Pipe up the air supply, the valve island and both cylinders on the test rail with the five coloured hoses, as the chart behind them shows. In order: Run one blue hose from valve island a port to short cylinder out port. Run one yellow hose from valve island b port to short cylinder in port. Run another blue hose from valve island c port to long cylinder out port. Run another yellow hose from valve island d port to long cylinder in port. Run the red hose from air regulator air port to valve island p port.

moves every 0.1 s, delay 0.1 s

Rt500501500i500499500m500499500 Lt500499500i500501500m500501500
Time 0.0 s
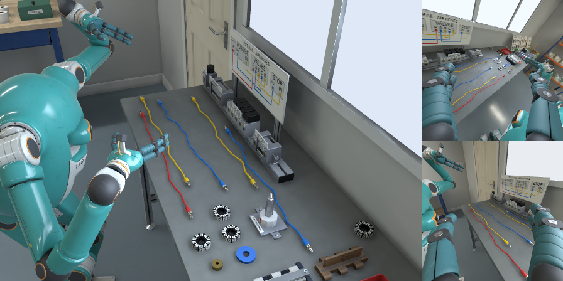C535 R449658480522506597597494478126t500425646i512574647m488574647e396717418 L414631594580529447458465417126t500575645i512426647m488426647e380670672

R500499500t500509500i500491500m500491500 L500499500t500491500i500509500m500509500e491500502
R500498500t500512500i500488500m500488500 L500497500t500488500i500512500m500512500e480499504
R500497500t500511499i500489499m500489499 L500497500t500489500i500511500m500511500e480497503
Rt500508499i500490499m500490499 Lt500492500i500511500m500511500e490498501
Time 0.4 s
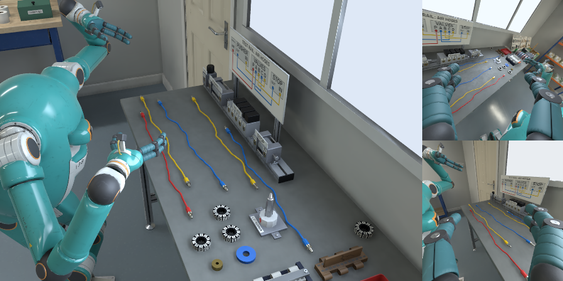C535 R449657480522506597597494478108t500437646i512562647m488562647e397716418 L414630595580529447458465416108t500564646i512438647m488438647e374669673

Rt500506500i500489500m500489500 Lt500494500i500511500m500511500
Rt500506500i500488500m500488500 Lt500494500i500511500m500511500
R500501500t500506500i500488500m500488500 Lt500494500i500511500m500511500
Rt500507500i500488500m500488500 Lt500493500i500511500m500511500
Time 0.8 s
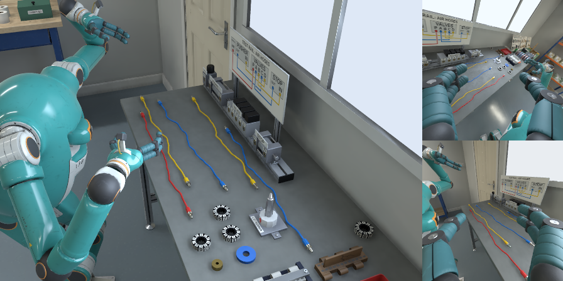C535 R449657480522506597597494478086t500445646i512548647m488548647e396716418 L414630595580529447458465417087t500556646i512451647m488451647e373669673

Rt500508500i500488500m500488500 Lt500492500i500511500m500511500
R499495500t500509500i500488500m500488500e497494495 L499496500t500492500i500511500m500511500
R498486500500500499500t500509500i500488500m500488500e491481489 L497487500500500499500t500491500i500512500m500512500e491489501
R497477500500500498500t500509500i500488500m500488500e487469487 L489473500500500496500t500491500i500512500m500512500e486479501
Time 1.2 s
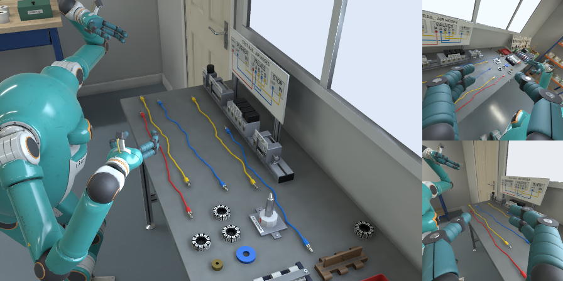C535 R449654480522506597597493478062t500455646i512534647m488534647e395712416 L414627595580528447458465417064t500546646i512464647m488464647e372667673

R497473500500500498500t500509500i500488500m500488500e487465490 L479461500500500493500t500491500i500512500m500512500e487472501
R498474500t500512500i500489500m500489500e488466493 L472457500500500491500t500489500i500513500m500513500e489469500
R500480500t500512500i500495500m500495500e488470496 L471460501500500490500t500488500i500506500m500506500e488473500
R503490500500500502500t500512500i500496500m500496500e487477500 L476471501500500492500t500487499i500506499m500506499e486482500
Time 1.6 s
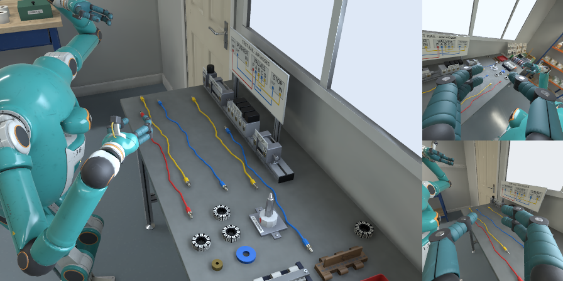C535 R448642480522506597597492479035t500470646i512521647m488521647e390698412 L401607595584516447453472417036t500531646i512478647m488478647e366654673

R505502500500500503500t500512500e489487501 L488487500t500487499e490493500
R504506500t500506498i500493498m500493498 Lt500493498i500508498m500508498
Rt500502500i500499500m500499500 L502502500500500500500t500498500i500501500m500501500
Rt500506498i500496499m500496499 Lt500495499i500503500m500503500
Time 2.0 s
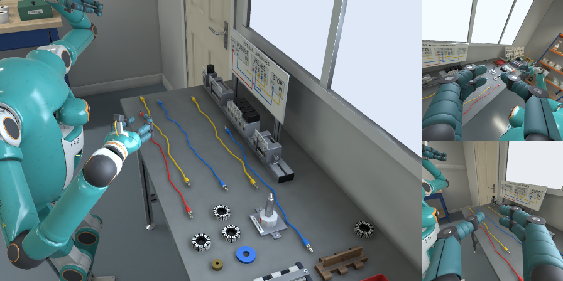C535 R450644480522506597598494479022t500478645i512517646m488517646e387695413 L400606595584515447452472417022t500522645i512483646m488483646e364652673

Rt500515495i500491497m500491497 Lt500485495i500509497m500509497
Rt500500501i500501500m500501500 Lt500499500i500499500m500499500
R500500501499500500500t500496502i500505501m500505501 Lt500503502i500496501m500496501
R502504505496500499500
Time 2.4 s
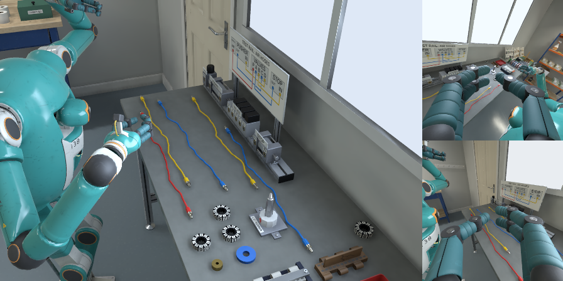C535 R450643480522507597597494479017t500482645i512516645m488516645e387694413 L400606595584515447452472417016t500518644i512484645m488484645e364652673

R505510510491501498500i500503501m500503501
R508515515486501497500
R510521517482501496500
R512527517478501494500e510476491
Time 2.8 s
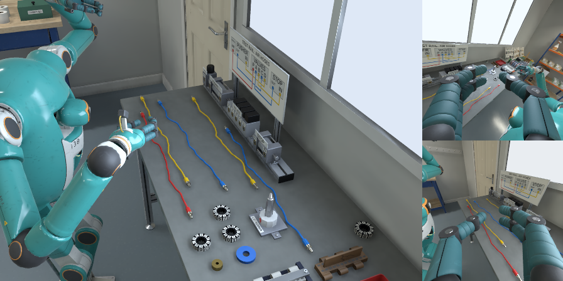C535 R453650486523525594597485480022t500480645i512519646m488519646e390689411 L400606595584514447452472417021t500520646i512482646m488482646e364652673

R514532514474502493500e510472490
R515536508471502491500e510469490
R516538501468502490500e509467490
R517538492467503489500e507465490
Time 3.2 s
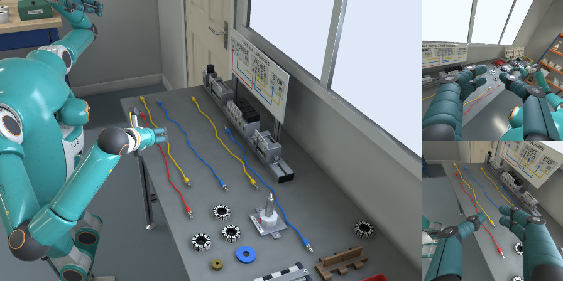C535 R460667490531558575593466488022t500480645i512519646m488519646e395676407 L400606595584515447452472417021t500520646i512482646m488482646e364652673

R518535482466503488500e505463490
R518531474466502488500e503463491
R517525467468502488500e499464492
R515520462469502488500e496466492
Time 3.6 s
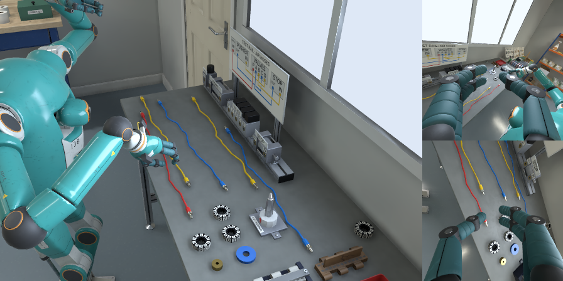C535 R468681479546580539585448507022t500480645i512519646m488519646e396661403 L400605595584514447452472417021t500520646i512482646m488482646e364652673

R513514459471502489500e495469493
R511508460474502491500e494473494
R509503462477501492500e493476496
R506500467480501493500e493480497
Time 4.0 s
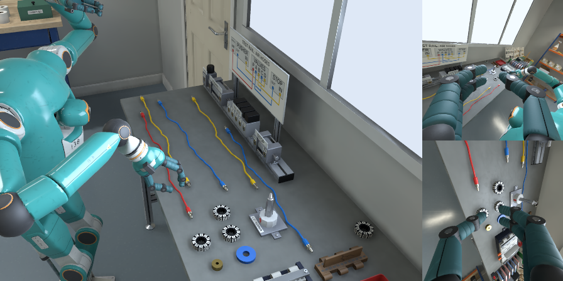C535 R473686460558581505577443527022t500480645i512519646m488519646e393649400 L400605595584514447452472417021t500520646i512482646m488482646e364652673

R504500473484501495500e494485497
R502499480489501496500e495489498
R501499488494501498500e496494498
R501498495497500499500e499497500
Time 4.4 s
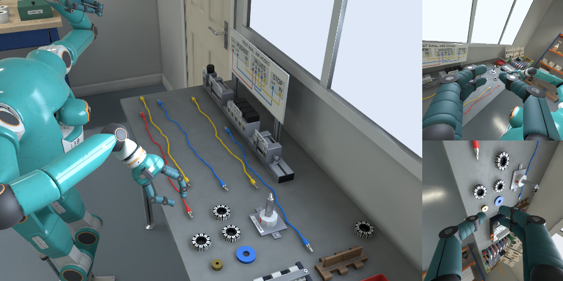C535 R475686451563577490574444536022t500480645i512519646m488519646e391644399 L400606595584514447452472417021t500520646i512482646m488482646e364652673

hold
hold
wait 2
L500500498499501501500
L501500495499503502500
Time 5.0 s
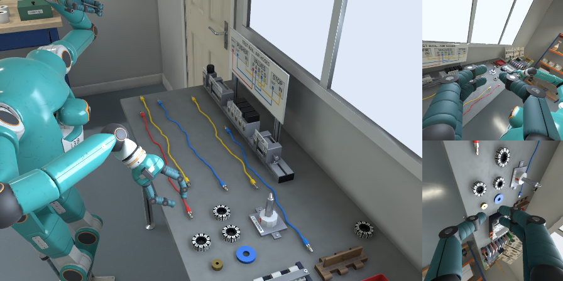C535 R475685451563577489574444537022t500480645i512519646m488519646e391643399 L400606595584514447452472417021t500520646i512482646m488482646e364652673

L502500492498505504500
L502501490497507505500
L502501487495508507500m500499500
L503500485494509508500i500499500
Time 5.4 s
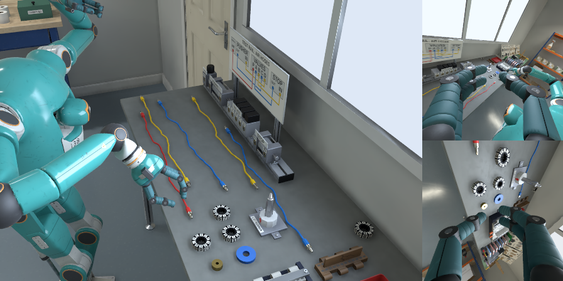C535 R475686451563577489574444537022t500480645i512519646m488519646e391643399 L400606591578518440447466422021t500520646i512482646m488482646e364652673

L503500483493511510500e505497499
L504499482491512512500e507498499
R500500500 L504498481489512513500
L504496481487513514500
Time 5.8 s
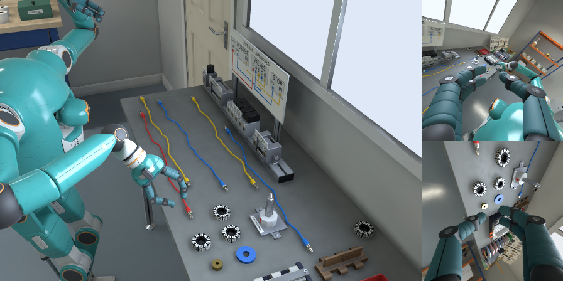C535 R475686451563577489574444537022t500480645i512519646m488519646e391643399 L401606583563521425443448437022t500520646i512481646m488481646e366650673

L506495482486513516500
L509493483484512518500e506499499
L513490484482512520500e509500499
L517489487480511522500
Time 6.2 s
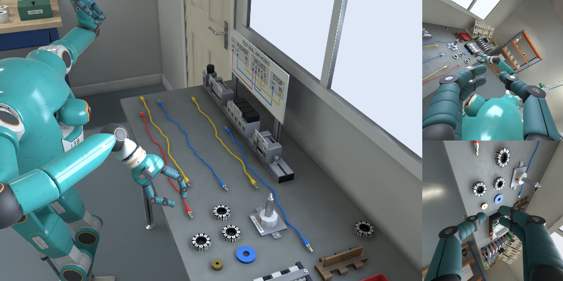C535 R475686451563577489574444537022t500480645i512519646m488519646e391643399 L404603574542516411450422462022t500520646i512481646m488481646e368650673

L522487490478508523500
L529488494477506524500
L536489498476504526500
L544493502475501527500
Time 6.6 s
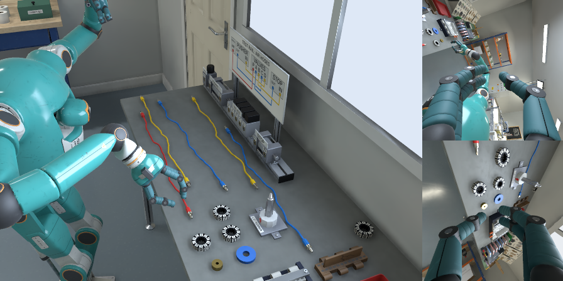C535 R475685451563577489574444537022t500480645i512519646m488519646e391643399 L414597570528498404480402497022t500520646i512481646m488481646e370649672

L552498507475498528500
L559505512475496529500e504500499
L566514517475493530500
L571525523476489531500
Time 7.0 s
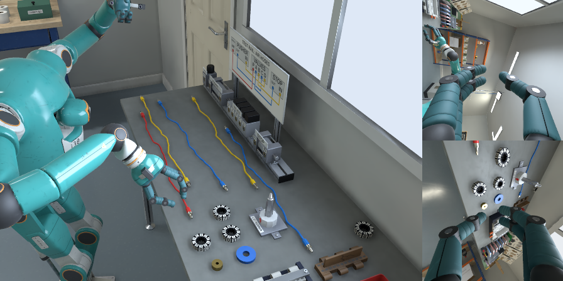C535 R475685451563577489574444537022t500480645i512519646m488519646e391643399 L438597574536476410522408533022t500520646i512481646m488481646e373650672

L572537528477486532500
L569546532478483531500
L564549535479481530500
L556546534479480528500e506496499
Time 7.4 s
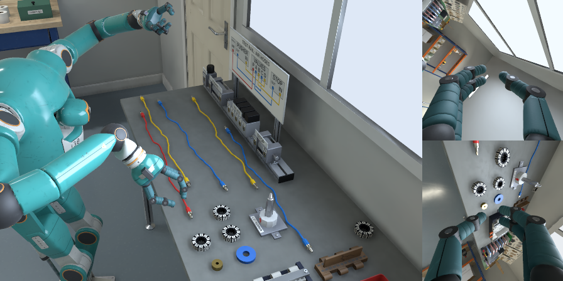C535 R475686451563577489574444537022t500480645i512519646m488519646e391643399 L469614586566473430548444567022t500520646i512481646m488481646e375651671

L546540530481479525500e511497497
L536537524484480524500e512495497
L526534519487481523500e513493496
L519539515490482523500e514493496
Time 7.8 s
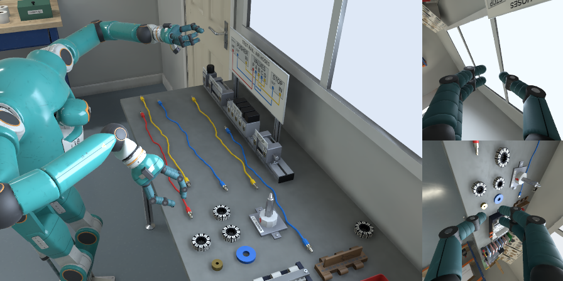C535 R475685451563577489574444537022t500480645i512519646m488519646e391643399 L489632599590488459539482591022t500520646i512481646m488481646e380650670

L513542513494483524500e514493496
L507547512497485525500e513493496
L499545510499487524500e511492496
L494546509500488524500e511494496
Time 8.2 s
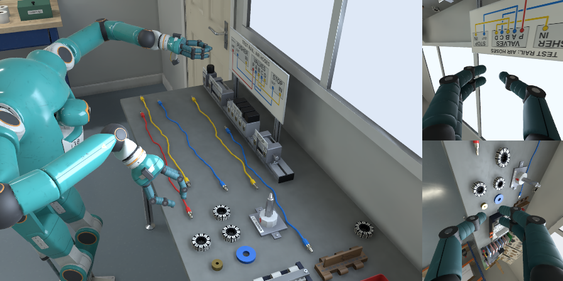C535 R475685451563577489574444537022t500480645i512519646m488519646e391643399 L494652604596520481519500598022t500520646i512481646m488481646e385647668

L489542507502490523500e510493496
L485540506503491523500e510493496
L483534506504493521500e509495496
L482530505504494519500e507495497
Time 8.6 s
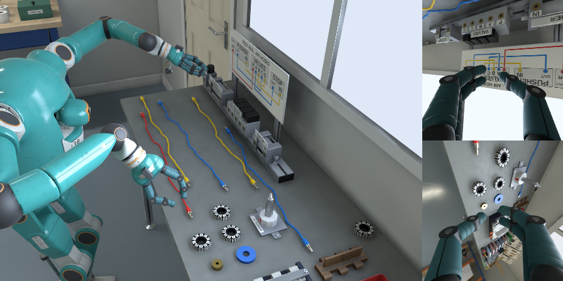C535 R475685451563577489574444537022t500480645i512519646m488519646e391643399 L488671608585552497504500600022t500520646i512481646m488481646e389645667

L481525505504495516500e505493497
L482521504504496514500e505494497
L485518503503497513500
L487513502503498510500
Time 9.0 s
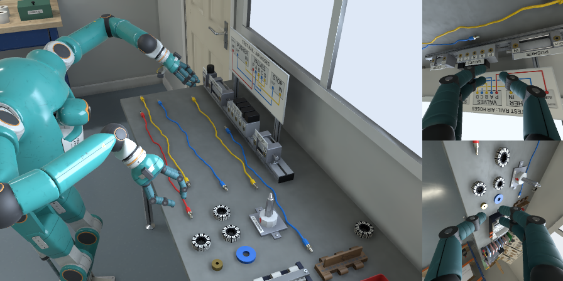C535 R475686451563577489574444537022t500480645i512519646m488519646e391643399 L480682610571571506498493600022t500520646i512481646m488481646e391643666

L491508502502499507500
L494505501501499505500
L497502501
hold
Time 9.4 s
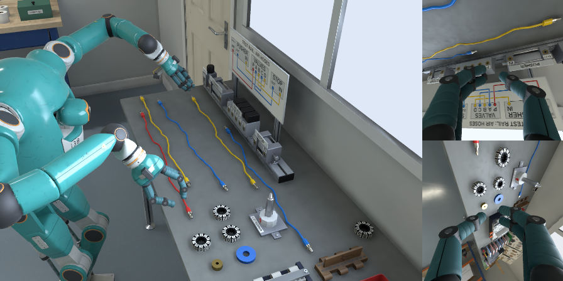C535 R475686451563577489574444537022t500480645i512519646m488519646e391643399 L476686611563577509497490599022t500520646i512481646m488481646e392643665

hold
hold
B502497503
B508491509
B516484517
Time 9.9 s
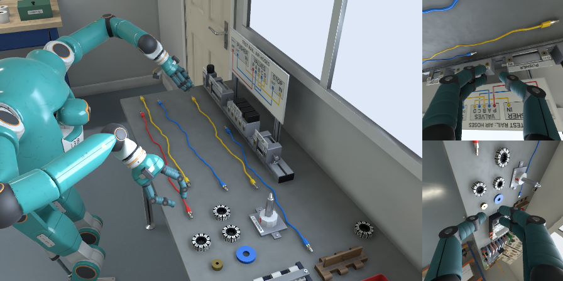C535 R477685451564576490573444538022t500480645i512519646m488519646e393643398 L476685612564577510496491599022t500520646i512481646m488481646e392643664

B522477524
L503501498 B527472530
B529470532
B529470532
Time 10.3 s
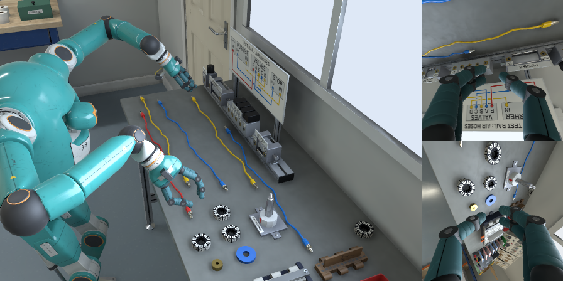C535 R492686450564577494571444543022t500480645i512519646m488519646e416643391 L480686610563577514489490599022t500520646i512481646m488481646e392643656

B528472530
B524476526
B518481520
B511488513
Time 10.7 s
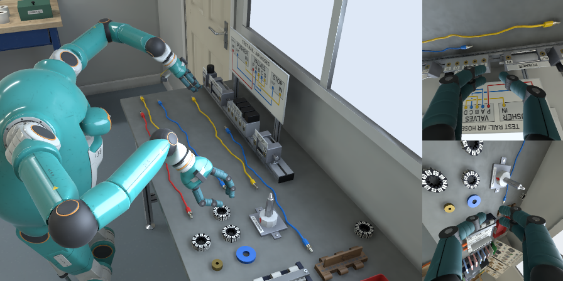C535 R511686451564577500567444549022t500480645i512519646m488519646e438643386 L485686610561577520481490598022t500520646i512481646m488481646e392643648

B504495506
B502496504
B506490509
B512482516
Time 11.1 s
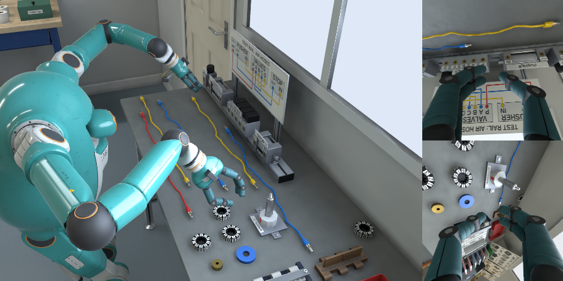C535 R514685452564576501565444551022t500480645i512519646m488519646e443643385 L484686610561577521478491597022t500520646i512481646m488481646e392643646

B516475521
B519470525
B521468527
B521468528
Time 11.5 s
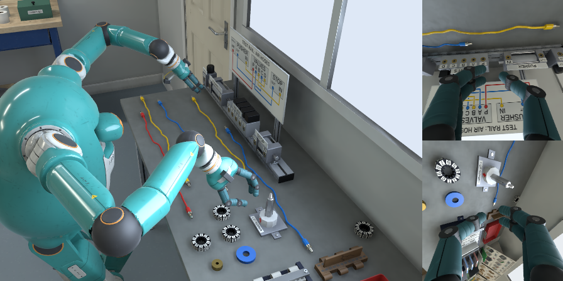C535 R527686452564577506562444555022t500480645i512519646m488519646e462643380 L487686607559577525472490595022t500520646i512481646m488481646e392643636

B520469527
B518472525
B515477521
B511483515
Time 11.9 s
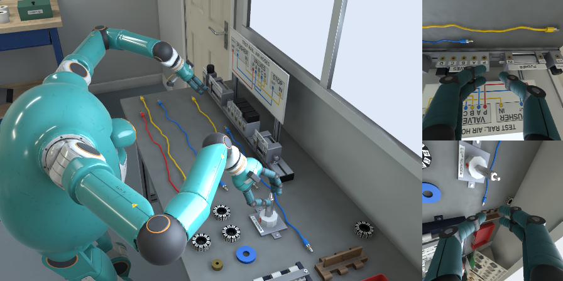C535 R542686453563577511558444559022t500480645i512519646m488519646e482643376 L490686604557577530464490593022t500520646i512481646m488481646e392643627

B507490509
hold
hold
hold
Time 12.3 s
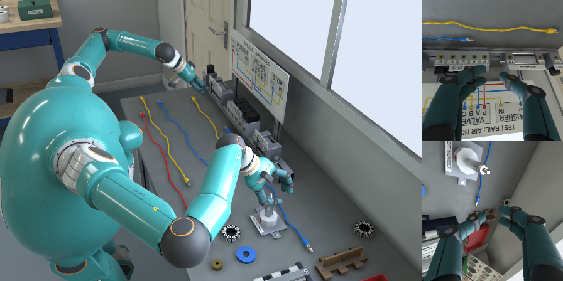C535 R547686454563577512556444561022t500480645i512519646m488519646e486643375 L491686604556577531462490592022t500520646i512481646m488481646e393643625

hold
hold
hold
hold
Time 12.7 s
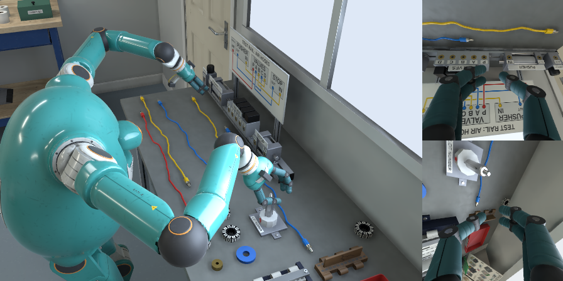C535 R546686454563577512556444561022t500480645i512519646m488519646e486643376 L490686604556577531462490592022t500520646i512481646m488481646e393643625

L503502496498500502500
L508505491496500505500
L515510485493500509500
L519513480491500512500
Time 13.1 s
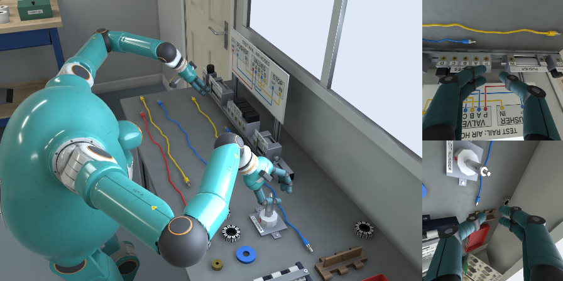C535 R546685454563577512556444561022t500480645i512519646m488519646e486643375 L492687601552581528463492592022t500520646i512481646m488481646e400646624

L521515478492499514500
L522515479495498516500
L522515481498498518500
L521515483500498518500
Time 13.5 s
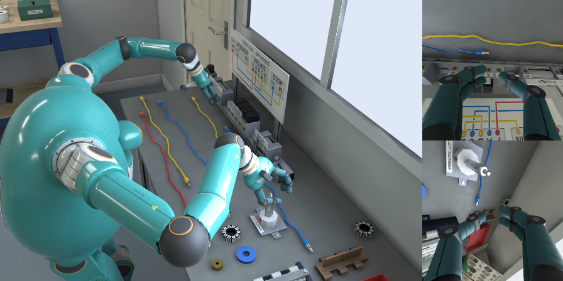C535 R546685454563577512556444561022t500480645i512519646m488519646e486643376 L501694592532593521463492592022t500520646i512481646m488481646e422651617

L518517485501497516500
L515520488502497514500
L510523492502499510500
L505523496501500505500
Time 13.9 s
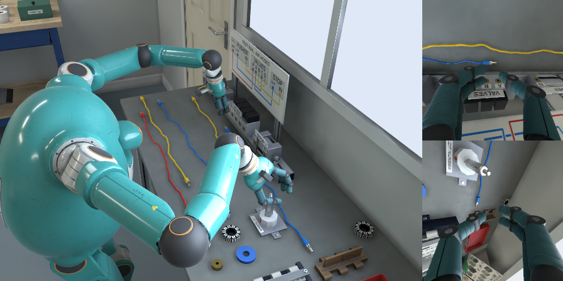C535 R546686454563577512556444561022t500480645i512519646m488519646e486643376 L508702586508597524463481591022t500520646i512481646m488481646e438654607

L502517499
L500510500
L500505501500499500500
hold
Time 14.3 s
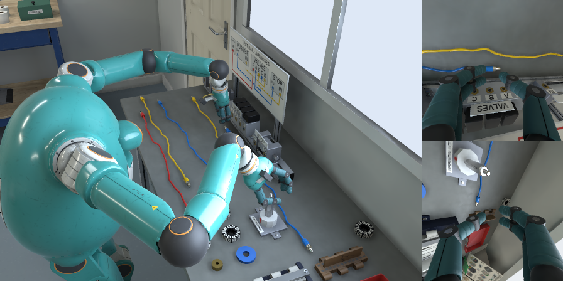C535 R546685454563577512556444561022t500480645i512519646m488519646e486643375 L509708586506597524463480591022t500520646i512481646m488481646e438657606

L500500500500500500500
hold
hold
L503503500
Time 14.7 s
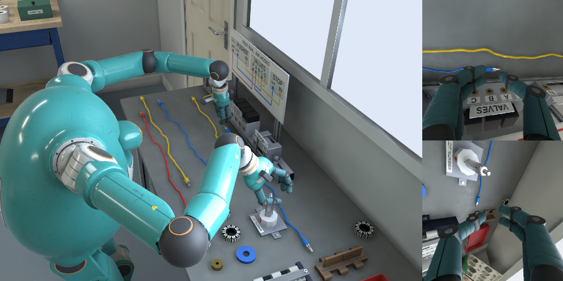C535 R546686454563577512556444561022t500480645i512519646m488519646e486643375 L509708586505597524463479590022t500520646i512481646m488481646e438657606

L505507499
L509513498
L512517499
L512518499
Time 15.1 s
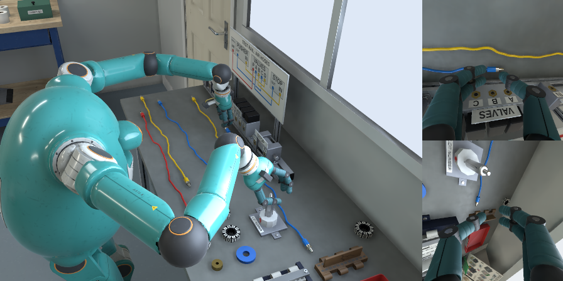C535 R546686454563577512556444561022t500480645i512519646m488519646e486643375 L513713585505597524463480590022t500520646i512481646m488481646e441659603

L511518499
L508516499
L505514500
L502512500
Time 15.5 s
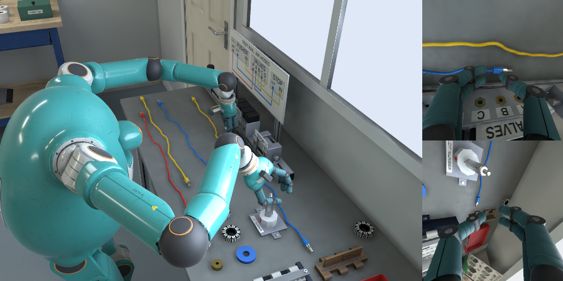C535 R546686454563577512556444561022t500480645i512519646m488519646e486643375 L516720585505597524463480591022t500520646i512481646m488481646e443662600

L501511501
L501508501
L501505500
L500503500
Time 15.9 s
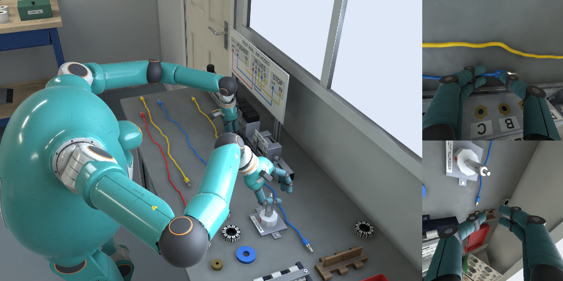C535 R546685454563577512556444561022t500480645i512519646m488519646e486643375 L517723585506597524463480590022t500520645i512481646m488481646e444664600

hold
hold
hold
hold
hold
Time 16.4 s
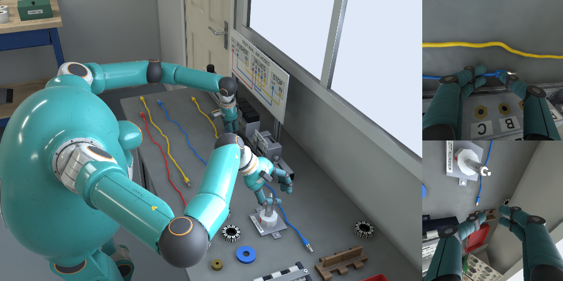C535 R546686454563577512556444561022t500480645i512519646m488519646e486643375 L517724585506597525463479590022t500520645i512481646m488481646e444664600

L500502499
L500501499
L498501499
L495501498
L491501497
L487502495
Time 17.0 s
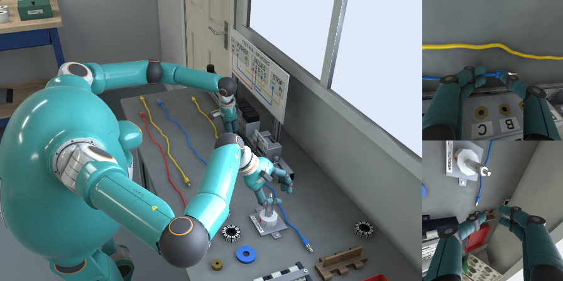C535 R546686454563577512556444561022t500480645i512519646m488519646e486643375 L515724584506597524463479591022t500520646i512481646m488481646e442664601

L484502494
L483501493
L483501494m500500501
L484503495
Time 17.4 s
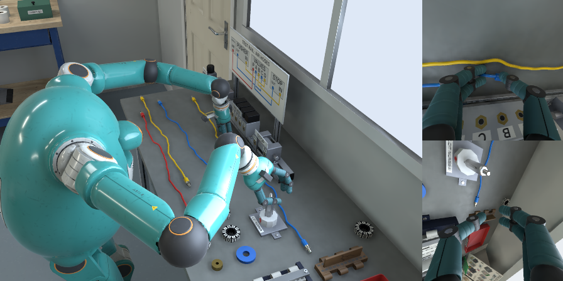C535 R546685454563577513556444561022t500480645i512519646m488519646e486643375 L508724582506597524463480591022t500520646i512481646m488481646e438665605

L490503497
L498503500
L505502502i500499501m500499500
L511501504
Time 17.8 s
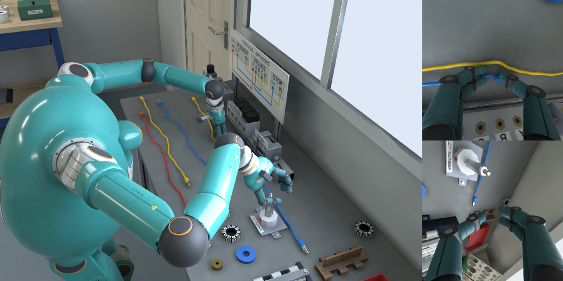C535 R546685454563577512556444561022t500480645i512519646m488519646e486643375 L505725581506597524463480591021t500520646i512482646m488481647e437666605

L513501505
L510500504
L506500502
Li500497502
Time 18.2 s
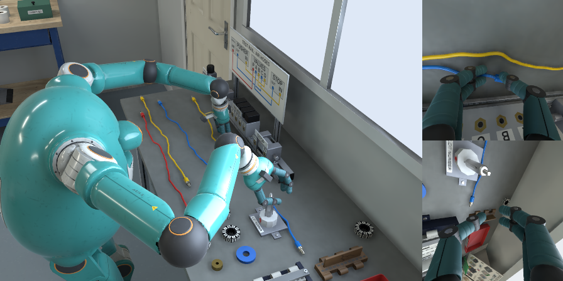C535 R546686454563577512556444561022t500480645i512519646m488519646e486643375 L510725583505597524463480591021t500520646i512482646m488481647e439665603

hold
Li500497501
hold
hold
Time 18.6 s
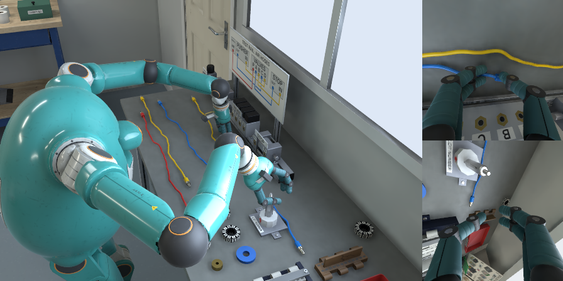C535 R546685454563577512556444561022t500480645i512519646m488519646e486643375 L510724583506597524463480591021t500520646i512482647m488481647e439665603

R502502499500501503500 L498501499i500496501
R504505497500503506500 L495501498
R508509494501506510500 L493501498
R510513492501508513500 L493500498
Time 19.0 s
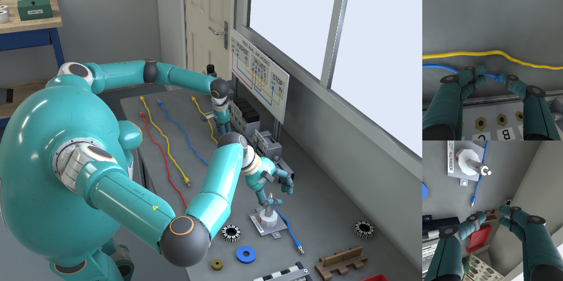C535 R547687453559580511562447559022t500480645i512519646m488519646e487644377 L509724582506597524463480591022t500520646i512481647m488481647e438666604

R512514491501508515500 L496495499
R513515491501509516500 L499488500
R513516491500510516500 L500481500499497499500i500500499
R513517491500510516500 L498479500498494498500i500502499
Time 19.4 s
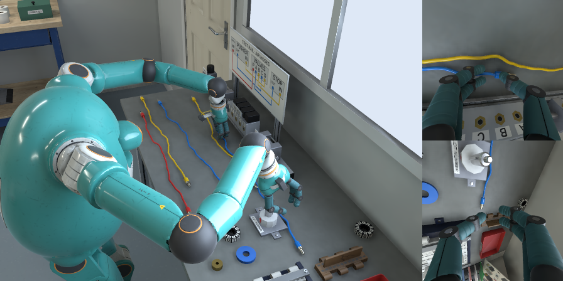C535 R552694449540592506579463549022t500480645i512519646m488519646e492647382 L507721582506597524462480590023t500520646i512479647m488481647e438664605

R514517492499511516500 L497484500496490497500
R515518492499511515500 L496491501494487496500
R514520493499510513500 L495496502493485495500
R512522493499509512500 L495497501493484495500
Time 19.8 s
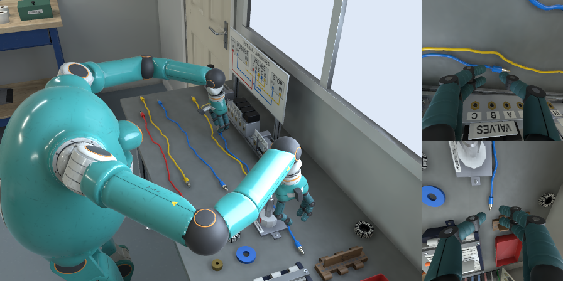C535 R558702445517599500592484535022t500480645i512519646m488519646e498652391 L506715582507598518447489584022t500520646i512480647m488481647e434663608

R508524495499507508500 L496497501493483494500
R505524497499504504500 L496497501493483494500
R502519499 L495497501493484495500
R500512500 L496498502493484496500
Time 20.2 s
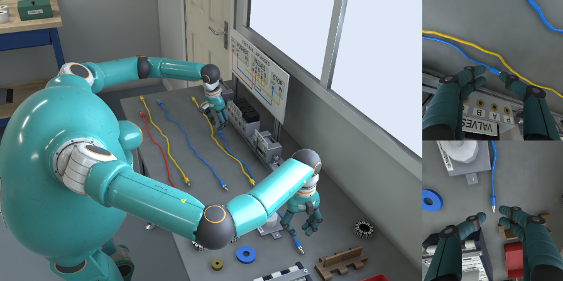C535 R561712443506600498596495527022t500480645i512519646m488519646e500656396 L504714582512599510427502568022t500520646i512480647m488481647e429665611

R500506500500500500500 L499498502494483497500
L501498503496482499500
R500500500 L503498503497482500500
L504498503498482501500
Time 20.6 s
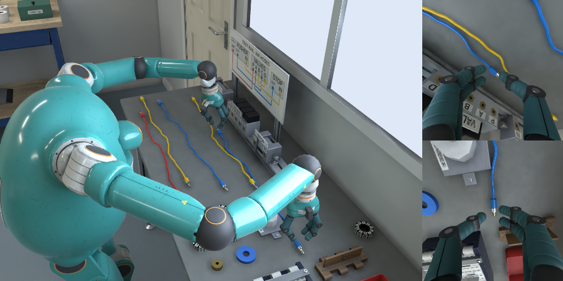C535 R561714443506600498596495527022t500480645i512519646m488519646e500657396 L504713583514599506412510547022t500520646i512480647m488481647e428666611

L504498504498482501500
L505498503498482501500
L505498504498481501500
L505498503498482501500
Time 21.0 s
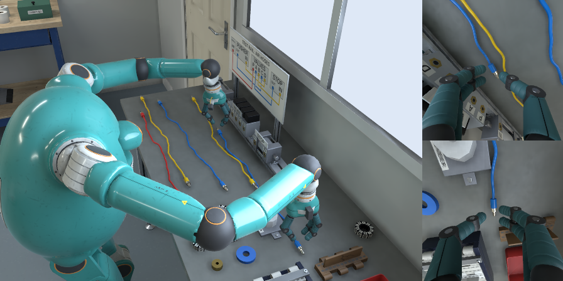C535 R561714443506600498596495527022t500480645i512519646m488519646e500657396 L506712584511599506402509520022t500520646i512480647m488481647e431666609

L504499503498482501500
L504500504498482501500
L503502503498485501500
L502505502499489501500
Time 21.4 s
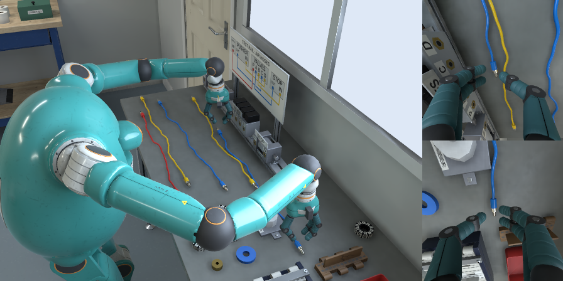C535 R561714443506600498596495527022t500480645i512519646m488519646e500657396 L508711586508600505401508492022t500520646i512480647m488481647e433667608

L501506501499493501500
L501506500
hold
hold
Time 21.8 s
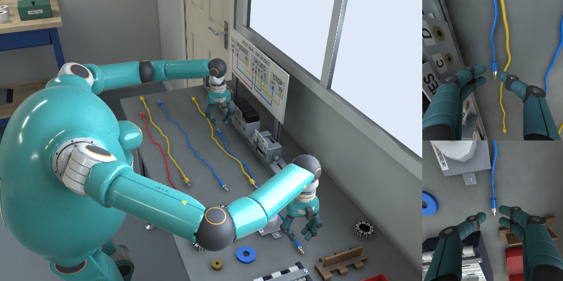C535 R561714443506600498596495527022t500480645i512519646m488519646e500657396 L508714586506600505402507484022t500520646i512480647m488481647e434668607

hold
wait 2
R500502502 L500504501500498500500
R501505504 L499508502500496500500
R501510506500499500500 L499513502500494500500e497503501
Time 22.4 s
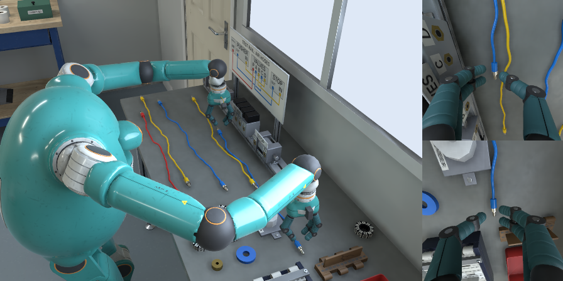C535 R561714443506600498596495527022t500480645i512519646m488519646e500658397 L508715587506600505402507482022t500520646i512480647m488481647e433669607

R501512507 L500516501500493499500
R501513505 L500516501500494499500
R500512503 L500514501500497500500
R500511502 L499512501
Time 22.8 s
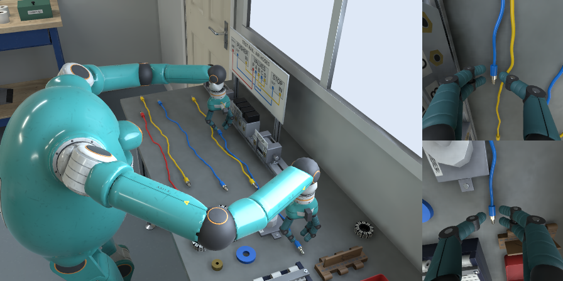C535 R562720446506600498596495528022t500480645i512519646m488519646e501661399 L508721587506600505404507474022t500520646i512480647m488481647e432671607

R500510501 L500510500500499500500
R500507500 L500507500
R500505499 L500505500
hold
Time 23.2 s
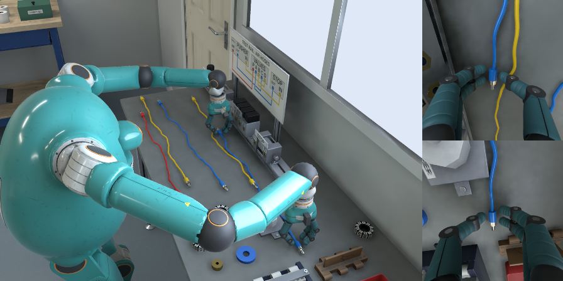C535 R562723446506600498596495528022t500480645i512519646m488519646e501662399 L508725587506600505404507472022t500520646i512480647m488481647e432673606

R500501500
hold
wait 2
R500501500 L500502501t500501500
Rt500503500i500496500m500496500 Lt500496500i500504500m500505500
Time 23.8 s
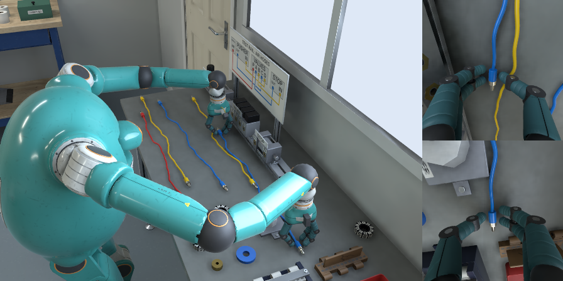C535 R562724446506600498596495528022t500480645i512519646m488519646e501662399 L508725587506600505404507473022t500520645i512480647m488481647e432673606

R500501500t500504500 Li500505500
Rt500504500i500496500m500496500 Lt500496500i500505500m500506500
Rt500504500i500496500m500496500 Lt500496500i500505500m500506500
Rt500504500i500496500m500496500 Lt500496500i500505500m500506500
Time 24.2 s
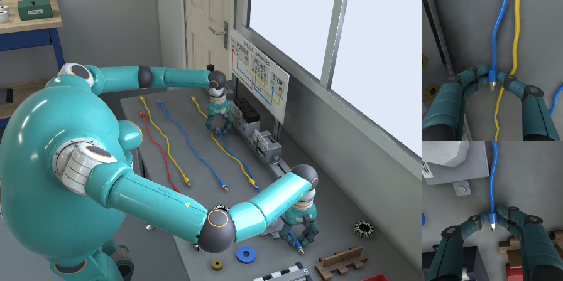C535 R562724446506600498596495528013t500484645i512514646m488514646e501662399 L508725587506600505404507473012t500516645i512486647m488486647e432673606

Rt500504500i500496500m500496500 L500502500t500501500i500505500m500501499
R501501501t500502500i500495500m500495500 Lt500497499i500502499m500503498
Rt500499500i500495500m500501500 L500503500t500492497i500505497m500507497
R500502500i500495500m500501500 L500503500t500487495i500508496m500510496
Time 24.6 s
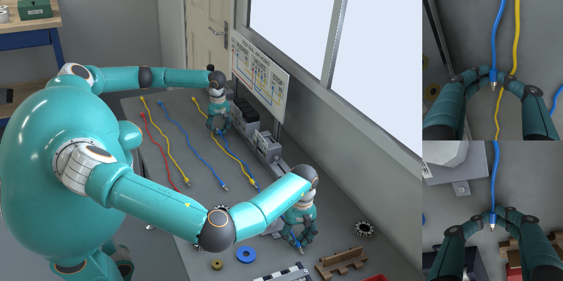C535 R562724446506600498596495528008t500486646i512510647m488512647e501662400 L508725587506600505404507472010t500515645i512487647m488488646e432673606

Ri500495500 Li500509496
Ri500499500m500499500
R501502500t500506498i500497498m500495498 L501503501
Rt500507498i500496498
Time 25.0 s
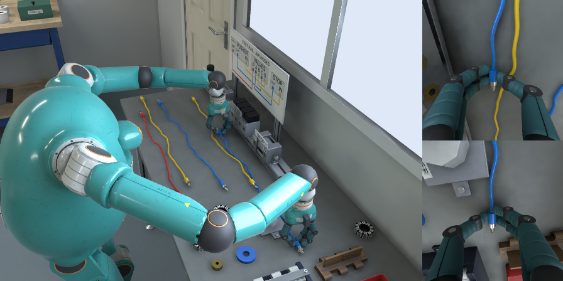C535 R562724446506600498596495528008t500485646i512508647m488512647e501663400 L508726587506600505404507473009t500514645i512488646m488489646e432673606

Rt500507497m500495498
R500502500t500508497i500495498m500495498
Rt500508497i500494498m500494498
Rt500509497m500493498
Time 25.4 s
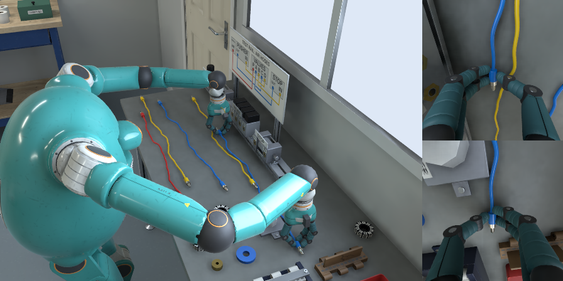C535 R561725446506600498596495528007t500486645i512507646m488512646e501663400 L508726587506600505404507473009t500514645i512488646m488489646e432673606

Rt500510496i500493497m500493497
Ri500492497m500492497
Rt500511496
Rt500507497i500497498m500495498
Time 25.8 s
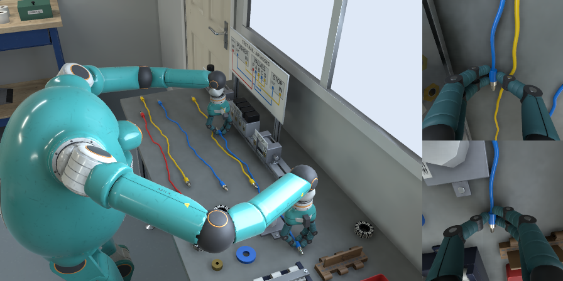C535 R561725446506600498596495528006t500486645i512507646m488511646e501663400 L508726587506600505404507473009t500514645i512488646m488489646e432673606

Rt500500499i500504499m500501499
Rt500496500i500509500m500505500
Rt500495501i500510501m500506501
Ri500509501m500505501
Rt500496501i500503500
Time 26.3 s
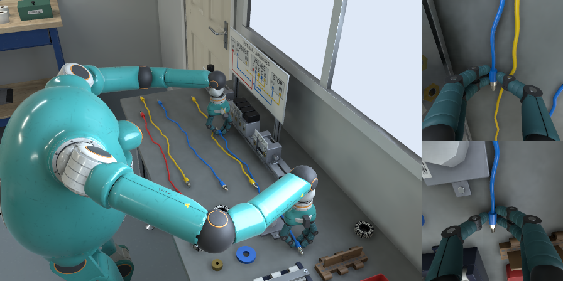C535 R561725446506600498596495528016t500483645i512516646m488516647e501663400 L508726587506600505404507473009t500514645i512488646m488489646e432673606

R501501499m500501500
R502501497t500503500i500496500m500495499
Ri500496500
Rt500504500i500496500m500494500
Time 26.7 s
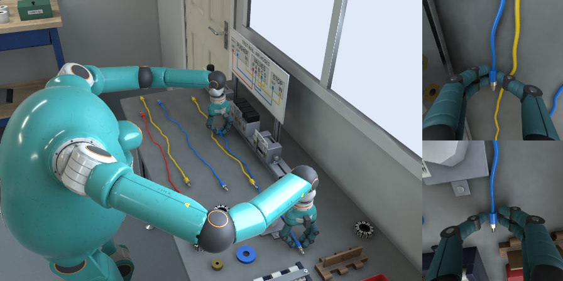C535 R562725445506600498596495527016t500483645i512516646m488516647e501663399 L508726587506600505404507473009t500514645i512488646m488489646e432673606

Rt500504500i500495500m500495500
Rt500499500m500501500
Ri500498500
R500502500t500505498i500497499m500495498
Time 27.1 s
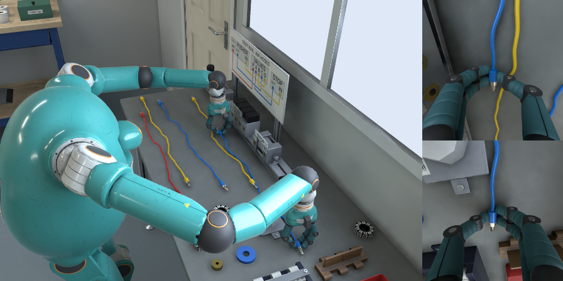C535 R562725445506600498596495528012t500485645i512513647m488514647e501663399 L508726587506600505404507473009t500514645i512488646m488489646e432673606

R500502500t500510496i500494497m500491497
Rt500511496m500491497
Rt500511496i500493497m500491497
R501502500t500511496i500492497m500491497
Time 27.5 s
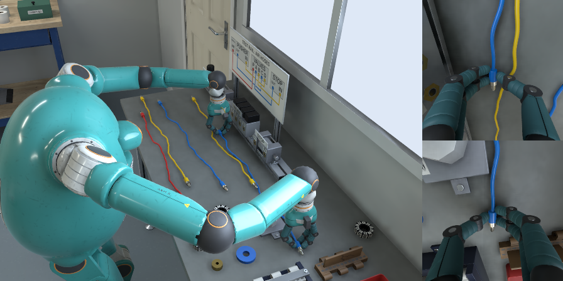C535 R562725445506600498596495528009t500486645i512512646m488512646e501663399 L508726587506600505404507473009t500514645i512488646m488489646e432673606

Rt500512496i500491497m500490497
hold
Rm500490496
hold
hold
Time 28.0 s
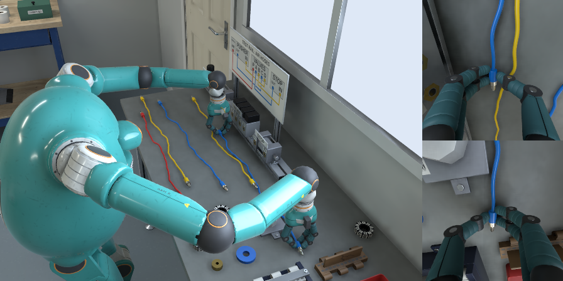C535 R562725445506600498596495528008t500487645i512512646m488512647e501663399 L508726587506600505404507473009t500514645i512488646m488489646e432673606

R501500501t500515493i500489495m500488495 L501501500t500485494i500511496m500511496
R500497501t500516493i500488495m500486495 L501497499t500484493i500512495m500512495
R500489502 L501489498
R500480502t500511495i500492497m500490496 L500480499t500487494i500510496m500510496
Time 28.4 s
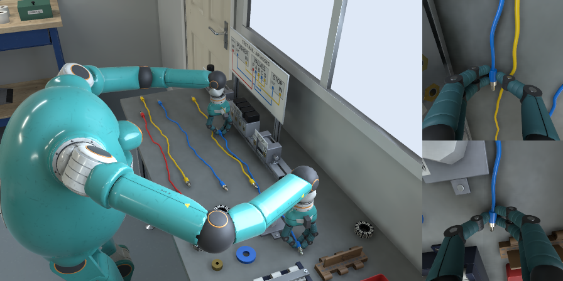C535 R562724446506600498596495528007t500487645i512512646m488512647e501662399 L508725587506600505404507472008t500514645i512488646m488489646e433673606

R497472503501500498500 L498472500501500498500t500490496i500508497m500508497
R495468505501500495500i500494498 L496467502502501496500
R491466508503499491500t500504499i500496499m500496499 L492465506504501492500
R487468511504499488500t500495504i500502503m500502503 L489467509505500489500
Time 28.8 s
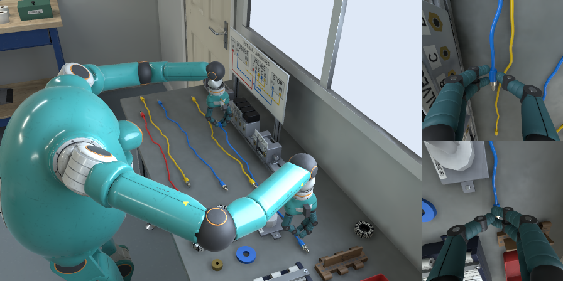C535 R560711448512599500595489528000t500496641i512505644m488504644e499656394 L507712588511599508404513473009t500514645i512488646m488489646e430667610

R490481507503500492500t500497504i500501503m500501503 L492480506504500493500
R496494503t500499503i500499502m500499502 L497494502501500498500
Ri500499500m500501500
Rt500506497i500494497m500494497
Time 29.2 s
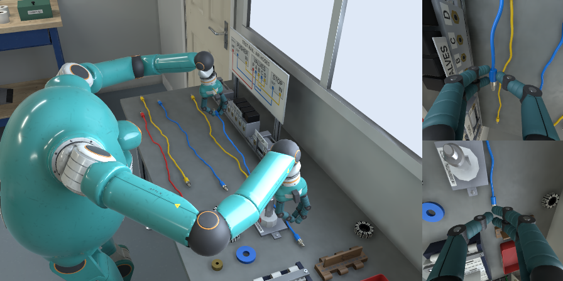C535 R557704450521598503594479528000t500493645i512506647m488505647e497655391 L504705590520597512406522474009t500514645i512488646m488489646e426665613

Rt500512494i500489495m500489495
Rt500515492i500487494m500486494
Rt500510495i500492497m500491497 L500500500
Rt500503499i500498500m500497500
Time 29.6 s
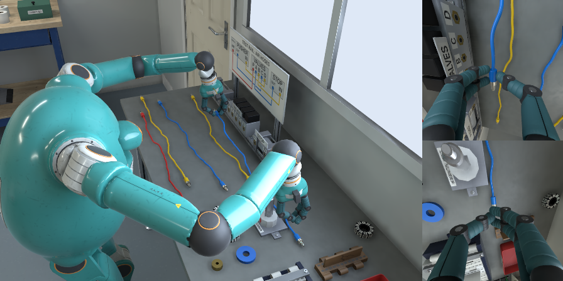C535 R557704450521598503594479528000t500496644i512502645m488502645e498655391 L504705590520597511406522474009t500514645i512488646m488489646e426665613

R501502500t500501500i500499500m500499500
R502504501499499502500t500494500i500506500m500506500
R505507502498498505500t500487500i500513500m500514500
R510511504497498508500t500485501i500516501m500516501
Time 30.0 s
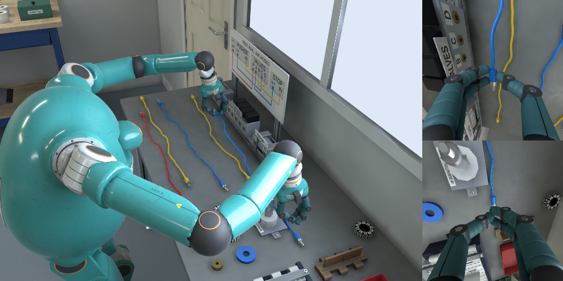C535 R558705450519598503594481529000t500493644i512505646m488505646e499655393 L504704590520597511406522474009t500514645i512488646m488489646e426665613

R511514505497497508500t500490501i500511501m500512501
R509514504497497507500
R505511502498498505500i500502500
R502507501
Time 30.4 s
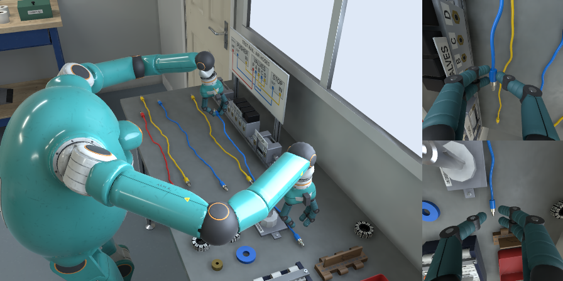C535 R562711452507600499594493533021t500480645i512518647m488519647e503658402 L505705590519597511406522474009t500514645i512488646m488489646e426665613

R501504500
hold
hold
hold
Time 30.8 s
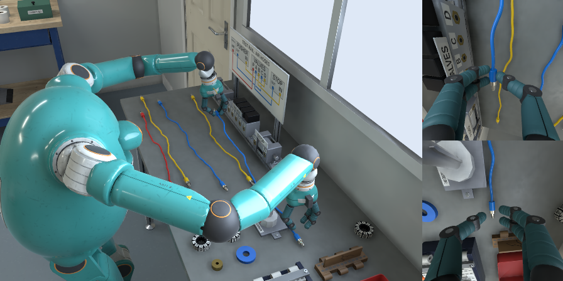C535 R562712452507600499594494533022t500480645i512519647m488519647e503658403 L505705590519597511406522474009t500514645i512488646m488489646e426665613

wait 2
R500504500
R500509500
R501515500499499501500
R501519500
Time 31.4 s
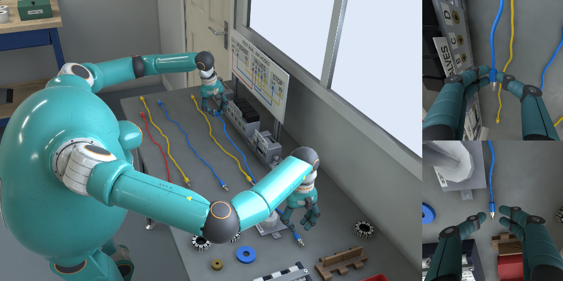C535 R562716452506600498594495534022t500480645i512519647m488519647e503660403 L504705590519597511406522474009t500514645i512488646m488489646e426665613

R500518501
R500515501
R501512500
R500511500
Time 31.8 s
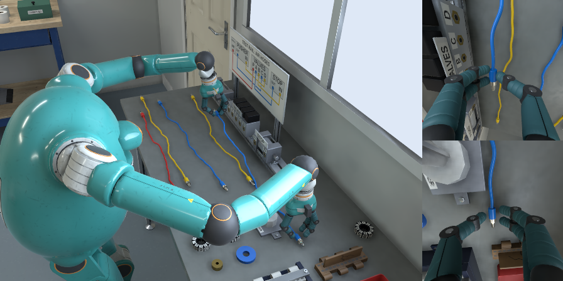C535 R563723452506600498594495534022t500480645i512519647m488519647e503663405 L504705590519597511406522474009t500514645i512488646m488489646e426665613

R500508500
R500505500
hold
hold
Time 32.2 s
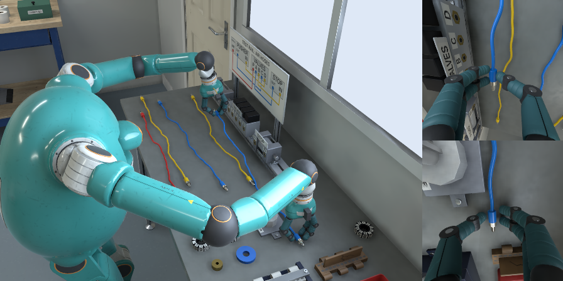C535 R563725452506600498594495534022t500480645i512519647m488519647e503664405 L504705590520597511406522474009t500514645i512488646m488489646e426665613

R500502500t500499500
hold
Rt500503501i500496500m500495500
Rt500504501i500495500m500494500
R501502499i500495500m500494499
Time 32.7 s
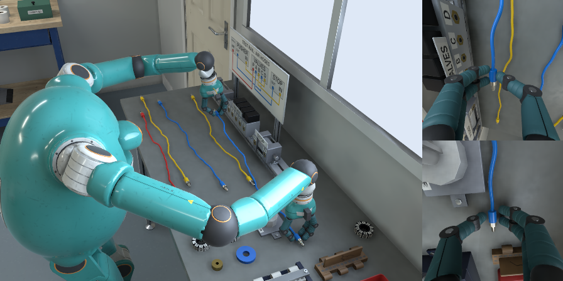C535 R562725452506600498594495534017t500482646i512516647m488516647e503664405 L504705590519597511406522474009t500514645i512488646m488489646e426665613

Rt500506500i500495500m500494500
Rt500506500i500495500m500494500
Rt500501500i500495500m500499500
Rt500504498i500497499m500497498
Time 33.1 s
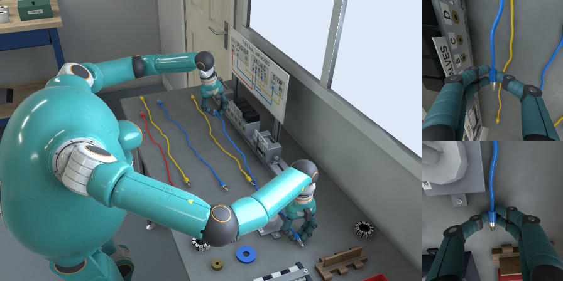C535 R563725452506600498594495534011t500484646i512513647m488513648e503664405 L504705590519597511406522474009t500514645i512488646m488489646e426665613

Rt500509496i500494497m500493496
R500502500t500514494i500491496m500490496
Rt500514494i500491496m500490496
hold
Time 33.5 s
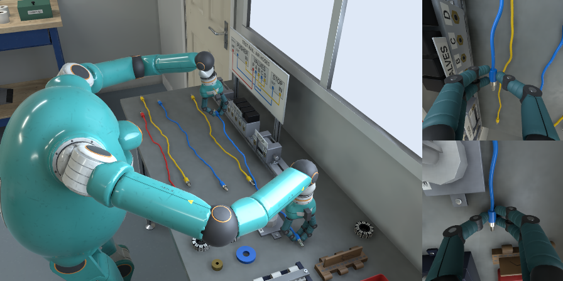C535 R563725452506600498594495534009t500486645i512512647m488512646e503664405 L504705590519597511406522474009t500514645i512488646m488489646e426665613

hold
R500499500t500516493i500488495m500488495 Lt500489495m500507498
R500496501t500517493m500487495
R500488501t500514494i500490496m500489496
R499479502t500511495i500491496m500491496
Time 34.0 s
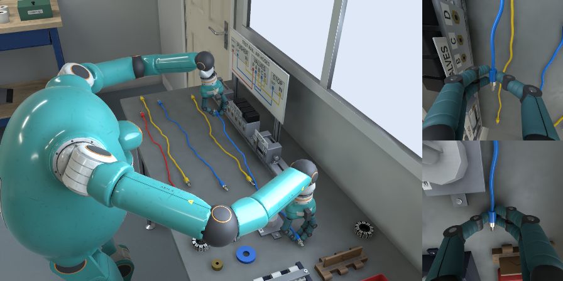C535 R563724452506600498594495534008t500486645i512512646m488511646e503663404 L505705590519597511406522474009t500514645i512488646m488488647e426665613

R497472503501499498500 L498497501501500498500
R495467503502499495500 L496493503502500497500
R490465505503500491500 L494486505503500494500
R485466507504500488500 L492480507503500492500
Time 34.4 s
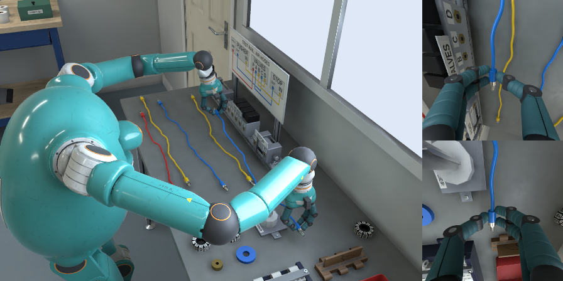C535 R561711454512599500593489535009t500486645i512512646m488511646e501658399 L504702591523596513407526474009t500514645i512488646m488488647e423664615

R482467508505500486500 L490476507504500490500
R482467509505500484500t500513495 L489475508505500489500
R482467509505500484500t500512495m500491497 L489475509505500489500
R482467509506499484500e488485480 L490475509505500490500
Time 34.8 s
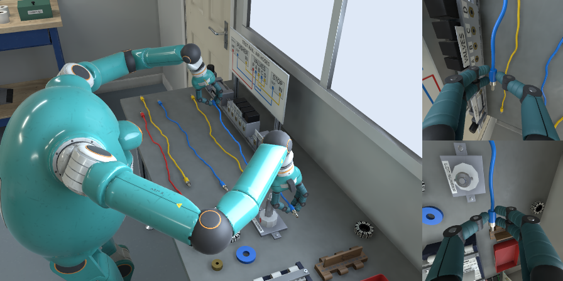C535 R554696457534594507588466533009t500486645i512512646m488511646e496653389 L500692594538591519412542476009t500514645i512488646m488488647e413660620

R483469509506499485500e490485484 L491476508505500490500
R484472509505500486500 L491478507504500491500
R488480507504500490500 L493484506503500493500
R492485504503500493500 L496488504502500495500
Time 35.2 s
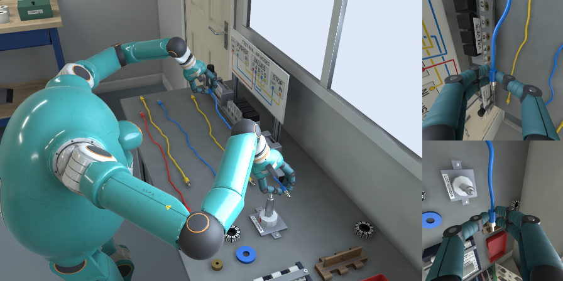C535 R547683461554583514578445530009t500486645i512512646m488512647e493648383 L496682598550583525419555479009t500514645i512488646m488488647e405656623

R497493502 L498495502
hold
hold
hold
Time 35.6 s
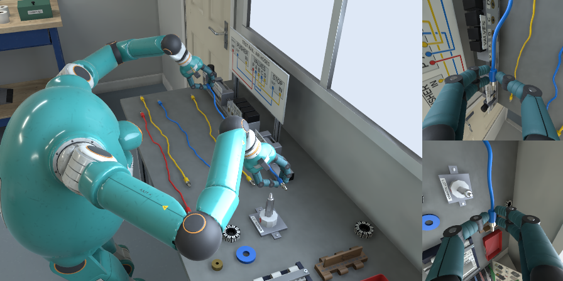C535 R546680462557581516575441529009t500486645i512512646m488512647e492647383 L495680599553581526421558480009t500514645i512488646m488488647e404656623

hold
B500502500
B500506500
B500513500
B500520500
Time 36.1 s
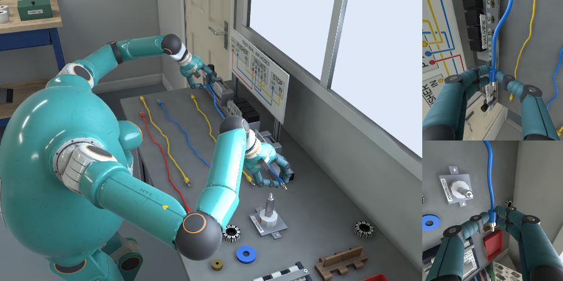C535 R545680463557581516576441529009t500486645i512512646m488512647e491647385 L495680600553581526421558480009t500514645i512488646m488488647e403656625

B500526500
B500530500
B500533500
B500534500
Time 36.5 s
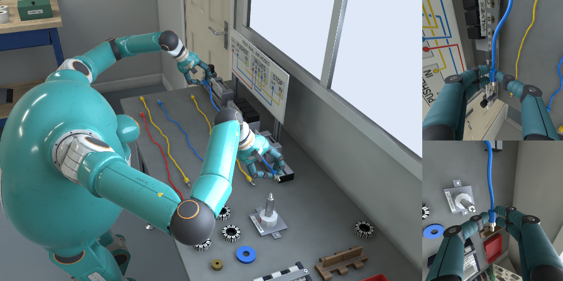C535 R541680475557581516576441529009t500486645i512512646m488512647e487647397 L491680611553581526421558480009t500514645i512488646m488488647e399656637

R499500500 L500500500 B500533500
B500530500
B500527500
B500522500
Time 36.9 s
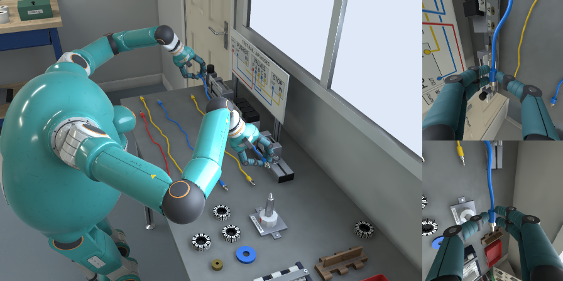C535 R536680488557581515576441529009t500486645i512512646m488512647e482647410 L486680625553581526421558480009t500514645i512488646m488488647e394656650

Lm500509497 B500516500
B500509500
hold
hold
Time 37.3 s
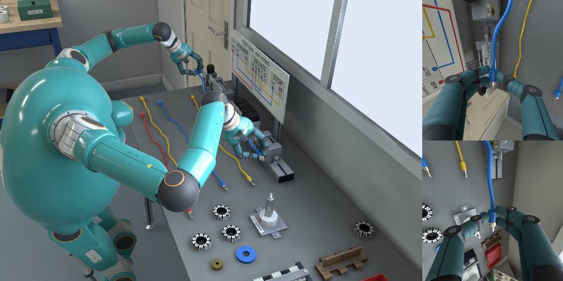C535 R534680494557581515576441529009t500486645i512512646m488512647e481647414 L483680631553581526421558480008t500514645i512488646m488488647e393656654

hold
hold
hold
R499499503499498500500 L500499498500502501500
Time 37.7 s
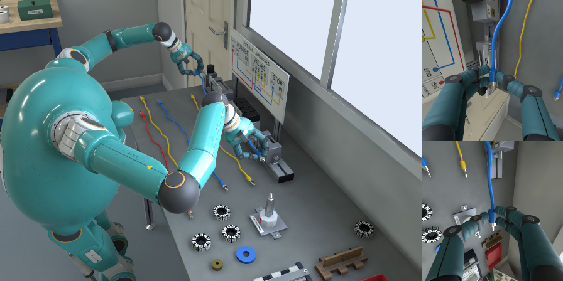C535 R534680493557581516576441529009t500486645i512512646m488512647e481647414 L484680630553581526421558480008t500514645i512488646m488488647e393656654

R497499505498495501500 L501498495501505502500
R495498510496491501500 L501498492503509504500
R493496515493487501500 L502497489504512505500
R491495518492484502500 L502496486504514506500
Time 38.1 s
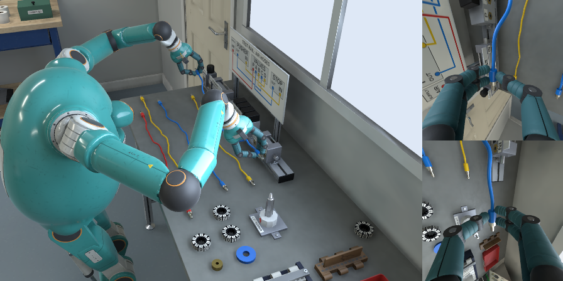C535 R532679497554582517573444539009t500486645i512512646m488512647e483647417 L484679628552582523417555490008t500514645i512488646m488488647e395655654

R491495519492483503500 L502496485504516507500
R491496519492483503500 L502496485505516508500
R490496519492483502500 L502496485505516508500
R490495519492483502500 L503496484504516507500
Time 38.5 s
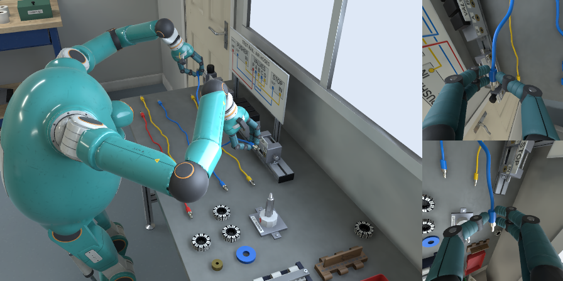C535 R528677505547586520561453563009t500486645i512512646m488512647e487646424 L485677621547586518412545514008t500514645i512488646m488488647e401653652

R491495519492483502500 L503495484504516507500
R491495520492483502500 L502495485505516507500
R491495520492483502500 L502496485505516507500
R490496519492483502500 L502497484504516507500
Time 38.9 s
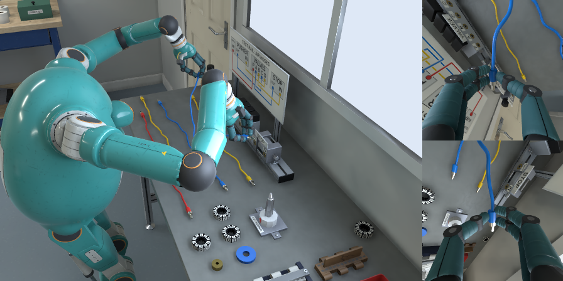C535 R524675514539590520543463582009t500486645i512512646m488512647e492645433 L485675614542590513414534538008t500514645i512488646m488488647e407651650

R490498519492483502500 L503498484504517507500
R491499519492483502500 L503499485504517507500
R491501519492483502500 L502500485503516506500e511491495
R491501519493483502500 L502501485503516506500e509486496
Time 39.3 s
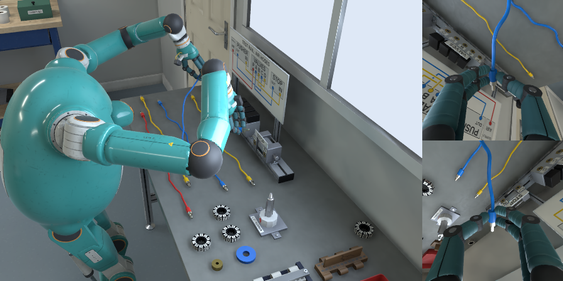C535 R519675522531593518521475595009t500486645i512512646m488512647e495643442 L486675607535593510424522561008t500514645i512488646m488488647e414648647

R490501520493483502500 L502501485503517506500e510490494
R490502519493483501500 L503502484503517506500e513496492
R491502520493482501500 L503502484503516506500e514497492
R491503519493483502500 L502503485503516506500e513493493
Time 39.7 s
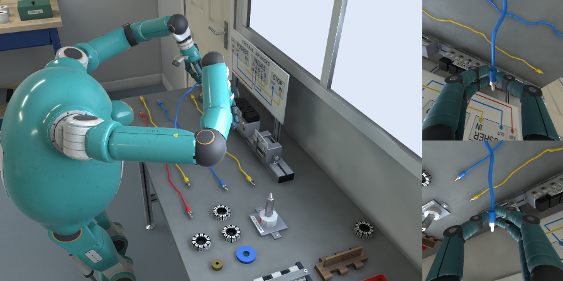C535 R515675530525596515495486599009t500486645i512512646m488511647e497643452 L487675601528596507440512579008t500514645i512488646m488488647e419645644

R490501520493483502500 L503501485503517505500e511488493
R491501519493483502500 L503501485503517505500e512491491
R492503519493483502500e500489523 L503503485503516506500
R498510517494486503500e499489520 L507510490502513506500
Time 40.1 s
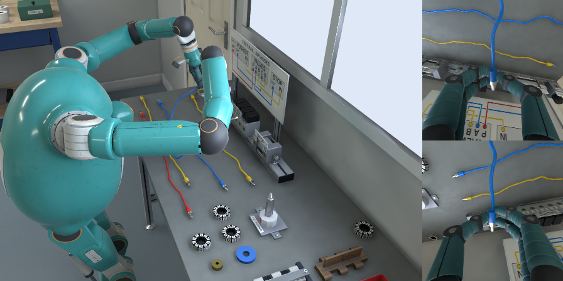C535 R511676539519598510470496595009t500486645i512512646m488511647e498640463 L488676594521598505461503592008t500514645i512488646m488488647e424642640

R505518516495489503500e499498519 L513518495501510506500
R515528514496494505500e500510518 L519529502499506506500
R522537512497497506500 L524537507498502506500
R524540509498499505500 L525539509498500505500
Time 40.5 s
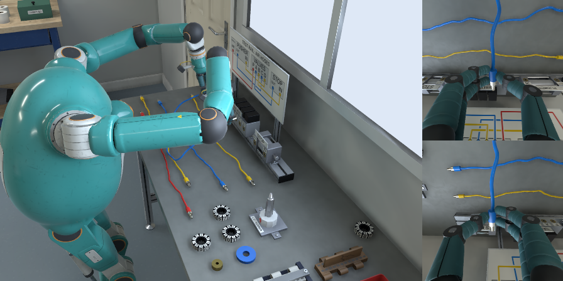C535 R514686545511599505457501590009t500486645i512512646m488511647e498643471 L494686593512599504474500596008t500514645i512488646m488488647e430647636

R522537508499500503500t500513495i500489495m500490496 L522538509499500503500t500488495i500509497m500509496
R519536506t500514494i500488494m500488495 L518536508t500487494i500510496m500511495
R515534506t500516493i500487494m500487494 L515534507500500500500t500485493i500512495m500512495
R512529505 L512530505
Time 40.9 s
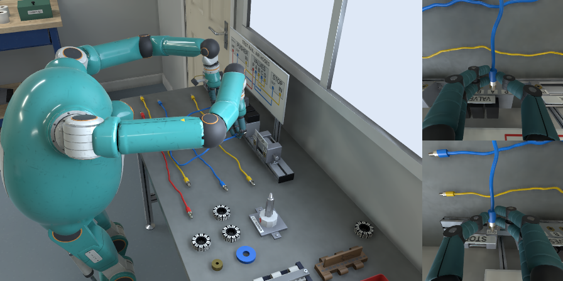C535 R524703549507600503457501590009t500486645i512511646m488511646e497651477 L503702596507600502474500597008t500514645i512488646m488489647e434655631

R510523503m500488495 L509524504t500487494i500510496m500510496
R506514501t500511496i500491497m500492497 L506514503t500489495i500509496m500509496
R502507501 L503506501i500508497m500508497
Ri500491496 L501502500
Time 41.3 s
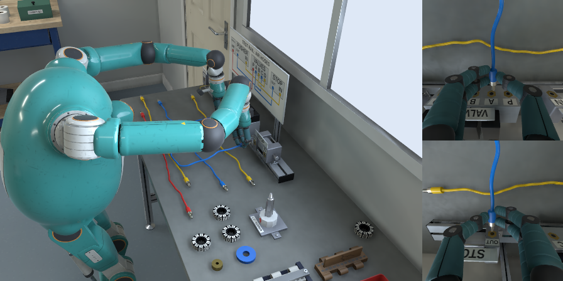C535 R527711550507600503457500590009t500485645i512511646m488511646e496655478 L507711598507600502474500597008t500514645i512488646m488489647e435658630

R500501500
hold
hold
hold
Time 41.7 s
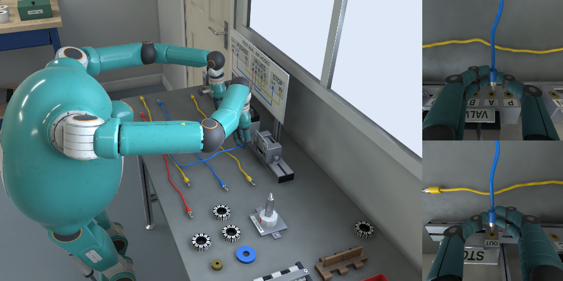C535 R527712550507600503457500590009t500485646i512511646m488511646e496655478 L507712597507600502474500597008t500514645i512488646m488489647e435658630

R502500501499500502500 L503501500500500502500
R504500502499500504500 L506502500499500503500
R506500503498501504500 L509502500499500503500
R507499503498501504500 L510502501499500503500
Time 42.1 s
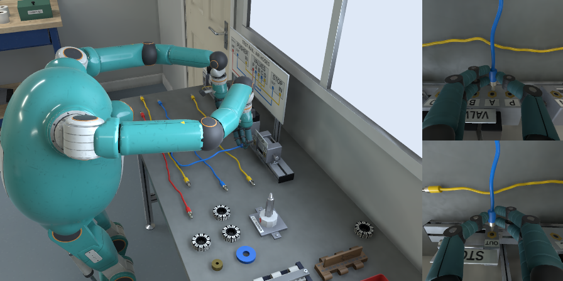C535 R529712551503600501457500590009t500485646i512511646m488511646e496655482 L509712598504600501474500596008t500514645i512488646m488489647e438658627

R506499503 L509501502499500502500
R506500502500500501500 L507501503
R505500502 L506500502
R505499502 L505499502
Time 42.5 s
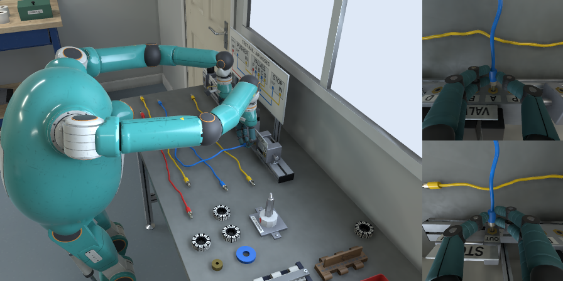C535 R531712552500600501457500590009t500485646i512511646m488511646e495654486 L513713598502600500474501596008t500514645i512488646m488489647e440658623

hold
Li500509496m500509496
Rt500514494i500490496m500491496 Lt500487494i500510496m500510496
Rt500516493i500489495m500489496 Lt500485493i500512495m500512495
Rt500520490i500485493m500486494 Lt500481491i500515494m500515494
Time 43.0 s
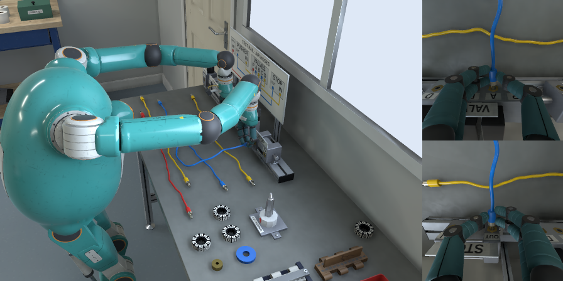C535 R532712552501600501457500590009t500486645i512511646m488511646e494654487 L513712598502600500474500597008t500514645i512488646m488489647e441657623

R504500501t500528484i500478489m500479490 L503501502t500473484i500522489m500521489
R506500502t500529483i500477488m500478489 L506501503t500472484m500522489
R509500503m500477489 L509500504i500523488m500523488
R513501503 L511500506
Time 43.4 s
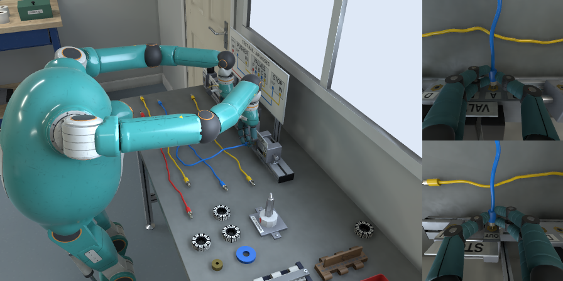C535 R533712553500600500457500590007t500487645i512511646m488511646e494654489 L515712599502600500474501597007t500512644i512488646m488489646e442657621

R513501503 L511501506t500473484
R514500503 L512500507
R516501503 L514501508
R517501504 L515501508
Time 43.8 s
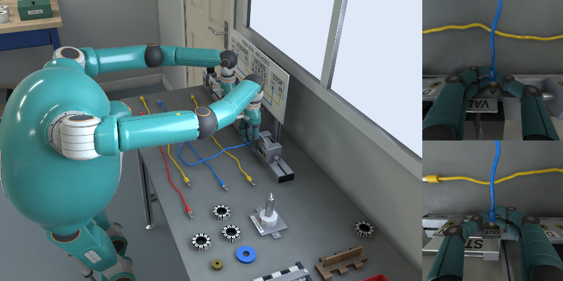C535 R535712553499600500457499590007t500487645i512511646m488511646e492653493 L516712600501600500474501597007t500512644i512488646m488489646e444657619

R514500503 L512501507
R513500502 L511501506
R506500501 L505501503
R500501499 L499501500
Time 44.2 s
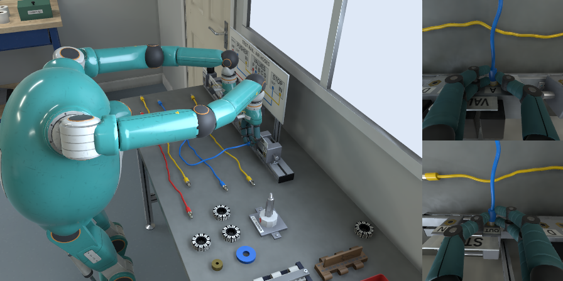C535 R535712553500600500457500590007t500487645i512511646m488510646e493653493 L516712600501600500474500597007t500512644i512488646m488489646e443657619

R499501499 L498501500
R500500499
hold
hold
R499500499 L498501500
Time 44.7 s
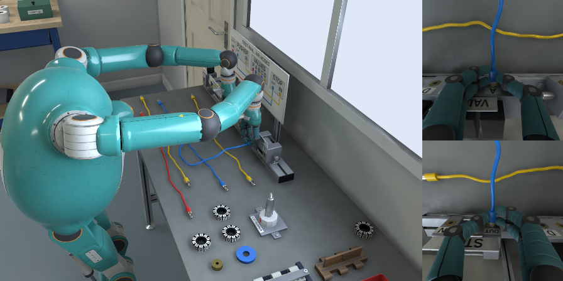C535 R535712553501600501457500590007t500487645i512511646m488511646e494654490 L516712600502600500474500597006t500512644i512488646m488489646e442657621

R497500498t500526485i500479490m500479489 L497501499
Rt500522489i500483493m500482492
Rt500524487i500481491m500480490
Rt500527485i500478490m500478489
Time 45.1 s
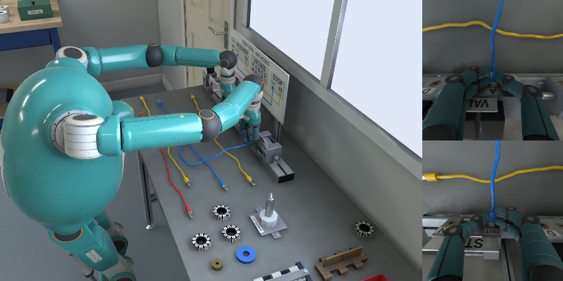C535 R534712553501600501457500590007t500487644i512511646m488511646e494654489 L516712600502600500474500597006t500512644i512488646m488489646e442657621

Rt500528483i500477488m500477488 L497500499
Rt500528484i500478489 Lt500479489i500517492m500518491
Rt500521489i500484492m500484492 Lt500493497i500506498m500507498
R498500499t500506497i500497498m500497498 L498500499t500501500i500499500m500499500
Rt500495501i500506500m500506500 Lt500502500i500498500m500498500
Rt500493501i500506500m500507500 L498500499500500501500t500503500i500497500m500497500
R498497499t500493501i500506500m500507500 L498497499
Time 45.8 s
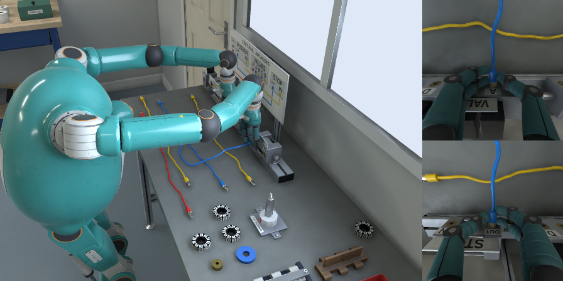C535 R534712553501600501457500590015t500484645i512516646m488515646e494654489 L515712599502600500474500596012t500515644i512486646m488486647e442657621

R498492499i500504501 L498492499t500503500i500497500m500497500
R497484498500501500500t500498500m500502500e503488495 L496484500500499499500i500497500m500496500e497489507
R495478496500503500500 L494477501500498498500t500502501i500497500
R493478493501507499500 L489476505500495496500
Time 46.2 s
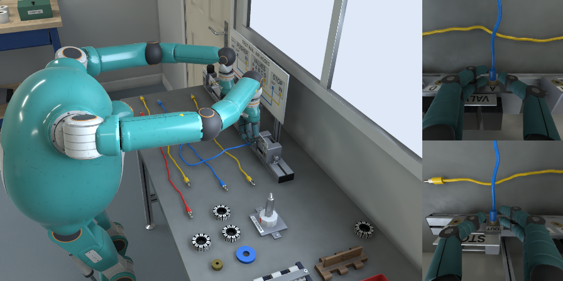C535 R533705552501600501459500591023t500479645i512520647m488520646e495650487 L514706600503600500472500596019t500518645i512483646m488482647e440653624

R491483490502511499500 L485481508500491494500t500501501
R492489487503514499500 L483486513500488492500t500501500m500499500
R493492485504517498500 L482488516500486491500
R492494485504518498500 L481491517500485490500
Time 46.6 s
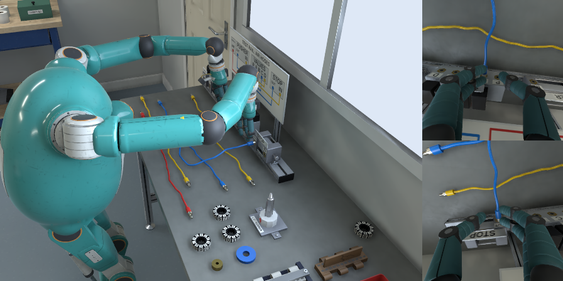C535 R529700546504600504479497598023t500479645i512520647m488520646e497649476 L507699605515599502457504590021t500520645i512482646m488481647e430652635

R492495485504518498500 L481490517500485489500
R492495485504518498500 L481490517500485490500
R492494485504518498500 L482491517500485490500
R493495484503517498500 L481492517500486490500
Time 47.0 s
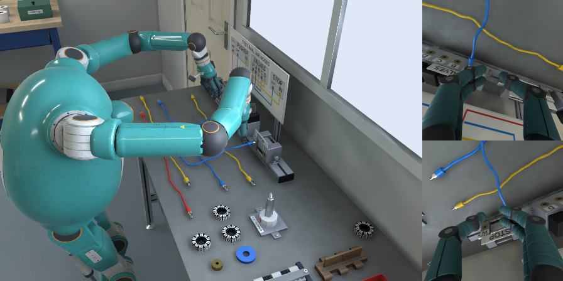C535 R526697540510599509506491599023t500479645i512520647m488520646e498649464 L499695612530595507439513578021t500520645i512482646m488481647e416652645

R493495485503517498500 L481491516500486490500
R492495485504518498500 L482491517500485490500
R493495485504518498500e498496480 L482491516500486490500
R496497485503518499500 L482492516500486491500
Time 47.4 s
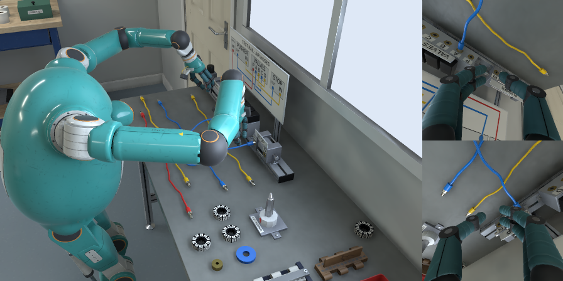C535 R523695533515598511532485594023t500479645i512520647m488520646e497649455 L491691620542589515426524563021t500520645i512482646m488481647e403650652

R498499486502518500500 L483493517499485492500
R502505487500518502500 L485499519498485496500
R506507488499517503500 L489503521496485499500
R509509488499518504500 L492507522494485503500
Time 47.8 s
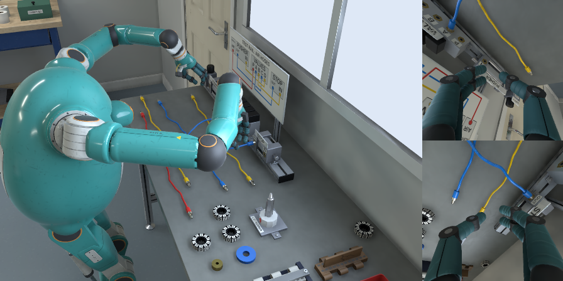C535 R523696527516598508556485582023t500479645i512520647m488520646e497649451 L485690628545587522416532544021t500520645i512482646m488481647e394649654

R509509488499518504500 L494509523493485506500
R509509488499518504500 L494511523492485507500
R509509488499518503500 L494511523492485507500
R509509488499517503500 L494511523492485507500
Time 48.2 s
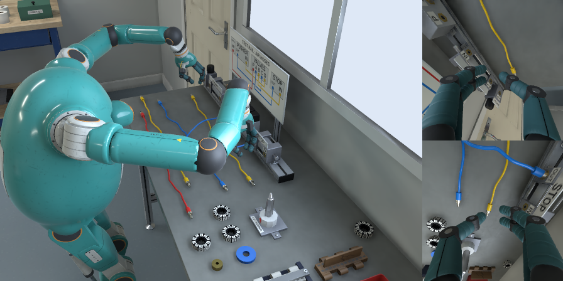C535 R527700522511599502577490563023t500479645i512520647m488520646e497651450 L482695638531593520406527520021t500520645i512481646m488481647e394649654

R509510488499517504500 L494511523492485507500
R508513490499516503500 L494511523493485507500
R507517492499513502500 L494511523493486507500
R504521494499508502500 L494511523492486507500
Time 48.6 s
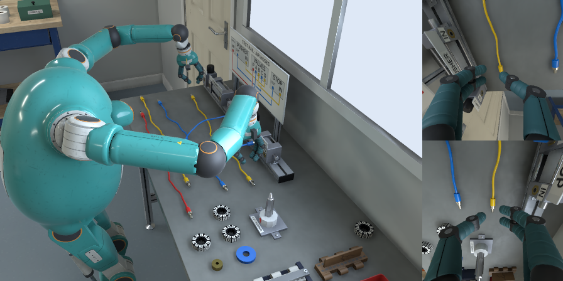C535 R531706517507600499590494544023t500479645i512520647m488520646e496654450 L479700648516598514402517495021t500520645i512481646m488481647e396651654

R502522496500504501500 L494512523492485507500
R501516499500502500500 L494515521493487506500e506502499
R500509500e500501500 L495517517495489504500
L497520512497493503500
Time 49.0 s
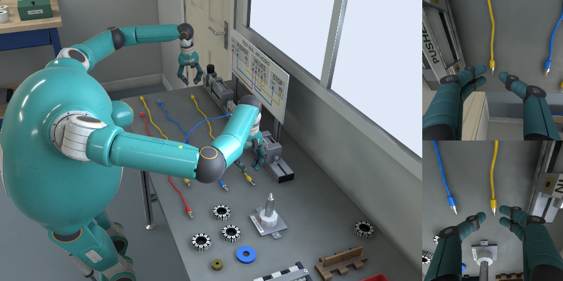C535 R531713516505600498592496540023t500479645i512520647m488520646e496657450 L476706657505600506403506475021t500520645i512481646m488481647e398653653

L499522506499496502500
L499518502
L500509501
L500503500
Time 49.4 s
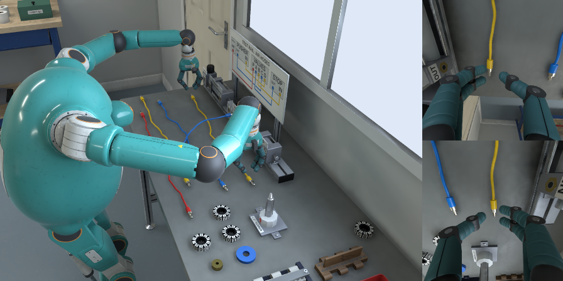C535 R531713516506600498591496540023t500479645i512520647m488520646e496657450 L476713659503600505404504471021t500520645i512481646m488481647e399656653

R500500500
L500500500
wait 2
R500503501 L501503500
R501507501500499500500 L502508501
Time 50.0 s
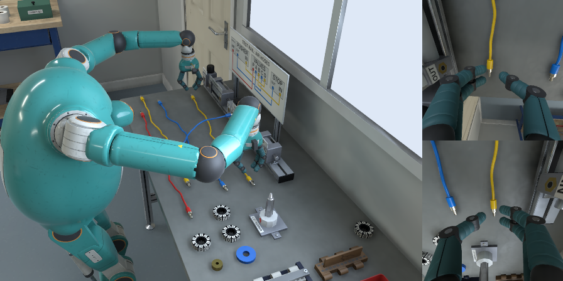C535 R531714517506600498591495540023t500479645i512520647m488520646e496657450 L476714659503600505404504471021t500520645i512481646m488481647e399656653

R502513502 L504514501499501499500
R502516503501499500500 L505518501
R501517503501498500500 L504518501
R501515501 L503515500
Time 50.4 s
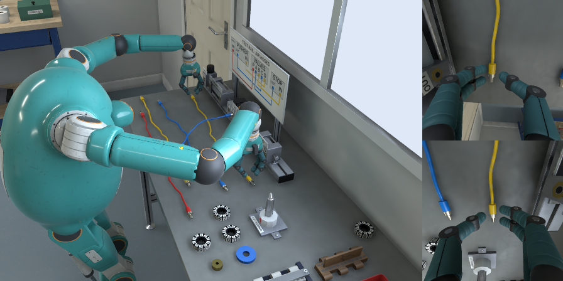C535 R532720518505600499591495542023t500479645i512520647m488520646e496660451 L478721659504600504404505472021t500520645i512481646m488481647e400659652

R501513500 L502513500
R500510500 L500511501
R500507501 L499508500
R500505501 L500505500
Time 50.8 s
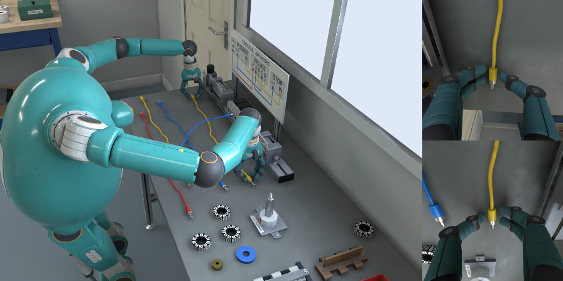C535 R532725518506600499590495542023t500479645i512520647m488520646e495663451 L478726659504600504404505472021t500520645i512481646m488481647e401662651

R500503500 L500503500
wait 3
Rt500500501 Lt500501501
L501502500
R500502500t500504500i500494499m500496500 Lt500496501i500504501m500506500
Rt500505500i500494500 Li500504500
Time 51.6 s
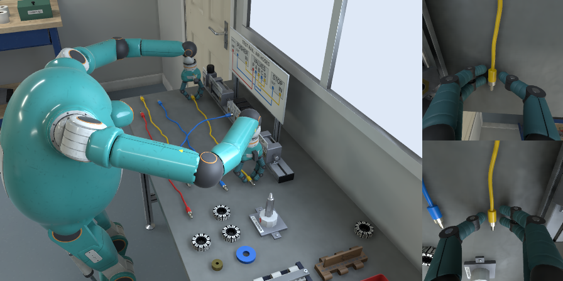C535 R532725518506600499590495542022t500480646i512519647m488519646e495663452 L478726659504600504404505472021t500519645i512482646m488481647e401662651

Rt500505500i500494500m500496500 Lt500495500i500505500m500506500
Rt500505500i500495500m500496500 Lt500494500i500506500m500506500
Rt500505500i500494500m500496500 Lt500495500i500505500m500503500
Rt500499500i500499499m500496500 Lt500499499i500501499m500502499
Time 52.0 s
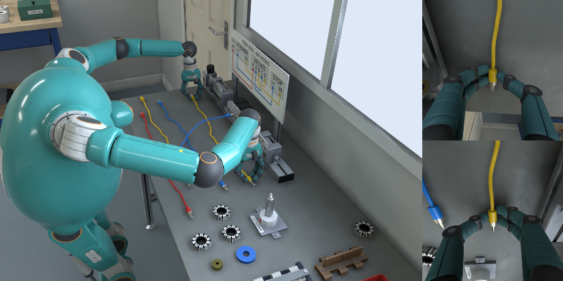C535 R532725518505600499590495542012t500485646i512513647m488515646e495663452 L478726659504600504404505472011t500515646i512487647m488487648e401662651

Rt500501500i500498499m500499500 Lt500494497i500504498m500506497
R501502500t500506498i500494498m500497499 Lt500490495i500508496m500509496
Rt500512496i500491497m500494497 Lt500486494i500510496m500511495
Rt500514494i500489496m500491496 Lt500487495m500510496
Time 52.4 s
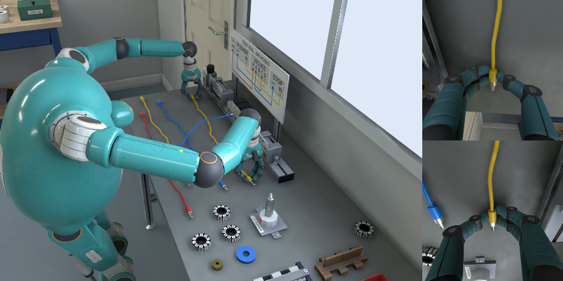C535 R532725518505600499590495542010t500485645i512512647m488513647e495663452 L478726659504600504404505472009t500514645i512488646m488488647e401662651

hold
Ri500489496
hold
hold
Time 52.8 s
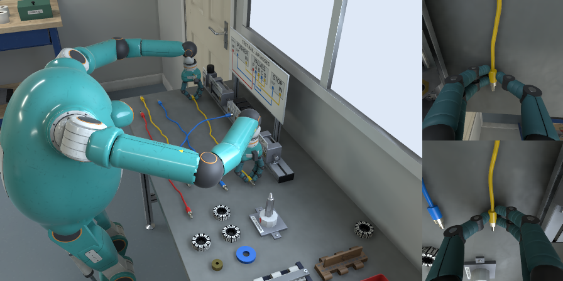C535 R532725518506600499590495542009t500487645i512512647m488513646e495663452 L478726659504600504404505472008t500514645i512488646m488488646e401662651

R500499499t500515493i500486494m500489495 L500500500t500485493i500512495m500513495
R498497499t500516493m500488495 L498498499t500484493
R493494498t500514494i500487495m500490496 L493494497t500487494i500510496m500511496
R488490496501500500500t500511496i500489496m500492498 L488490495t500489496i500508497m500509497
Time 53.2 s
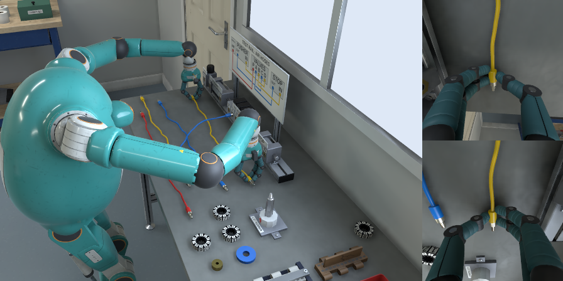C535 R531724517506600499590495542008t500487645i512512647m488513646e495663450 L477725658504600504404505472008t500513645i512488646m488488647e399661652

R482488494502500500500 L483487493
R478485492502500500500m500492497 L480485490500500499500m500510496
R475480491503500498500t500512495 L477480490501500498500
R473475491503500496500 L476475490503500496500
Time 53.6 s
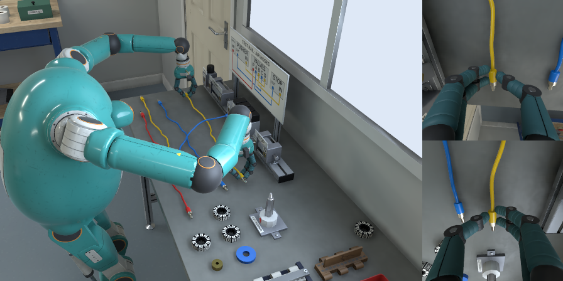C535 R522716514508600503590492542009t500486645i512512647m488512646e494660442 L468718655506600505404507472008t500514645i512488646m488488647e389656655

R472472490503500496500 L474471489504501495500
R471470489502500496500 L472469488504501496500t500488495i500509497
R469470489501500498500t500513494i500488495m500491496 L471469487504500497500t500486494i500510496m500511496
R469470490t500515493i500487494m500490496 L471470486503500497500t500485493i500512495m500513495
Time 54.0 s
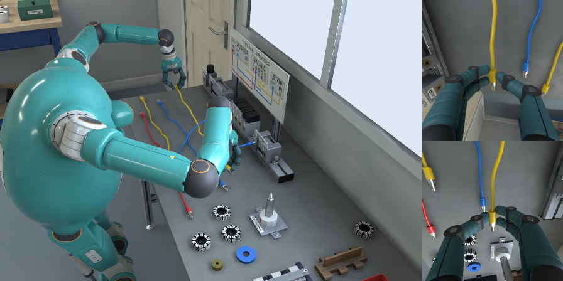C535 R509704510514599506589485542009t500487645i512512647m488512646e491654432 L456705650513598512405516473008t500513645i512488646m488488647e374644656

R470470490500500502500t500517492i500485493m500489495 L471470487503500497500t500484492m500513494
R470470490499500503500e498480492 L471470487502500498500
R472468491498500503500i500486494 L473467488i500513495
R475466492498500504500 L476466489498500502500
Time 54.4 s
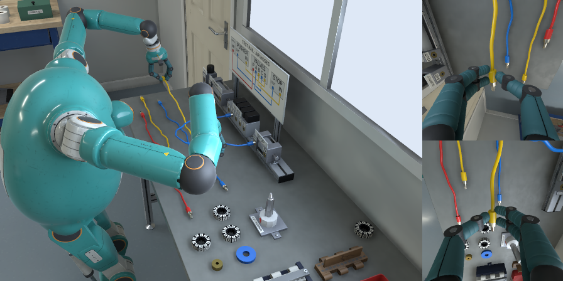C535 R496690505511599505590487542008t500487645i512512647m488512646e490646429 L443692645516597515406520474008t500513645i512488646m488488647e361628653

R479462493498500505500 L480462491496500504500
R482461494497500506500e498470501 L482461493495500506500
R485462495497500505500e496464501 L484461494494500506500
R486464496498500505500t500514494i500488495m500491497e494466500 L485464495494500505500
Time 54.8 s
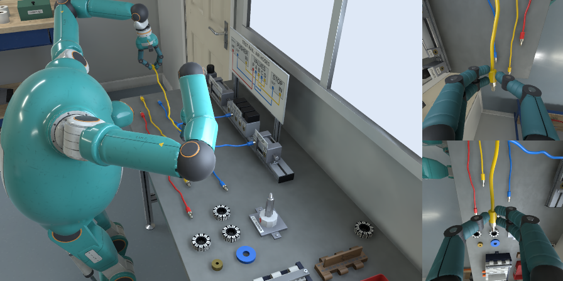C535 R487674502505600502590495543008t500487645i512512647m488512646e489633429 L435675641509599509404511473007t500513645i512488646m488488646e355619649

R489473496498500504500t500512495i500489496m500492497e496478502 L489473496495500504500
R493483497499500503500t500511495m500493497e498489503 L493483497497500503500t500487494i500511495m500511495
R497493499e499496500 L497493498t500489495i500509496m500510496
R500497500 Lt500490496m500509497
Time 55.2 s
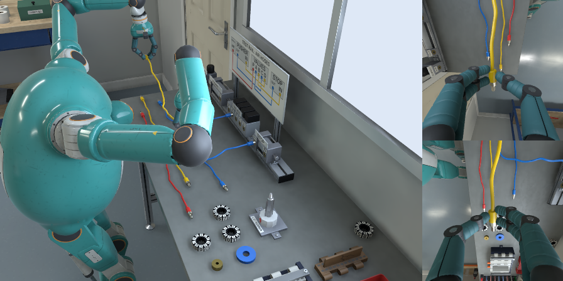C535 R483665501500600500591499542009t500487645i512512647m488513646e488627429 L431667640505600505404506472008t500513645i512488646m488488646e355618648

hold
hold
hold
R501501501499498500500 L503501498500502500500
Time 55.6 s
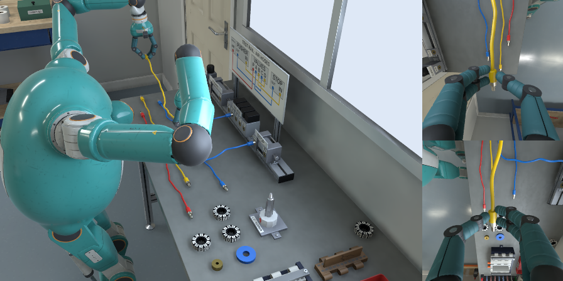C535 R483665501500600500591500543009t500487645i512512647m488513646e488627429 L431667640505600505404506472008t500514645i512488646m488488647e355618648

R503502503499495499500 L507501494501505500500
R507503505500491498500e501498503 L513503487502510499500
R510504507501487498500e500495503 L518504482502513499500
R512504508501484498500e501498503 L522505479502516499500e531524513
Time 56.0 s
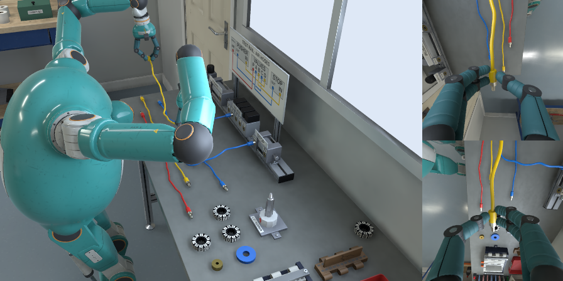C535 R486666503503600500584498554009t500487645i512512647m488513646e488626431 L437668635507600506401508486008t500514645i512488646m488488647e362625652

R513504509500482497500 L524505477502517498500
R513504509500482497500 L524505477503518498500
R512506509500482497500 L524506477503518498500
R512505509501482497500 L524505477503518498500
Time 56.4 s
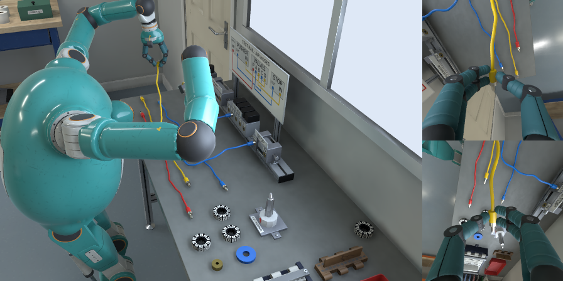C535 R492668507506600501566495575009t500487645i512512647m488513646e490628434 L447670625512599508401511513008t500514645i512488646m488488647e378634655

R513504509501482497500 L524505476502518498500e530506499
R513504509500482497500 L524505477502518498500e529503497
R512505509500482497500 L524504477503517497500t500488495m500510496e530506496
R513506509500482498500 L524506477502518498500t500489495i500508497m500509496e530503494
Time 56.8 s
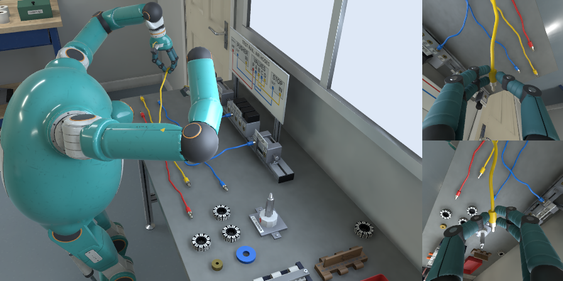C535 R497670511510599504543492590009t500487645i512512647m488513646e492631436 L458672615517598508409512539008t500514645i512488646m488488647e392638654

R513504509500482498500 L525505477502518499500e529500493
R512504509499482497500 L525505477503517500500
R513505509498482497500 L524504477503518501500
R513505509497483498500 L524504477502518502500e531498487
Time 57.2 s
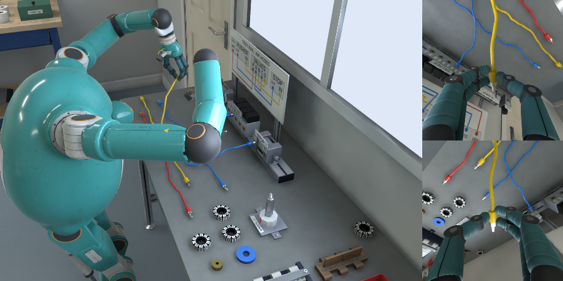C535 R503672515512599506517492598009t500487645i512512647m488513646e493633440 L469674604519598507423510563008t500514645i512488646m488489646e406639650

R512505509497483498500 L525505477502517502500e529494486
R513504510498482498500 L525504477503518501500
R513505509498482498500 L525505477503518501500
R513505509498482497500 L525505477502517501500
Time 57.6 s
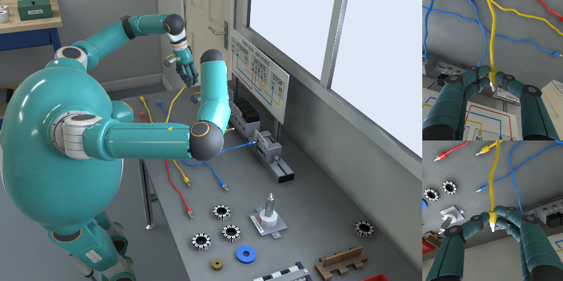C535 R509674519514599505490496599009t500487645i512512647m488513646e495635444 L479676594518598507443505582008t500514645i512488646m488489646e419638644

R513505509498482497500 L525505477502517502500
R513505509498483498500 L524505478503517502500
R513508509497484499500 L524507480502517502500
R516515509497487500500 L525515486501513502500
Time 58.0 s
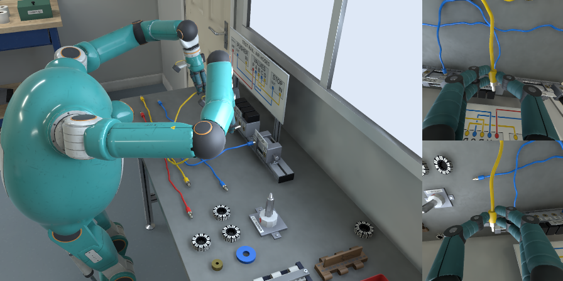C535 R515677523515599505464500593009t500487645i512512647m488513646e496636448 L490678584515599506466500594008t500514645i512488646m488489646e431640635

R520523510498491502500 L526523494500509503500
R524531510498495504500 L526532502499505505500t500488495i500509496
R525536510498498505500 L526537508498501505500m500509497
R523538509499500504500t500512495i500488494 L523539510498500504500
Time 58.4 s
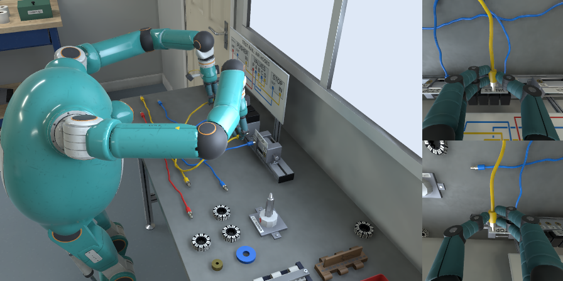C535 R525690528509600503456501590009t500487645i512512647m488513646e498643455 L501691584508600503474499597008t500513645i512488646m488489646e438647628

R520536507499500502500t500514494i500486494m500491497 L520536509499500502500t500486494i500510496m500511496
R517534506t500515493i500485493m500489496e500513513 L517535507t500485493i500512495m500512495
R514532505500500500500t500516493 L514533506t500484493m500513495
R511527504 L511527505
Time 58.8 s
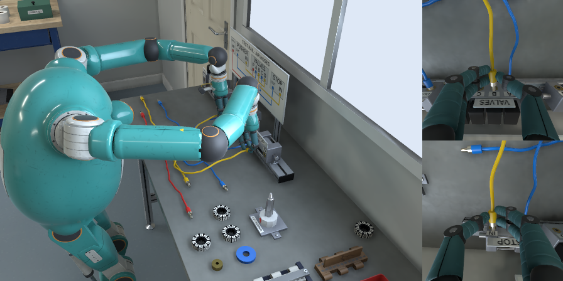C535 R533705531507600502456501590008t500487645i512512647m488512646e498650461 L509706587506600502474500597008t500513645i512488646m488489647e440654624

R508523503t500514494i500487494m500491497e500516507 L508523504500500500500t500487494i500510496m500511496
R506513502t500511495i500489495m500493497 L505513502t500489496i500508497m500509497
R502506500 L502506501
R501501500 L501501500m500509496
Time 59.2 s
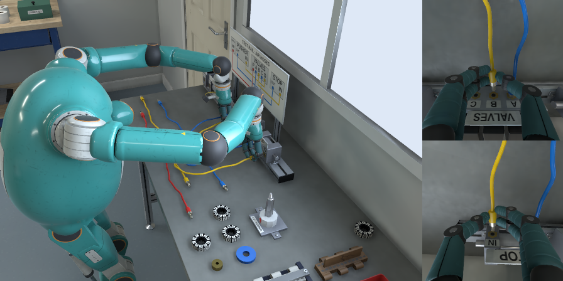C535 R535712531507600502456501590009t500487645i512512647m488513646e498654463 L512713588506600502474500597008t500513645i512488646m488488647e441657622

R500501500 L500501500t500489495
hold
hold
hold
R502500501499503501500 L503499501500502502500
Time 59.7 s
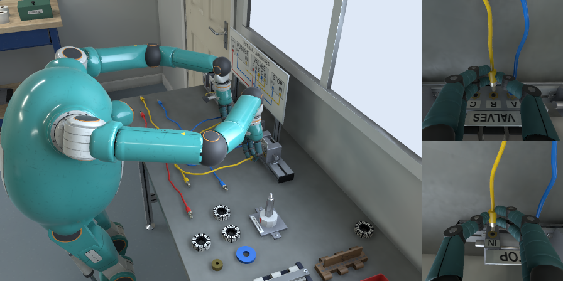C535 R535712531507600502456501590009t500487645i512512647m488513646e498655463 L512713588506600502474500597008t500513645i512488646m488488647e441657622

R504500503499505502500 L506498503499503503500
R506500504500504502500 L508498503499503502500
R507499503500502501500 L508498503499502501500
R507499503 L507499503
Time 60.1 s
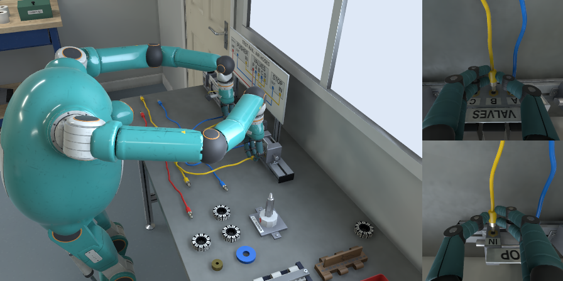C535 R537712533504600501461500592009t500487645i512512647m488513646e498654467 L514713589503600501478500598008t500513645i512488646m488488647e444656619

R506500502 L505500503
L503500501
R502500501t500512495i500488495 Lt500488495i500509496m500510496
Rt500514494i500487495m500491497 Lt500487494i500511496m500511496
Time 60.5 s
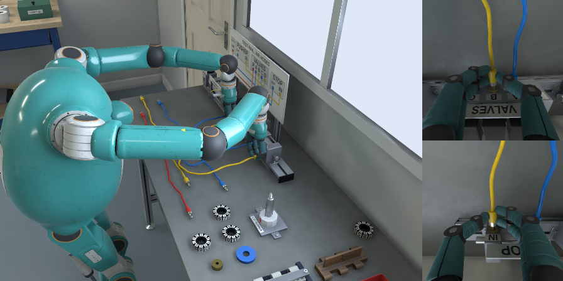C535 R539712533504600501461501592009t500487645i512512647m488513646e498654469 L516712590503600500478500598008t500513645i512488646m488488647e444656618

Rt500515493i500485494m500490496 Lt500485493i500512495m500513495
Rt500519491i500482492m500486495 L502500501t500481490i500515493m500516493
R504500501t500528484i500476487m500480490 L504500502t500473484i500522489m500522488
R506500502t500529483i500475487m500479490 L506500503t500472483i500523489m500524488
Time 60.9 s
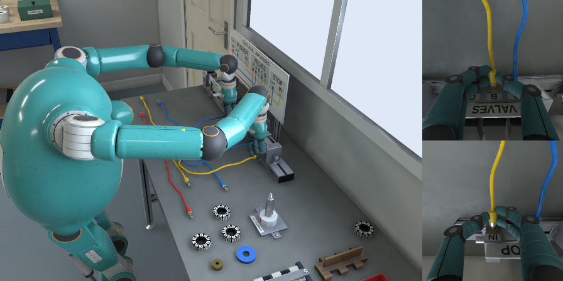C535 R539712533504600501461501592008t500487645i512512647m488512646e498654469 L516713590503600500478500598007t500512645i512488646m488489647e445656617

R509500503 L509500505
R512500503m500478489 L511500506m500524488
R513500503 L511500506
R515500503500501499500 L513500508
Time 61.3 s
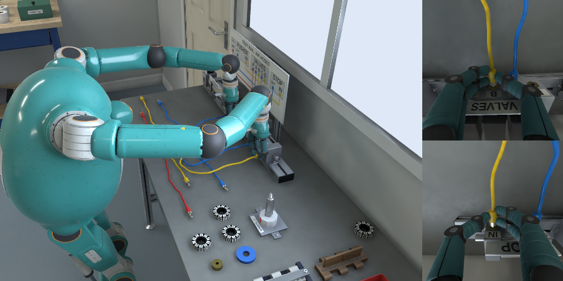C535 R541712534503600501461501592007t500488645i512512647m488512646e497654472 L518712590502600500479500598006t500512644i512488646m488489646e446656615

R516501504 L514501509501499499500
R516501504 L515501508
L513501507t500476487i500521491m500521490
R513501503 L512501507t500478489i500519492m500519491
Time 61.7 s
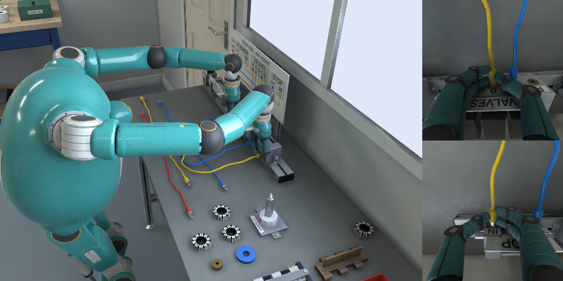C535 R542712534503600500461501592007t500488645i512512647m488512646e497654475 L519712591501600500479500598006t500511644i512488646m488489647e448655612

R506501501 L505501504t500482491i500516493m500516492
R500501499 L499501500t500486494i500513495m500513495e494498512
R499501499 L498502500t500490496i500510496m500510496e495497508
Lt500494498i500507498m500507498e498499503
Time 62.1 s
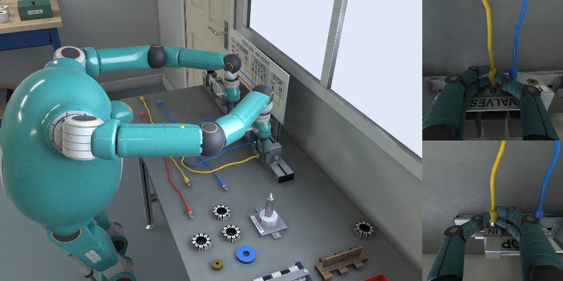C535 R542712534504600501461501592007t500488644i512512647m488512646e497654472 L519712591502600501478500598006t500512644i512488647m488488647e446654616

hold
Li500506497m500508497
hold
hold
R499501499 L498501500t500493497
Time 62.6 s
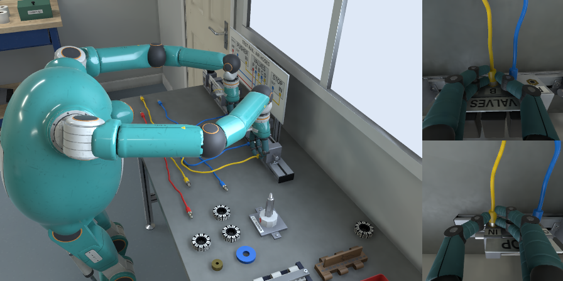C535 R541712534504600501461501592007t500488644i512512647m488512646e497654472 L519712591503600501478500598007t500512645i512487646m488488647e446654616

R497500498 L497501499
hold
L497501499
hold
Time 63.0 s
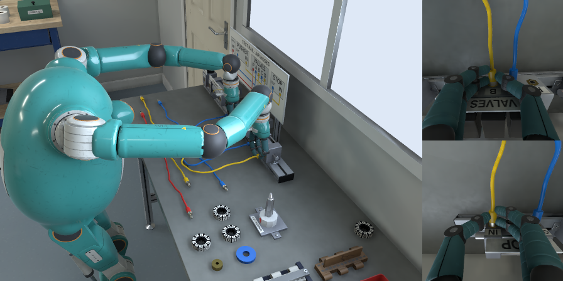C535 R541712534505600501461501592007t500488644i512512647m488512646e497654471 L519712591503600501478500598007t500512645i512488646m488488647e446655616

hold
R498501499t500525486i500478489m500481491 Lt500496498i500503499m500504498
R499501499t500513494i500489495m500490496 L498501500t500501500i500499500m500501500
Rt500498500i500502499m500502500 Lt500502500i500498500m500498500
R499500499t500493501i500506500m500506501 Lt500503500i500497500m500497500
R498497499t500492501i500506500m500506501 L499498499t500504500i500496500m500496500
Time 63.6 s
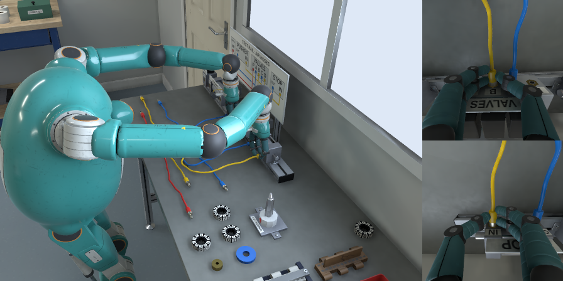C535 R541712534505600501461501592011t500486645i512514647m488514646e497654471 L518712591503600501478500598010t500514645i512486646m488486647e445655616

R497492499t500493501i500505500m500506501 L498492499t500501500i500501500m500500499
R496483499501501500500t500497500m500503500 L496483499t500503500i500497500m500496499
R494477497501503500500i500501500m500501500 L493477501499498499500t500503501m500496500
R491477494501507499500 L487477505499494497500
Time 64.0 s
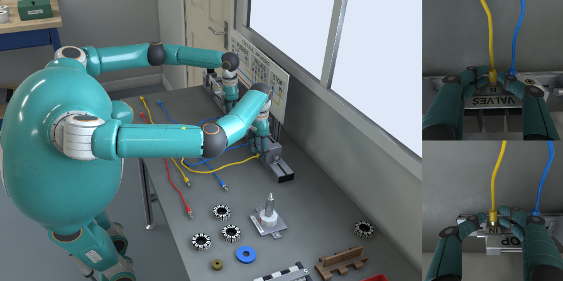C535 R540707533505600502463500593023t500479645i512519647m488520647e498651468 L517708591503600501478500597016t500517645i512484646m488483646e444652619

R488482493502511499500 L482481509500491495500m500499500
R486488491503515499500 L478486513500488493500t500501500i500499501
R486491490504517498500 L476489516499485491500t500501500
R487493490504518498500e499496477 L475491518499484491500i500499500
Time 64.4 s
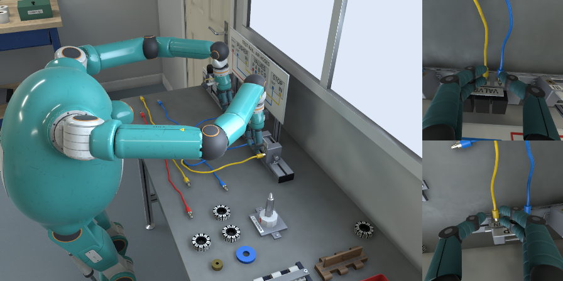C535 R535700530507600504480498598023t500480645i512519647m488520647e498650459 L509700595512599502463503593021t500519646i512481647m488481647e434651632

R487492490504518498500 L475492518499485491500
R486493490504518499500 L476492517499485491500
R486493490504519499500 L476492517499485491500
R487493490504518498500 L476492517499485491500
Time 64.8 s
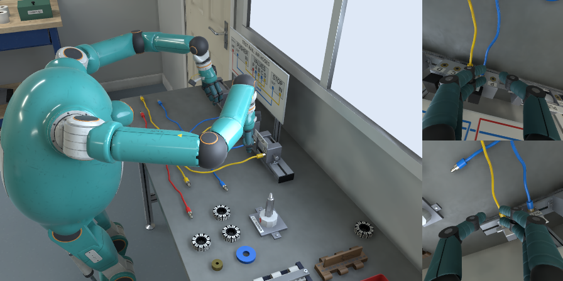C535 R529696526512599508507491599023t500480645i512519647m488520647e497649450 L498696603526596504443512582021t500520646i512481646m488481646e419650644

R487494490503518498500 L475492517499485491500
R487498490502518500500 L476492517499485491500e467491516
R487502490502518501500 L476492517499484491500
R487505491501519502500 L476492517499484491500
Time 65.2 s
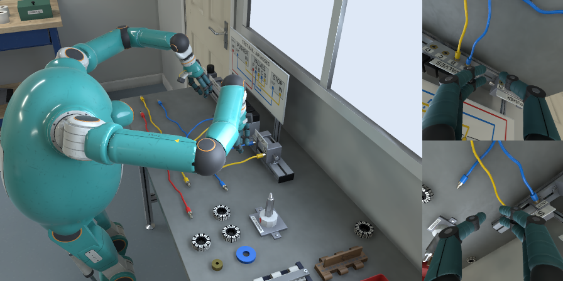C535 R523694521516598508534487593023t500480645i512519647m488520647e496649444 L488692611539592510429523566021t500520646i512481646m488481646e404647651

R488508491500519503500 L476493517499485492500
R488509491500518504500 L476496517499485494500
R488509491500518504500 L477500517497485497500
R487510491499518503500 L477504517495485501500
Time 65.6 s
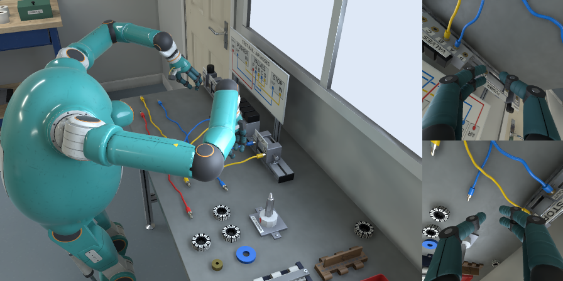C535 R517698517513599505559488580023t500480645i512519647m488519647e495651442 L478690618545587518418532547021t500520646i512481646m488481646e391644655

R487510491499519503500 L477508517494484505500
R488509491500518503500 L477509517494484506500
R489510491500518503500 L478509517493484506500
R489513491500516503500e498503493 L477510518493484506500
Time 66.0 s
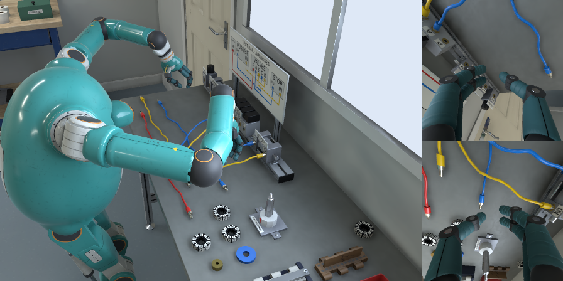C535 R512702513509600501579492560023t500480645i512519647m488519647e494653439 L467693626535592520408530523021t500520646i512481646m488481646e383642656

R490517493500514503500 L477510518493485506500
R493520496500509502500 L477510518493485506500
R497521498500505501500 L477509518493484506500
R499517499 L478510518493484506500
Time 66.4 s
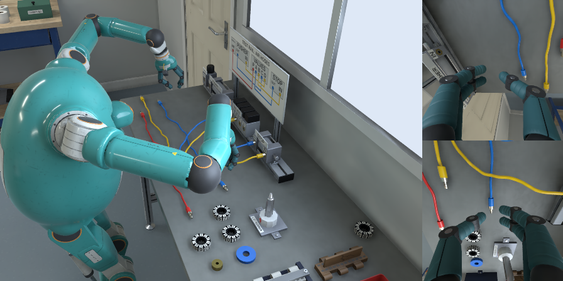C535 R508709510506600499589495545023t500480645i512519647m488519647e493657437 L457698634522596517403522498021t500520646i512481646m488481646e375638656

R500510500 L478510518494484506500
R500504500 L477510518494485506500
L477510518493485505500
L479514516494486505500
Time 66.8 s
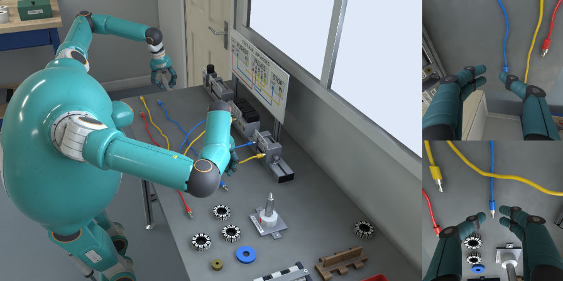C535 R508713510505600499590495544023t500480645i512519647m488519647e493658437 L447702642509599511405512473021t500520646i512481646m488481646e368635655

L483517514495488504500
L489521509497493503500
L495522504499497502500
L498516501
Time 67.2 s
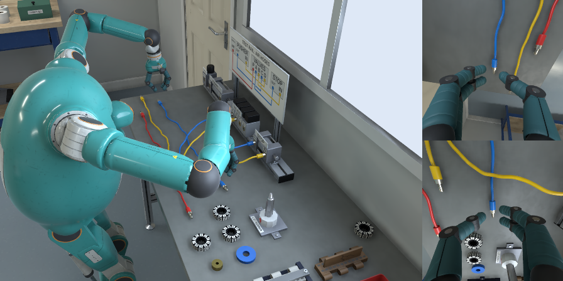C535 R508713510506600499590495544023t500480645i512519647m488519647e493658437 L440710646503600505409505459021t500520646i512481646m488481646e366636655

L500509501500499500500
hold
hold
hold
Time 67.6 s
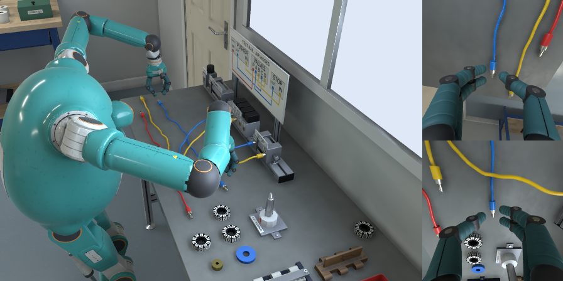C535 R508713510506600499590495544023t500480645i512519647m488519647e493658437 L440714647502600505410504457021t500520646i512481646m488481646e366637655

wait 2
R500503501 L500504500
R501507501 L500509501500501499500
R501513501 L500514501
R501516501 L501517501500501499500
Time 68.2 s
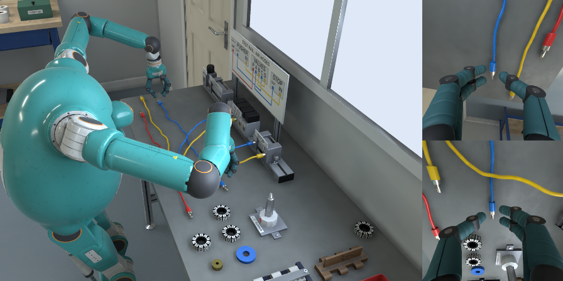C535 R508716511505600499590495544023t500480645i512519647m488519647e493660437 L440717647503600505409505458021t500520646i512481646m488481646e366638656

R501516501500500499500 L501518501
R500515501 L500516501501501500500
R500513500 L500513501
R500510500 L500511500
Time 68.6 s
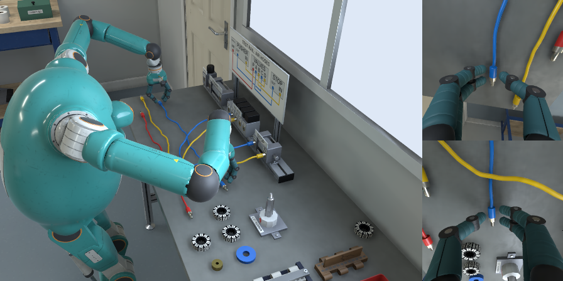C535 R509723511506600499590495544023t500480645i512519647m488519647e492663438 L440724647503600506409505459021t500520646i512481646m488481646e368642656

R500507500 L500507500
R500505500 L500505500
R500503500
hold
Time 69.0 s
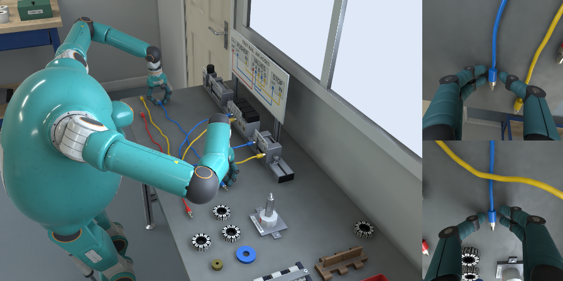C535 R508725511506600499589495544023t500480645i512519647m488519647e492664438 L440726647504600506409506459021t500520645i512481646m488481646e368643656

hold
Rt500503501i500496500m500495500 Lt500497500i500504500m500504500
Rt500504501i500495500 Lt500496500m500505500
Ri500495500m500495500 Lt500496500i500504500
Rt500505500i500495500m500494500 Lt500496500i500504500m500505500
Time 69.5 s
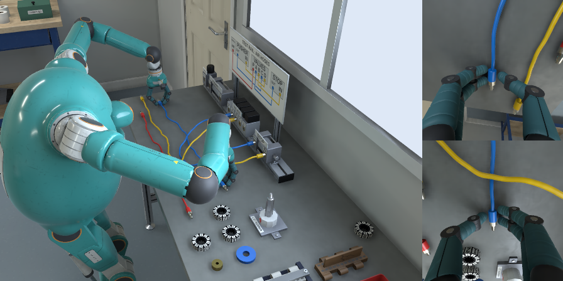C535 R508725511506600499589495544016t500483646i512515647m488515647e492664438 L440726647503600506409505459014t500516645i512484646m488485647e368643656

Rt500506500i500495500m500495500 Lt500496500i500504500m500505500
R501501500i500495500m500494500 Lt500499500i500504500m500501500
Rt500503499i500498499m500497499 Li500501500m500501500
Rt500507496i500495497m500494497 Lt500495498i500503498m500505498
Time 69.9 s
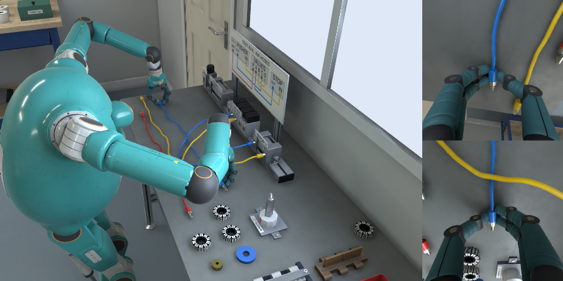C535 R508725511506600499589495544011t500485646i512512647m488512648e492664438 L440726647503600506409505459011t500515645i512487647m488487647e368643656

Rt500512494i500492496m500491495 L501502500t500490496i500507497m500509496
Rt500514494i500490496m500490495 Lt500487495i500509497m500511496
Rt500513495m500490496 Lm500510496
R501501500 L500502501i500508497
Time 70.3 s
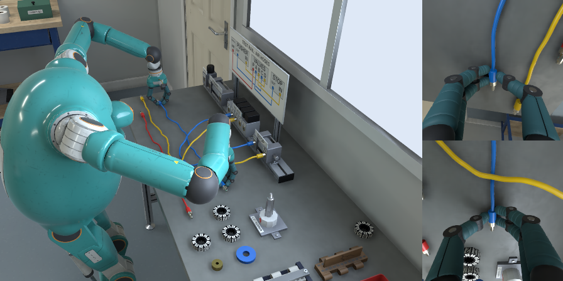C535 R508725511506600499589495544009t500486645i512512646m488511646e492664438 L440726647503600506409505459008t500514645i512488646m488488646e368643656

R501502500t500508497i500494498m500493498
Rt500509497
Rt500510496i500492497m500491497
Rt500512495i500491496m500490496 L500503500
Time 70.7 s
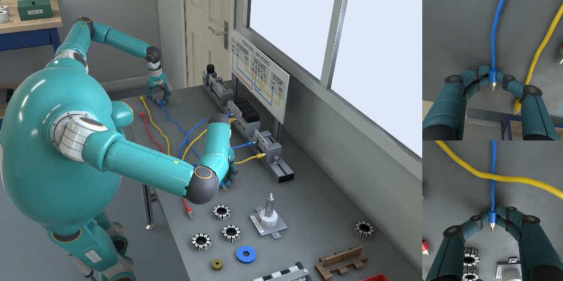C535 R509725511506600499590495544009t500486645i512512646m488512647e492664438 L440726647504600506409506459008t500514645i512488646m488488646e368643656

hold
hold
R499501500t500515493i500489495m500488494 L500501500t500486494i500511495m500512495
R498499499t500516492i500488495m500487494 L499499500t500485493
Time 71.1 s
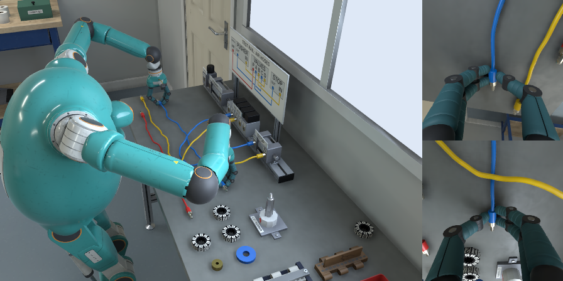C535 R508725511506600499590495544008t500486645i512512646m488511646e492664438 L440726647504600506409506459008t500513645i512488646m488488646e368643656

R494494498500500501500t500516493 L496495498499500500500
R489489497501500501500t500513494i500490496m500489496 L492490496t500488495i500509496m500511496
R484485495502500501500t500511496i500492497m500491497 L489485495499500500500t500490496i500507497m500509497
R480483493502500501500 L486482493
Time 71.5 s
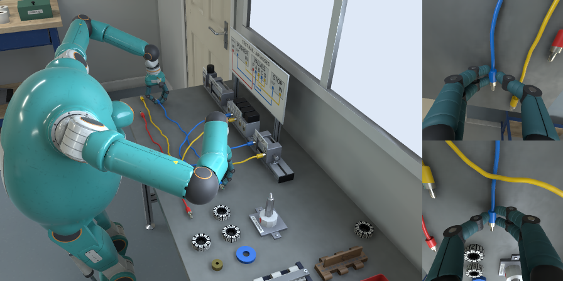C535 R504721509505600501590495544008t500486645i512512646m488511646e491662435 L437723646504600504409505459008t500513645i512488646m488488646e365639655

R477477492 L485477493499500500500i500508497
R476472492501500500500 L485472493
R477467492t500512495i500491497m500490496 L487467494
R479465492m500491496 L489465495
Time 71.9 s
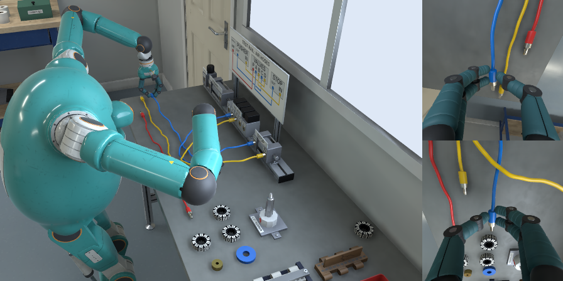C535 R494709506505600503590494544008t500486645i512512646m488511647e490656430 L431711643504600504409505459008t500514645i512488646m488488647e358627652

R483463495499500502500m500490496 L493463496t500489495m500509496
R486461497498500503500m500491496 L497461497t500490496
R489459498498500503500t500513494i500490496m500490496 L500459498
R491459498498500503500t500515493i500489495m500489495e501469503 L501458499t500489496
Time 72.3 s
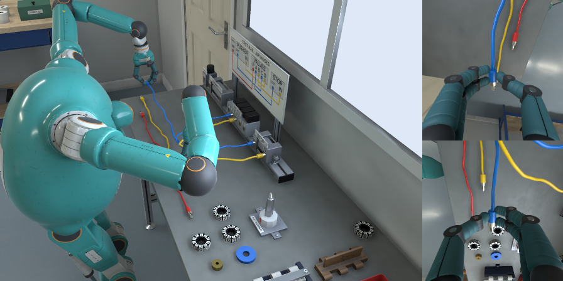C535 R487692504503600501590497544008t500486645i512512646m488511646e491648430 L429694642503600504409505459008t500514645i512488646m488489646e354619648

R492459498499500503500t500516492i500487494m500487494e499464501 L502458499500500499500t500490496m500508497
R494458499t500514494i500489496m500489496e498468502 L502459500t500489495m500509497
R495461499t500512495i500491497m500490497e496470502 L503461500500500499500m500508497
R497463499m500491497e495471501 L504463501501500499500
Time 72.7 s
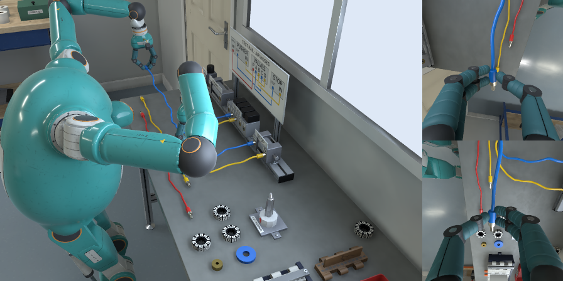C535 R484674503501600500590500544008t500486645i512512646m488511647e490633431 L430675642505600505409506459008t500514645i512488646m488488646e352616646

R498472499e496479502 L503472501t500490496
R498483499e497486501 L502483500t500489495m500509496
R499490500e498491500 L501491500t500490496
Re499496501 L500498500m500508497
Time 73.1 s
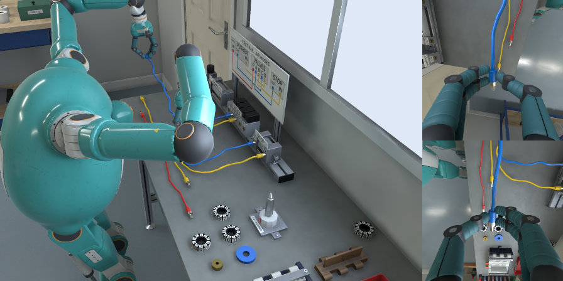C535 R483665503500600500590500544008t500486645i512512647m488511647e488626431 L431667642505600506409507459008t500514645i512488646m488489646e354617647

hold
hold
hold
hold
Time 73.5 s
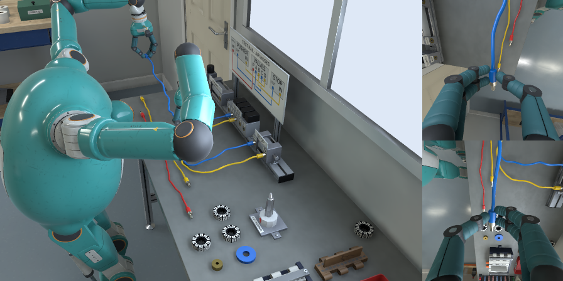C535 R483665503500600500590500544008t500486645i512512647m488511647e488625431 L431667642505600506409507459008t500514645i512488646m488488646e354617647

hold
hold
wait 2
B500501500
B500506500
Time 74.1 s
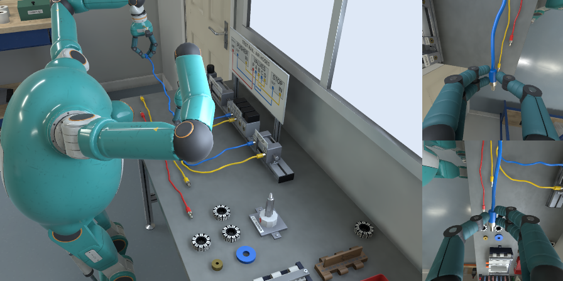C535 R483665503500600500590500544008t500486645i512512647m488511647e488625431 L431667642505600506409507459008t500514645i512488646m488488646e354617648

R500500500 B500512500
L499501502500500499500 B500518501
B500523501
B500527501
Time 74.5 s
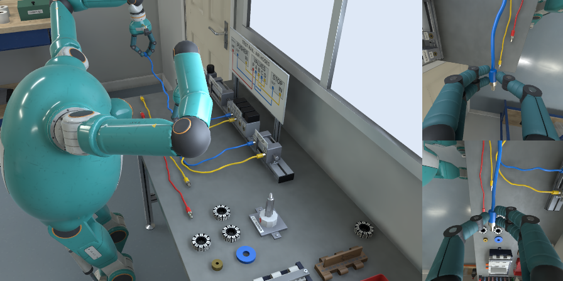C535 R481665510500600500589500545008t500486645i512512647m488511647e486626438 L428667649506600506409508459008t500514645i512488646m488488646e350617654

B500530501
L500500501 B500533501
B500535501
B500535501
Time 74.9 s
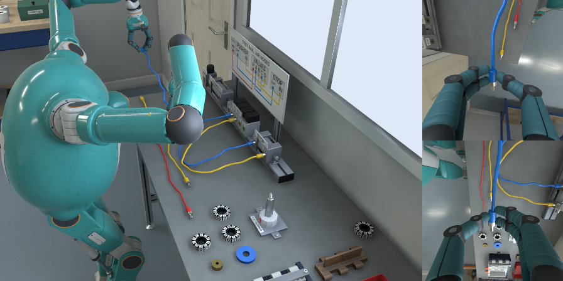C535 R476665524500600500589500545008t500486645i512512647m488511647e481626452 L423667663506600506409508459008t500514645i512488646m488488646e345617667

B500535501
B500534501
B500532500
B500530500
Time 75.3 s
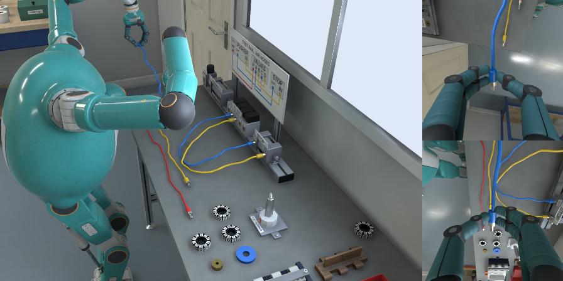C535 R471665538500600500589500545008t500486645i512512647m488511647e476626466 L417667677506600506409508459008t500514645i512488646m488488646e339617681

B500526501
B500521501
B500516501
B500510500
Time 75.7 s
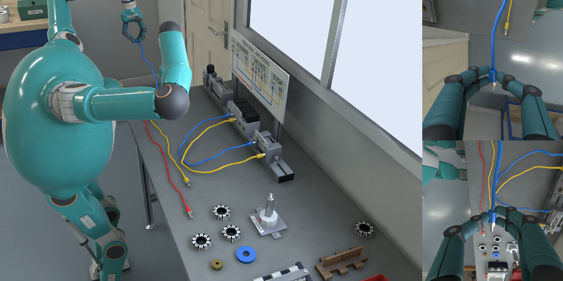C535 R467665547500600500589500545008t500486645i512512647m488511647e473626475 L414667686506600506409508458008t500514645i512488646m488488646e336617690

hold
hold
hold
hold
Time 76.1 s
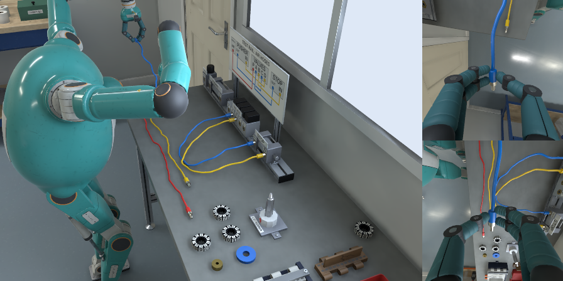C535 R467665548500600500589500545008t500486645i512512647m488511647e473626476 L414667687506600506409508458008t500514645i512488646m488488646e335617691

hold
R501500502500498500500 L502501499500502500500
R503501503500495499500 L505501496501505500500
R506503505500491498500 L511502493502510499500
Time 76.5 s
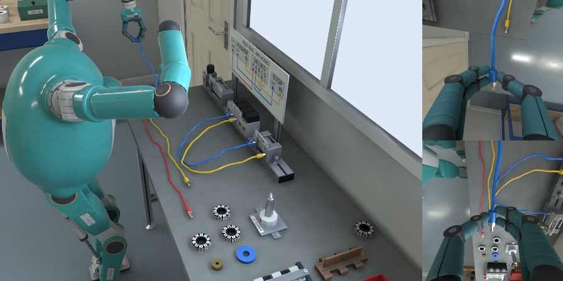C535 R467665549501600500587499548008t500486645i512512647m488511647e473626477 L414667686506600506408508462008t500514645i512488646m488488646e337618692

R508503507500488498500 L515503491503514499500
R510504509501486498500 L517504489504516499500
R511504510501485498500 L518504488504517499500
R511504510501484497500e502499506 L519504487503517499500
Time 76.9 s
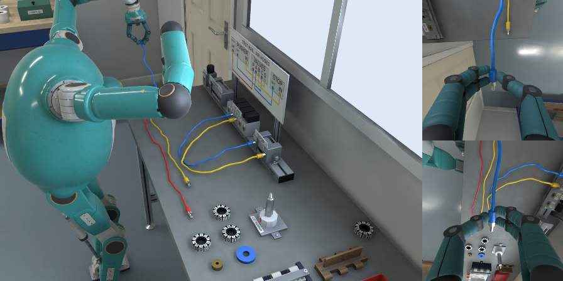C535 R472667552504600501576496565008t500486645i512512647m488511647e475628480 L422668682510599510402511484008t500514645i512488646m488488646e345625696

R511504510501484497500e500494505 L519505487503518499500
R510504510500484497500e501497505 L518504488504518498500
R510504510500484497500 L518504488504518498500
R511505510501484497500 L519505488504518499500
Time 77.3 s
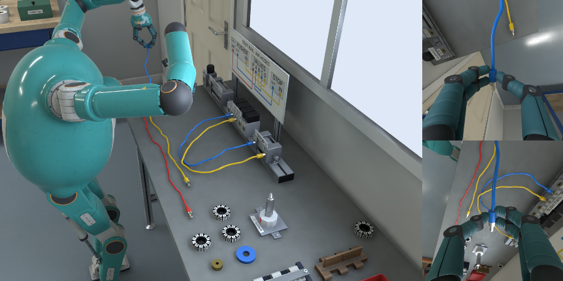C535 R476668557508600503557493582008t500486645i512512647m488511647e475627482 L430670676515598512402514513008t500514645i512488646m488488646e354631699

R511505509501484498500 L519505488504517499500
R511504509501484497500 L519504487504518499500
R510504510500484497500 L518504488503518499500
R510504510499484498500 L518504488503517500500
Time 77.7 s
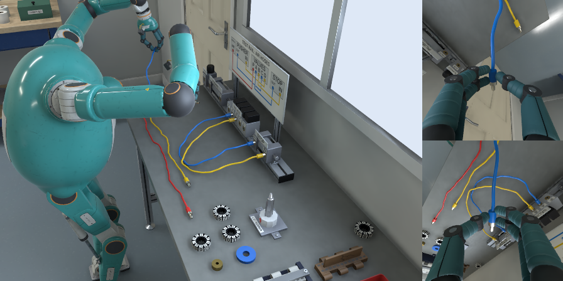C535 R481671561511599506535490593008t500486645i512512647m488511647e477630485 L438672671520597512409514539008t500514645i512488646m488488646e364637700

R511504510499484498500 L519504488503517500500
R511504510499484498500 L520504488502518501500
R511505510498484497500 L520504488502518502500
R511505510498484497500 L519504488502518503500
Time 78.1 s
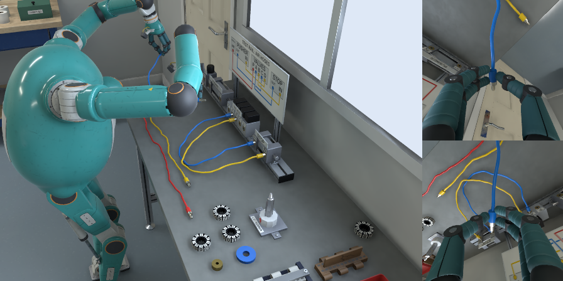C535 R486672566512599507511492599008t500486645i512512647m488511647e478632489 L447674665521597510423510563008t500514645i512488646m488488646e375641699

R511504511498484498500 L519504488502518503500
R510504510497484498500 L519504488502518502500e521499494
R510504510497484497500 L520504488502518502500e519494494
R511504510498484498500 L520504488502518502500e520497493
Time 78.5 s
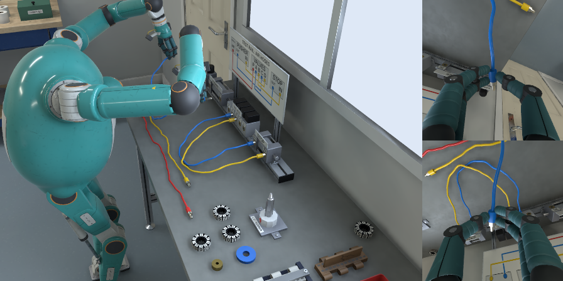C535 R491674570514599506487496599008t500486645i512512647m488511647e480633494 L455675660519598508443505582008t500514645i512488646m488488646e385642696

R511504510498484498500 L519504488502518502500
R511505510498485498500 L519505488502517502500
R512507510498485498500 L520507490502516502500
R515514510498488500500 L522514494501513503500
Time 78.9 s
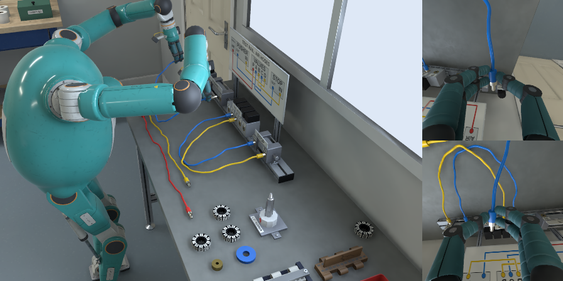C535 R496677575516599506464500593008t500486645i512512647m488511647e481635498 L464678654517598506466500594008t500514645i512488646m488488646e394643692

R519522510498492502500 L523522499500509504500
R523531510498496504500 L525531505499505505500
R525537510498498505500 L526537509498502505500
R523538509498499504500i500490496m500490496 L523539509498500504500t500488495
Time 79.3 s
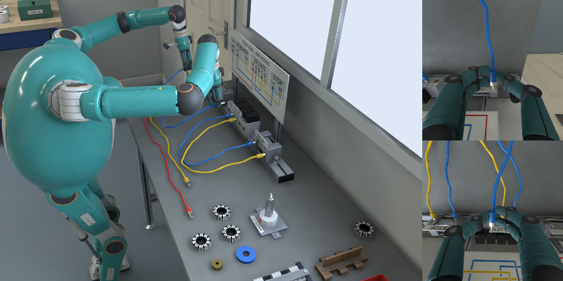C535 R506690579509599504456500590008t500486645i512512647m488511647e482642505 L475690656510599503475500597008t500514645i512488646m488488646e403649687

R520536508499500502500t500514494i500489495m500488495e501515515 L520537508499500502500t500487494i500509497m500510496
R517535506t500516493i500488495m500487495e500514512 L517535507500500501500t500485493i500511496m500511496
R515533505500500500500t500517492i500487494m500487494e499519511 L514533506t500484492m500512495
R511527504e499518509 L512527505i500512495
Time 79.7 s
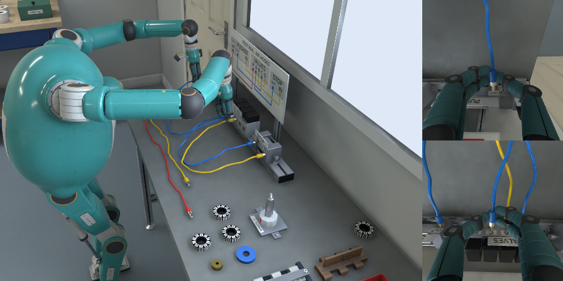C535 R513705582507600503456500590008t500487645i512511646m488511647e482649511 L482706658507600502475500597008t500513645i512488646m488489646e408656683

R508522503t500512495i500491496m500491496 L509522504t500487494i500510496m500510496
R505514502 L505514503t500489496i500508497m500508497
R503507501 L502507501
hold
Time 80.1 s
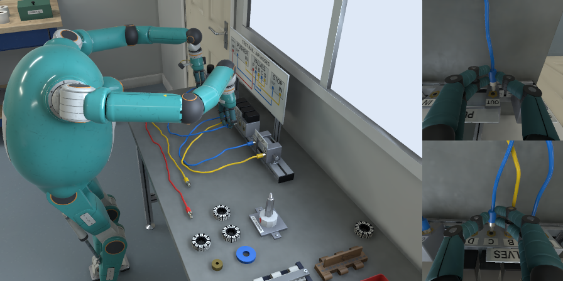C535 R516712583507600503456500590008t500486645i512512646m488511647e482653513 L485712660507600502475500597008t500513645i512488646m488489646e409659682

hold
L500500500
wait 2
R502500500499499502500 L504500501500500502500
R504500501498498504500 L508500502499501503500
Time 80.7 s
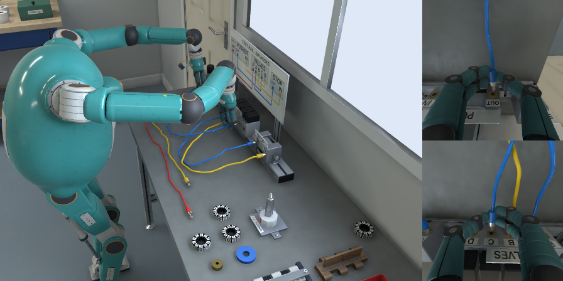C535 R516712583506600503455500590008t500486645i512512646m488511647e481653514 L486713660506600502475500597008t500513645i512488646m488489646e410659681

R506500503499498504500 L509500502499501502500
R507500503499499502500 L508500503
R507500502 L507500503500500501500
R506500502 L506500502
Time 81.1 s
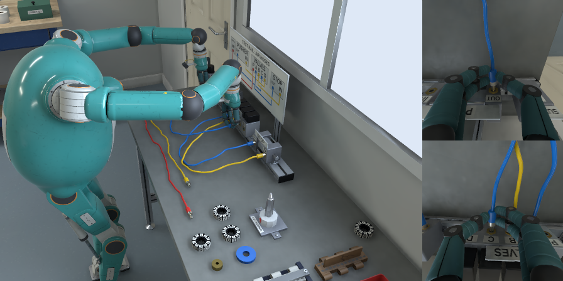C535 R519712584502600501454500589008t500486645i512512646m488511647e481653518 L489713661504600501475500597008t500513645i512488646m488488646e414659678

hold
R502500501500500500500i500490496m500490496 Lt500488495i500509497m500509497
Rt500514494i500489496m500489496 Lt500486493i500510496m500510496
Rt500516493i500488495m500487495 Lt500485492i500512495m500511495
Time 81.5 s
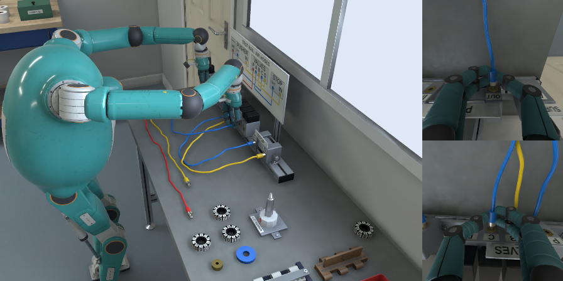C535 R520712584502600501454500589008t500486645i512512646m488511646e481653519 L490713661504600501476500597008t500513645i512487646m488488646e414659677

Rt500520490i500484493m500484493 L502500501t500481490i500515494m500515494
R504500501t500528484i500478489m500477489 L504500501t500473484i500522489m500522489
R506500502t500529483i500477488m500477488 L506500502t500473484i500523489m500523489
R509500503 L509500505t500473484
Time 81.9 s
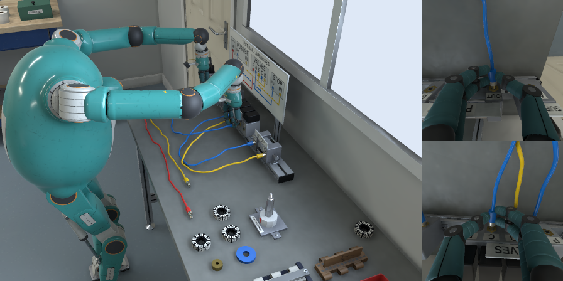C535 R520712584502600501454500589006t500488645i512511646m488511646e481653520 L490713661503600501476500597006t500512644i512488646m488489646e415658676

R513500503 L511500506
R513501503m500476488 L511500506500500499500m500523488
R514500503 L513500507
R516501504 L515501508
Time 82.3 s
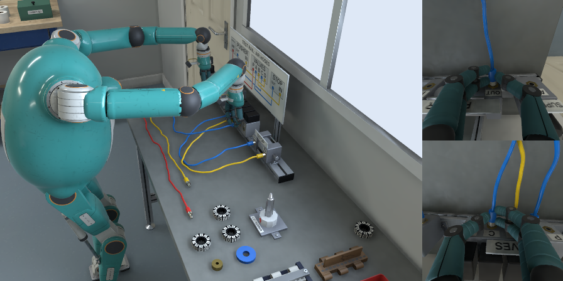C535 R522712585501600501453500588006t500488645i512511646m488511646e480653524 L492712662503600500476500597006t500512644i512488646m488489646e417658674

R516501504 L514501507
R515500503 L513501507
R513501503 L512501506
R506501501 L505501503
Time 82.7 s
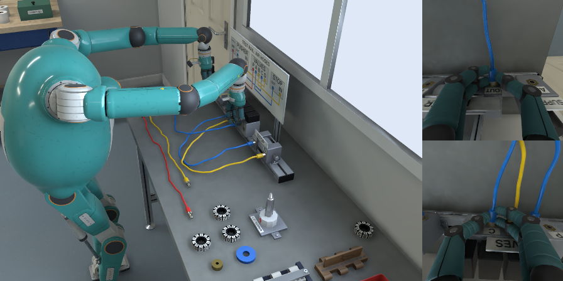C535 R523712585500600500453500588006t500488644i512512646m488511647e480653525 L493712662502600500477500597006t500512644i512488646m488489646e418658673

R500501499 L499501500
R499501499 L499501500
L500501500
hold
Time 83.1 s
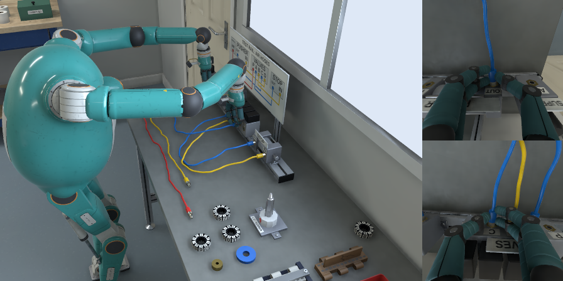C535 R522712585502600501454500589006t500488644i512512646m488511647e481653522 L493712662504600501476500597006t500512644i512488646m488489646e416658676

hold
R499501499 L499500499
R497501498 L497500499
hold
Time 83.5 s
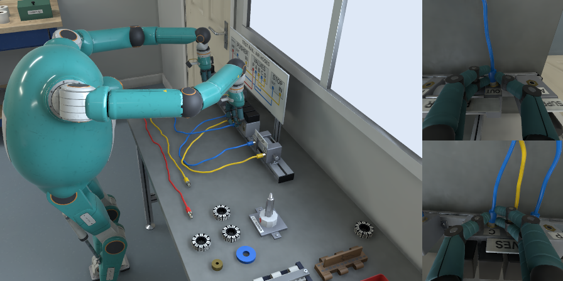C535 R522712585502600501454500589006t500488644i512511646m488511647e481653521 L492712662504600501476500597006t500512644i512489646m488489646e416658676

L497500499
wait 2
R498500499t500525486i500479490m500479489 L498500499t500476486i500520490m500521490
Rt500513493i500490495m500490494 Lt500487494i500510495m500510495
Rt500498500i500502500m500502499 L498500500t500502500i500498499m500498499
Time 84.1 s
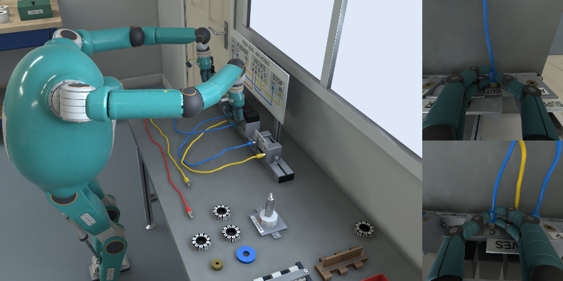C535 R522712585502600501454500589007t500488644i512512646m488511646e481653521 L492712662504600501476500597006t500512644i512488646m488489646e416658676

Rt500493501i500506500m500507500 Lt500507501i500494500m500493500
R498497499t500493501i500507500m500507500 L498497499t500508502i500494501m500493501
R498492499t500492501i500506501m500506501 L497492499t500507501i500494501m500494501
R496483498501501500500t500497501 L496483498500499500500t500503500i500497500m500497500
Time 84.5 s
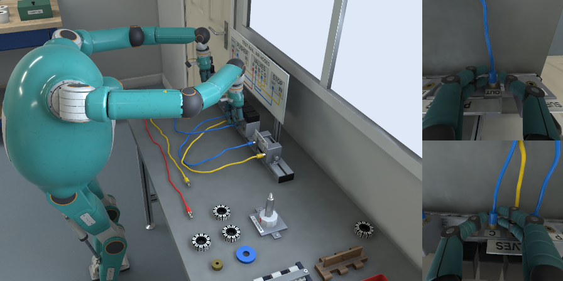C535 R522710584502600501454500589021t500480645i512518646m488518646e481653521 L491711662504600501476500597021t500520646i512482647m488482647e415658676

R494477495501503499500t500499500i500501500m500501500 L492477497500497499500i500499500m500499500e494487509
R490477489503506498500 L486476497499494497500
R486481483504510497500e503491464 L480480498499490496500
R484485478506514495500e500493457 L476484498499486494500
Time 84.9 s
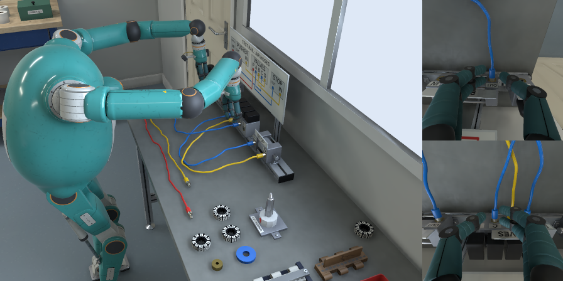C535 R517701580506600505462498593023t500480645i512519646m488519646e482649510 L486701661508600501467502594022t500521645i512481646m488481647e409654683

R484489476507516495500e497496456 L474489498499484493500
R484491475507516495500 L474489498499483493500
R484493475506516495500 L474491497499483493500
R485491475507517494500 L474490498499483493500
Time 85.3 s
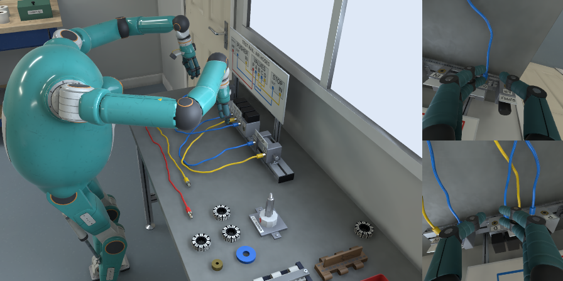C535 R511696569516598512485491598023t500480645i512519646m488519646e480647491 L475697660519598503445508583022t500521645i512481646m488481647e396653691

R484490475507517494500 L474490498499483493500
R484491476507516495500 L474491497499483493500
R484492476507516495500 L474491497499483493500
R484492476506517495500 L474491498499483494500
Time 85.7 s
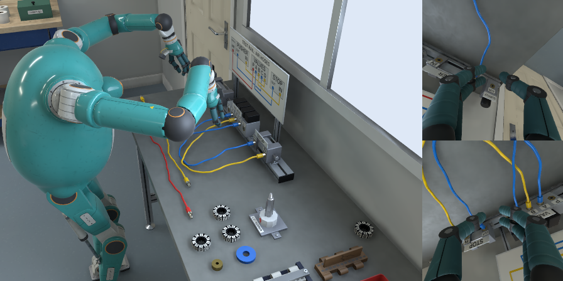C535 R504692559529594517509480598023t500480645i512519646m488519646e475645475 L463692659529595508427517566022t500521645i512481646m488481647e385651696

R484492476506517495500 L474492498499483494500
R484495475505517498500 L474495498499483496500
R485499476504517501500 L475500497497483499500
R485505476502517504500 L476506498496483502500
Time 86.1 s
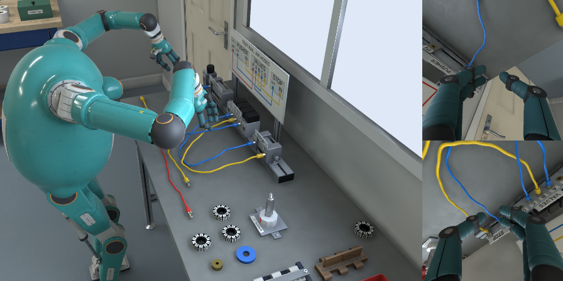C535 R497690548537592515532472590023t500480645i512519646m488519646e469643465 L452690659532593514414523545022t500521645i512481646m488481647e376648698

R485509476500517506500 L476510498495483504500
R486510476500517508500 L476511498495483504500
R485510477500517508500 L475511498495483505500
R485511476500516508500 L475511498494483505500
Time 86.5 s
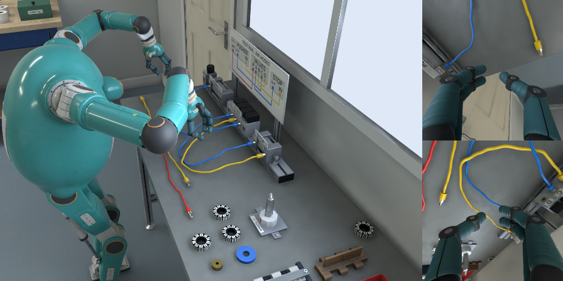C535 R490694537530595507557476578023t500480645i512519646m488519646e465642459 L441695658523596515404520519022t500521645i512481646m488481647e372649699

R486511476500516509500 L476512498494483505500
R486511476500517509500 L476512498495483505500
R485511476500517508500 L476511499495483505500
R485511476500517508500 L475511499494483505500
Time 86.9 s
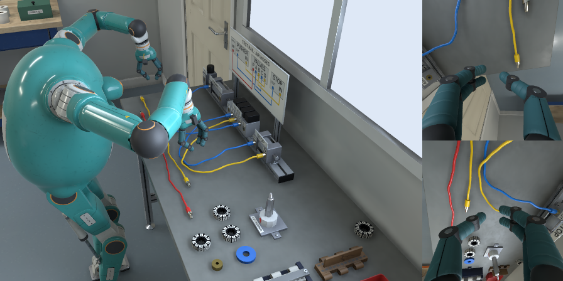C535 R484699526519598501578484561023t500480645i512519646m488519646e459640452 L430700657512599511401513492022t500521645i512481646m488481647e366648700

R485512476500517508500 L475512499495483504500
R487514479500515508500 L479515499496485504500
R489517482500512507500 L482519499496487504500
R493521488500508504500e493498494 L488522499497491503500
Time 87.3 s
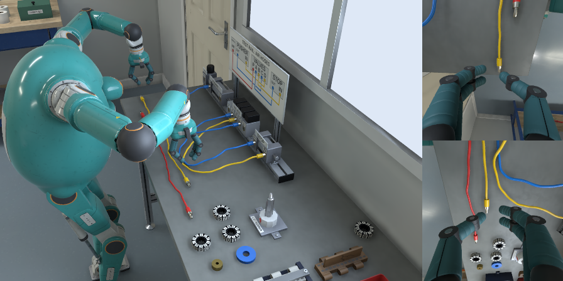C535 R477706517507600499591494542023t500480645i512519646m488519646e453638447 L420707657504600506405506469022t500521645i512481646m488481647e359647700

R496522493500505502500 L494522500
R499517498 L498517501499499500500
R500510500 L499510501
R500504500
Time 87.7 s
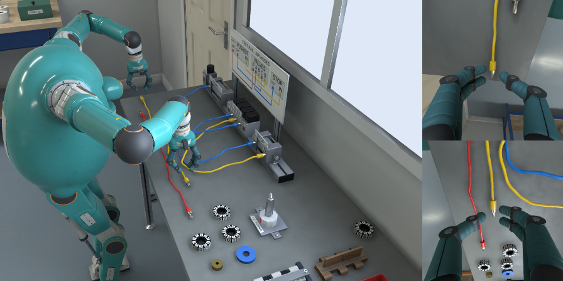C535 R476713515505600498592496538023t500480645i512519646m488519646e453639446 L418714657503600505407504465022t500521645i512481646m488481647e357650700

L500501500
hold
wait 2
R501503500 L500503500
R501508501 L501507500
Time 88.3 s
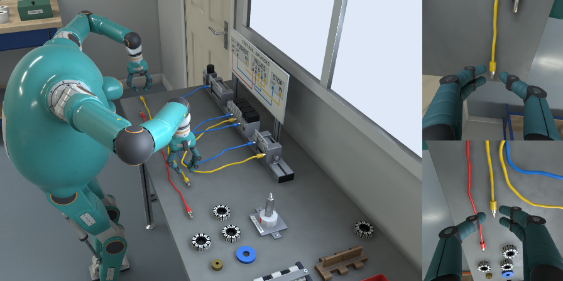C535 R476713515505600498592496538023t500480645i512519646m488519646e453640446 L418714657503600505406505465022t500521645i512481646m488481647e357650700

R501513501 L501513501501500500500
R502516501500500499500 L501516502
R501517501 L500516501
R501515501 L500514501
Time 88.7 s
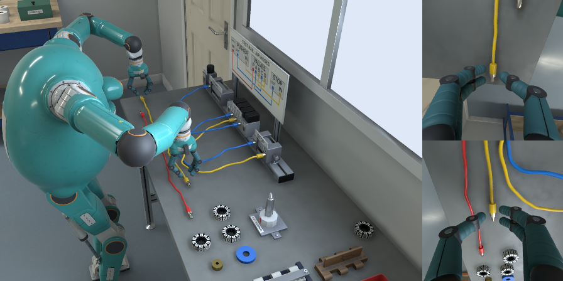C535 R477719516506600498592495538023t500480645i512519646m488519646e454644447 L418720657503600506406505465022t500521645i512481646m488481647e358654700

R500512501 L500513501
R500510500 L500511500
R500507500 L500507500
R500505500 L500504500
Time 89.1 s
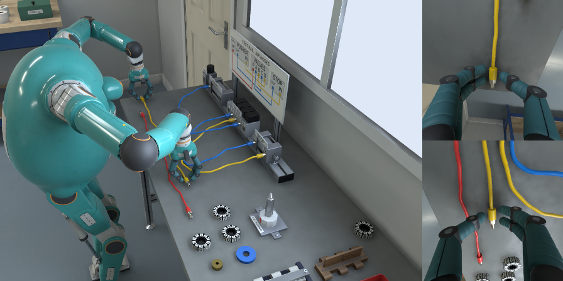C535 R477724516506600498592495538023t500480645i512519646m488519646e455646447 L418725657503600505406505465022t500521645i512481646m488481647e358657700

L500502500
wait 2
R500501500 L500501500t500500501
hold
R500502500t500504500i500496500m500496500 L500502500t500496501i500505500m500505500
Lt500496500
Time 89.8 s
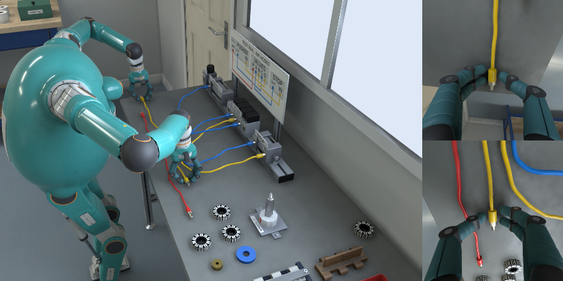C535 R477725516506600498592495538021t500480645i512518646m488518646e455647448 L418726657503600505406505465020t500519646i512482647m488482647e358657700

R501501500i500496500m500496500 Lt500495500i500505500m500505500
Rt500504500i500496500m500496500 Lt500495500i500505500m500505500
Rt500504500i500496500m500496500 Lt500495500i500505500m500505500
Ri500496500m500496500 L501501501t500501500i500502500m500506500
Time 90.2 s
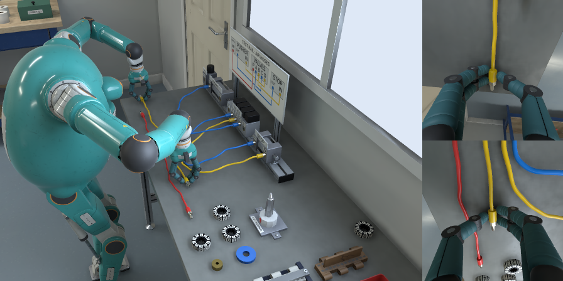C535 R477725516506600498592495538012t500485645i512514647m488514646e455647448 L418726657503600505406504465011t500515646i512487647m488487647e358657700

Rt500499500i500499500m500499500 Lt500496498i500503498m500503498
Rt500505498i500497498m500497498 Lt500490496i500506497m500506497
Rt500510496i500493497m500493497 Lt500486494i500509496m500508496
Rt500513495i500491497m500492497 L501502500
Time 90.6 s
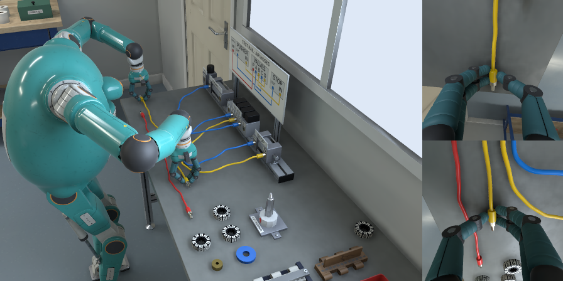C535 R477725516506600498592495538010t500485645i512513646m488513646e455647448 L418726657503600505406505465009t500514645i512488646m488488646e358657700

Ri500492497m500492497
R500502500i500491497 Lt500490496i500508497
Rm500491497 Lt500488495i500509496m500509496
hold
Li500509497
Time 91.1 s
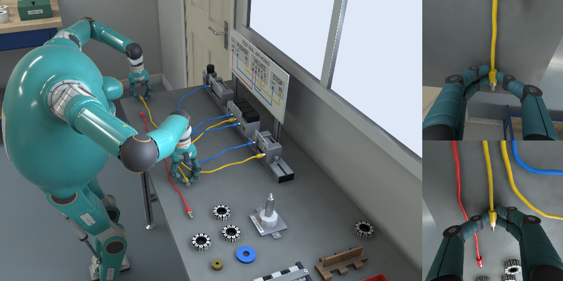C535 R477725516506600499592495538009t500486644i512513646m488512646e455647447 L418726657503600505406505465008t500514645i512488646m488488646e358657700

L501502501
hold
hold
R500499501t500514494i500488495m500489495 L501500500t500485494i500512496m500511496
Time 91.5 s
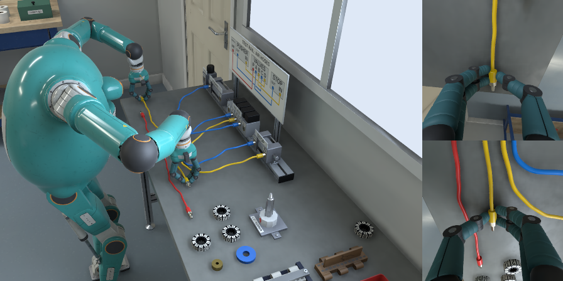C535 R477725516506600499592495538009t500486644i512513646m488512646e455647447 L418726657503600505406505465008t500514645i512488646m488488646e358657700

R500495501m500488495 L501496499i500512495m500512495
R500487502t500515494i500487495 L501487498t500484493
R500478502 L501478498t500490496i500509497m500508497
R500469502500499500500 L501469498500501500500
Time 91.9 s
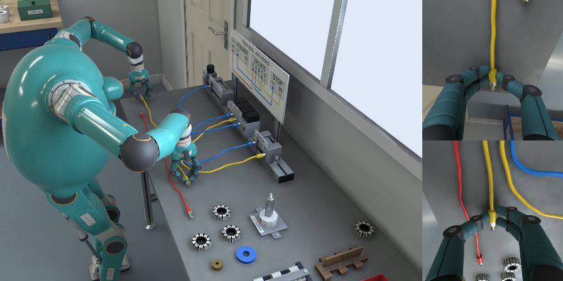C535 R477721517506600499592495538009t500487645i512512646m488512646e454644447 L419722657503600505406505465008t500513645i512488646m488488646e358655700

R501464502500498500500 L502464497500502500500
R502465505500495499500t500512495i500489496m500490497 L505464496500506499500i500509496
R504470508500490499500t500510496i500491497m500492498 L510469493500510499500t500488495m500509497
R506474512499486498500 L515474491501513499500t500489496m500508497
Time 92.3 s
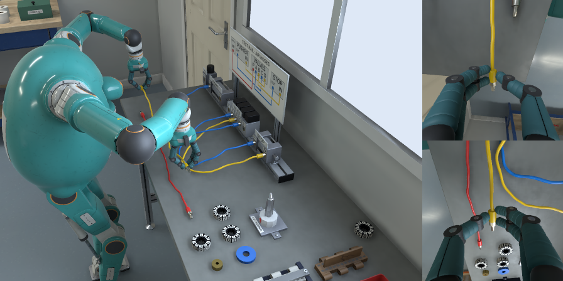C535 R478706518508600499590493544009t500487645i512512646m488512646e454638448 L420707655505600506404506471008t500514645i512488647m488488646e361649700

R507478515499484497500m500492497 L518479489502516499500
R508480516499482497500i500491496 L519480489502517499500
R507480516499482497500 L518480489501517498500
R507479517499482497500 L518480488501518498500
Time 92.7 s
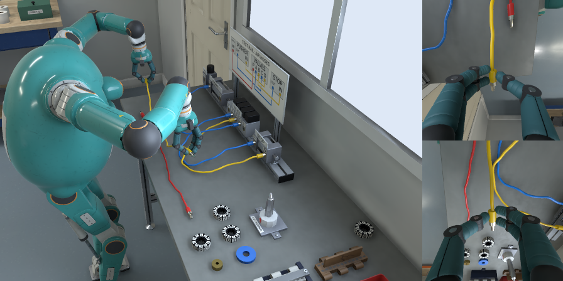C535 R481697525512599500576491565009t500486645i512512646m488512646e459638452 L428697651508599507401509495008t500514645i512488646m488488646e371649699

R507480517499482497500 L519480488502518498500
R508480516499482497500 L520480489502518498500
R508480515500482497500 L519480489501517498500e521489495
R508480516500482497500 L518480489501517498500e519483494
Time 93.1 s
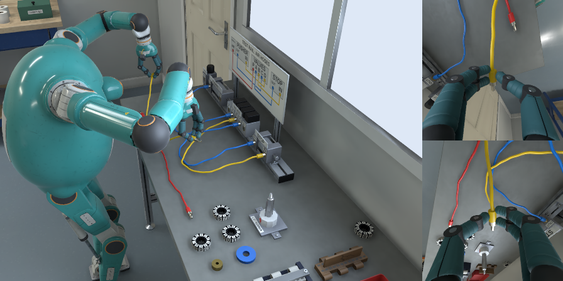C535 R484687532517599503555488583009t500486645i512512646m488512646e463637457 L437688646513599506403511522008t500514645i512488646m488488646e382647697

R507480516499482497500 L518480489502518498500e519487494
R508479517499482496500 L519479488502518498500e519488493
R508483516499482497500 L520482488501517498500e517486492
R509486517499482498500 L522485488502518498500e519488491
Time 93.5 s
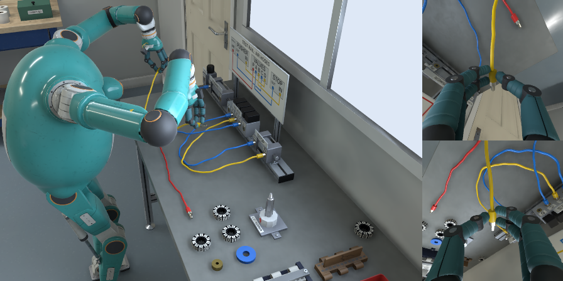C535 R488679539520598507529487595009t500486645i512512646m488512646e467636463 L445680641517598505413513547008t500514645i512488646m488488646e390641694

R509491519498483498500 L522491487503518499500
R510498521497483499500 L524497486503518501500
R511499523497483499500 L527499485503518501500e526495485
R511502523496484500500 L527502485504517501500e523491485
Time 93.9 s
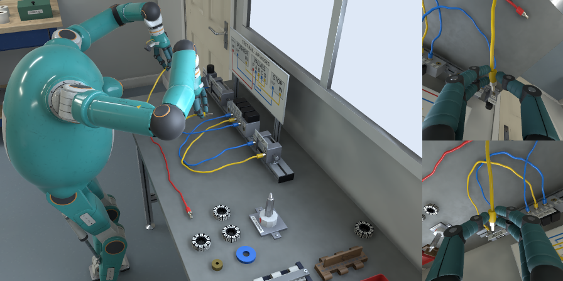C535 R492676548520598509503490599009t500486645i512512646m488512646e473638472 L455676635518598504429510570008t500514645i512488646m488488646e401639689

R510502522496484500500 L527502485504517500500t500488495e523494484
R510503522497484500500 L527503485503518500500t500489495
R511503523497484500500 L527503485503518501500
R511503523496484500500 L527502485504517501500
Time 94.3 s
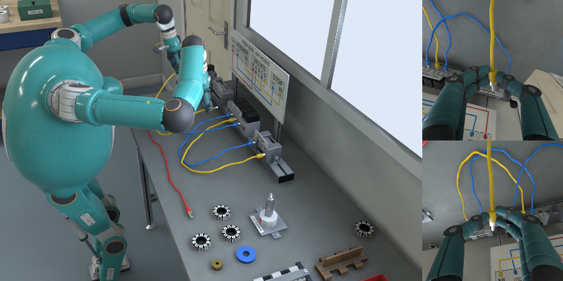C535 R496677557518598508479496598009t500486645i512512646m488512646e478639483 L467678628518598505450505587008t500514645i512488646m488488646e411638681

R512505522496484500500 L526505486504516501500
R515512519497488501500 L526512491502513502500
R519520516498491503500 L527521497500510503500
R522530513498495504500e504511519 L528531504499506504500
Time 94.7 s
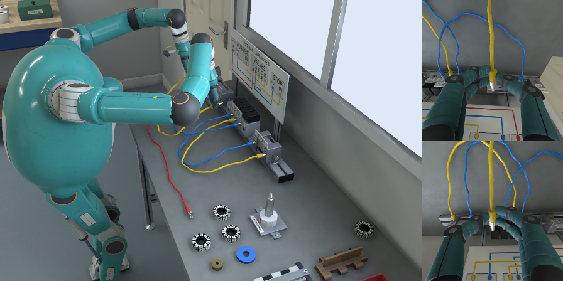C535 R503680567515599506459500591009t500486645i512512646m488512646e481642493 L478681623515599505471499596008t500514645i512488646m488488646e420641673

R524537512498498505500 L527537509499502505500t500488495
R524539509498500504500t500512494i500490496m500491496 L524539509498500504500t500487494i500511495m500510496
R521538507499500503500t500514493i500489495m500490495 L521538508499500502500t500485493i500512495m500511495
R517535506t500515493i500488495m500489495 L517536507500500501500i500513494m500512495
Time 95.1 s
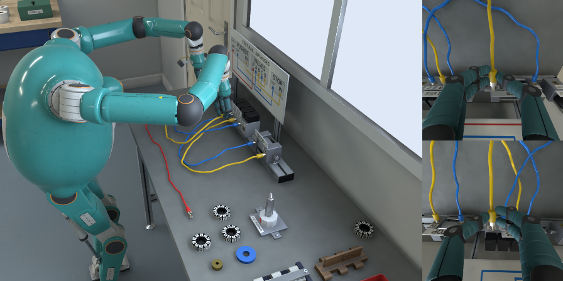C535 R513696571507600503456500590009t500486645i512512646m488512646e482649501 L490697626508600502474500597008t500513645i512488646m488488646e424649668

R514533506 L514533507t500484492
R512528505 L511528506i500513495m500513495
R509522503t500513494i500489495m500490496 L509522504t500489496i500509497m500509497
R505514501t500510496i500492497m500493498 L505514502
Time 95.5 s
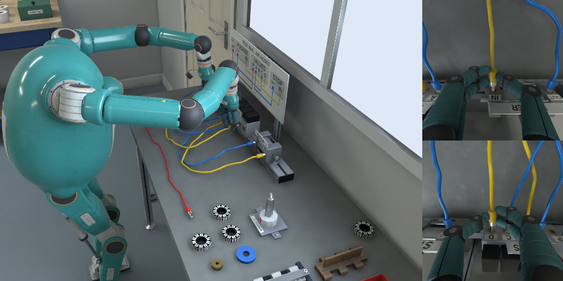C535 R519710574507600503456500590008t500487645i512512646m488512646e481655505 L496710628507600503474499597007t500513645i512488646m488489646e426655664

R502507501 L502507501t500489495
Rm500492497 L501502500
hold
L500500500
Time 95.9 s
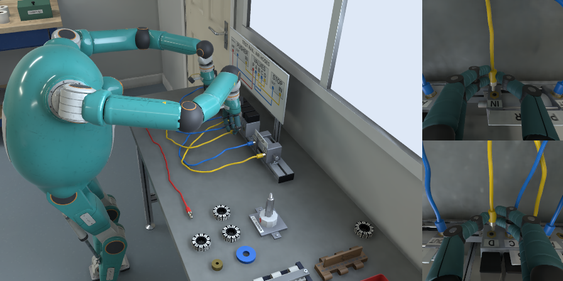C535 R520712574507600504456500590009t500486645i512512646m488512646e481656505 L497713628508600503474500597008t500513645i512488647m488489647e426656664

R500500500
hold
hold
R503499501499502502500 L503499502499500502500
R505498502499504503500 L506498504498500504500
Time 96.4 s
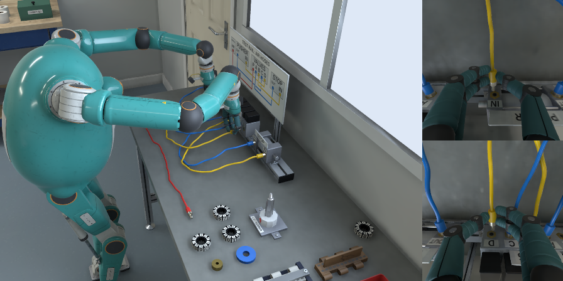C535 R520712574506600503457500590009t500486645i512512646m488512646e481656506 L497713629507600502474500597008t500513645i512488647m488489647e426656663

R507498502499504502500 L507498505
R507499502 L507498504
R507499502 L506498503500500501500
R506500502 L505499502
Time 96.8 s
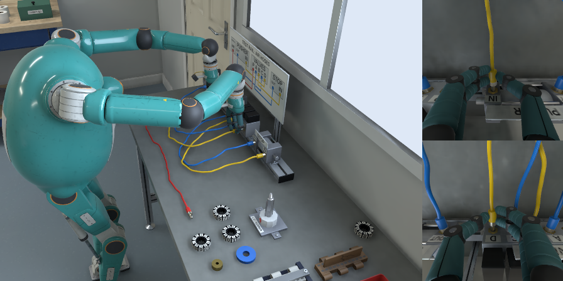C535 R523712575504600502460500592009t500486645i512512646m488512646e481656510 L500712631504600501474500597008t500513645i512488647m488488647e428655660

hold
R502500501t500511495i500491496 L502500501
Rt500513494i500490496m500490496 Lt500487495i500511496m500511496
Rt500515493i500488495m500489495 Lt500485493i500512495m500512495
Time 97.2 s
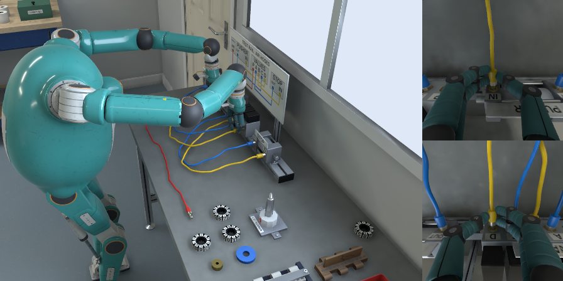C535 R523712575504600502460500592009t500487645i512512646m488512646e481656511 L501712631503600501474500597008t500513645i512488647m488489647e429655659

Rt500518491i500485494m500486494 Lt500481491i500516493m500515493
R504500501t500527485i500478489m500479490 L504500502t500472484i500522489m500522489
R507500502t500527484i500477489 L506500503t500471483i500523488m500523488
R510500503t500528483i500477488m500478489 L509500505i500524488
R512500503 L511501506m500524488
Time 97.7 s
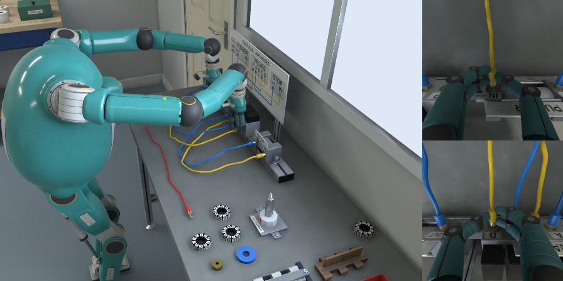C535 R525712576504600502460500592007t500488644i512512646m488512646e481655513 L502712631503600501475500597006t500512645i512489646m488489646e430655657

R513500503t500527484i500476488 L511501506
R515500503 L513500508
R517501504 L515501508
R516501504 L514501508
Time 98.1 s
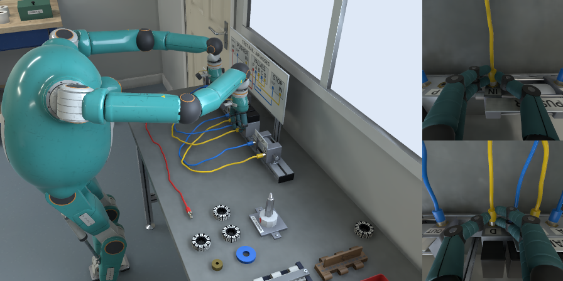C535 R527712576503600501460500591007t500488644i512512646m488511646e481655516 L504712632502600500475500597006t500512645i512488646m488489646e432654654

R515500503 L513501508
R514501503 L512501507
R507501501 L505501504
R500501499 L499501500
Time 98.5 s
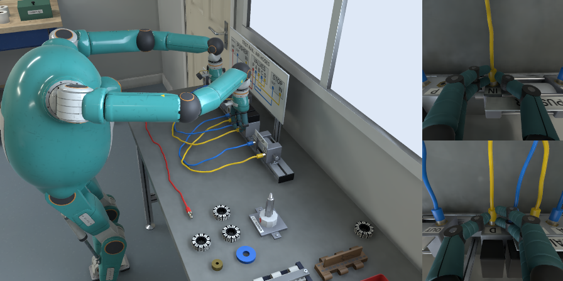C535 R526712576503600502460500591007t500488644i512512646m488511646e481655516 L504712632502600501475500597006t500512645i512489646m488489646e431655655

R499501499 L499501500
hold
hold
R499501499 L498501500
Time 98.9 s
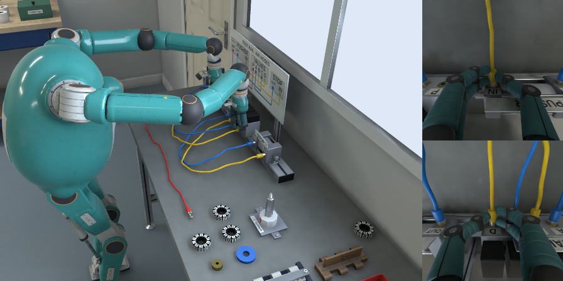C535 R526712576504600502460500592007t500488644i512512646m488511646e481655514 L503712632503600501475500597006t500512645i512489646m488489646e430655657

R498501498 L497501499
L496500499
R497500498
hold
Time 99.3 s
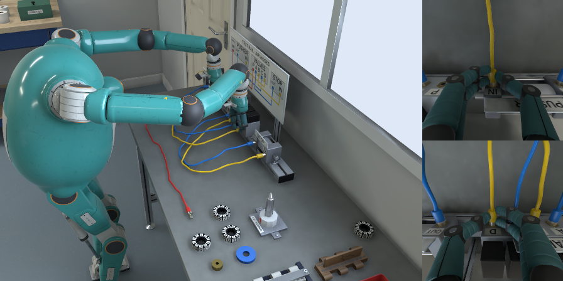C535 R526712576505600502460500592007t500488644i512512646m488512646e481656513 L503712632504600501474500597006t500512645i512489646m488489646e430655658

hold
R498500498t500521489i500482492m500483492 L497500499i500523488m500523488
R499500499t500507497i500494498m500494498 L498500499t500480489i500516492m500517492
Rt500499500i500501500m500501500 Lt500495497i500503498m500504498
Rt500498500i500502500m500502500 Lt500506501i500494500m500495500
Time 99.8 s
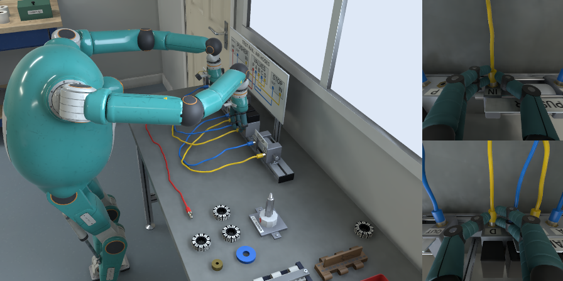C535 R526712576505600502460500592008t500487644i512513647m488512646e481656513 L503712632504600501474500597006t500512645i512489646m488488647e430655657

R498497498t500497500i500503500m500503500 L497497499t500507501i500493500m500493500
R497492498t500501500i500499500m500499500e501493497 L496492499t500507501i500493500
R496483497500501500500t500498500i500503500m500502500e502488493 L495483498500499499500m500495500
R493477493501503499500t500497501i500504500m500503500 L492477497499498499500m500498500
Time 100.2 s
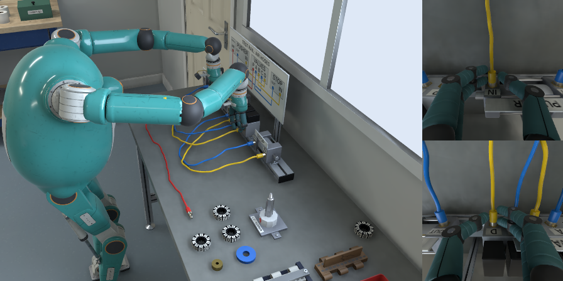C535 R525709575504600502460500592012t500486644i512515647m488514646e482653511 L502710631504600501474500597020t500519646i512482646m488482647e429653659

R489478484502507498500t500496501m500504500 L486478497499494498500
R486479476503511497500t500496501 L480479496498490496500
R484485469504514496500m500502500 L475485496497487494500
R483489466504516495500 L473489496497485493500
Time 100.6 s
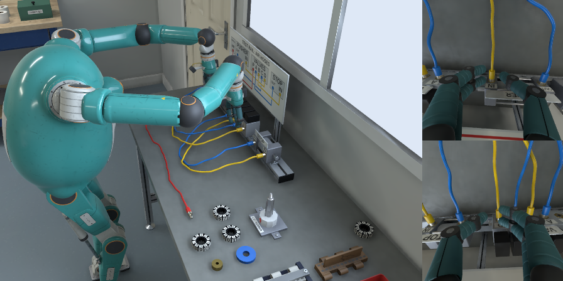C535 R520700567509599505472498596020t500481645i512519647m488518646e481650496 L495701630509600500464504593023t500521646i512481646m488481647e423652669

R483490464504517494500 L472491496497483494500
R483490464505517494500 L472490496496483494500e478498523
R483491463505517495500 L472491496496484493500
R483491464505517495500 L472491496496484493500
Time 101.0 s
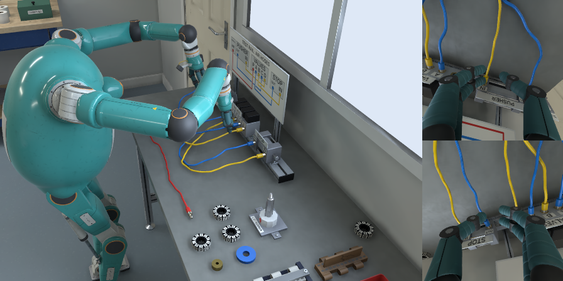C535 R513695552520598508497492600022t500480645i512519647m488519646e475647475 L483696628521598498443514581023t500521646i512481646m488481647e413652680

R483491465505517495500 L473491496497483494500
R483490464504517495500 L472491496497483494500
R483491464504517495500 L472490496496484493500
R483494464504517496500 L472492496496484494500
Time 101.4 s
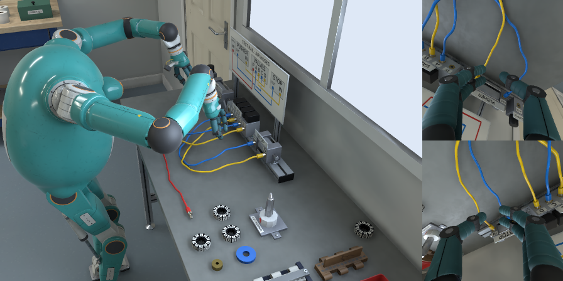C535 R505691536530595508522485596022t500480645i512519647m488519646e464642458 L471692627532595500427525563023t500521646i512481646m488481647e405651686

R483500464503517500500 L473496496497483496500
R484505464502517503500 L474500495497483499500
R485509465502518505500 L474506495497483502500
R485513465502518506500 L474510496497483505500
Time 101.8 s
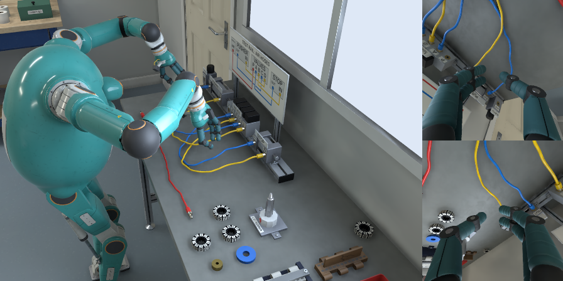C535 R498692520532595504546480587022t500480645i512519647m488519646e452635446 L459691625536593504415532542023t500521646i512480646m488481647e402652688

R485514465502517507500 L475513496497483507500
R484514464502517507500 L475514496497483507500
R484514465502517507500 L475514495497483506500
R484513465501517507500 L474514495496483506500e498500501
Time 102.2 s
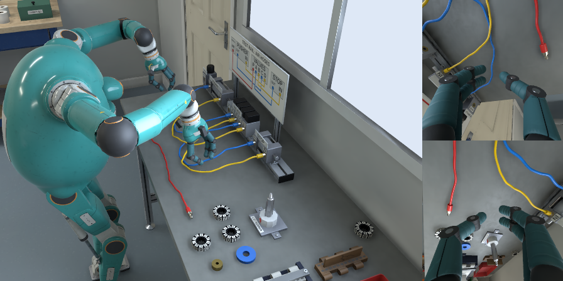C535 R491698504523597500569484571022t500480645i512519647m488519646e440627440 L447696624527596508405525517023t500521646i512480646m488481647e402655687

R484513464501518507500 L474514496496483507500e497493502
R484514464502518507500 L475513497497483507500
R485515466502516507500 L475513496497483506500
R487515469501515506500 L475514496496483506500
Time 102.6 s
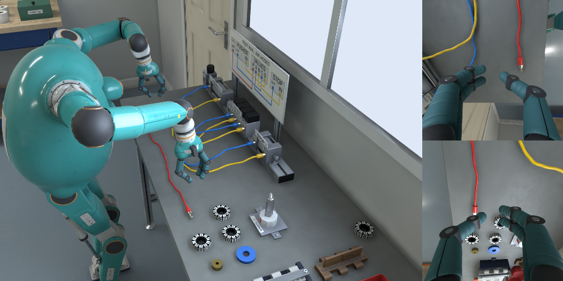C535 R484704489512599498586490549022t500480645i512519647m488519646e429618438 L436702622515598508402516491023t500521646i512480646m488481647e401655688

R490516476501512504500 L476515497496484506500
R493517484501508503500 L478516497497485506500
R496513492 L483517498498489505500
R498509497500501501500 L489516499499493503500
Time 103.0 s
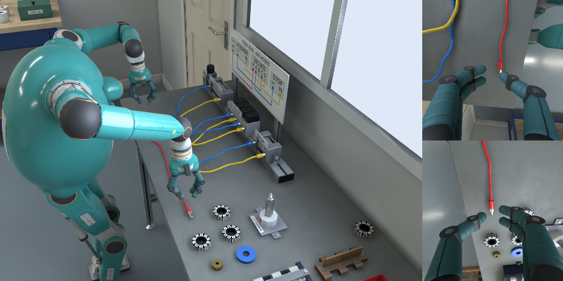C535 R480711480506600498594495535022t500480645i512519647m488519646e427616438 L425709621505600506406507467023t500521646i512480646m488481647e398661689

R500504500 L494513499499496501500
L498508499
L500504500
hold
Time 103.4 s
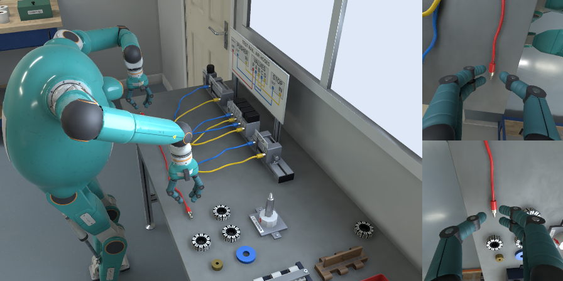C535 R480713479505600498594496535022t500480645i512519647m488519646e428616438 L423714621504600505408505462023t500521646i512480646m488481647e397663689

hold
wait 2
R501504500 L500503501
R501508501500499500500 L500507502501502500500
R502514501 L501512503501503501500
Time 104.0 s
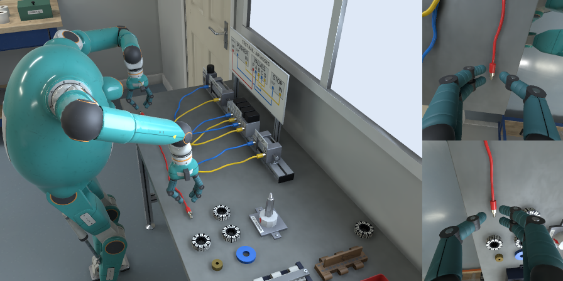C535 R480714479505600498594496535022t500480645i512519647m488519646e429617438 L423715621504600505407505463023t500521646i512480646m488481647e396664689

R503518500500499499500 L501515504500503501500
R502518500500499499500 L500515503500502500500
R501516501 L500514502500502499500
R500513500 L500513501
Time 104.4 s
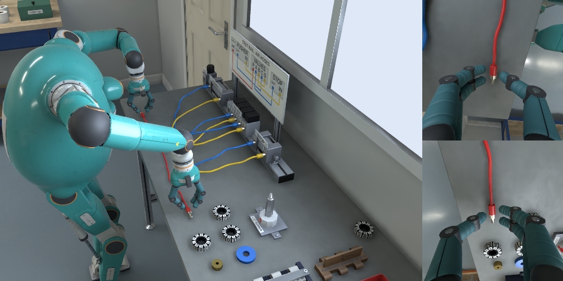C535 R481721480506600498593495536022t500480645i512519647m488519646e432622438 L423721622503600505406505467023t500521646i512480646m488481647e394667689

R500511500 L500511501
R500507500 L500508500
R500505500 L500505500
hold
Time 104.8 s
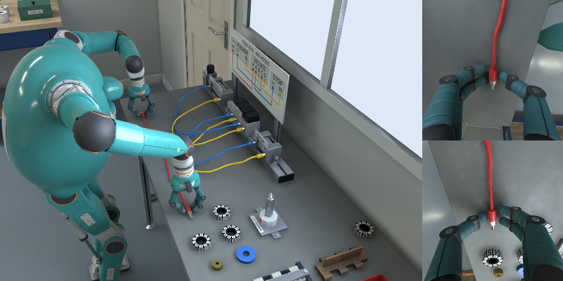C535 R481725480506600498593495536022t500480645i512519647m488519646e433624438 L423725622504600505406505467023t500521646i512480646m488481647e393669689

hold
Rt500504500i500494500m500495500 Lt500495500i500504500m500505500
hold
Rt500504500i500494500m500495500 Lt500495500i500504500m500505500
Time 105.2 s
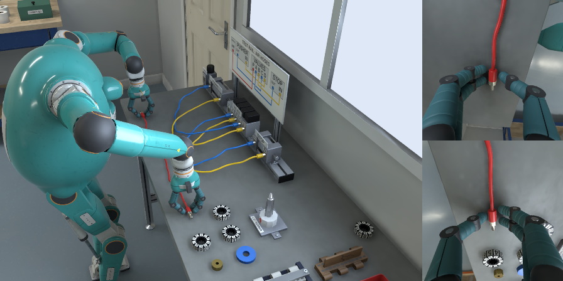C535 R481725480506600498593495536016t500483645i512515647m488516647e434624438 L423725622504600505406505467016t500517645i512483646m488484647e393669689

Rt500504500i500494499m500495500 Lt500495500i500504500m500505500
Rt500504500i500494499m500495500 Lt500495500i500504500m500505500
Rt500499500i500499500m500499500 Lt500501500i500504500m500501500
Rt500505498i500496498m500497498 L501502500t500498499i500501500m500502499
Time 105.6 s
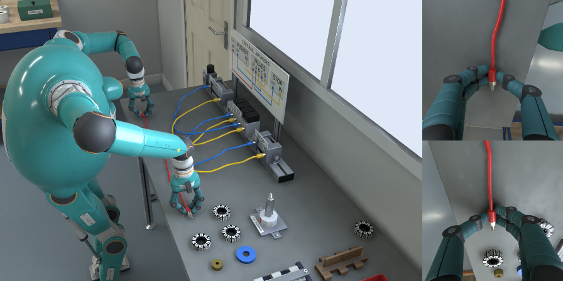C535 R481725480506600498593495536012t500484646i512512647m488513647e434624438 L423725622504600505406505467011t500515646i512486647m488486647e393669689

Rt500510496i500493497m500493497 Lt500493497i500504498m500506497
Rt500513495i500490496m500491496 Lt500487495i500507497m500509496
Lt500486494i500509496m500510496
Lt500487495
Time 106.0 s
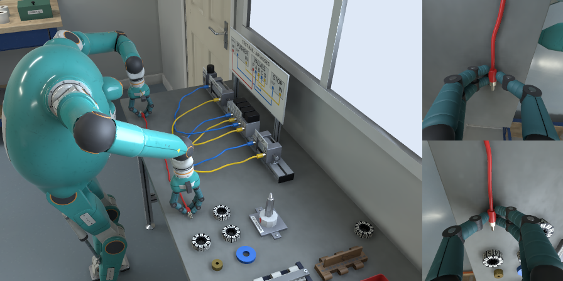C535 R481725480506600498593495536009t500485645i512511647m488512646e434624438 L423725622504600505406505467009t500513645i512487646m488487646e393669689

Lt500488495
Li500508497
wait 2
R501499501t500515494i500488495m500489496 L501498500t500485494i500511496m500512496
R500495501t500516493i500487495 L501495499t500484493m500513495
R500486502m500488495 L501486498t500487494i500510496m500511495
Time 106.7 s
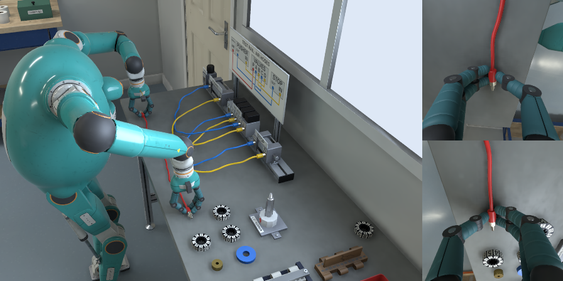C535 R481725480506600498593495536009t500486645i512511647m488512646e433624438 L423725622504600505406505467008t500513645i512487646m488488647e393669689

R500477503 L501477499t500490496i500508497m500509497
R503471509501499498500 L504470506501500499500
R507468516502500496500 L509467514502500497500
R514468526502500494500 L516468525503500494500m500510496
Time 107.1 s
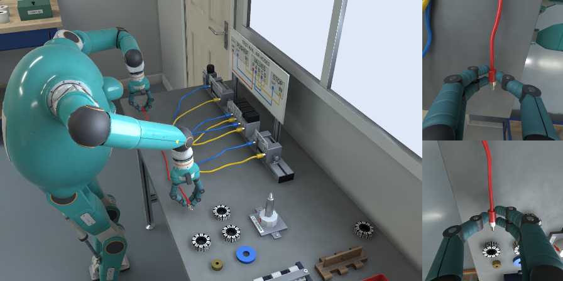C535 R482714483509600499593492537009t500486645i512511647m488512646e430618438 L425714624505600506406507467008t500513645i512487646m488487647e394661691

R518472534502500492500 L520471534503500492500
R520474540503500491500 L523473539504500491500
R521474541503500490500 L523473540505500491500
R521474541503500490500 L524473540505500490500
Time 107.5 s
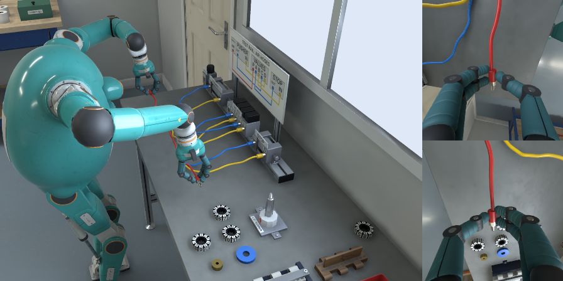C535 R490701498521598503591480536009t500486645i512511647m488512646e436624439 L434702639517598511407520468008t500513645i512487646m488488647e384650696

R521474541504500490500 L524473540504501490500
R521474541504500490500 L524473541504501490500
R521475541503500490500 L523474540505500490500
R520476540503500490500 L522475539505500490500
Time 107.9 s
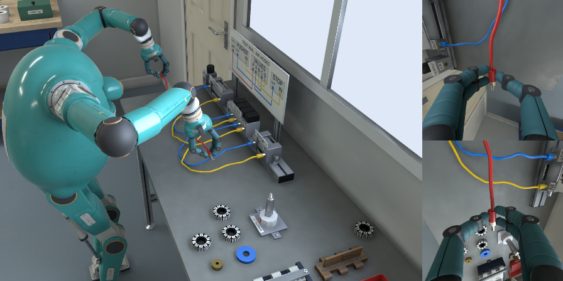C535 R499690516535593508587465535009t500486645i512511647m488512646e450634445 L446690656531593517411535470008t500513645i512487646m488488647e373642699

R518478536503500491500e528513522 L521477535504500491500
R514483527502500493500e521507518 L515482527503500494500
R509489518501499495500 L510488517502500496500
R504495509 L505495508
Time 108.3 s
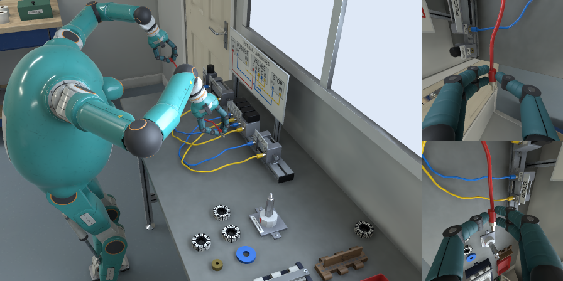C535 R507681530546588511582453534009t500486645i512511647m488512646e460639453 L454681670541589521415546472008t500513645i512487646m488488647e368639700

R501497502501500499500 L501498502501500498500
hold
hold
hold
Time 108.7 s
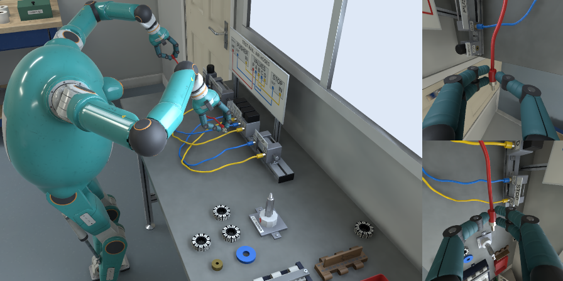C535 R507680531547588512581452533009t500486645i512511647m488512646e460639453 L455680671543588522416548473008t500513645i512487646m488488647e367639700

hold
hold
R500501499
hold
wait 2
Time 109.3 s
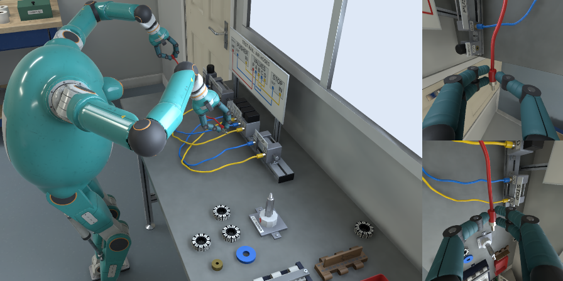C535 R507680531547588512581452533009t500486645i512511647m488512646e460639453 L455680671543588522416548473008t500513645i512487646m488488647e367639700

B500501500
B500506500
B500514500
B500521500
B499526500
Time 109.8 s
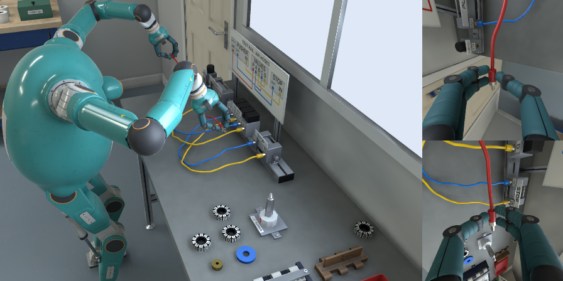C535 R505681536547588512581452533009t500486645i512511647m488512646e458639458 L453680675543588522416548473008t500513645i512487646m488488647e366639705

R500499502 L500500502 B499530500
B499532500
B499533500
B500532500
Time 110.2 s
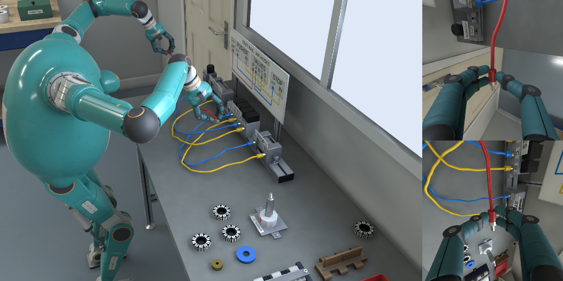C535 R499680551547588512581452533009t500486645i512511647m488512646e452639471 L447680690543588522416548473008t500513645i512487646m488488647e360639717

B500529500
B500525500
B499519500
B499513500
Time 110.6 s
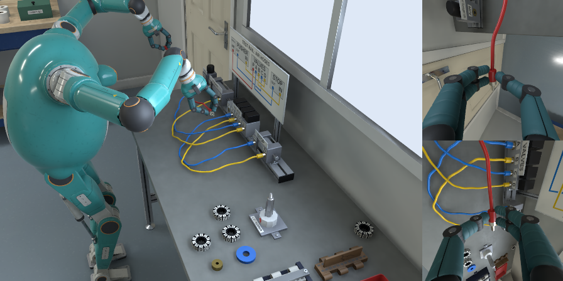C535 R496680560547588512581452534009t500486645i512511647m488512646e448639481 L443681699543588522416548473008t500513645i512487646m488488647e356639728

hold
R500501498500500500500
R501501498i500486494m500489496
hold
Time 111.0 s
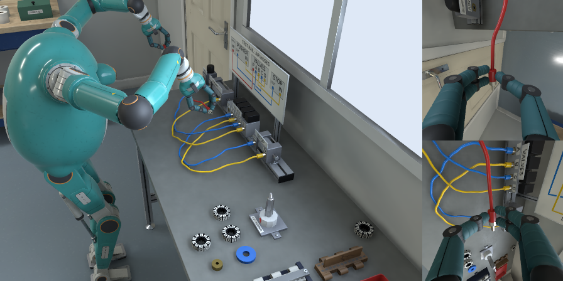C535 R495681560547588512581452534009t500486645i512511647m488512646e448639482 L443680700543588522416548473008t500513645i512487646m488488647e356639729

hold
hold
hold
hold
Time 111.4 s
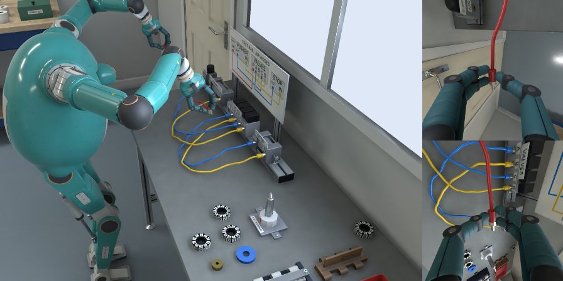C535 R495680561547588512581452534009t500486645i512511647m488512646e448639482 L443680700543588522416548473008t500513645i512487646m488488647e356639729

R500499502499498500500 L501499498501502501500
R499498505498495500500 L502499497501505502500
R498498509496491501500 L504498494502509503500
R498497512495487501500 L505497491503513504500
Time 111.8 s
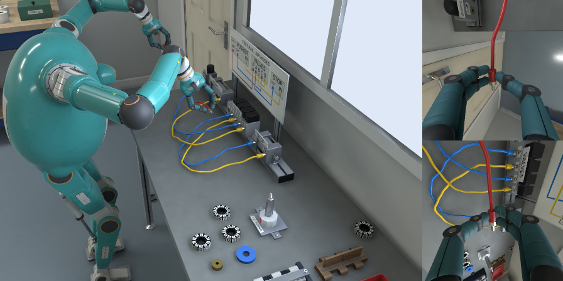C535 R495680563546588512578454541009t500486645i512511647m488512646e449639484 L444680699542588521413546480008t500513645i512487646m488488647e357639729

R498496514494484502500 L506496489504516505500
R498495515493483502500 L507496489504517506500
R497495516493483501500 L507496488504517506500
R497495516493483501500 L507496488504517505500
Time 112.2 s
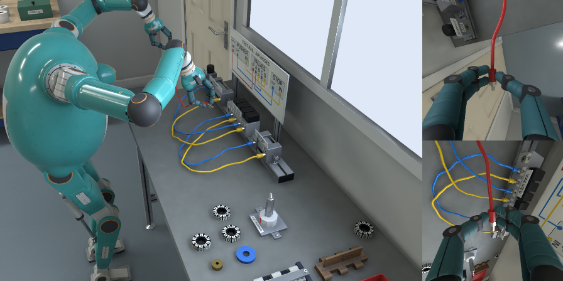C535 R494678569541590514566460564009t500486645i512511647m488512646e454640489 L447678694539591516408539505008t500513645i512487646m488488647e363640728

R497495516493483501500 L507496489504517505500
R497495516493483502500 L507496489504517506500
R498495516493482502500 L507495488505517506500
R498495516493482501500 L507496488505517506500
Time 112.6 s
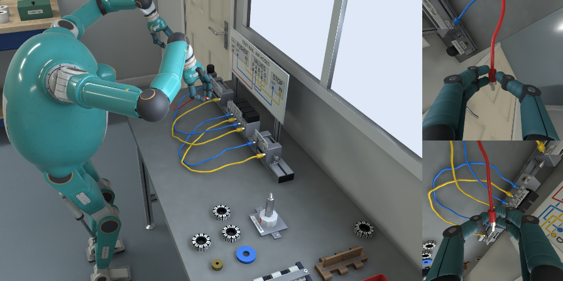C535 R492676576535593514547470583009t500486645i512511647m488512646e459640497 L449676689535593513410530532008t500513645i512487646m488488647e371640726

R497496516494483501500 L507497488504517505500i500509496
R497497516494483501500 L507498488503518505500
R497500516494483502500 L507499488503518505500
R497501517494483502500 L507501488504517505500
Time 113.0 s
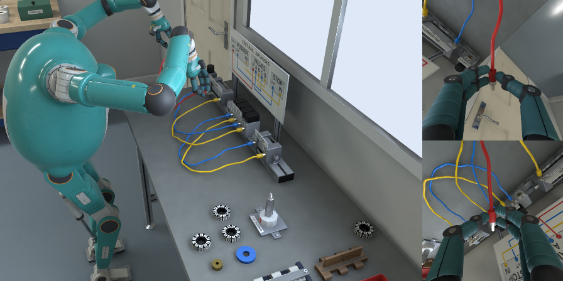C535 R491675583529595514524479595009t500486645i512511647m488512646e463640504 L452675683531595509420520557008t500513645i512487646m488488647e378640724

R498501517494482501500 L508502488504517505500
R497501516494482501500 L507502488503518505500
R497502516494483501500 L507501488503518504500
R497502516494483501500 L507502488503517504500
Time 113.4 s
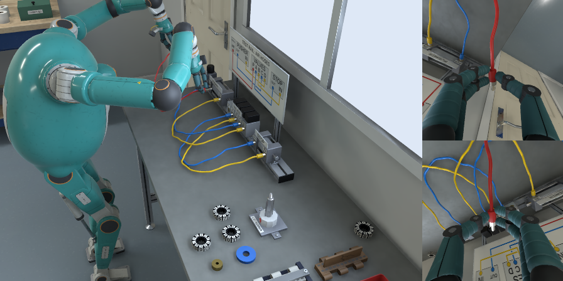C535 R490675591524596512498488599009t500486645i512511647m488512646e466640513 L455676678526596507437511577008t500513645i512487646m488488647e384641721

R497502516494482501500 L507502489503517505500
R497502517494482501500 L508502488503518505500e515496491
R498502517494483502500 L508502488504518504500
R499504516495484502500 L508504489503516504500
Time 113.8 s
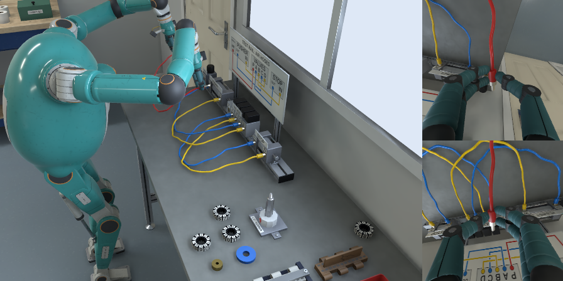C535 R489676598519598509472497596009t500486645i512511647m488512646e469640522 L459677673520598506459503591008t500513645i512487646m488488647e391640717

R504511515496486502500 L511511493502513505500
R510519514496490503500 L516520498501510506500
R518529512496495505500 L522530504499506506500
R523536511497498506500 L525537509498502505500
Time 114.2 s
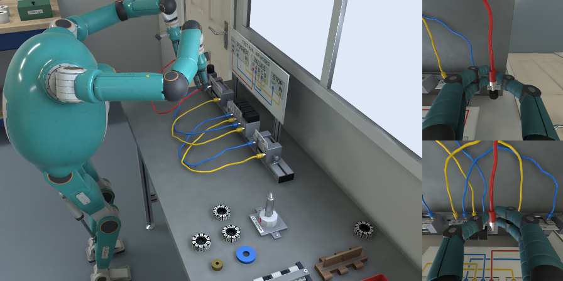C535 R493684604513599505457501590009t500486645i512511647m488512646e470644530 L465685671512599504474499597008t500513645i512487646m488488647e398644712

R524540509498499505500e501515516 L524539510498500504500t500489495
R522538508 L521538509499500503500t500487495i500510496m500511496
R518535506500500501500 L517536508t500486493i500512495m500512495
R515534505 L515534506t500485493m500513495
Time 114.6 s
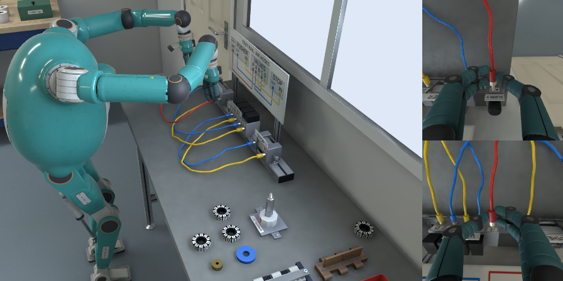C535 R502701607507600503456500590009t500486645i512511647m488512646e470651537 L474702675507600502474500597008t500513645i512487646m488488646e403652707

R512528505 L512528505i500513495
R509522503 L509522504t500485493
R505514502 L505514502t500490496i500509496m500509496
R502507501 L502507501500500500500
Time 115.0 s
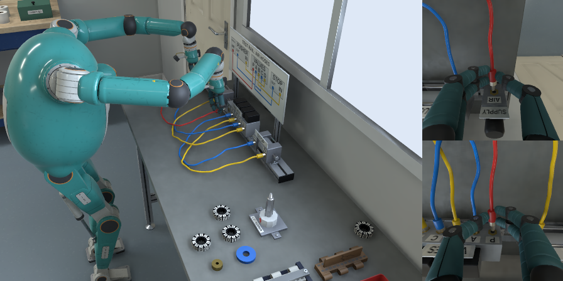C535 R506711609507600503456500590009t500486645i512511647m488512646e470656540 L479712677507600502474500597008t500513645i512487646m488488647e405657705

L501503500i500509497
hold
R500500500
hold
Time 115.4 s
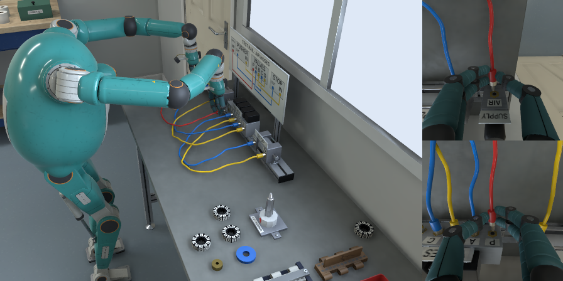C535 R506712609507600503456500590009t500486645i512511647m488512646e470656540 L479713676507600502474500597008t500513645i512487646m488488646e405657705

hold
R503500502499504501500 L503499502500500502500
R506500503499507502500 L506499504499500503500
R507500504499505502500 L508499504
R507500503500502501500 L507500504499500501500
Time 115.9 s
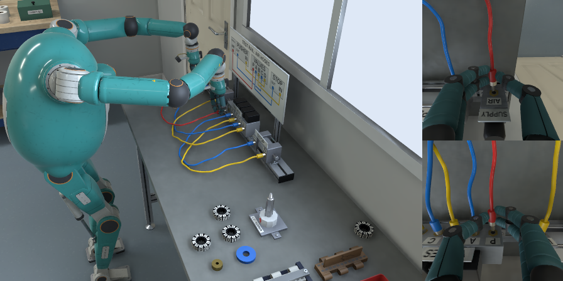C535 R508712610505600502462500593009t500486645i512511647m488512646e470656543 L481712678505600501474500597008t500513645i512487646m488488646e407656702

R506499503500501501500 L506500503
R505499502 L505500502
R504500501 L504499501
R502500500500500499500
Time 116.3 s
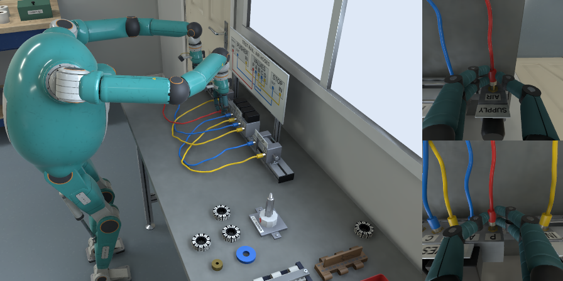C535 R510712611504600502463500593009t500486645i512511647m488512646e469656546 L483712679504600501474500597008t500513645i512487646m488488646e409656701

R502500500 Lt500488495i500510496m500510496
Lt500486494i500512495m500511496
Rt500519491i500483492m500486494 Lt500481491i500515493m500515494
R504500501t500527485i500477488m500479490 L503500502t500473484i500522488m500522489
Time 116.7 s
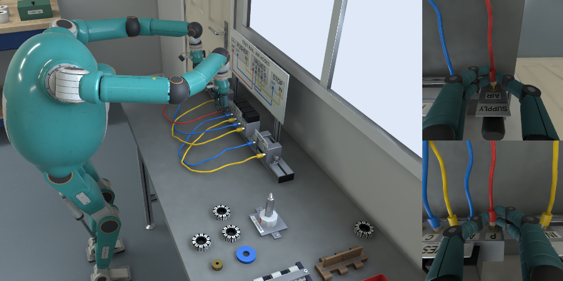C535 R510712611504600502463500593009t500486645i512511647m488512646e469656546 L483712679504600501474500597008t500513645i512487646m488488646e409656701

R507500502t500528484i500476487m500478489 L506500503t500472483i500523488
R510501502i500475487 L508500504m500523488
R512501503t500528484 L511501506t500472483i500522490
R513500503m500478489 L511501506
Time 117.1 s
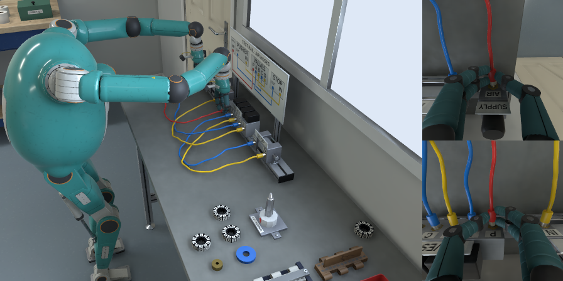C535 R512712611504600501463500593007t500487644i512511646m488511646e469656549 L485712679503600501475500597006t500511644i512488646m488489646e410656699

R514500503 L512500507
R516501503 L514501508
R517501504 L516501508
R515501503
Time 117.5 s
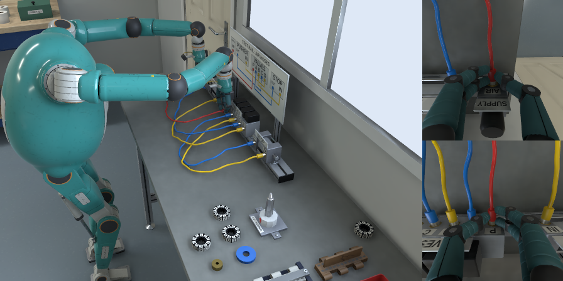C535 R513712612503600501463500593007t500487644i512511647m488511646e469655552 L486712680502600500475500597006t500511644i512487646m488488646e412656696

R514501502 L511500506
R507501500 L505500503
R500501498 L499500500
R499502498 L498500499
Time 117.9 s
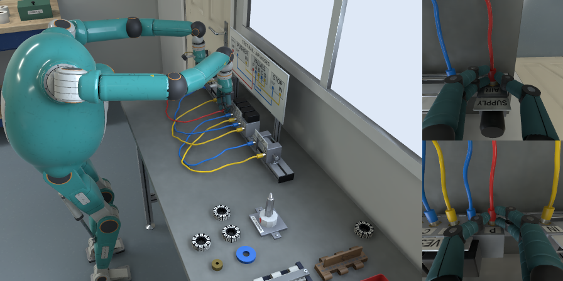C535 R513712612504600502463500593007t500487644i512511647m488511646e469655549 L486712680503600501475500597006t500511644i512488646m488488646e411656698

hold
R501501499
hold
L500500500
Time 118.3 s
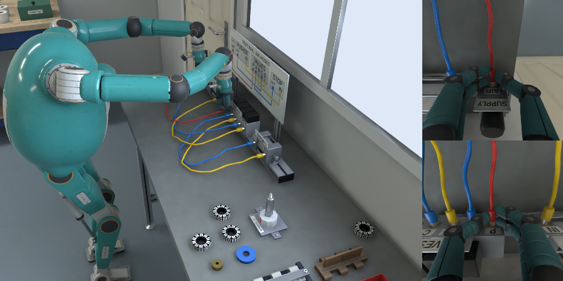C535 R513712612505600502463500593007t500487644i512511647m488511646e469656548 L486712680504600501475500597006t500511644i512488646m488489646e410656699

hold
hold
R499501498 L498500500
R497501498 L497500499
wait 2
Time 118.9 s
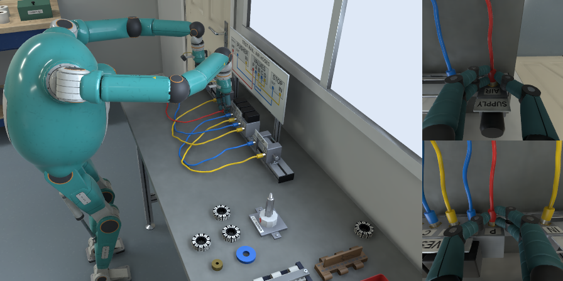C535 R513712612505600502463500593007t500487644i512511647m488511646e469656548 L486712680504600501475500597006t500511644i512488646m488489646e410656699

Rt500521489i500481491m500482492 L498500499500500501500
R499501498t500507497i500493498m500494498 L499500500t500480489i500515493m500517492
Rt500499500i500501500m500501500 Lt500495497i500504498m500504498
R498500499t500498500i500502500m500502500 L498499500t500506501i500495500m500495500
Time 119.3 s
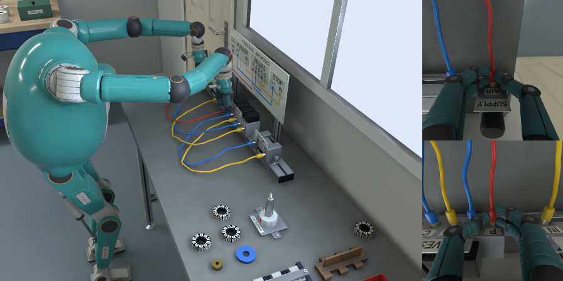C535 R513712612505600502463500593009t500487644i512512647m488513647e469656548 L486712680504600501475500597006t500512644i512488646m488488646e410656699

R498498499t500497500i500502499m500502499 L498496499t500508501i500494500m500494500
R497493499t500500499i500499499m500499499 L497492499t500508501m500494500
R497484497t500497500i500504500m500503500 L496483499500499499500i500496501e496489507
R496478495501501499500t500497501i500505500m500504500e502487489 L493477501501498498500t500502500
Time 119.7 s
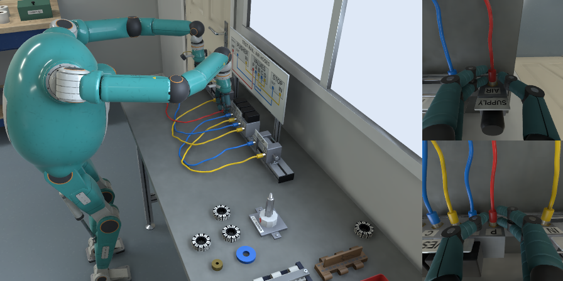C535 R512710611505600502463500593012t500485644i512514647m488514646e470654546 L485710679504600501475500597020t500520645i512482646m488482646e409654700

R495476488502503496500t500496501 L488475506502496495500
R494478480503505493500 L482477510502494492500
R494484471505508490500 L478482515502491489500
R496487467506509488500 L477485519503490487500
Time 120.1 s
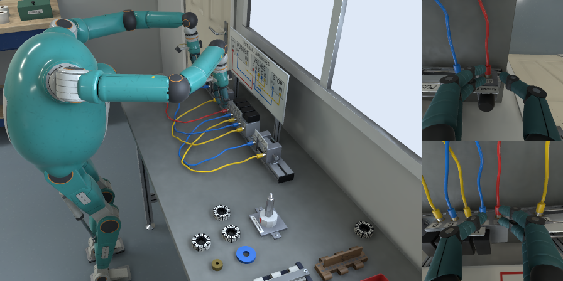C535 R510700605513599505469500595021t500481645i512519647m488518646e470650532 L479700683513599504467500595022t500521645i512481647m488481646e399650711

R496488464506509488500t500499500 L476487520504489487500
R496490463506509488500 L475489521504489487500
R496491461506509488500 L474491523503489487500
R496492459506509488500 L472492524503489486500
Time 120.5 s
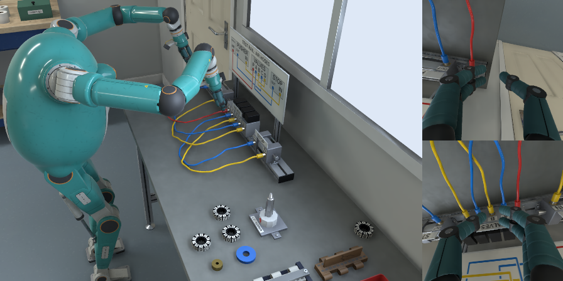C535 R509695589533594511482495598022t500480645i512519647m488518646e465649509 L469694692532594513453504588022t500521645i512481647m488481646e381648722

R496492458506510487500 L471492524504489486500
R495492458506510487500 L472492524504489487500
R496493459506509488500 L473492523504489487500
R497494462506508489500e471485462 L475494521503490488500
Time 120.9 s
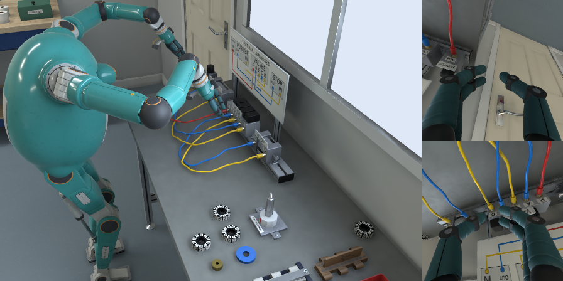C535 R507691570552584513495488599022t500480645i512519647m488518646e454645489 L457691703548584524440511579022t500521645i512481647m488481646e362645728

R497496472504506492500 L481496516502493491500
R498497483502504495500 L488497511502496495500
R500499492 L495498506501498498500
hold
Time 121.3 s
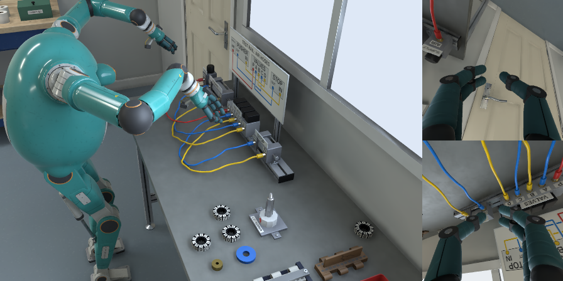C535 R506689559562577513502483598022t500480645i512519647m488518646e447641481 L449689710555577532434517574022t500521645i512481647m488481646e352642729

R500500500500500500500
hold
hold
hold
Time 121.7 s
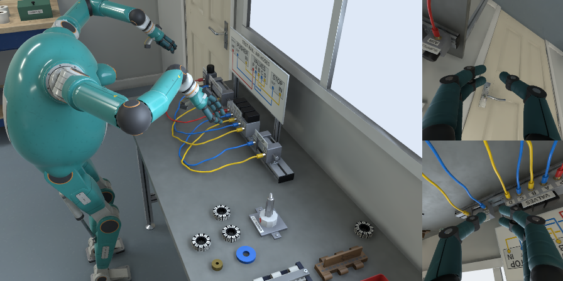C535 R506689559562577513502483598022t500480645i512519647m488518646e447641481 L449689710555577532434517573022t500521645i512481647m488481646e352642729

hold
hold
hold
hold
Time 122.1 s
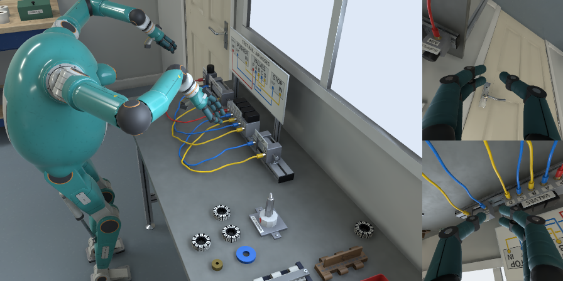C535 R506689559562577513502483598022t500480645i512519647m488518646e447641481 L450689710555577532434517573022t500521645i512481647m488481646e352642729

hold
hold
hold
hold
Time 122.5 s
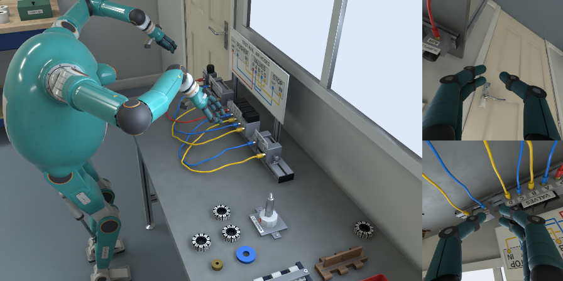C535 R506689559562577513502483598022t500480645i512519647m488518646e447641481 L450689710555577532434517573022t500521645i512481647m488481646e352642729

done
